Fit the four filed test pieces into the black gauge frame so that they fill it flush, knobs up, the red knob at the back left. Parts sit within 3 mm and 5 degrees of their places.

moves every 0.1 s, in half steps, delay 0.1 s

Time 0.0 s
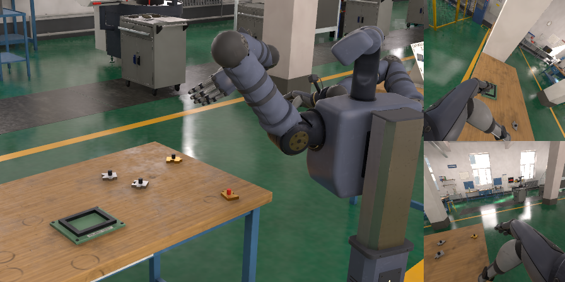C520 R566641728425566503483476596096t515488623i521606624m504606625r487607622l472604602e667605753 L497606678429547553549478585096t515512623i521394624m504394625r487393622l472396602e515563605

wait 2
Ri501500500r500489501l500498501
Ri502500500m501500500r500458494l502476507
Rm502500500r502437467l506446496
Rm502500500r503452448l507440467
Ri501500500l505464455
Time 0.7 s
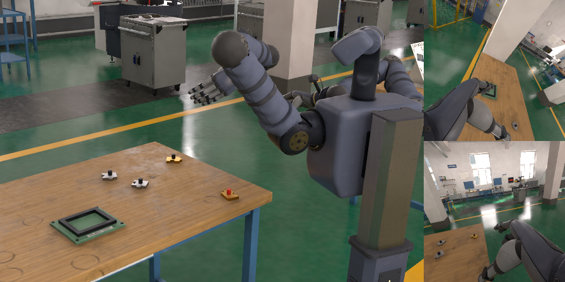C520 R566641728425566503483476596096t515488623i523605624m505606625r488560612l475574609e667605753 L497606678429547553549478585096t515512623i521394624m504394625r487393622l472396602e515563605

Rl501491467
Rl500501486
Rr500500498l500501496
Rr500501496l500501497
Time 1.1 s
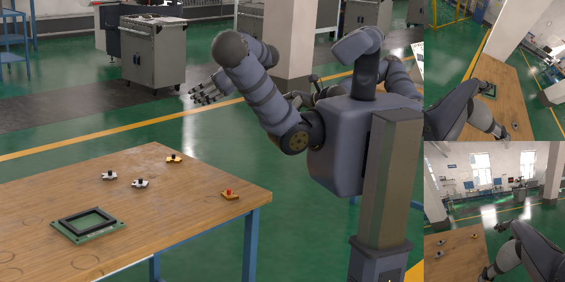C520 R566641728425566503483476596096t515488623i524605624m506606625r490540570l479538563e667605753 L497606678429547553549478585096t515512623i521394624m504394625r487393622l472396602e515563605

R500504496496500500500r500500498
R499512492488498498500r500500498
R498518486482496499500e505506502
R500524480473496498500e507508501
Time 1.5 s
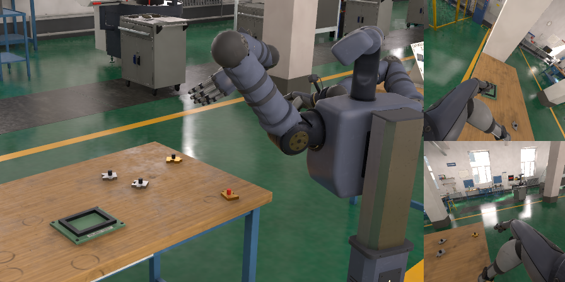C520 R566642727425566500482480596096t515488623i524605624m506606625r490540567l478539560e667605754 L497606678429547553549478585096t515512623i521394624m504394625r487393622l472396602e515563605

R500530474464496498500e507512501
R499532468457496496500e507514501
R502532458449498497500e508518503
R503530449441498499500e512520504
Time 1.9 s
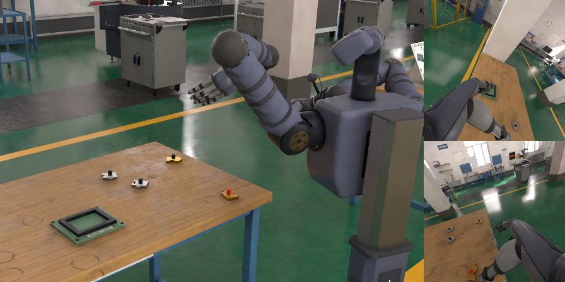C520 R566648721426565481479505598096t515488623i524605624m506606625r490540567l478539560e669608754 L497606678429547553549478585096t515512623i521394624m504394625r487393622l472396602e515563605

R502524443434498497500e512520502
R502516436426500499500e514524503
R502504432419504499500e515528505
R504492431412506498500e516528502
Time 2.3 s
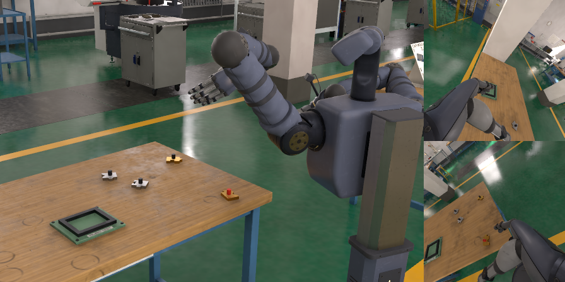C520 R566653708427549452479551584096t515488623i524605624m506606625r490540567l478539560e671612755 L497606678429547553549478585096t515512623i521394624m504394625r487393622l472396602e515563605

R501476435404508499500e520528500
R498460442400512499500e520532500
R494442455395516498500e520536500
R491428469391520498500e522534500
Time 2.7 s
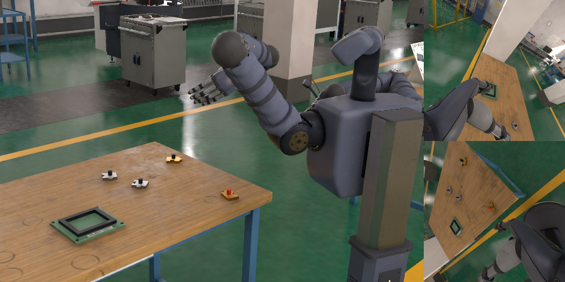C520 R566647693423510436485593532096t515488623i524605624m506606625r490540567l478539560e674619755 L497606678429547553549478585096t515512623i521394624m504394625r487393622l472396602e515563605

R488420492386524498500e523536497
R484414518383528499500e523538499
R482414544383530499500e524540496
R483424568382532497500e522544495
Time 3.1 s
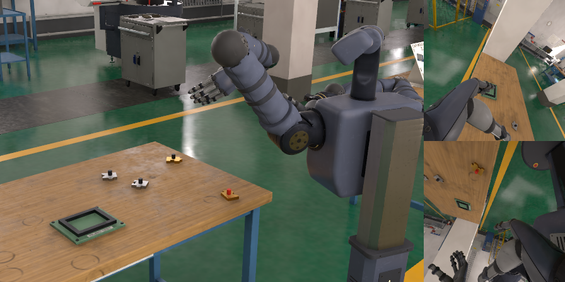C520 R563628692413466463485588454096t515488623i524605624m506606625r490540567l478539560e679625755 L497606678429546553549478585096t515512623i521394624m504394625r487393622l472396602e515563605

R485436593382534497500e523538493
R490454610382536497500e525542492
R496474625384538497500e527538491
R501500638384540497500e527538491
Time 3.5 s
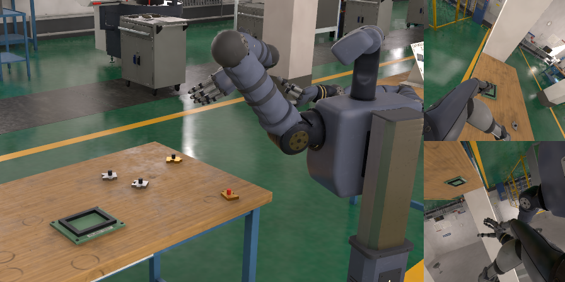C520 R560614712410461520469524408096t515488623i524605624m506606625r490540567l478539560e684632754 L497606678429546553549478585096t515512623i521394624m504394625r487393622l472396602e515562605

R510522639389542499500e524534490
R518544631394542496500e520530490
R527562621401542496500e517526489
R536576606406542494500e521524489
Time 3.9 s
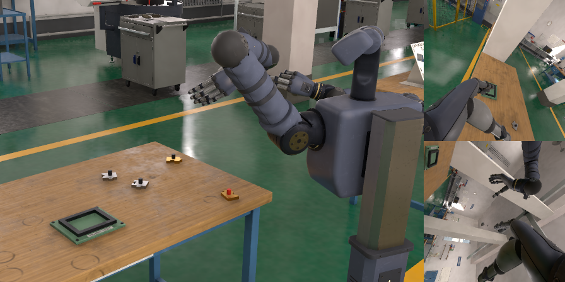C520 R562620743423502564443454432096t515488623i524605624m506606625r490540567l478539560e689639752 L497606678429547553549478585096t515512623i521394624m504394625r487393622l472396602e515563605

R542586591413542493500
R546590574421542492500
R548590558427540492500
R550588542435536490500
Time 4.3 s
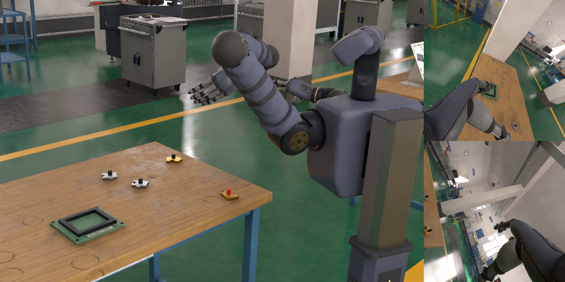C520 R571639763445551567428431493096t515488623i524605624m506606625r490540567l478539560e693644749 L497606678429547553549478585096t515512623i521394624m504394625r487393622l472396602e515563605

R549582529442534492500
R544574518449530491500
R541564511458526492500
R536552504466522491500
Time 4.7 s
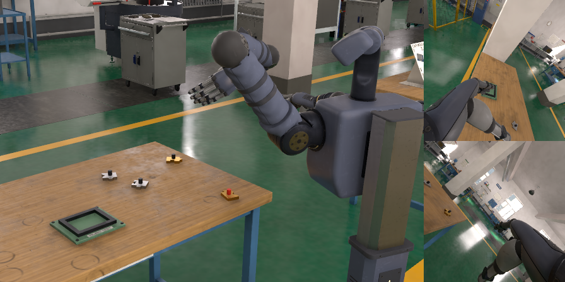C520 R582658770464580548428443540096t515488623i524605624m506606625r490540567l478539560e696646747 L497606678429547553549478585096t515512623i521394624m504394625r487393622l472396602e515563605

R529540501473518492500
R522530500478514494500
R514520498485508495500
R508510499493504499500
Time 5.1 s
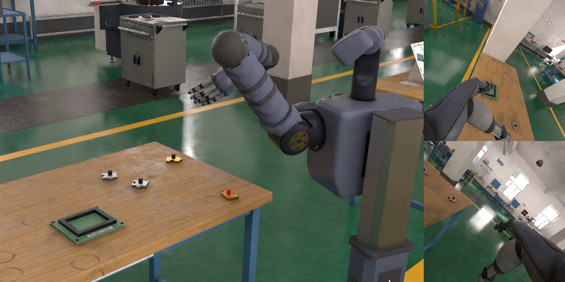C520 R589668770474591534433458561096t515488623i524605624m506606625r490540567l478539560e698647746 L497606678429547553549478585096t515512623i521394624m504394625r487393622l472396602e515563605

hold
hold
hold
B499500504
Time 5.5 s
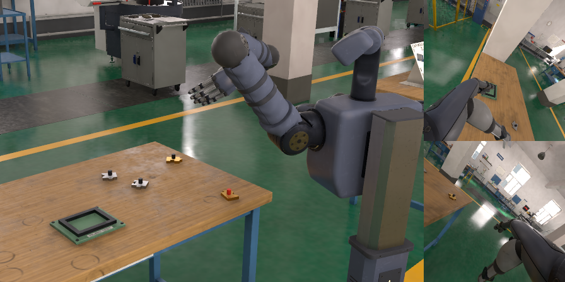C520 R590670770475592531434461564096t515488623i524605624m506606625r490540567l478539560e698648746 L497606678429547553549478585096t515512623i521394624m504394625r487393622l472396602e515563605

B498500511
B497500522
B495500532
R497500497 L499500496 B493500541
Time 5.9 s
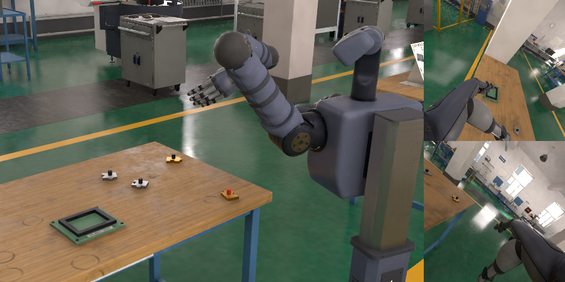C520 R585670768474592530431461560096t515488623i524605624m506606625r490540567l478539560e695648748 L496606671427547550545479587096t515512623i521394624m504394625r487393622l472396602e516563601

B491500549
B490500557
R499498498 L501500496 B489499564
B488499570
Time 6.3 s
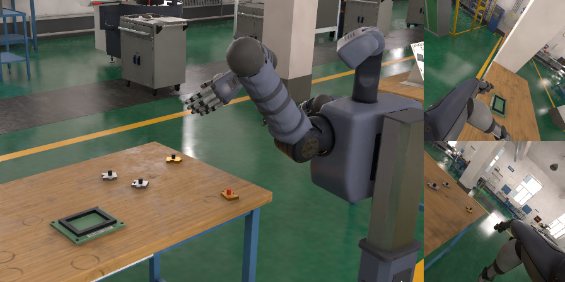C520 R566670757470592526422461549096t515488623i524605624m506606625r490540567l478539560e680648754 L494606648420547538531478593096t515512623i521394624m504394625r487393622l472396602e524563583

B488499574
B487499577
R500500500 B486499579
B486499581
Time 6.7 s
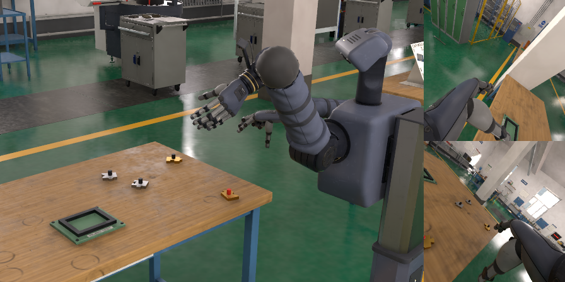C520 R543670737465592518413461530096t515488623i524605624m506606625r490540567l478539560e655648760 L497606614414547519510478597096t515512623i521394624m504394625r487393622l472396602e540563558

L502498498 B486499582
B486499581
B487499578
B488499574
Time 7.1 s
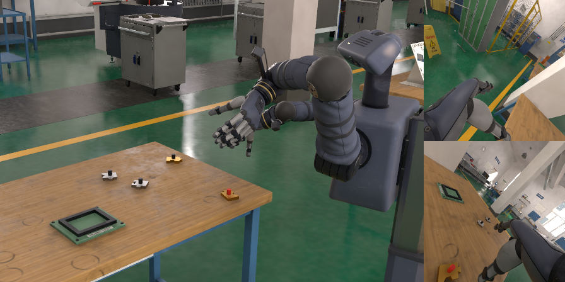C520 R524670710462592509408461508096t515488623i524605624m506606625r490540567l478539560e626648759 L509606580412547497486478597096t515512623i521394624m504394625r487393622l472396602e564563536

B488499569
B489499563
L501500503 B490499557
B491499550
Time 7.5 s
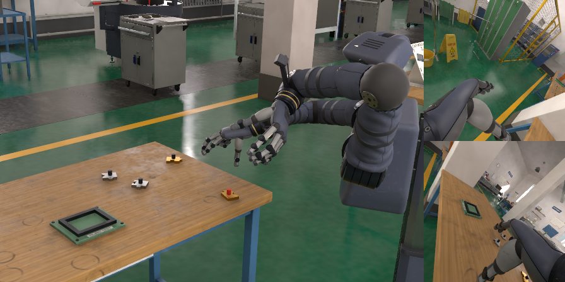C520 R513670685460592501409461490096t515488623i524605624m506606625r490540567l478539560e603648754 L525606554414546480467478592096t515512623i521394624m504394625r487393622l472396602e589563522

R501500503 B493499541
L499498502 B495500532
L498498503 B496500522
L498500503 B497500513
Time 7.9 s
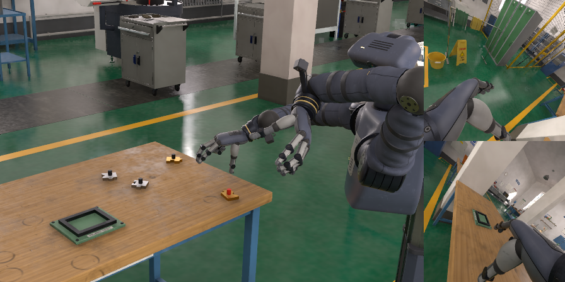C520 R510670669460592497410461479096t515488623i524605624m506606625r490540567l478539560e589648748 L536606541417546470456478587096t515512623i521394624m504394625r487393622l472396602e605563516

R501500503 L498500503
L499500502
hold
hold
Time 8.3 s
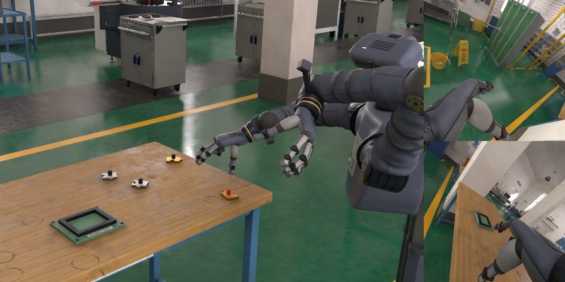C520 R509670668461592496411461478096t515488623i524605624m506606625r490540567l478539560e587648747 L537606540417547468455478587096t515512623i521394624m504394625r487393622l472396602e608563516

hold
hold
R507506517507492500500t500506501i500490501m500493500
R514516539513482499500t500512501i500485501m500488500
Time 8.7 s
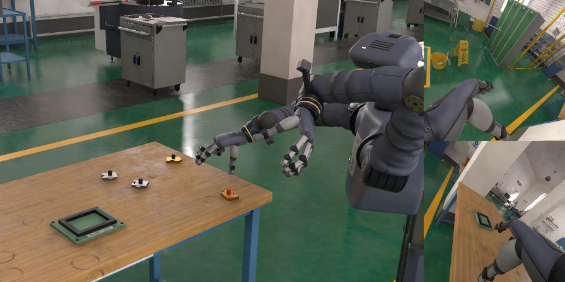C520 R510670668461592496411461477096t515488623i524605625m506606625r490540567l478539560e587648747 L537606540417547468455478587096t515512623i521394624m504394625r487393622l472396602e608563516

R523524562520474499500t500512501i500487500m500488500
R530532579526466498500t500512500i500489500m500488500
R534540587529460496500t500512500i500488500m500488500
R533544589527458492500t500512500i500488500m500488500
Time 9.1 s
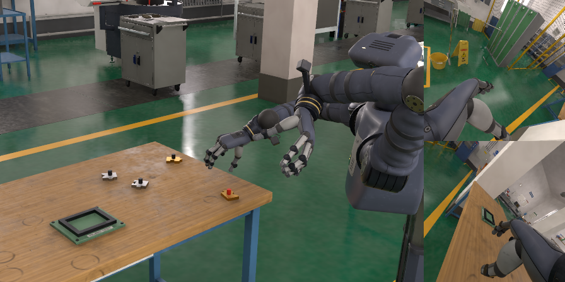C520 R515676683462592504418468452069t515504624i524586625m506590625r490540567l478539560e601643755 L537606540417547469455478587096t515512623i521394624m504394625r487393622l472396602e608563516

R526544579518462481500t500512500i500488500m500488500
R516544565507468469500t500511500i500489500m500488500
R510546548502470462500t500510500i500495500m500489500
R507550536497468462500t500508500i500497500m500495500e476514493
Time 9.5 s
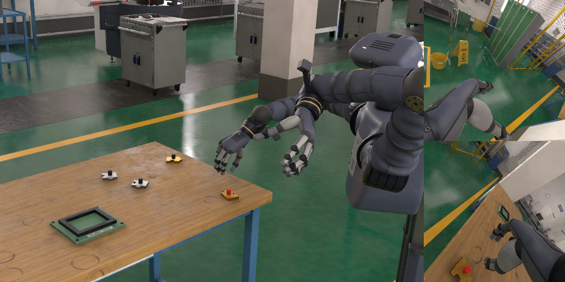C520 R520686699476597506430487429038t515519624i524571625m506574625r490540567l478539560e612635760 L537606540417546469455478587096t515512623i521394624m504394625r487393622l472396602e608563516

R504548522494474467500t500503500m500497500e466520489
R502540511494484474500i500498500
R502526504497492483500t500505499i500496499m500496499r500500498l501500499
R502512501498496492500t500501500i500499500m500499500r500500499l501500500
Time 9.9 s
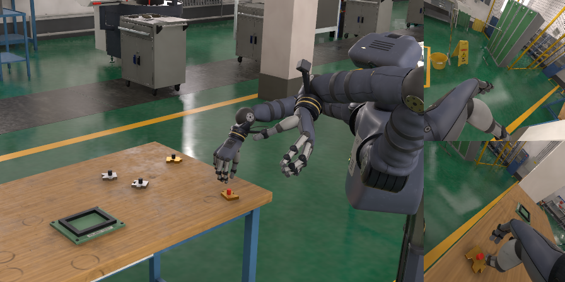C520 R522696703498600500441499419030t515524624i524569625m506569625r490540567l478539560e607638758 L537606540417547469455478587096t515512623i521394624m504394625r487393622l472396602e608563516

Ri500501500m500501500
hold
Rm500501500
R504514505
R509538516
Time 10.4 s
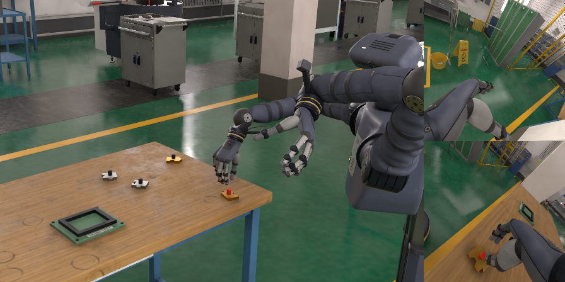C520 R522696703500600500442500419029t515525624i524569625m506569625r490540566l479539559e605639757 L537606540417547469455478587096t515512623i521394624m504394625r487393622l472396602e608563516

R512552518
R508550513
R504538505
R500524500
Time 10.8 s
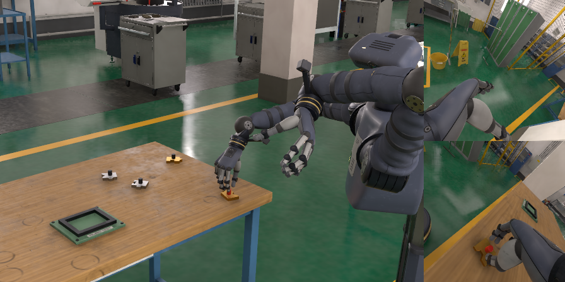C520 R524706706500600500442500419029t515525624i524569625m506569625r490540566l479539559e607642757 L537606540417547468455478587096t515512623i521394624m504394625r487393622l472396602e608563516

R500512500
R500504500
hold
hold
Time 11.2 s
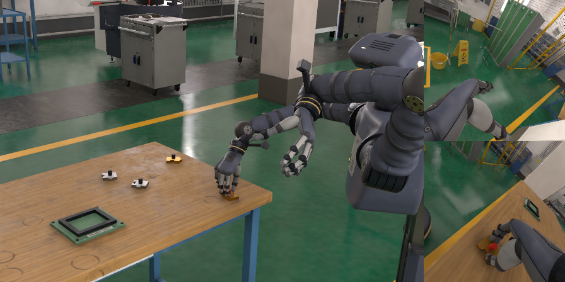C520 R524709706500600500442500419029t515525624i524569625m506569625r490540566l479539559e607643757 L537606540417547469455478587096t515512623i521394624m504394625r487393622l472396602e608563516

Rt500507501i498497501m498496501
Rt501510499i498493498m498493497
Rt501511499i499493498m498493497
Rt502513497i499493498m500493497
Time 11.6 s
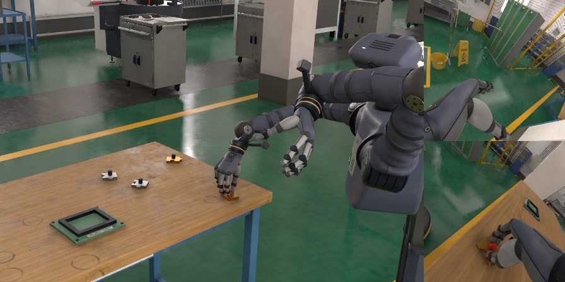C520 R524709706500600500442500419016t516532624i522563624m504564624r490540566l479539559e607643757 L537606540417547469455478587096t515512623i521394624m504394625r487393622l472396602e608563516

Rt501511498i500494499m500494498
Rt501512497i499494498m500494497
Rt501514496i499493498m500493497
Rt500514495m500494497
Rt499515495m501495498
hold
Rt500514495i500493497m501496498
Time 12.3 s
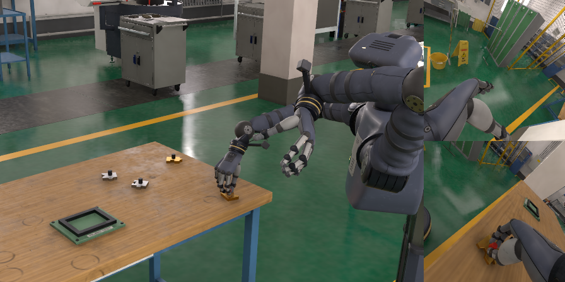C520 R524709707500600500442500419007t516538624i521561624m503559622r490540566l479539559e607643757 L537606540417547469455478587096t515512623i521394624m504394625r487393622l472396602e608563516

hold
R500498500
R500484500
R500464500
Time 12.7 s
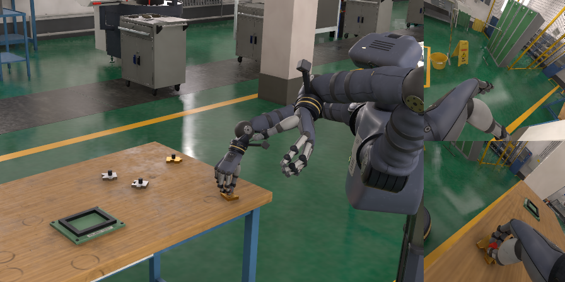C520 R524709707500600500442500419007t516538624i522561624m504560622r490540566l479539559e607643757 L537606540417547468455478587096t515512623i521394624m504394625r487393622l472396602e608563516

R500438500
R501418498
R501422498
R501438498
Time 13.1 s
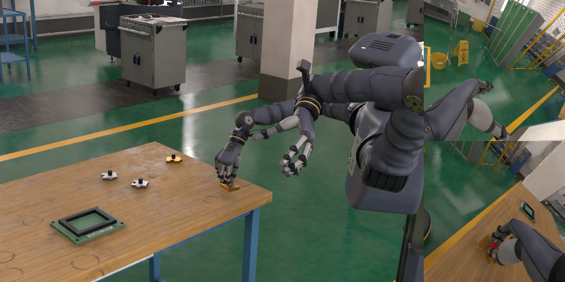C520 R524697707500600500442500419007t516538624i522560624m504560622r490540566l479539559e608639758 L537606540417547468455478587096t515512623i521394624m504394625r487393622l472396602e608563516

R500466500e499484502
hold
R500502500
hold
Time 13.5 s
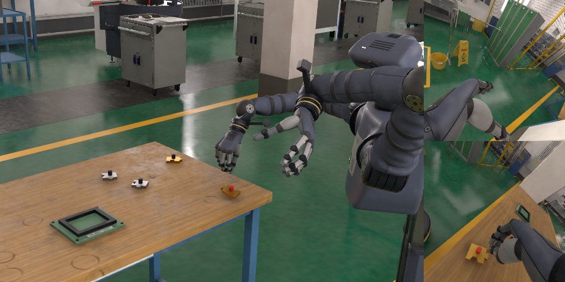C520 R524689706499600500442500419000t515547621i522556622m504556620r490540566l479539559e608636758 L537606540417546468455478587096t515512623i521394624m504394625r487393622l472396602e608563516

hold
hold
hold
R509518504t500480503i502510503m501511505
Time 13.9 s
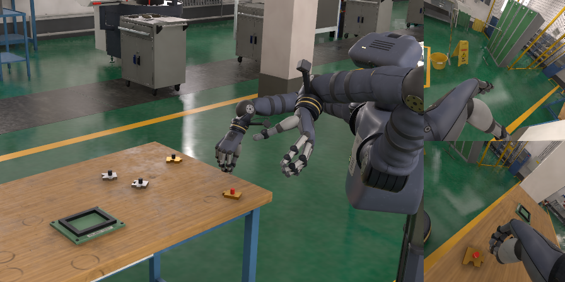C520 R524689706500600500442500419000t515547621i522556622m504556620r490540566l479539559e608636758 L537606540417547468455478587096t515512623i521394624m504394625r487393622l472396602e608563516

R517536507t500478503i502512503m501513505
R517542507m502511504
R509536504m501504501
R503522502
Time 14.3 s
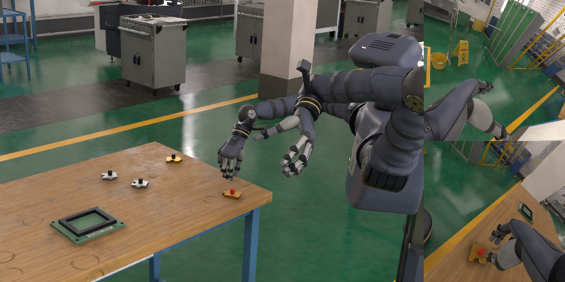C520 R526695707500600500442500419025t515527624i524567625m506568625r490540566l479539559e610638759 L537606540417547469455478587096t515512623i521394624m504394625r487393622l472396602e608563516

hold
hold
hold
R501524498
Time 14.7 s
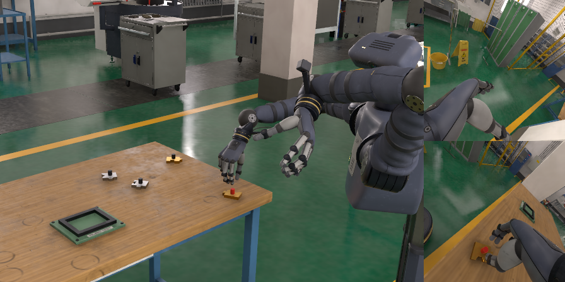C520 R527698708500600500442500419028t515525624i524568625m506569625r490540566l479539559e611639759 L537606540417547469455478587096t515512623i521394624m504394625r487393622l472396602e608563516

R501546498
R498550499
R499538502
R500526500
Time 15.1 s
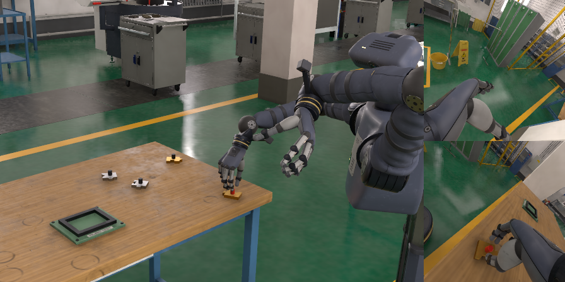C520 R527705707500600500442500419028t515525624i524568625m506569625r490540566l479539559e610641758 L537606540417547469455478587096t515512623i521394624m504394625r487393622l472396602e608563516

R501514498
hold
R500502500
hold
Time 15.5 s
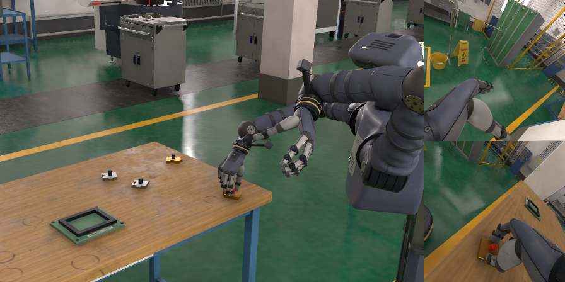C520 R527709707500600500442500419028t515525624i524568625m506569625r490540566l479539559e610643758 L537606540417547469455478587096t515512623i521394624m504394625r487393622l472396602e608563516

hold
Rt500507500i498497500m498500500
Rt500508500i498493498m498499500
Rt500509499i499493498m498496500
Rt501510499i499493498m499493497
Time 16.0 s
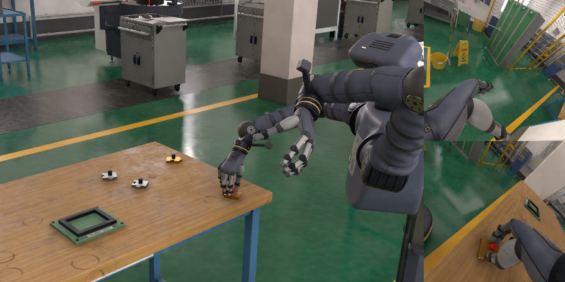C520 R527709707500600500442500419019t515531624i522563624m504568625r490540566l479539559e610643758 L537606540417547469455478587096t515512623i521394624m504394625r487393622l472396602e608563516

Rt501510499i499495499m499493497
Rt501511498i499495499m500493497
Rt501514496m501494497
Rt501514496i500494498m501494497
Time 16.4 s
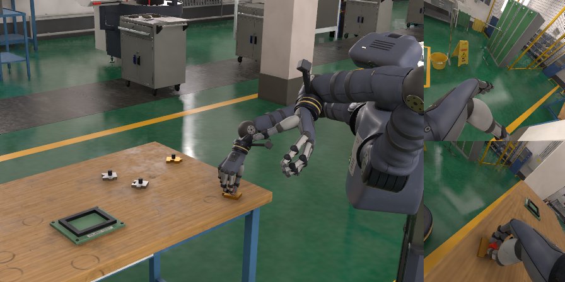C520 R527709708500600500442500419008t515537624i521561624m504559622r490540566l479539559e610642758 L537606540417546469455478587096t515512623i521394624m504394625r487393622l472396602e608563516

Rm501493496
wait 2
R500484500
R500466500
R500438500
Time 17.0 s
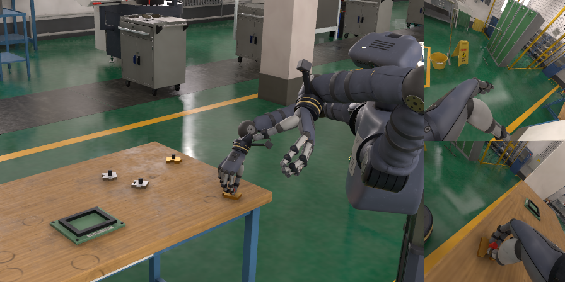C520 R527708708500600500442500419007t516537625i522560624m504559622r490540566l479539559e610642758 L537606540417547468455478587096t515512623i521394624m504394625r487393622l472396602e608563516

R501418498
R500420500e504472505
R501438498e502476504
R500466500
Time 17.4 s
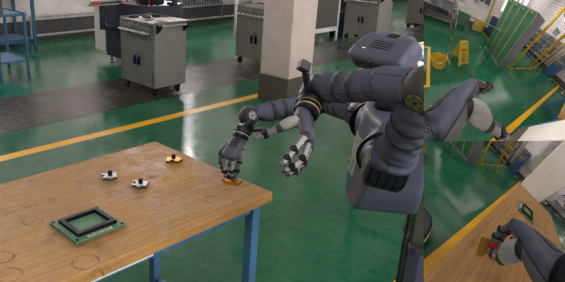C520 R527694707500600500442500419007t516537625i522560624m504559622r490540566l479539559e611638759 L537606540417546468455478587096t515512623i521394624m504394625r487393622l472396602e608563516

hold
hold
hold
hold
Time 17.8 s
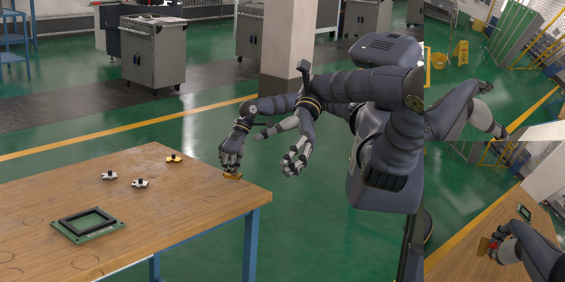C520 R527690708500600500442500419007t516537625i522560624m504559622r490540566l479539559e611636759 L537606540417547468455479587096t515512623i521394624m504394625r487393622l472396602e608563516

B505500502
B514500504
B525500507
B535500510
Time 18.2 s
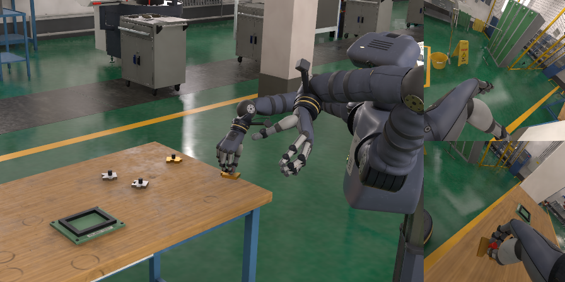C520 R523689707499600500442499418007t516537625i522560624m504559622r490540566l479539559e608636759 L535605540417546468454478586096t515512623i521394624m504394625r487393622l472396602e606563516

B544500513
B551501515
B558501518
B563501518
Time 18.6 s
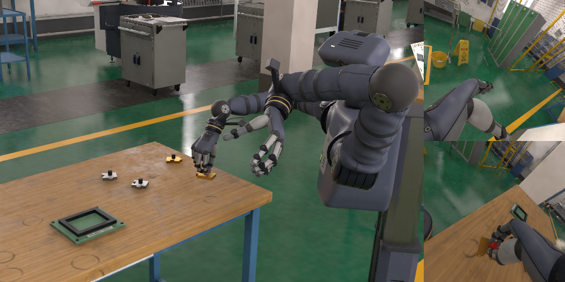C520 R499690705500600500446500416007t516537625i522560624m504559622r490540566l479539559e585636761 L518606539419546464451478584096t515512623i521394624m504394625r487393622l472396602e592563518

B566501518
B568501520
R498498499 B568501520
B567501520
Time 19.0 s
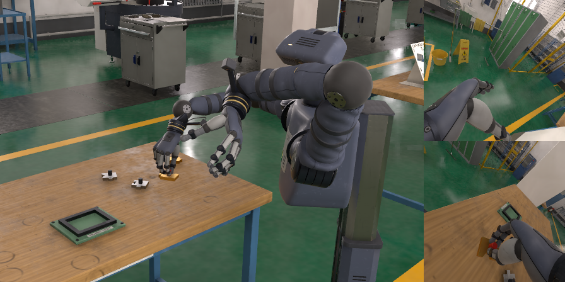C520 R466690701500600500451500413007t516537625i522560624m504559622r490540566l479539559e549636762 L494606536421547460446479581096t515512623i521394624m504394625r487393622l472396602e570563519

B563501519
B559501518
B553501516
R504496501 B545501513
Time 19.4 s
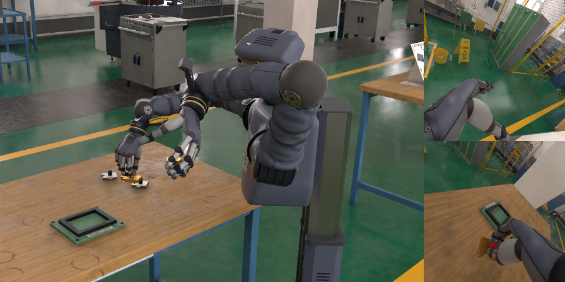C520 R435690695500600500456500410007t516537625i522560624m504559622r490540566l479539559e514636760 L472606532424547455441479578096t515512623i521394624m504394625r487393622l472396602e549563519

B536501510
B527500507
B518500504
hold
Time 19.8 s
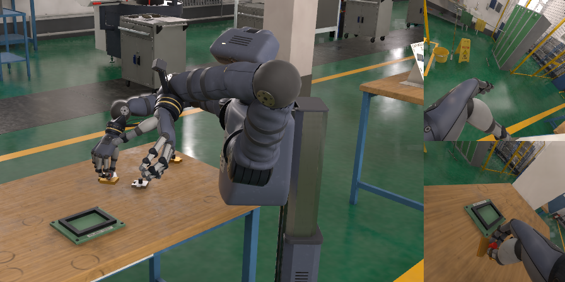C520 R419690692500600500458500409007t516537625i522560624m504559622r490540566l479539559e493636758 L460606529425547453439479576096t515512623i521394624m504394625r487393622l472396602e536563519

hold
hold
R504496499
hold
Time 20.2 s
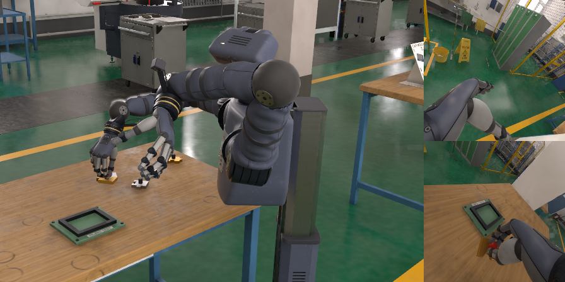C520 R418690691500600500458500409007t516537625i522560624m504559622r490540566l479539559e491636758 L461606529425546453439478576096t515512623i521394624m504394625r487393622l472396602e534563519

hold
hold
hold
hold
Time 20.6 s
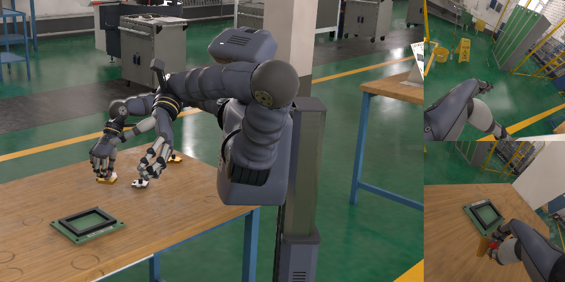C520 R418690691500600500459500409007t516537625i522560624m504559622r490540566l479539559e491636758 L460606529425547453439479576096t515512623i521394624m504394625r487393622l472396602e534563519

hold
R497498491500510500500
R492498483499520499500
R489498472500534497500
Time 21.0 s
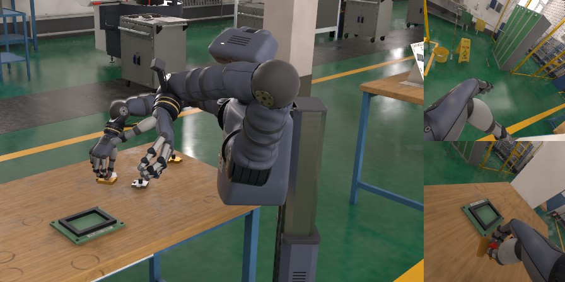C520 R418690690500600500454500411007t516537625i522560624m504559622r490540566l479539559e491636758 L460606529425547453439478576096t515512623i521394624m504394625r487393622l472396602e535563519

R486498463501546496500
R482496453500556497500
R481498449501562496500
R480498447501566496500
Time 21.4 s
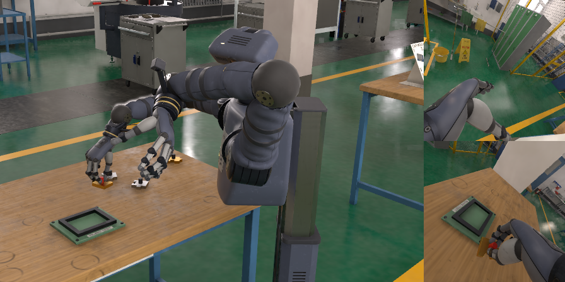C520 R414690682503600499426502433007t516537625i522560624m504559622r490540566l479539559e487636756 L461606529425547453439478576096t515512623i521394624m504394625r487393622l472396602e535563519

R478496446501566496500
R478496446501566496500
R480498447503566494500
R480498447504566496500e426510432
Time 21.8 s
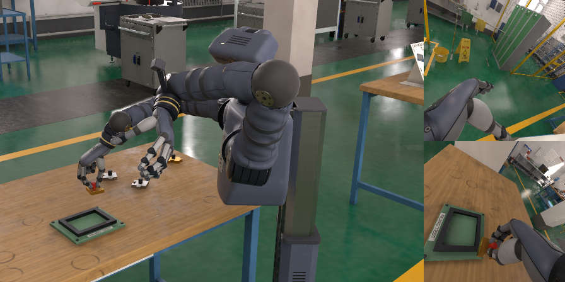C520 R410690670506600498403505475007t516537625i522560624m504559622r490540566l479539559e475639748 L461606529425547453439478576096t515512623i521394624m504394625r487393622l472396602e535563519

R480498447506564494500e424508418
R480498447506564494500e426506410
R480498447506566494500e432504404
R481498449507566493500
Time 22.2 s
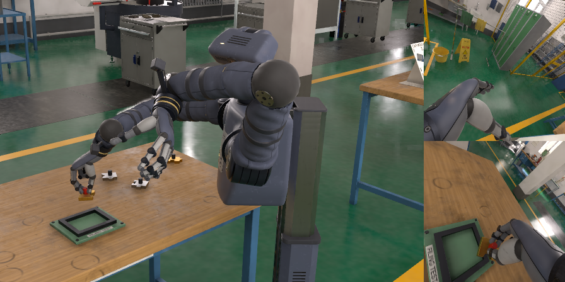C520 R405690659509600498403509523007t516537625i522560624m504559622r490540566l479539559e460642731 L460606529425547453439478576096t515512623i521394624m504394625r487393622l472396602e535563519

R481498449507564493500
R480502447507564493500e455494393
R481506449507562493500e459472392
R482512453509556494500e469466399
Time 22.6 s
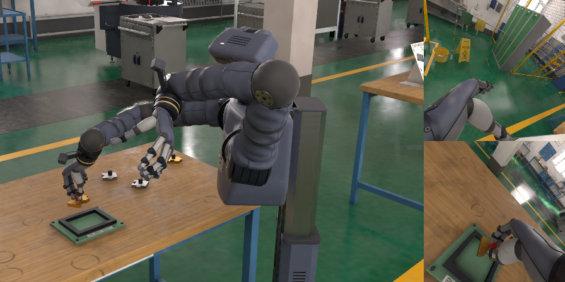C520 R401690648513599497426511566007t516537625i522560624m504559622r490540566l479539559e448642709 L460606529425547453439478576096t515512623i521394624m504394625r487393622l472396602e534563519

R487522460507548496500e480472413
R490534476504532499500e490484440
R495538489503516500500e495496463
R497534497500506500500e499502484
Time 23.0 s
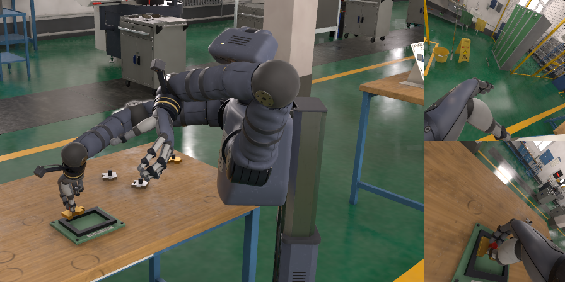C520 R398696641514599498449509586007t516537625i522560624m504559622r490540566l479539559e443637691 L460606529425547453439478576096t515512623i521394624m504394625r487393622l472396602e534562519

R500524500
R501510501500500500500
hold
hold
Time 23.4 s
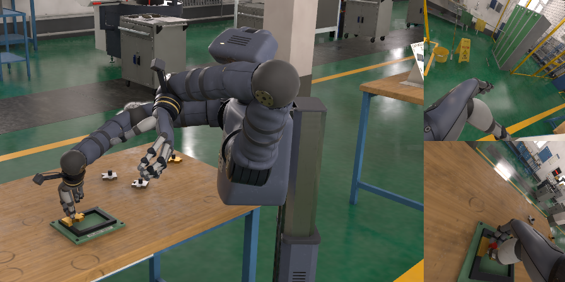C520 R398701640514599497451509587007t516537625i522560624m504559622r490540566l479539559e443638688 L460606529425547453439478576096t515512623i521394624m504394625r487393622l472396602e535563519

R501484501
R501472507
R505470526
R511478540499500499500e502480542
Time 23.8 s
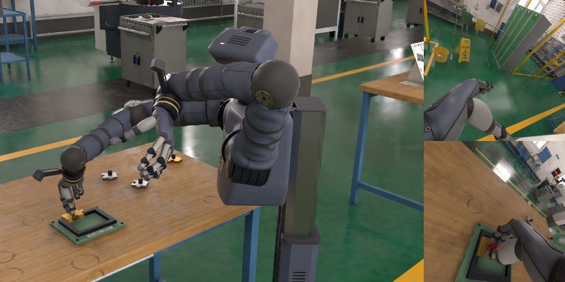C520 R398698642514599498451509586007t516537625i522560624m504559622r490540566l479539559e443636689 L460606529425547453439478576096t515512623i521394624m504394625r487393622l472396602e535563519

R509500536e502480534
R504522521e501490516
R501528507
R499520501
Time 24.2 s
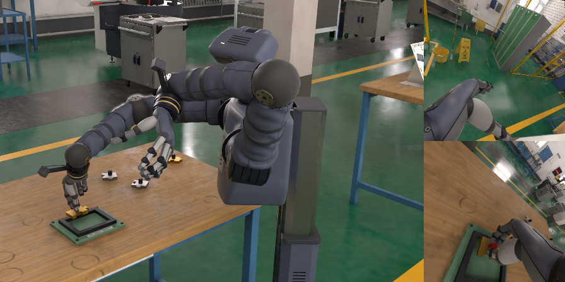C520 R400700648515599497451510586007t516537625i522560624m504559622r490540566l479539559e444633696 L461606529425547453439479576096t515512623i521394624m504394625r487393622l472396602e534562519

R501510499
hold
hold
hold
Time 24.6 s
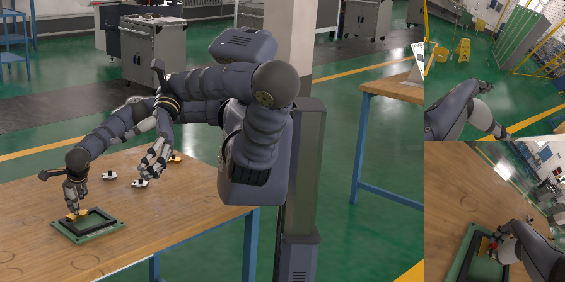C520 R400702648515599497451510586007t516537625i522560624m504559622r490540566l479539559e444635696 L460606529425547453439478576096t515512623i521394624m504394625r487393622l472396602e535563519

R500500500500498500500
R497502500499496501500
R499504501
R500506500500498500500
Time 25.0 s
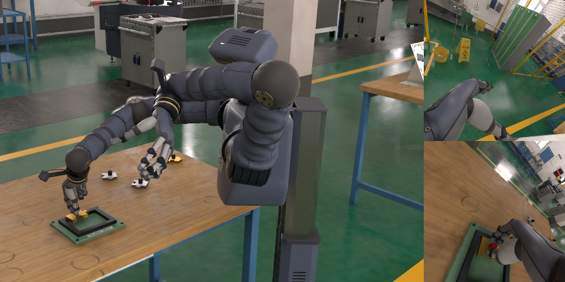C520 R399702648514599497449510586007t516537625i522560624m504559622r490540566l479539559e444635696 L460606529425547453439478576096t515512623i521394624m504394625r487393622l472396602e535563519

R497504500
R493500498
R493498498500500503500
R494498500500500506500
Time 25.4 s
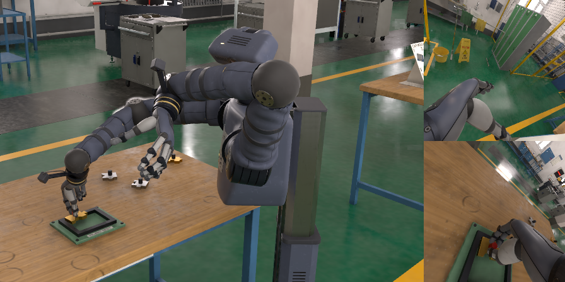C520 R399703648515599497449510585007t516537625i522560624m504559622r490540566l479539559e444636696 L460606529425547453439478576096t515512623i521394624m504394625r487393622l472396602e535563519

R499502501501500510500
R503504500501500513500m501495497
R503508500501500513500
R503510500501500513500
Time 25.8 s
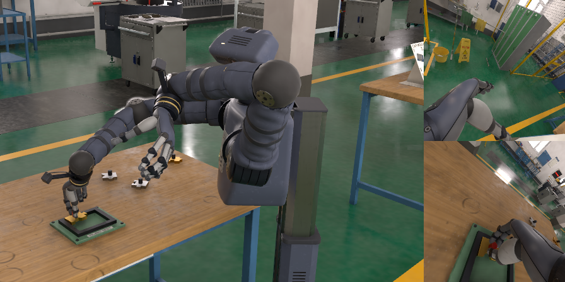C520 R399704648507600497448506585007t516537625i522560624m504559621r490540566l479539559e444636696 L461606529425546453439478576096t515512623i521394624m504394625r487393622l472396602e535563519

R501510501
R499510501
R499508501
R499504501501500501500
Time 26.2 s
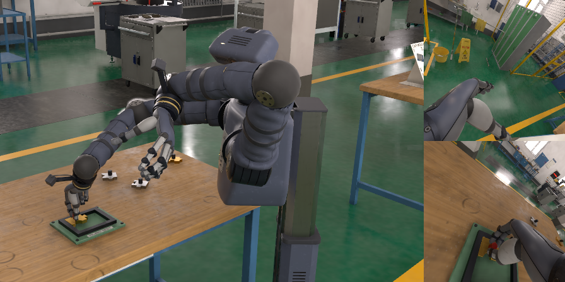C520 R399706648503600498448503585007t516537625i522560623m504559621r490540566l479539559e444637697 L461606529425547453439478576096t515512623i521394624m504394625r487393622l472396602e535563519

R499500501
hold
R499500501t500510497i499496499m500496498
Rt500503499i500499499m500499499
Rt500499500i500501500m500501500
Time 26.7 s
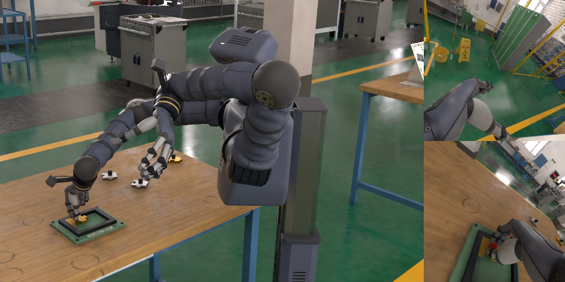C520 R399707648503600498448503585008t516537625i522560623m504559621r490540566l479539559e444638697 L461606529425547453439478576096t515512623i521394624m504394625r487393622l472396602e535563519

R499494501t500498500i500502500m500502500
R499484501t500497500i500503501m500504501
R501466504t500497499i500504500m500504500
R503450514499502501500t500490499i501507501m501507502e501468521
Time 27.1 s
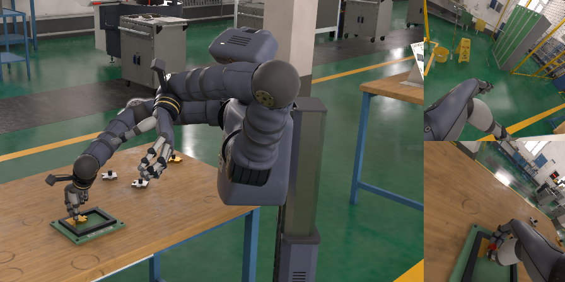C520 R399705648502600498448503585013t516534625i522562624m504562622r490540566l479539559e444637697 L461606529425547453439478576096t515512623i521394624m504394625r487393622l472396602e535563519

R506448547501508510500t499491500i501505501m501506503
R513460582503512520500t499494500i501502501m501503503
R518478608502514534500i501500501
R519492618501514544500m501500501e542496604
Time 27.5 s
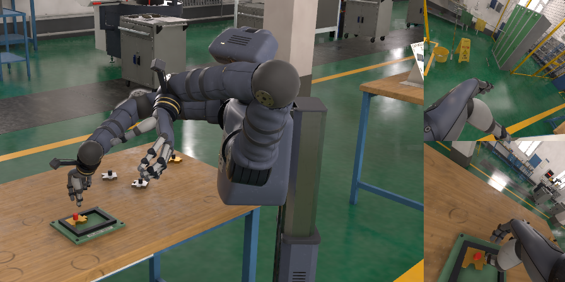C520 R400695657495600499452498588029t515525625i523568625m505569625r490540566l479539559e446631707 L461606529425547453439478576096t515512623i521394624m504394625r487393622l472396602e534562519

R519502618501514544500e549500600
R518502616499516534500e555498594
R515502616498516518500i500501500e559494587
R514500618497514503500e564490580
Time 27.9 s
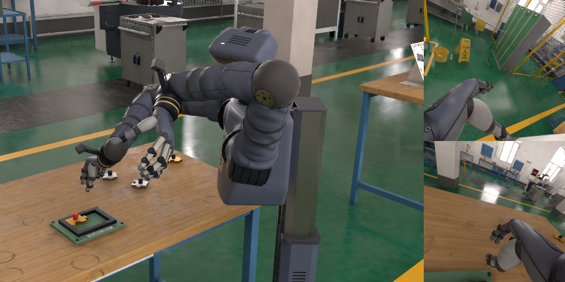C520 R403694683465594501464486592029t515524624i524568625m506569626r490540566l479539559e457631730 L461606529425547453439478576096t515512623i521394624m504394625r487393622l472396602e534563519

R511500618495514486500e565486573
R509498619495514472500e560486559
R507498619495514463500e549484545
R505500615495514460500e538486533
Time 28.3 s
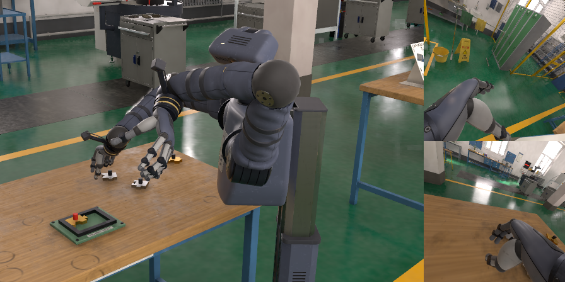C520 R406694708473596501473491596029t515524624i524569626m506569626r490540566l479539559e470628745 L461606529425547453439478576096t515512623i521394624m504394625r487393622l472396602e535563519

R505504603496514467500e527494522
R506510589499512476500e521500516
R506518564500506486500e513502510
R505520540500502494500
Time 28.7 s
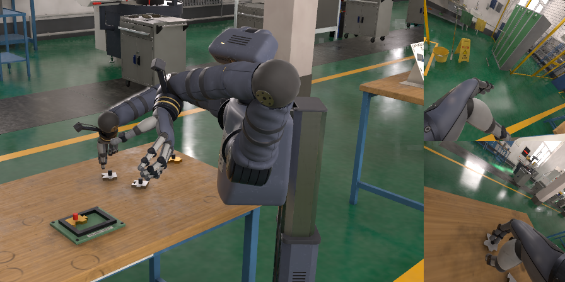C520 R407695731497600500482499598029t515524624i524569626m506569626r490540566l479539559e477626751 L461606529425547453439478576096t515512623i521394624m504394625r487393622l472396602e535563519

R501512518
hold
hold
hold
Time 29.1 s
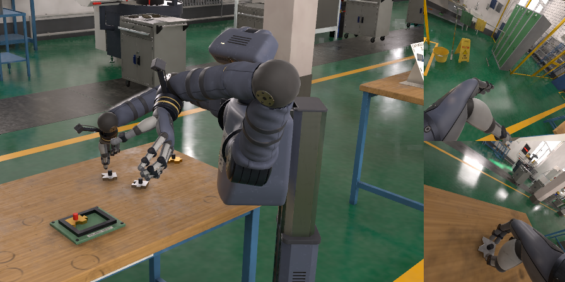C520 R408698736500600500483500599029t515524624i524569626m506569626r490540566l479539559e479627752 L461606529425547453439478576096t515512623i521394624m504394625r487393622l472396602e535563519

hold
R507504513
R514512526
R515532524
R510548516
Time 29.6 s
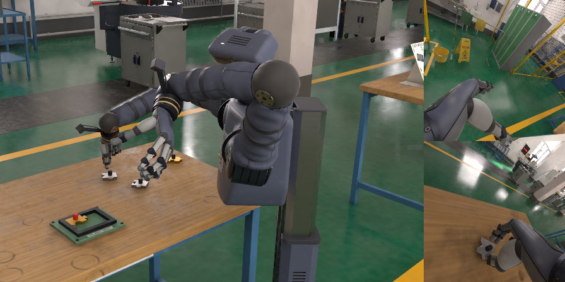C520 R409699739499600500483500599029t515524624i524569626m506569626r490540566l479539559e480627753 L460606529425547453439478576096t515512623i521394624m504394625r487393622l472396602e534563519

R504544507
R500530500
R500516500
R500510500
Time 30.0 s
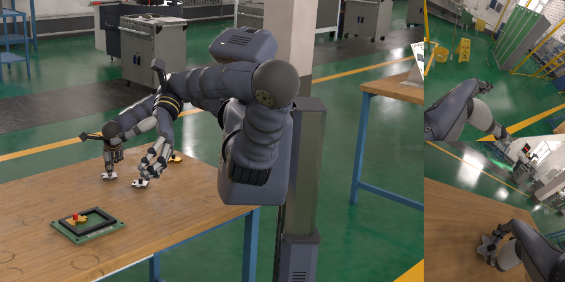C520 R411708741500600500483500599029t515524624i524569626m506569626r490540566l479539559e481630753 L460606529425547453439478576096t515512623i521394624m504394625r487393622l472396602e535563519

hold
hold
hold
Rt501508500i498497500m498496500
Rt500507500
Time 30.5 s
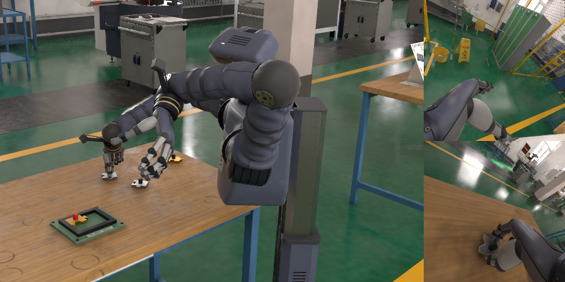C520 R411709741499600500483500599029t515524624i524569625m506569625r490540566l479539559e480631753 L461606529425547453439478576096t515512623i521394624m504394625r487393622l472396602e534563519

hold
hold
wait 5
Rt500493500i502503500m502504500
R501500501t499492500
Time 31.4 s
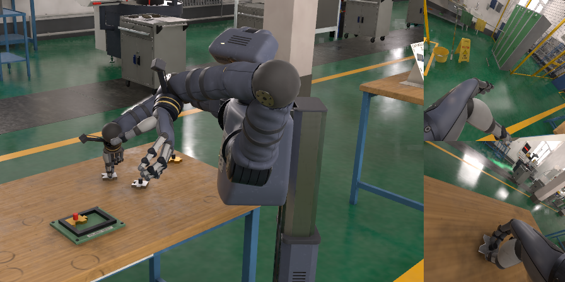C520 R411709741499600500483500599020t515530625i522566625m504565625r490540566l479539559e480631753 L461606529425547453439478576096t515512623i521394624m504394625r487393622l472396602e534563519

R501496501t499492500
R500488500t499495500
R499468499t500500499
R499452499t500502500
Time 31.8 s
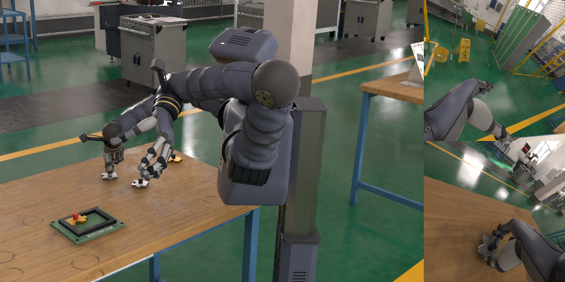C520 R411708741499600500483500599031t515522624i524569625m506569625r490540566l479539559e481631753 L461606529425547453439478576096t515512623i521394624m504394625r487393622l472396602e534563519

R500452500e504478504
R500464500
R500480500
hold
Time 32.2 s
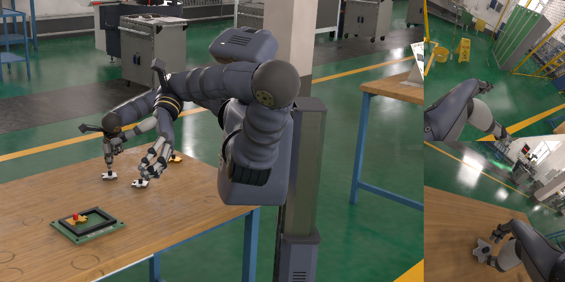C520 R411699741499600500483500599030t515524624i524569625m506569625r490540566l479539559e482627754 L461606529425546453439478576096t515512623i521394624m504394625r487393622l472396602e534563519

hold
hold
R500524500
R500546500
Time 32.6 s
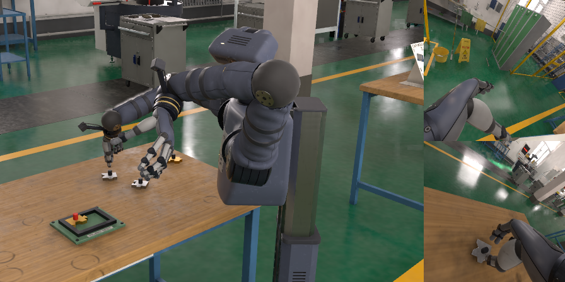C520 R411698741499600500483500599030t515524624i524569625m506569625r490540566l479539559e482627754 L461606529425547453439478576096t515512623i521394624m504394625r487393622l472396602e535563519

R500550500
R500538500
R501526499
R500514500
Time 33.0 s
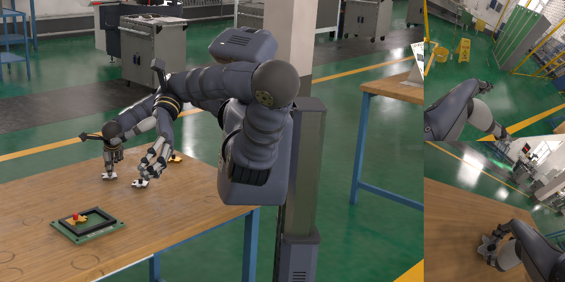C520 R411708741500600500483500599030t515524624i524569625m506569625r490540566l479539559e481630753 L460606529425547453439478576096t515512623i521394624m504394625r487393622l472396602e535563519

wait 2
R501502501
Rt501501500
Rt501508500i498497500m498496501
Ri498493498m498493497
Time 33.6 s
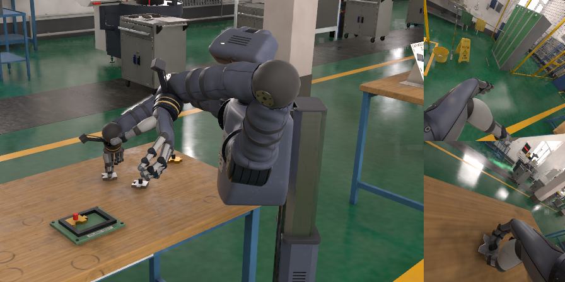C520 R411709741499600500483500599029t515524624i524569625m506568625r490540566l479539559e480631753 L461606529425547453439478576096t515512623i521394624m504394625r487393622l472396602e535563519

R500502500t500506500i498493498m498493497
Ri499493498m499493497
Ri500494499m500493497
Ri500494498m500493497
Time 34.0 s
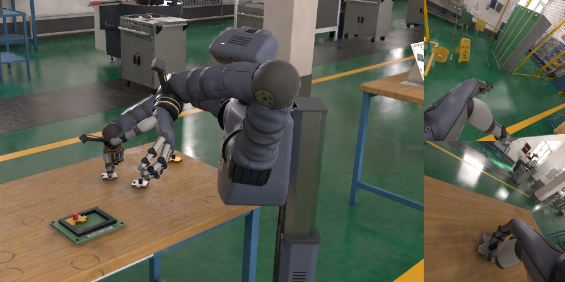C520 R411709741499600500483500599015t515530625i521561624m504560623r490540566l479539559e480631753 L461606529425547453439478576096t515512623i521394624m504394625r487393622l472396602e534563519

Ri500493498m501493497
Ri500493497m501493496
Ri500493497m501494496
Rm501494496
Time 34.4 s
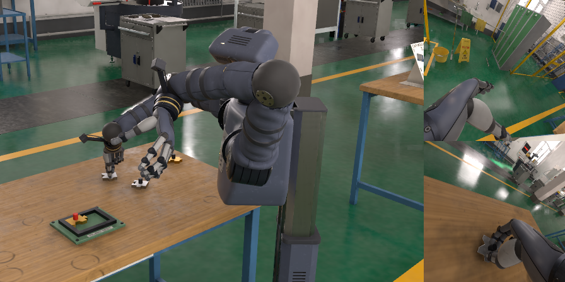C520 R411709741499600500483500599011t515530625i522557622m504555621r490540566l479539559e481631753 L461606529425546453439478576096t515512623i521394624m504394625r487393622l472396602e534563519

Ri499496499m500494497
hold
hold
R501486499501500499500
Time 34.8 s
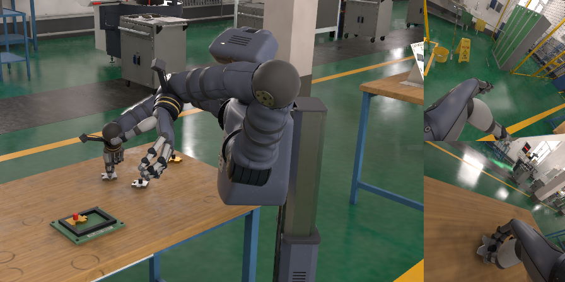C520 R411709741499600500483500599010t515529625i522555622m504553619r490540566l479539559e481631753 L461606529425546453439478576096t515512623i521394624m504394625r487393622l472396602e534563519

R500466497501498499500
R497440486500488500500m500495499
R499428473500474500500i500497498e518472513
R499444456503456500500i500498499m500496499e520476509
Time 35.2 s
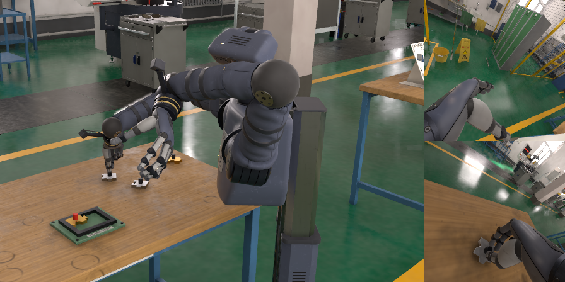C520 R410702740500600500479500598005t515531625i521552621m504548617r490540566l479539559e482629754 L460606529425547453439479576096t515512623i521394624m504394625r487393622l472396602e535563519

R498468446503444500500e515488507
R499490462501460499500e511494506
R499498487
hold
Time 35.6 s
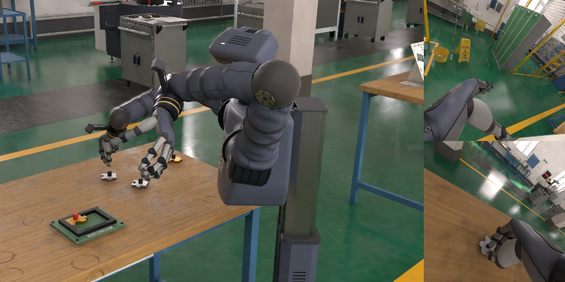C520 R410694731500600502449498586001t515531625i521550620m504544616r490540566l479539559e485625756 L461606529425547453439478576096t515512623i521394624m504394625r487393622l472396602e535563519

R500500500500500500500i502510505m500506504
Rt500491500i502516505m501522508
Rt500483500i502526504m501532508
Rt500476499i501527501m502530504
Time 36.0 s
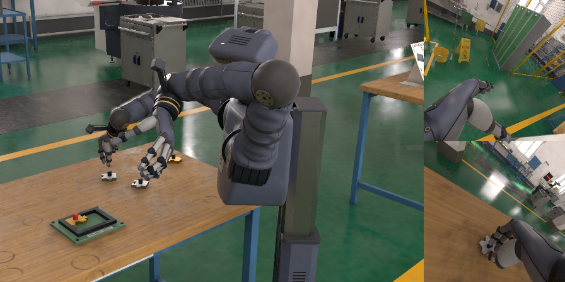C520 R410694731500600502448498586012t515529625i523560624m504553621r490540566l479539559e485625756 L461606529425546453439478576096t515512623i521394624m504394625r487393622l472396602e535563519

Rt500478500i500523501m501526502
Rt500474499i500526499m501525500
Rt500481499i500520498m500520500
Rt500489498m500514499
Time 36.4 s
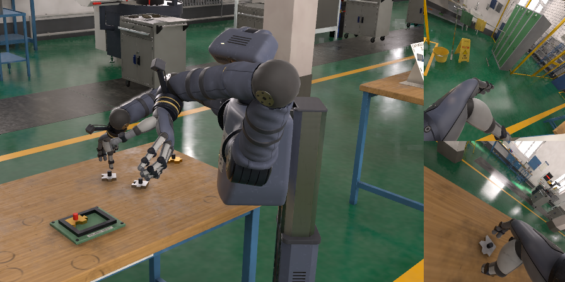C520 R410694731500600502448499586079t515499625i524594626m506592626r490540566l479539559e485625756 L461606529425547453439478576096t515512623i521394624m504394625r487393622l472396602e534563519

Rt500496499
hold
hold
hold
R499500493500496500500
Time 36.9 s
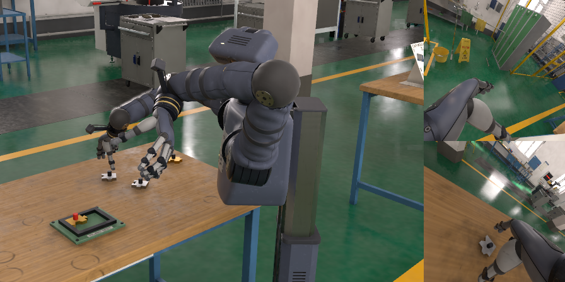C520 R410694731500600502449499586096t515488623i524606624m506606625r490540566l479539559e485625756 L461606529425547453439478576096t515512623i521394624m504394625r487393622l472396602e534563519

R491498470500484500500
R480494433500464500500e483512491 Le501500499
R472490391500442503500e475524485 Le501500499
R471486355501424507500e468532478
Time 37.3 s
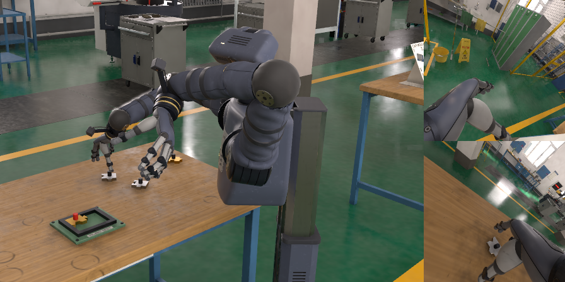C520 R407693721500600502433498574096t515488623i524606624m506606625r490540566l479539559e483626755 L461606529425546453439478576096t515512623i521394624m504394625r487393622l472396602e535563519

R477476330504412513500e465540475
R490464315504406518500e465546473
R504452312504406524500e468554470
R516442326504412530500e475558471
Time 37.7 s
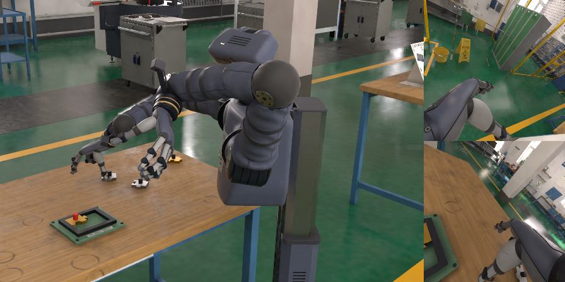C520 R403687684488599501402488518096t515488623i524606624m506606625r490540566l479539559e476634749 L460606529425547453439478576096t515512623i521394624m504394625r487393622l472396602e535563519

R524438352502424534500e482556473
R526440383501440533500e488550476
R524450418500458528500e495540483
R516468451498474518500e499526490
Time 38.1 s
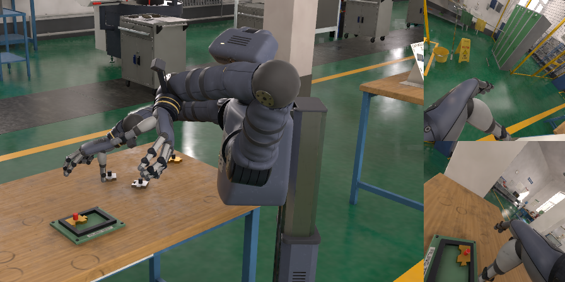C520 R408674654467594493411466468096t515488623i524606624m506606625r490540566l479539559e471645743 L461606529425547453439478576096t515512623i521394624m504394625r487393622l472396602e535563519

R507486479497488508500e501514496
hold
R500500500500500500500
hold
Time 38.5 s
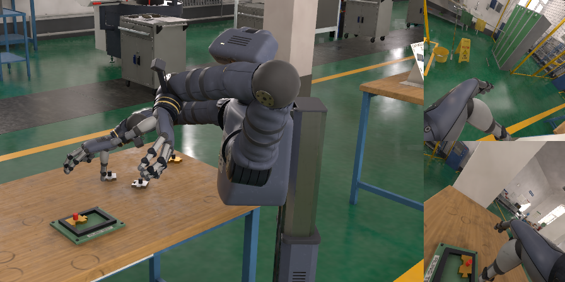C520 R409671649462592489417461461096t515488623i524606624m506606625r490540566l479539559e471649741 L461606529425547453439478576096t515512623i521394624m504394625r487393622l472396602e535563519

R501500501t500502501i500497501m500498500
R501502516499508499500t500510501i500486501m500490500
R501506535497520497500t500512501i500485501m500488500
R500510561494532497500t500513501i500488500m500488500
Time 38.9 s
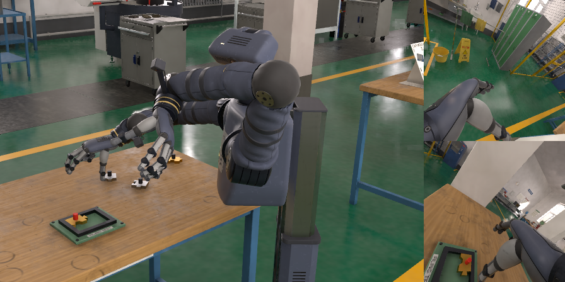C520 R409671651462592490415461465089t515493624i524595626m506599625r490540566l479539559e471649742 L461606529425547453439478576096t515512623i521394624m504394625r487393622l472396602e535563519

R502514582494544497500i500488500m500488500
R501516596494554497500i500488500m500488500
R503516603494560497500t500503498i500488500m500488500e528502520
R502518609493562498500t500508499i500488500m500488500e529498522
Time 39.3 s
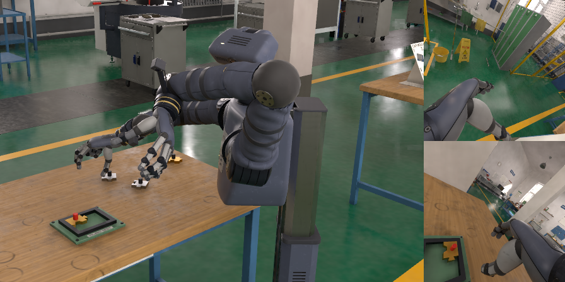C520 R409674670462593499407462498062t515504625i524580625m506583625r490540566l479539559e477651746 L461606529425547453439478576096t515512623i521394624m504394625r487393622l472396602e535563519

R502520609493562501500t500510500i500495500m500488500e528500517
R502520609494562503500t500512500i500495500m500495500e527504516
R502518609493562504500t500511500i500497500m500495500e524502513
R501518610491562503500t500507500i500499500m500499500e521498513
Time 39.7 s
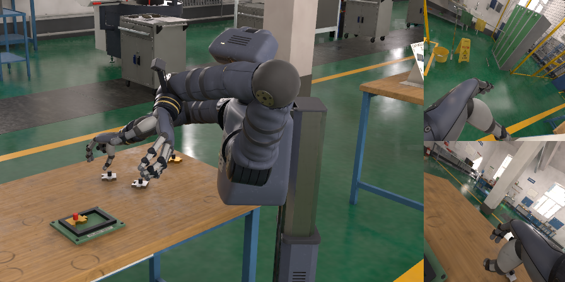C520 R410678694463592510417462541040t515517625i524571626m506572625r490540566l479539559e484651751 L461606529425546453439478576096t515512623i521394624m504394625r487393622l472396602e535563519

R500518609487560498500t500503499i500496499m500495499
R500518606482558490500t500503500i500499500m500499500
R498518602476556484500t500504500i500498500m500498500
R498524599475554480500t500500501i500501500m500501500
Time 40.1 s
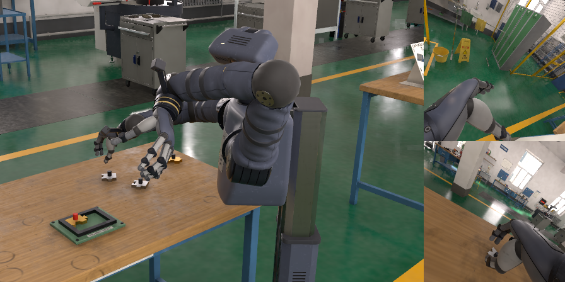C520 R410682717472595513442473577031t515522624i524568625m506568625r490540566l479539559e489650754 L461606529425547453439478576096t515512623i521394624m504394625r487393622l472396602e535563519

R497532595476554478500t500501500i500501500
R497542581481552477500t500501500e487502493
R498550561485546479500
R497548537490530484500
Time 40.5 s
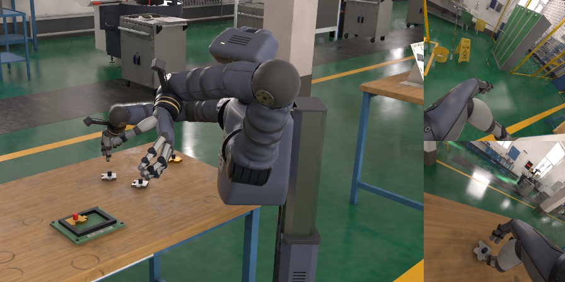C520 R410690736492600504474494596030t515524624i524569625m506569625r490540566l479539559e489650754 L461606529425546453439478576096t515512623i521394624m504394625r487393622l472396602e535562519

R498544518495512489500
R500528506497502491500
hold
R500500500500500500500
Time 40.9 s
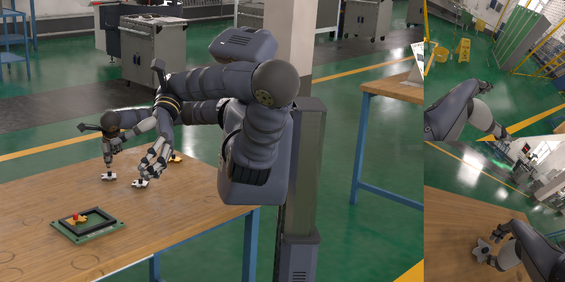C520 R410698739501600500483500599029t515524624i524569625m506569625r490540566l479539559e486652752 L461606529425547453439478576096t515512623i521394624m504394625r487393622l472396602e534562519

hold
hold
R501516501
R503540503
R503548500
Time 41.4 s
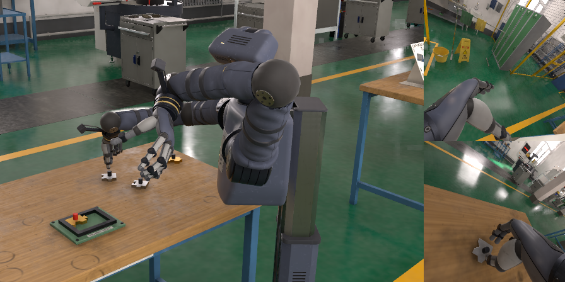C520 R410701740500600500483500599029t515524624i524569625m506569625r490540566l479539559e486653752 L461606529425547453439478576096t515512623i521394624m504394625r487393622l472396602e534562519

R501542499
R500528500
R500516500
R500508500
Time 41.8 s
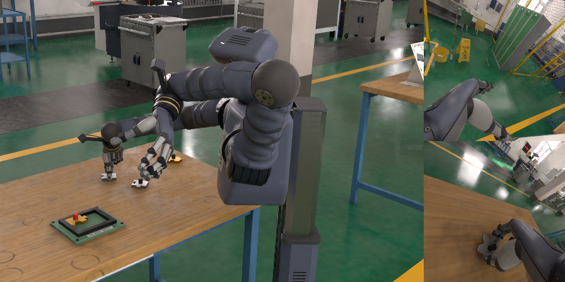C520 R410709740500600500483500599029t515524624i524569625m506569625r490540566l479539559e487656751 L461606529425547453439478576096t515512623i521394624m504394625r487393622l472396602e534562519

hold
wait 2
Rt500508500i498497500m498496500
Rm498493497
Rt500505500m499493497
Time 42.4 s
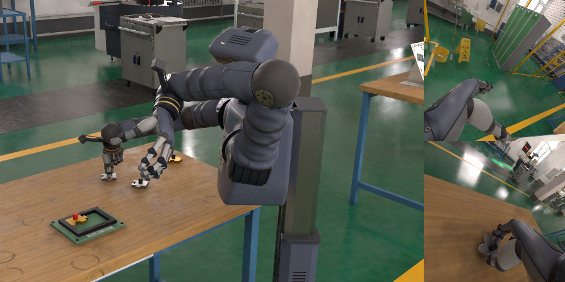C520 R410709740500600500483500599027t515526625i523568625m505568625r490540566l479539559e487656751 L461606529425547453439478576096t515512623i521394624m504394625r487393622l472396602e534562519

Rt500503500m500493497
Rm500494498
Rm500495498
Rm500494498
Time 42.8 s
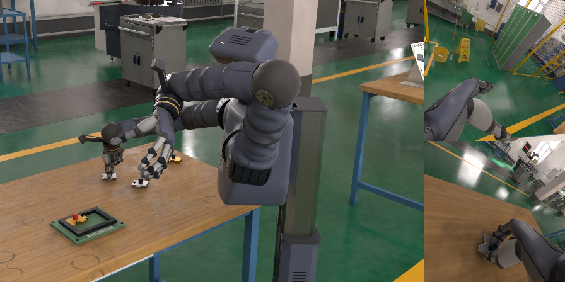C520 R410709740500600500483500599017t515530625i522566625m504559621r490540566l479539559e487656751 L461606529425547453439478576096t515512623i521394624m504394625r487393622l472396602e534562519

hold
Rm500495498
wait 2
Rt500501500m500499499
R500500500t500499500m500501500
R500498500t500498500i500502500m500502500
R500490500t500496500i500503500m500503500
R499468499t500495500i500505500m500504501
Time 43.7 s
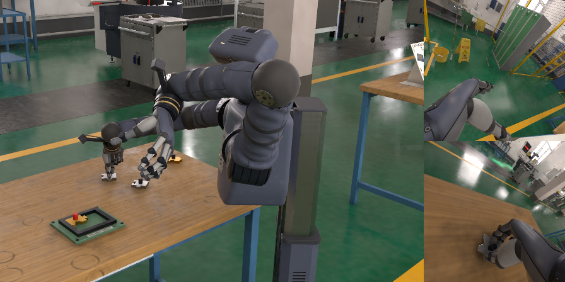C520 R410709740500600500483500599018t515529625i522567625m504558621r490540566l479539559e487656751 L461606529425547453439478576096t515512623i521394624m504394625r487393622l472396602e534562519

R500450500i500502500
R500452500t500496500i501499500m501504502
R501464499t500498499m502505502e497482506
R500480500i501499500m502506502
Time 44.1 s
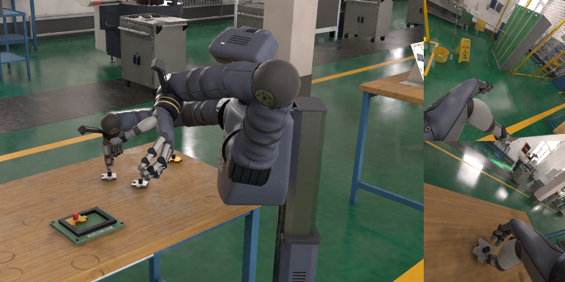C520 R410700740500600500483500599026t515524625i522569625m504563623r490540566l479539559e487653751 L461606529425546453439478576096t515512623i521394624m504394625r487393622l472396602e534562519

Rt500501500m501504502
Rm501503501
Ri501501500
R500504500
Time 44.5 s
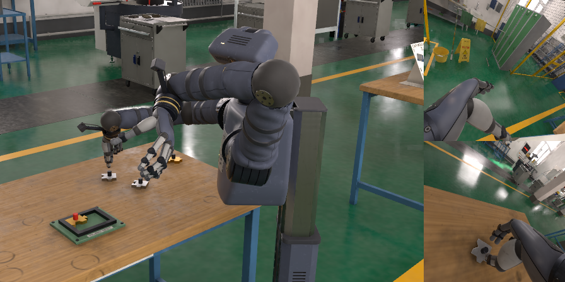C520 R410698740500600500483500599028t515525625i523568625m506568625r490540566l479539559e486652752 L461606529425547453439478576096t515512623i521394624m504394625r487393622l472396602e534562519

R501524499
R501544499m500500501
R500548500
R499538499
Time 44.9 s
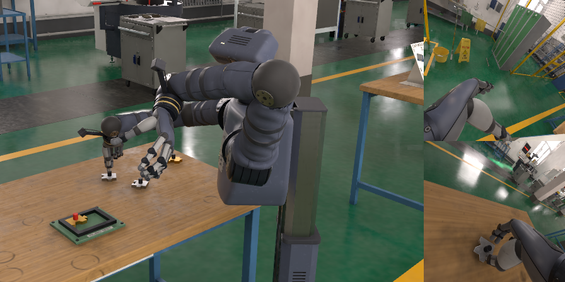C520 R411704740500600500483500599029t515525625i524569625m506569625r490540566l479539559e487653752 L461606529425547453439478576096t515512623i521394624m504394625r487393622l472396602e534562519

R500524497
R500514500
R501506501
hold
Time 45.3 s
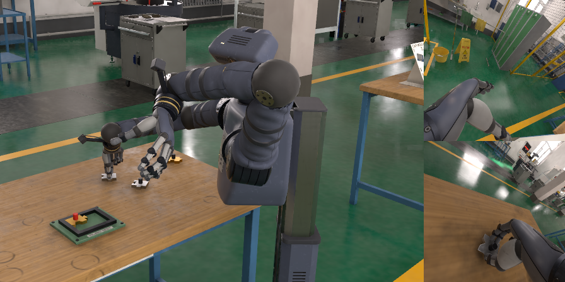C520 R410709740500600500483500599029t515525625i524569625m506568626r490540566l479539559e487656751 L461606529425547453439478576096t515512623i521394624m504394625r487393622l472396602e535562519

hold
R500502500
Rt500509500i498497501m498496501
Ri498493498m498496500
Rt500506500i498493498
Rt500503500i499493498
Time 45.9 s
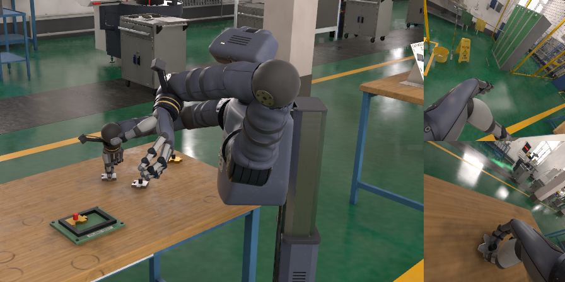C520 R410709740500600500483500599019t515531625i522566625m505565626r490540566l479539559e487656751 L461606529425547453439478576096t515512623i521394624m504394625r487393622l472396602e534562519

Ri500494498m500499500
Ri500494498
Ri500493497
hold
hold
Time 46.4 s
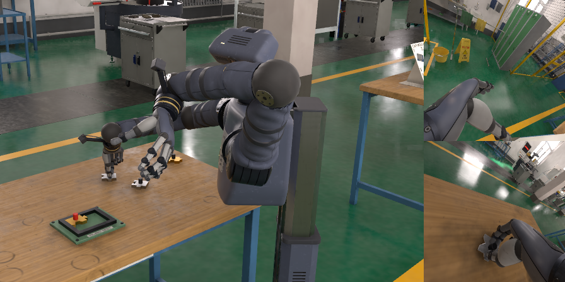C520 R410709740500600500483500599014t515532625i522559623m504564626r490540566l479539559e487656751 L461606529425547453439478576096t515512623i521394624m504394625r487393622l472396602e534562519

hold
Rt500501499i499498499
R500500500t500499500i500501500
R500496500t500498500i500502500m500502500
R500490500t500496500i500503500m500503500
R500468500t500495500i500504500m500505500
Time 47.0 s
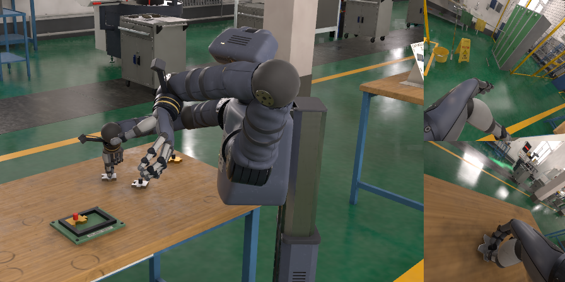C520 R410709740500600500483500599016t515531625i522560622m504565626r490540566l479539559e487656751 L461606529425547453439478576096t515512623i521394624m504394625r487393622l472396602e534562519

R500450500t500492500i501506502m500505500
R500452500t500495500i501506502m501502500
R501464499i501503502
R500480500i501502501m501499500
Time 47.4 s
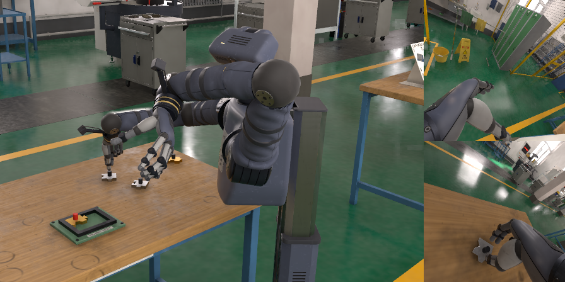C520 R411700740500600500483500599029t515524625i523567624m505570626r490540566l479539559e487653752 L461606529425546453439478576096t515512623i521394624m504394625r487393622l472396602e534562519

Rt500501500m501500500
R500500500
hold
R499504499
R499524499i500501500
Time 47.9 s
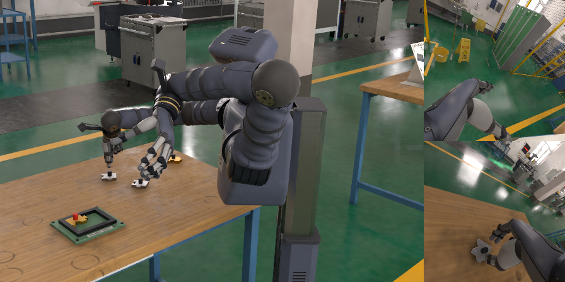C520 R410698740500600500483500599029t515525625i524568625m506569626r490540566l479539559e487652752 L461606529425547453439478576096t515512623i521394624m504394625r487393622l472396602e534562519

R501544499
R501548499
R500538500e500506497
R500526500
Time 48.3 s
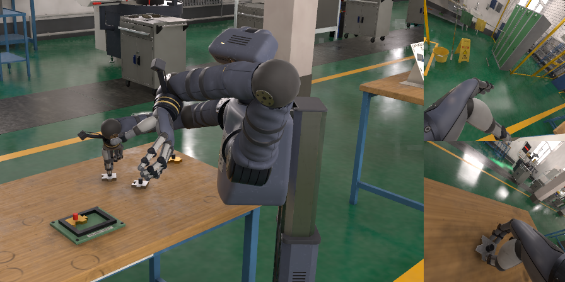C520 R410706739500600500483500599029t515525625i524569625m506569626r490540566l479539559e487655751 L461606529425547453439478576096t515512623i521394624m504394625r487393622l472396602e534562519

R501514501
hold
R500502500
Rt500500499
hold
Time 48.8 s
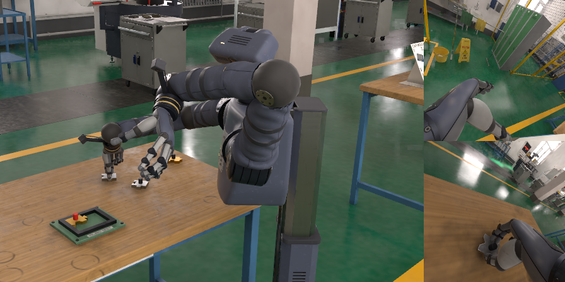C520 R410709739500600500483500599029t515525625i524569625m506569625r490540566l479539559e487655751 L461606529425547453439478576096t515512623i521394624m504394625r487393622l472396602e534562519

Rt501509500i498497500m498496500
Rt500509500i498493499m498497500
Rt500510499i499493498m498494499
Rt500513497i499493498m499493497
Rt500514496i499494498m500493497
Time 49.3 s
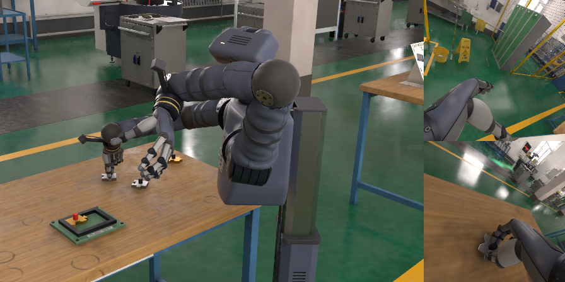C520 R410709739500600500483500599016t515533624i522563624m504565625r490540566l479539559e487656751 L461606529425547453439478576096t515512623i521394624m504394625r487393622l472396602e534562519

Rt500514496i500495499m501493497
Rt500514496m501493497
hold
Rt500514495
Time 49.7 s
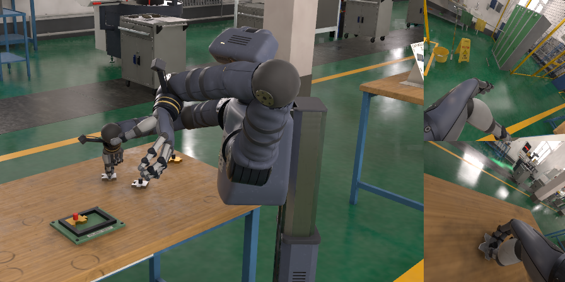C520 R410709739500600500483500599007t515539624i523561624m504561623r490540566l479539559e487656751 L461606529425547453439478576096t515512623i521394624m504394625r487393622l472396602e534562519

Rt500515495i499494498
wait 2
R500484503
R500464500500498500500
R499438487501486501500
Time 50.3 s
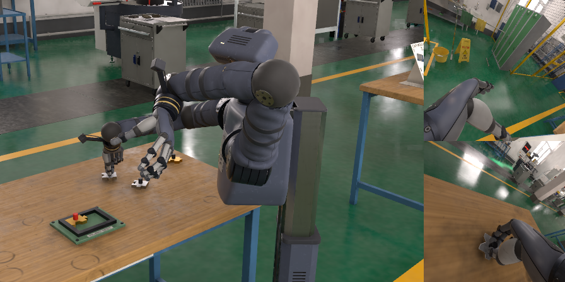C520 R410707740500600500483500599007t515539624i522562624m504561623r490540566l479539559e487655751 L460606529425547453439478576096t515512623i521394624m504394625r487393622l472396602e534562519

R499426473501472501500
R498440455503454500500
R498464443501440499500
R498486438501434499500
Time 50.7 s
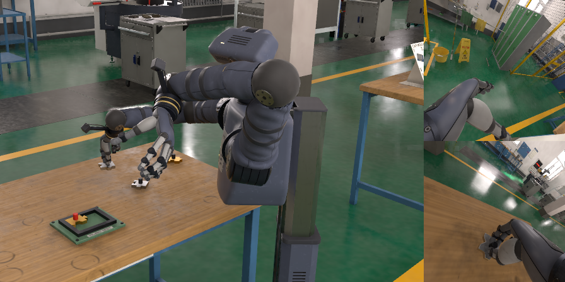C520 R410695732500600501458499591007t515539624i522562624m504561623r490540566l479539559e488651753 L461606529425546453439478576096t515512623i521394624m504394625r487393622l472396602e534562519

R497494439503432500500
R497498436503432500500e514486512
R498498438501434499500e514488512
R498498438501434499500e510490507
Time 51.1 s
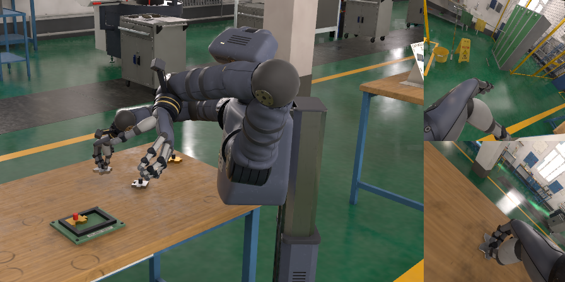C520 R410694719500600503419498559007t515539624i522562624m504561623r490540566l479539559e491648756 L460606529425547453439479576096t515512623i521394624m504394625r487393622l472396602e534562519

R497498436501432499500e504490504
R497498436501432499500
R497498436500432497500
R498498438500432497500
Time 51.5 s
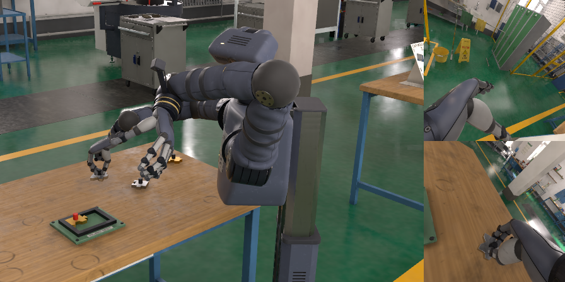C520 R409694705500600505401499512007t515539624i522562624m504561623r490540566l479539559e492647757 L460606529425547453439478576096t515512623i521394624m504394625r487393622l472396602e535563519

R495496438501434499500
R495496438501434499500
R497498436501432496500
R497498436501432496500
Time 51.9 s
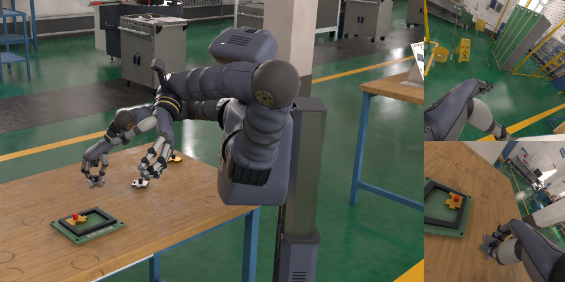C520 R408694692499600507407502463007t515539624i522562624m504561623r490540566l479539559e489647755 L461606529425547453439478576096t515512623i521394624m504394625r487393622l472396602e535563519

R495496438501432496500
R498498438501434496500
R498498438501434496500
R498498438501432496500
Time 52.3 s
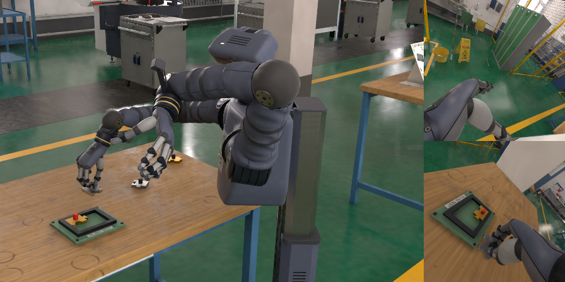C520 R408694678499600508436506423007t515539624i522562624m504561623r490540566l479539559e481649749 L460606529425547453439478576096t515512623i521394624m504394625r487393622l472396602e535563519

R498498438503432494500
R498498438503432494500e440502444
R497496436503432494500e439498437
R495496438503434494500e439500428
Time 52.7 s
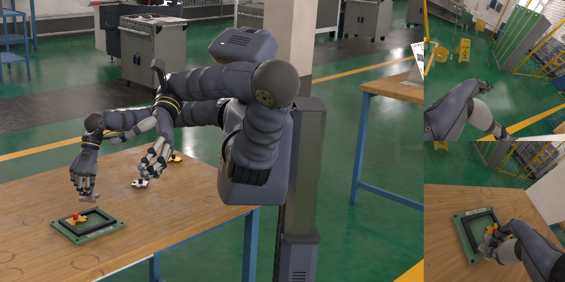C520 R407694665499600510482510402007t515539624i522562624m504561623r490540566l479539559e469651739 L460606529425547453439478576096t515512623i521394624m504394625r487393622l472396602e535563519

R498498438503434494500e440498421
R498498438503432494500
R498498438503434494500
R498504443503440494500
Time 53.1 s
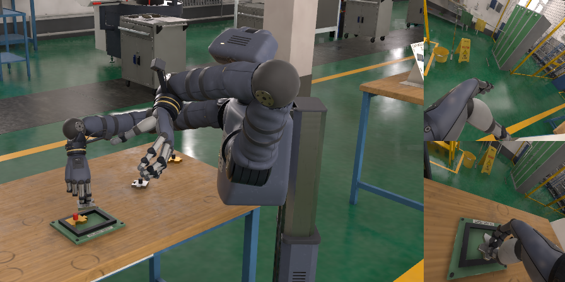C520 R407694652499599512532511406007t515539624i522562624m504561623r490540566l479539559e456651722 L460606529425547453439478576096t515512623i521394624m504394625r487393622l472396602e535563519

R498510452503448494500
R499520462501460496500
R499526473500472497500
R500526486501484499500
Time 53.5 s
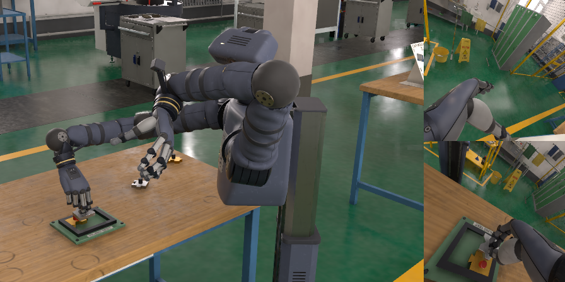C520 R406697642498599513563511423007t515539624i522562624m504561623r490540566l479539559e448650703 L460606529425547453439478576096t515512623i521394624m504394625r487393622l472396602e535563519

R500522494501492499500
R501512499500498500500
hold
hold
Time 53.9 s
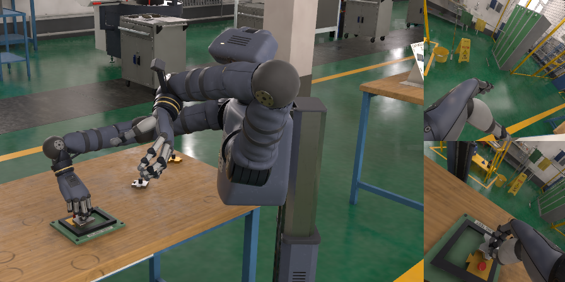C520 R406701641498599513568511427007t515539624i522562624m504561623r490540566l479539559e448651699 L460606529425547453439478576096t515512623i521394624m504394625r487393622l472396602e535563519

R501502499501498501500
R500506497501494501500
R500508497
R500506497
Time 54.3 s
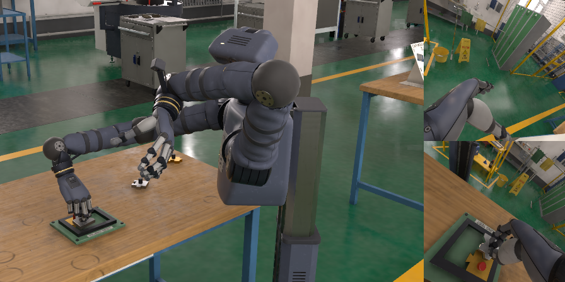C520 R406702640497599514569512429007t515539624i522562624m504561623r490540566l479539559e448651698 L461606529425547453439478576096t515512623i521394624m504394625r487393622l472396602e535563519

R501504496
R502500493
R500500492497500500500
R500500494494500500500
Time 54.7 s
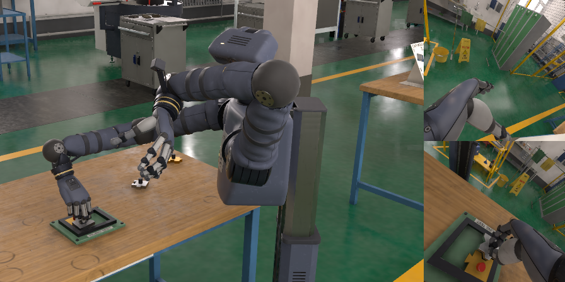C520 R406704639497599514569512429007t515539624i522562624m504561623r490540566l479539559e448652697 L460606529425547453439478576096t515512623i521394624m504394625r487393622l472396602e535563519

R501502499490500498500
R501504501486500500500
R500508503486500500500
R500510503487500498500
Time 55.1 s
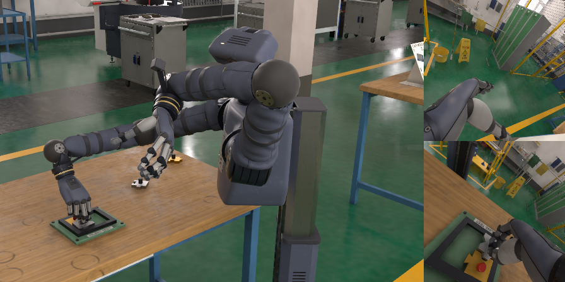C520 R406704640498600506569506428007t516539624i522562624m504560623r490540566l479539559e448653699 L460606529425547453439478576096t515512623i521394624m504394625r487393622l472396602e534563519

R500512500492500500500
R501510499
R501506499
hold
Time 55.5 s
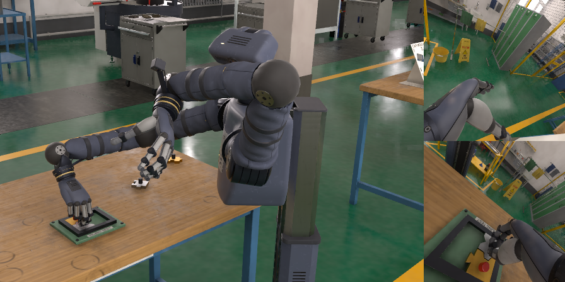C520 R406707640498600501569502428007t516539624i522562624m504560623r490540566l479539559e450656700 L460606529425547453439478576096t515512623i521394624m504394625r487393622l472396602e535563519

hold
Rt500507498i500497499m500497499
Rt500501500i500500501m500500501
R500496497t500499500i500502500m500502500
R501488499t500498500i500503500m500503500e496488504
R501466501t499497500i500504500m500504500
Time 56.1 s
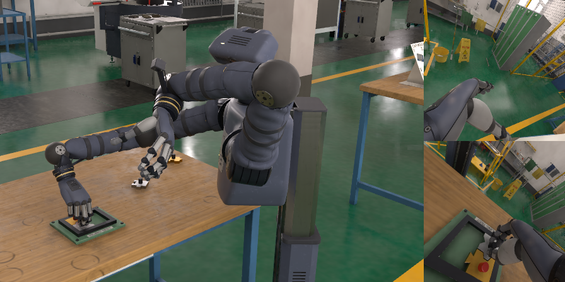C520 R406706640498600501569502428011t516536625i523563624m504561623r490540566l479539559e450656700 L461606529425547453439478576096t515512623i521394624m504394625r487393622l472396602e535563519

R504448510500506500500t499490500i500507501m500507501
R516448537498524507500t499489499m501505501
R530458568497544517500i501502500m502503501
R540474587494552525500t500497500i501498500m502501501
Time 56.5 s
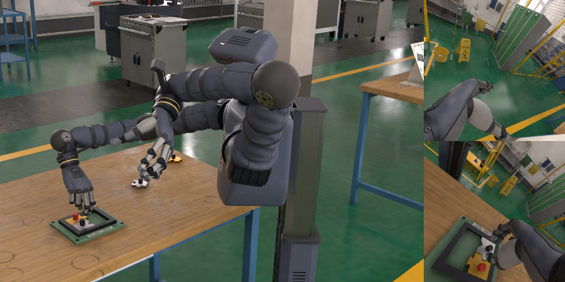C520 R408696644494600501560505420027t515527624i523570625m504567624r490540566l479539559e451653708 L460606528425547453439478576096t515512623i521394624m504394625r487393622l472396602e535563519

R545490593490552532500i501498500m501501501
R547498591487552535500
R548500590484552532500e634484627
R548500593481552524500i500501500e640466610
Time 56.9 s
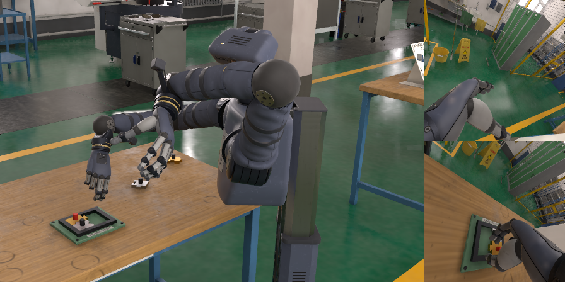C520 R416694664470595500522507403028t515525625i524568625m506569625r490540566l479539559e472654740 L461606529425547453439478576096t515512623i521394624m504394625r487393622l472396602e535563519

R546500600479554512500e639448591
R545500604477554500500
R544500603480554488500
R538500597483554477500
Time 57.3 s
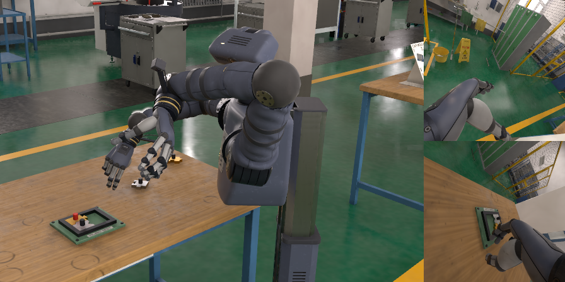C520 R426694686464593499482492402029t515525625i524569625m506569625r490540566l479539559e501644761 L461606529425546453439478576096t515512623i521394624m504394625r487393622l472396602e535563519

R534498592485554470500
R532500591489552466500
R535502591492552466500
R533506585495548472500
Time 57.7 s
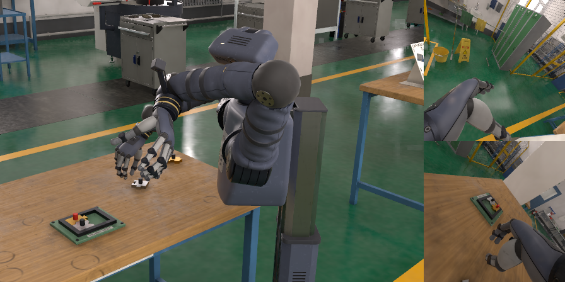C520 R435694706486599500443492418029t515525625i524569625m506569625r490540566l479539559e517629766 L461606529425547453439478576096t515512623i521394624m504394625r487393622l472396602e535563519

R528512575496542479500
R522518554499528487500
R514520534502512493500
R507514516
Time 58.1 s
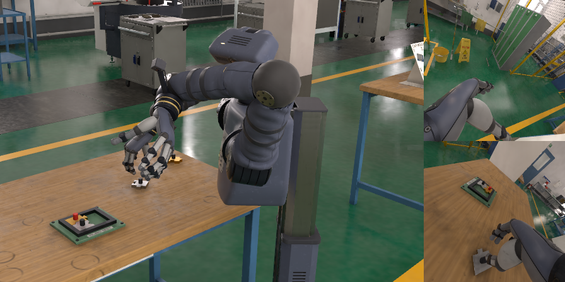C520 R441697720499600500423499436029t515525625i524569625m506569625r490540566l479539559e525619766 L461606529425546453439478576096t515512623i521394624m504394625r487393622l472396602e535563519

hold
hold
hold
hold
R504522510
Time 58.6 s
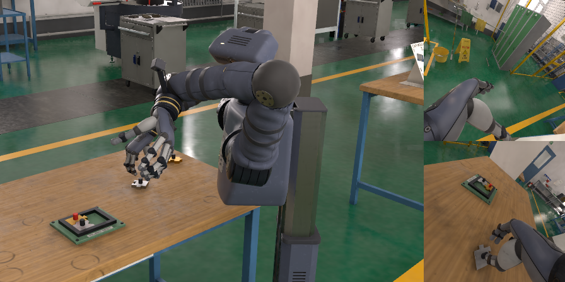C520 R441698722500600500423500436029t515525625i524569625m506569625r490540566l479539559e526619766 L461606529425547453439478576096t515512623i521394624m504394625r487393622l472396602e535563519

R510544521
R508548517
R504538507
R501526501
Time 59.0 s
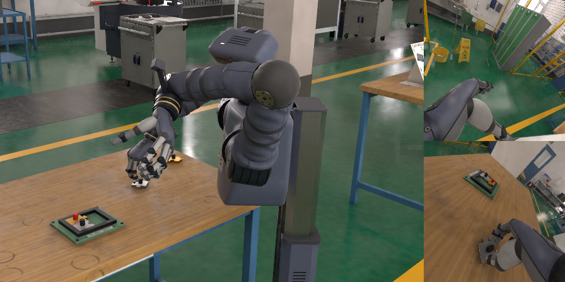C520 R443706725500600500423500436029t515525625i524569625m506569625r490540566l479539559e525620766 L461606529425547453439478576096t515512623i521394624m504394625r487393622l472396602e535563519

R500516500
hold
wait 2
Rt500508500i498497500m498496500
Rt500510499i498493498m498493497
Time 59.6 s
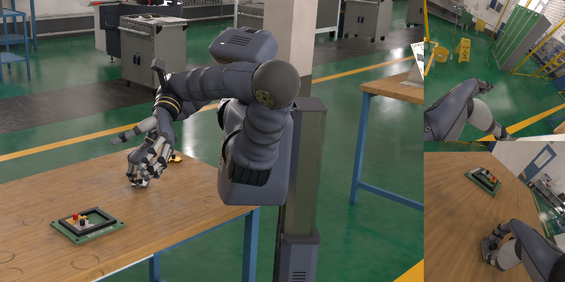C520 R443709725500600500423500436029t515525625i524569625m506569625r490540566l479539559e524621766 L461606529425547453439478576096t515512623i521394624m504394625r487393622l472396602e535563519

Rt500512498i499493498m499493497
Rt501512497i500494498m500493497
Rt502510498i500495499m500494497
Rt502511498m500493497
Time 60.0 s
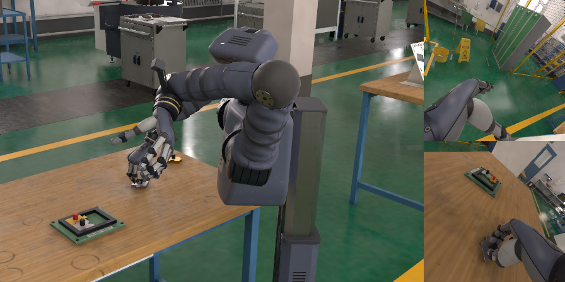C520 R443709725500600500423500436010t515536623i522562623m504561623r490540566l479539559e524621766 L461606529425547453439478576096t515512623i521394624m504394625r487393622l472396602e535563519

Ri499496500m500493497
Rt500513497m500493497
Rt500515495i498495499
hold
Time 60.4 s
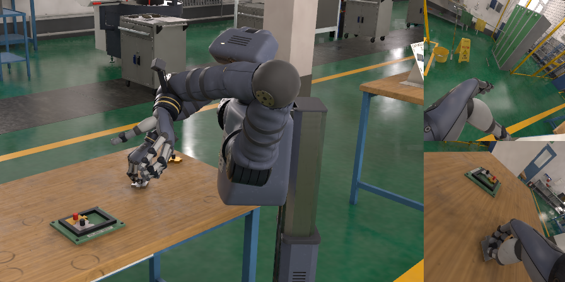C520 R443709725500600500423500436007t516538624i522561624m503559622r490540566l479539559e524621766 L461606529425546453439478576096t515512623i521394624m504394625r487393622l472396602e535563519

R500502500
hold
R500500500
R500486500
R499466499
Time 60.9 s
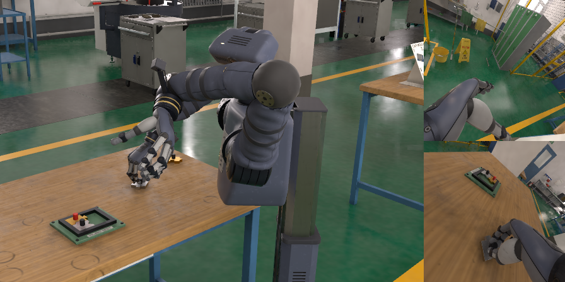C520 R443709725500600500423500436007t516539624i521561624m503560622r490540566l479539559e524621766 L461606529425547453439478576096t515512623i521394624m504394625r487393622l472396602e535563519

R495440489499496501500
R488426473499490501500
R474440444497478500500
R460464416496468499500
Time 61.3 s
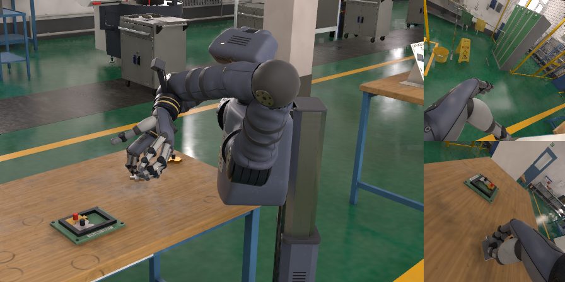C520 R442698722500600500425500434007t516539624i521562624m503560622r490540566l479539559e526618766 L461606529425546453439478576096t515512623i521394624m504394625r487393622l472396602e535563519

R452484402494464500500
R451494400496462501500
R454498400494460503500e404582473
R452498399494462503500
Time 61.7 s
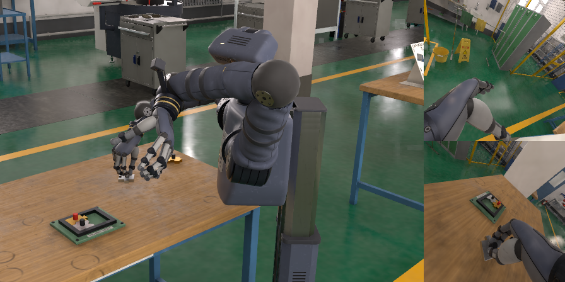C520 R432694703501600497445498417007t516539624i521562624m503560622r490540566l479539559e511635765 L460606529425547453439479576096t515512623i521394624m504394625r487393622l472396602e535563519

R452498399494462503500
R455498399494462503500
R454498400494462503500
R455498402496462504500
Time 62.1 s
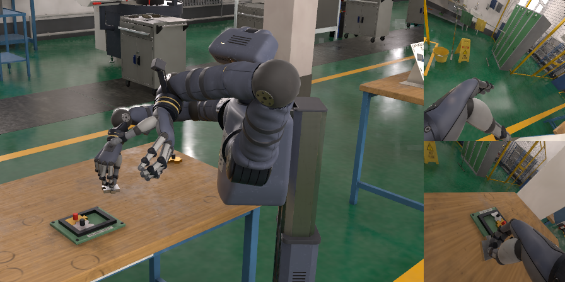C520 R422694681501600493471493404007t516539624i521562624m503560622r490540566l479539559e490650754 L461606529425547453439478576096t515512623i521394624m504394625r487393622l472396602e535562519

R458502410496466504500
R466510424496472504500
R477522447497480503500
R488530470497488503500e478512471
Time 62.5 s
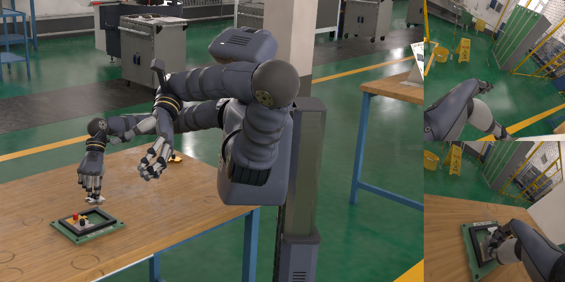C520 R413695661501599490497490401007t516539624i521562624m503560622r490540566l479539559e472658738 L460606529425547453439478576096t515512623i521394624m504394625r487393622l472396602e535562519

R495530489
R499522496
R500510500
R500502500500500500500
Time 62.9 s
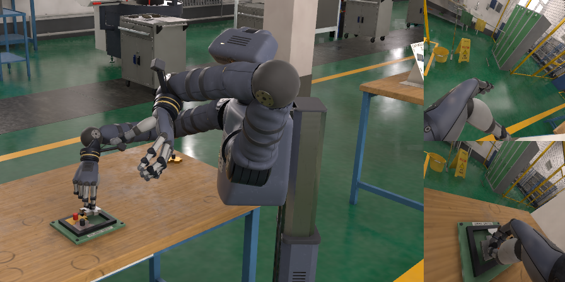C520 R411701657501599489502489401007t516539624i521562624m503560622r490540566l479539559e469660734 L460606529425547453439478576096t515512623i521394624m504394625r487393622l472396602e535563519

hold
hold
R501500501501494501500
R501502504501488501500
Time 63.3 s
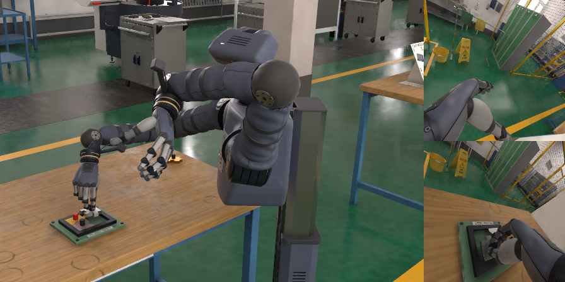C520 R411702657501599489502489401007t516539624i521562624m503560622r490540566l479539559e469661734 L460606529425547453439478576096t515512623i521394624m504394625r487393622l472396602e535563519

R500504503500490500500
R500506500500496500500
R501506504
R501502507
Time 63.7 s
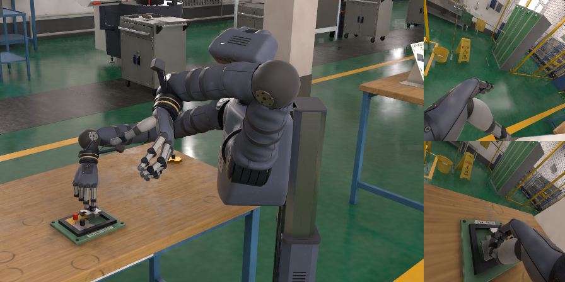C520 R411703658501599489508489401007t516539624i521562624m503560622r490540566l479539559e468661733 L460606529425547453439478576096t515512623i521394624m504394625r487393622l472396602e535563519

R500498508503500500500
R501498507506500500500
R501502501510500502500
R501506496513500502500
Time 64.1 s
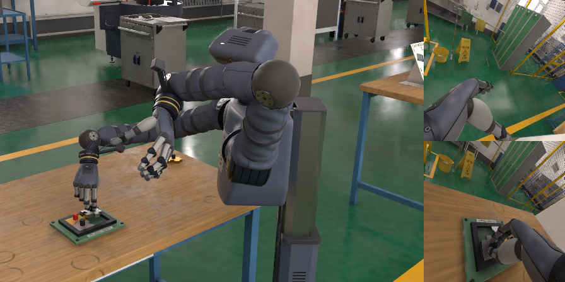C520 R411704659501600491509491401007t516539624i521562624m503560622r490540566l479539559e468661733 L461606529425547453439478576096t515512623i521394624m504394625r487393622l472396602e535563519

R501508496514500500500
R500508497513500502500
R501508499
R501510499503500500500
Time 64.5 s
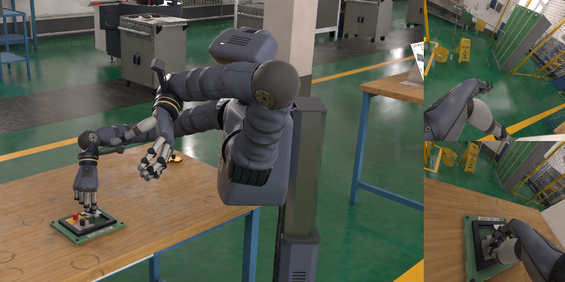C520 R411705658500600501509501400007t516540624i521562624m503560622r490540566l479539559e466660731 L460606529425547453439478576096t515512623i521394624m504394625r487393622l472396602e535563519

R501506499
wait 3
R503502500t500507497i500497499m501496498
Rt500501500i500500501m500500501
R501496501t500499500i500502500m500502500
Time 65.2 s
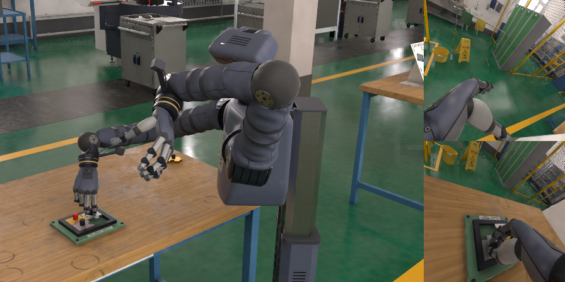C520 R411707658500600502508502400007t516539624i521562624m503560622r490540566l479539559e466660731 L460606529425547453439478576096t515512623i521394624m504394625r487393622l472396602e535563519

R501488501t500498500i500503500m500503500
R501466501500502500500t500496500i500504500m499504500
R504448507500508500500t500489500i500507500m500507501
R514448531500526503500t500489500i501505500m502508501
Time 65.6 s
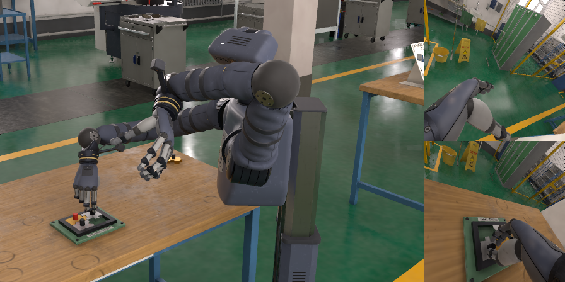C520 R412702659500600502507502400015t516535624i521566625m502565623r490540566l479539559e466659732 L460606529425547453439478576096t515512623i521394624m504394625r487393622l472396602e535563519

R523458556500548503500i502501500m503505502
R531474573501560504500m503500501e579470585
R535488580500564506500m502497501e593466585
R538498583500564508500t499499500m501498500e599462577
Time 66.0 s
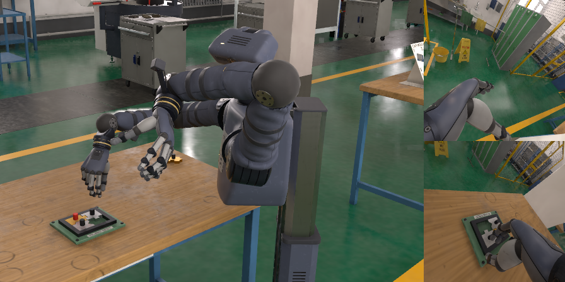C520 R417694671497600503471502404029t516526624i523569625m505570625r490540566l479539559e477653745 L461606529425546453439478576096t515512623i521394624m504394625r487393622l472396602e535563519

R537500581501564510500
R537500581498564510500i501500500
R537500581498564510500
R538500583498564510500
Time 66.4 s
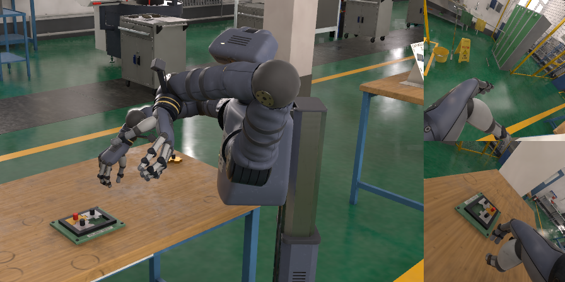C520 R424694689492600505430498428029t515525624i524569625m506569625r490540566l479539559e498644760 L461606529425547453439478576096t515512623i521394624m504394625r487393622l472396602e535563519

R537500581496564510500
R537500581493564510500
R537500581494566508500
R535500583493566507500
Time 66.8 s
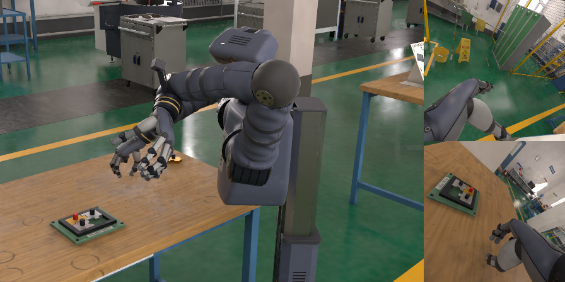C520 R432694707487599506406490469029t515525624i524569625m506569625r490540566l479539559e516630766 L461606529425546453439478576096t515512623i521394624m504394625r487393622l472396602e535563519

R535500583491564506500
R535500583491564503500
R535502583491566503500
R534500584490566501500
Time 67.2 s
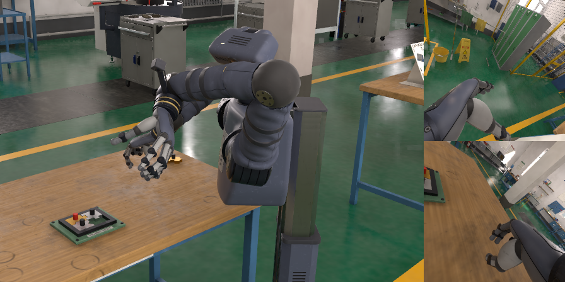C520 R440694725487599506402486517029t515525624i524569625m506569625r490540566l479539559e526618766 L461606529425546453439478576096t515512623i521394624m504394625r487393622l472396602e535563519

R534500584490564498500
R535500583492564497500e524486496
R535500583490566496500
R535500583490566496500
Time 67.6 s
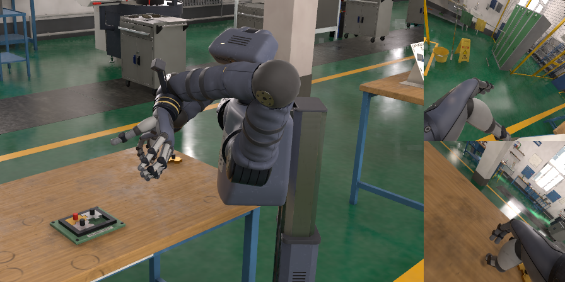C520 R448694743490599505422489561029t515525624i524569625m506569625r490540566l479539559e532612765 L461606529425547453439478576096t515512623i521394624m504394625r487393622l472396602e535563519

R535500583492564494500
R534500584493564493500
R534500584496564493500
R534502581496564493500
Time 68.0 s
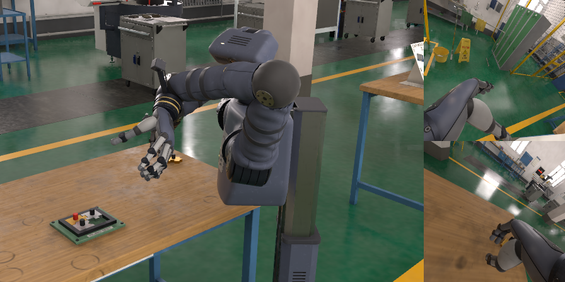C520 R456694761495600502460496591029t515525624i524569625m506569625r490540566l479539559e535610764 L461606529425547453439478576096t515512623i521394624m504394625r487393622l472396602e535563519

R533504580494562494500
R530506574496556496500
R529510564499544496500
R522516548500524497500
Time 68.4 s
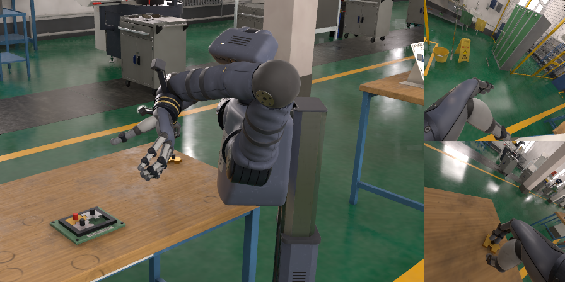C520 R462695778499600499502501600029t515525624i524569625m506569625r490540566l479539559e534611764 L461606529425547453439478576096t515512623i521394624m504394625r487393622l472396602e535563519

R515520533501508499500
R507512516
R501504504
hold
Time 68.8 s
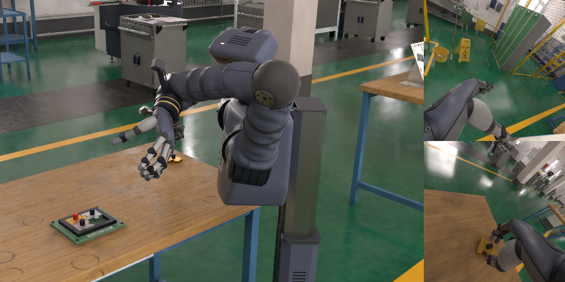C520 R465698784500600500509500600029t515525624i524569625m506569625r490540566l479539559e534611764 L461606529425547453439478576096t515512623i521394624m504394625r487393622l472396602e535563519

hold
R511518511
R521538524
R517546520
R507542507
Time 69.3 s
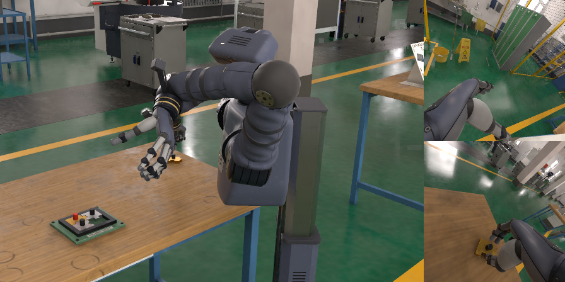C520 R467702786500600500509500600029t515525624i524569625m506569625r490540566l479539559e534611764 L461606529425547453439478576096t515512623i521394624m504394625r487393622l472396602e535563519

R500530500
R499516499
R500508500
hold
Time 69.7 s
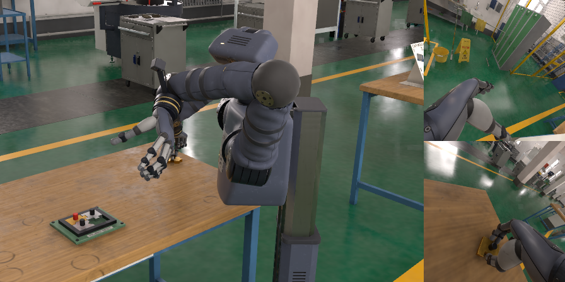C520 R468709787500600500509500600029t515525624i524569625m506569625r490540566l479539559e531614765 L460606529425547453439478576096t515512623i521394624m504394625r487393622l472396602e535563519

hold
Rm500500501
Rt501507500i498497500m498500500
Rt501509500i498494499m498499501
Rt501509500i499493499m498496501
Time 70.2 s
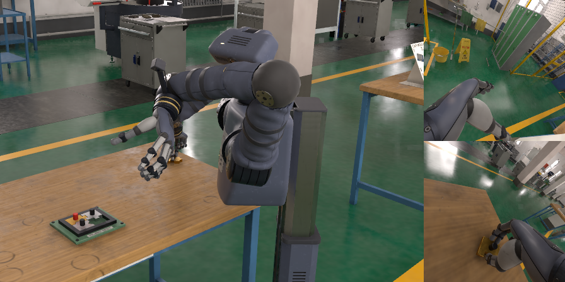C520 R468709787500600500509500600026t515527624i523568625m505568625r490540566l479539559e531614765 L461606529425547453439478576096t515512623i521394624m504394625r487393622l472396602e535563519

Rt501510499i499493498m499493497
Rt501511498i499494498m499493497
Rt501513497i499494498m500493497
R500500500t501514496m501494497
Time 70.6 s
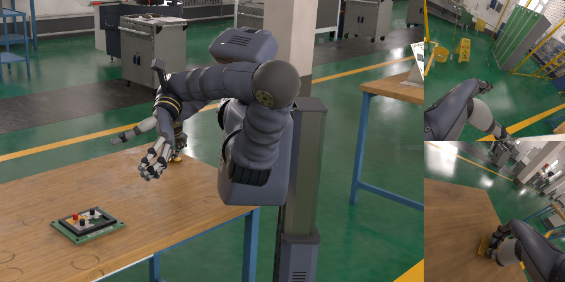C520 R468709787500600500509500600009t516537624i522561623m503562623r490540566l479539559e531614765 L461606529425547453439478576096t515512623i521394624m504394625r487393622l472396602e535563519

Rt501514496m501493497
Rt500515495m501494497
hold
Ri500493498
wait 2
R500482500
R499462499500498500500
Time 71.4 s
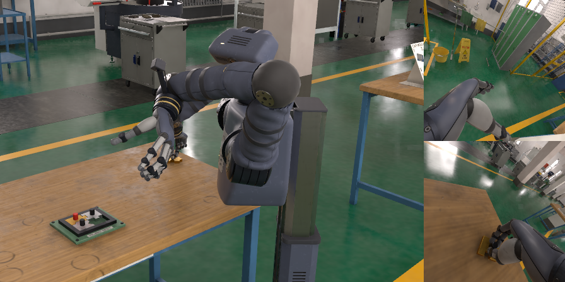C520 R468709787500600500509500600007t516539624i522561624m504560622r490540566l479539559e531614765 L461606529425547453439478576096t515512623i521394624m504394625r487393622l472396602e535563519

R495440489500490500500
R491426470501476501500
R482438445501458501500
R473464426500442503500e526478489
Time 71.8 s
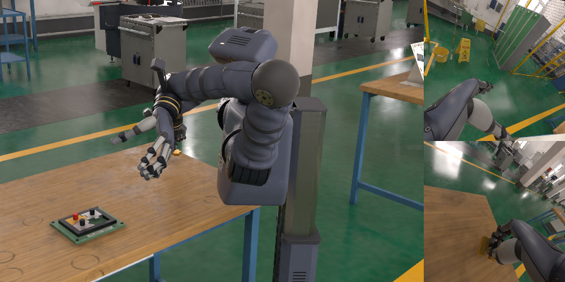C520 R467698784500600500501500600007t516539624i522561624m504560622r490540566l479539559e536608763 L460606529425546453439479576096t515512623i521394624m504394625r487393622l472396602e535563519

R470486417500434503500e517490492
R470496417501434501500
R470500417501434501500
R470500417500432503500
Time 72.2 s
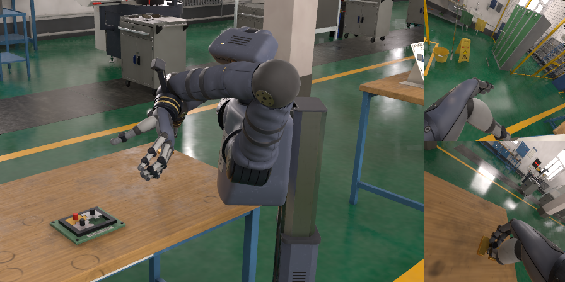C520 R461694767498600501456499590007t516539624i522561624m504560622r490540566l479539559e540604762 L461606529425546453439478576096t515512623i521394624m504394625r487393622l472396602e535562519

R470498417501432504500
R469498416503434503500
R469498416503434503500
R470498417501434501500
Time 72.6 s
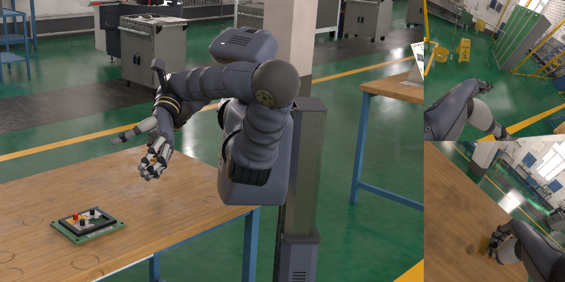C520 R454694750497600501418496557007t516539624i522561624m504560622r490540566l479539559e540604762 L461606529425547453439478576096t515512623i521394624m504394625r487393622l472396602e535563519

R470498417501434501500
R470498417503434503500
R470498417503434503500
R470498417503434503500
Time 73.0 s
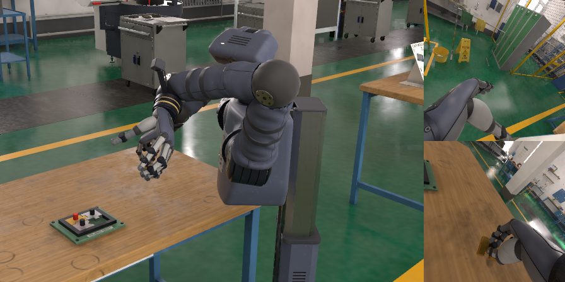C520 R448694732495600502401495511007t516539624i522561624m504560622r490540566l479539559e535606763 L461606529425547453439478576096t515512623i521394624m504394625r487393622l472396602e535563519

R469498419504434501500
R470498417504434501500
R470498417504434501500
R469498419506434503500
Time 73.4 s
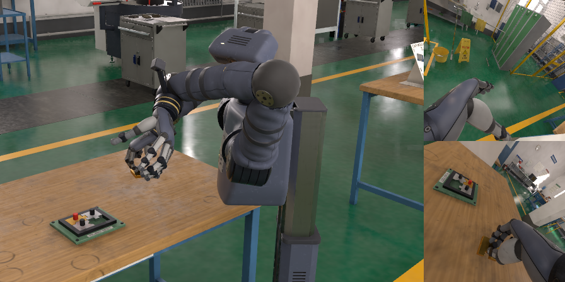C520 R442694714493600502408495462007t516539624i522561624m504560622r490540566l479539559e525612765 L461606529425547453439478576096t515512623i521394624m504394625r487393622l472396602e535563519

R470498417506432503500
R472498416504432501500
R470498417504432501500e424634468
R469498416506432503500e410614453
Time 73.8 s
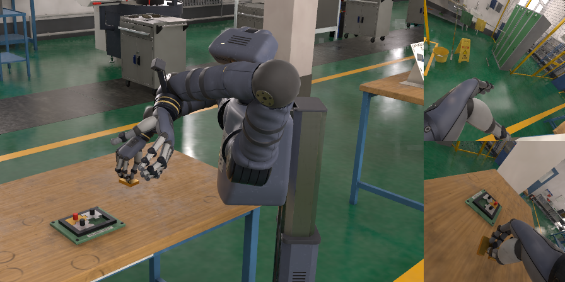C520 R435694696492600502437496423007t516539624i522561624m504560622r490540566l479539559e514638765 L461606529425547453439478576096t515512623i521394624m504394625r487393622l472396602e535563519

R470496415507434504500e399590442
R472496413507434502500e394570433
R472496416507434502500
R470498417508434503500
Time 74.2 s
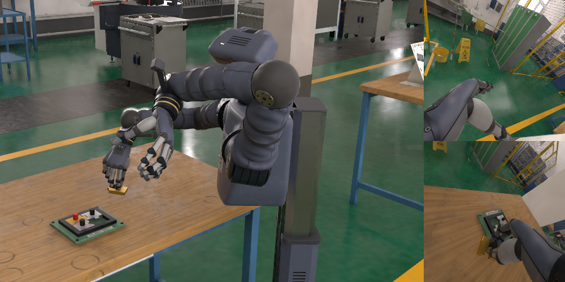C520 R428694678490599502482500402007t516539624i523561624m504560622r490540566l479539559e493659753 L460606529425547453439478576096t515512623i521394624m504394625r487393622l472396602e535563519

R470498417508434503500
R472498419508434500500
R474502425508440500500
R478508435507450502500
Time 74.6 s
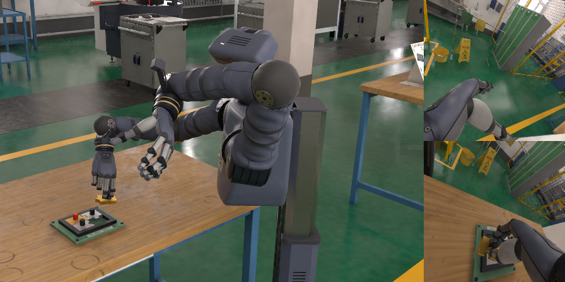C520 R422694660488599502531506405007t516539624i523561624m504560622r490540566l479539559e471664733 L460606529425547453439478576096t515512623i521394624m504394625r487393622l472396602e535563519

R485520453504464501500
R491528470501476501500
R495528486501486501500
R497522494
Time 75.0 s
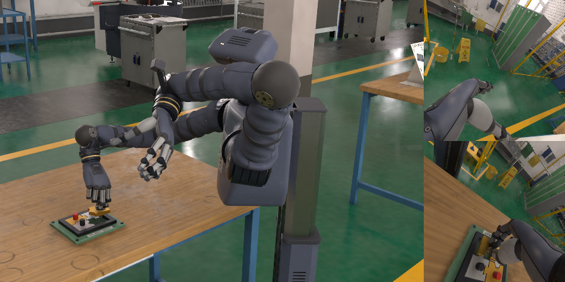C520 R418698649487599503557510419007t516539624i523561624m504560622r490540566l479539559e461665720 L460606529425547453439478576096t515512623i521394624m504394625r487393622l472396602e535563519

R500512497
hold
R500498500500500500500
R501498501
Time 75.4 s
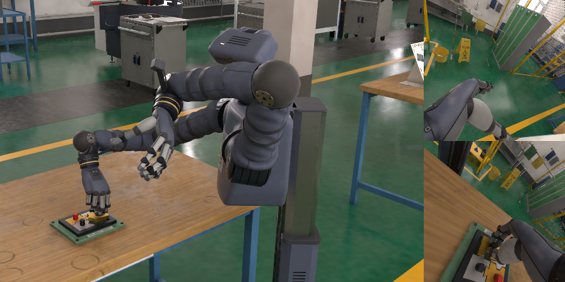C520 R418702648486599503559510420007t516539624i523561624m504560622r490540566l479539559e461666718 L460606529425547453439478576096t515512623i521394624m504394625r487393622l472396602e535563519

hold
R500502503500504500500
R496504504501506501500
R497506503
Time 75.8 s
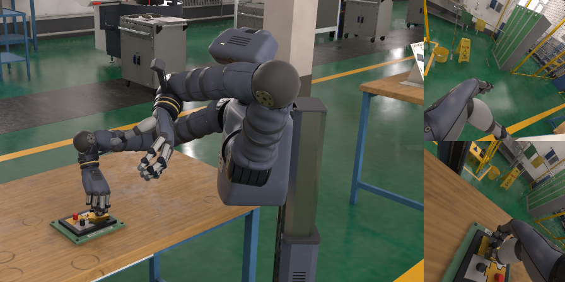C520 R418702649486599503558510419007t516539624i523561624m504560622r490540566l479539559e461666718 L460606529425547453439478576096t515512623i521394624m504394625r487393622l472396602e535563519

R501506501
R506506500
R507502499
R508498500499500499500
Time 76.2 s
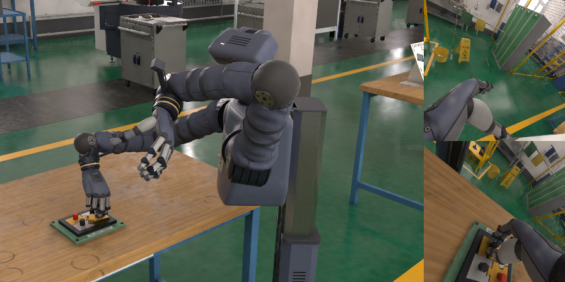C520 R418704649486599504557511419007t516539624i523561624m504560622r490540566l479539559e462666719 L460606529425547453439478576096t515512623i521394624m504394625r487393622l472396602e535563519

R507498502499500496500
R501502501499500490500
R497506500499500484500
R497508500499500484500
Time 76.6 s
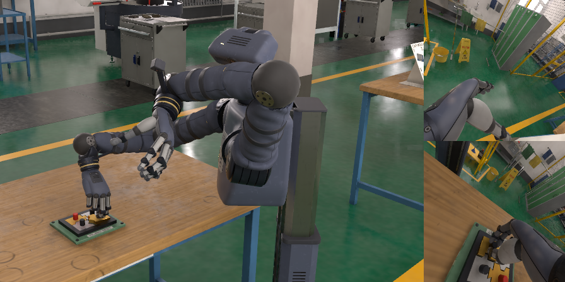C520 R418704649491600503557507418007t516539624i522561624m504560622r490540566l479539559e462667718 L460606529425547453439478576096t515512623i521394624m504394625r487393622l472396602e535563519

R499508501497500489500
R501510501
R500510500500500497500
hold
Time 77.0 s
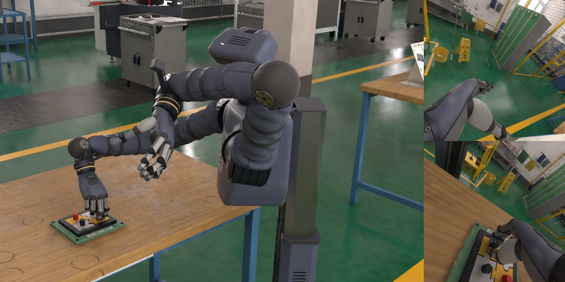C520 R418706649497600501558503418007t516539624i522561624m504560622r490540566l479539559e461667716 L460606529425547453439478576096t515512623i521394624m504394625r487393622l472396602e535563519

hold
R501500501
hold
R501502501t500511496i499495498m501495498
Rt500504499i500498499m500498499
Rt500499500i500501500m500501500
R501496501t500498500i500502500m500502500
R501488501t500497500i500503500m500503500
R501466501t500496500i500504500m500504500
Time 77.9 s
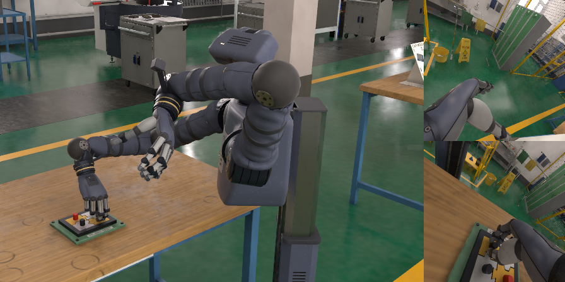C520 R418706649498600502558502418011t516537625i522563624m504563623r490540566l479539559e461667715 L461606529425547453439478576096t515512623i521394624m504394625r487393622l472396602e535563519

R506446506500502503500t500489500i500507501m501509501
R521434524500508511500t499490500i501504501m502509502
R539432546498514518500i501501501m502504502
R556438566497518520500m501498502e561480600
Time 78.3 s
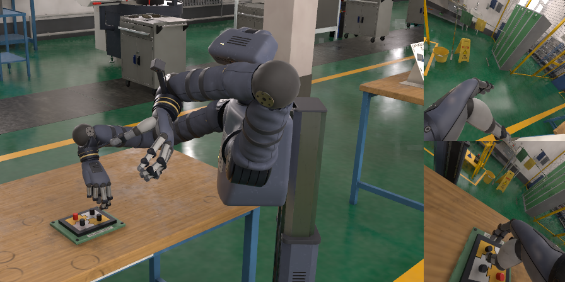C520 R421695652492600502554506416029t515527625i523569625m505572624r490540566l479539559e461664720 L460606529425547453439478576096t515512623i521394624m504394625r487393622l472396602e535563519

R564448577495520521500m501497501
R567454583494520523500t500499500
R567458580493520521500
R560464573494518520500
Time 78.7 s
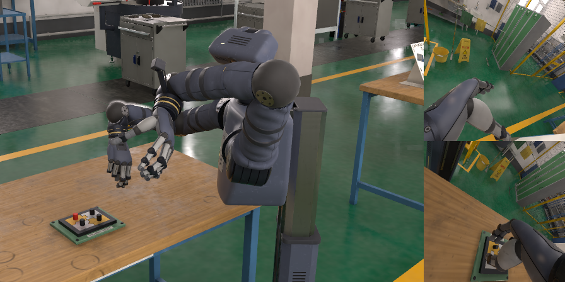C520 R433683669476597500540510409029t515525625i524568625m506569626r490540566l479539559e478660743 L461606529425547453439478576096t515512623i521394624m504394625r487393622l472396602e535563519

R551468562496514515500
R539476546497508511500
R528484532497504508500
R512492516499502504500
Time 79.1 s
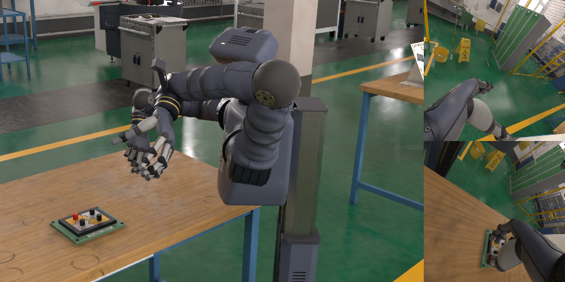C520 R443677681465594500530511405029t515525625i524568625m506569626r490540566l479539559e499649759 L461606529425546453439478576096t515512623i521394624m504394625r487393622l472396602e535563519

hold
hold
hold
hold
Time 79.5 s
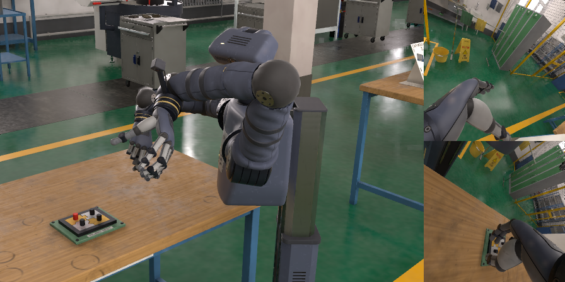C520 R444676682464593500529511405029t515525625i524568625m506569626r490540566l479539559e503645761 L460606529425547453439478576096t515512623i521394624m504394625r487393622l472396602e535563519

R501500501
hold
hold
hold
hold
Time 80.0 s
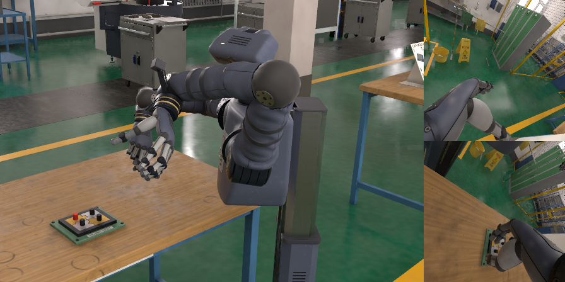C520 R444676683464593500529511405029t515525625i524568625m506569626r490540566l479539559e503645761 L461606529425547453439478576096t515512623i521394624m504394625r487393622l472396602e535563519

hold
hold
hold
hold
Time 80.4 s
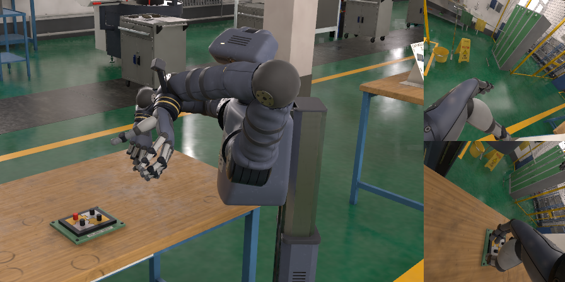C520 R444676683464593500529511405029t515525625i524568625m506569626r490540566l479539559e503645761 L461606529425547453439478576096t515512623i521394624m504394625r487393622l472396602e535563519

hold
hold
hold
hold
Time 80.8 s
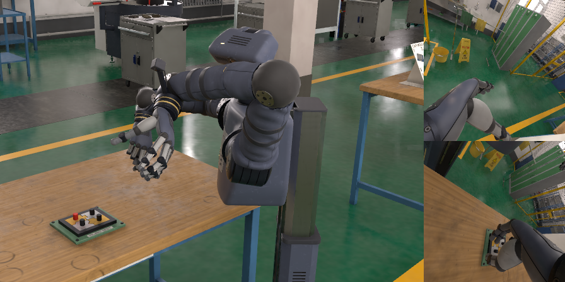C520 R444676683464593500529511405029t515525625i524568625m506569626r490540566l479539559e503645761 L461606529425547453439478576096t515512623i521394624m504394625r487393622l472396602e535563519

done
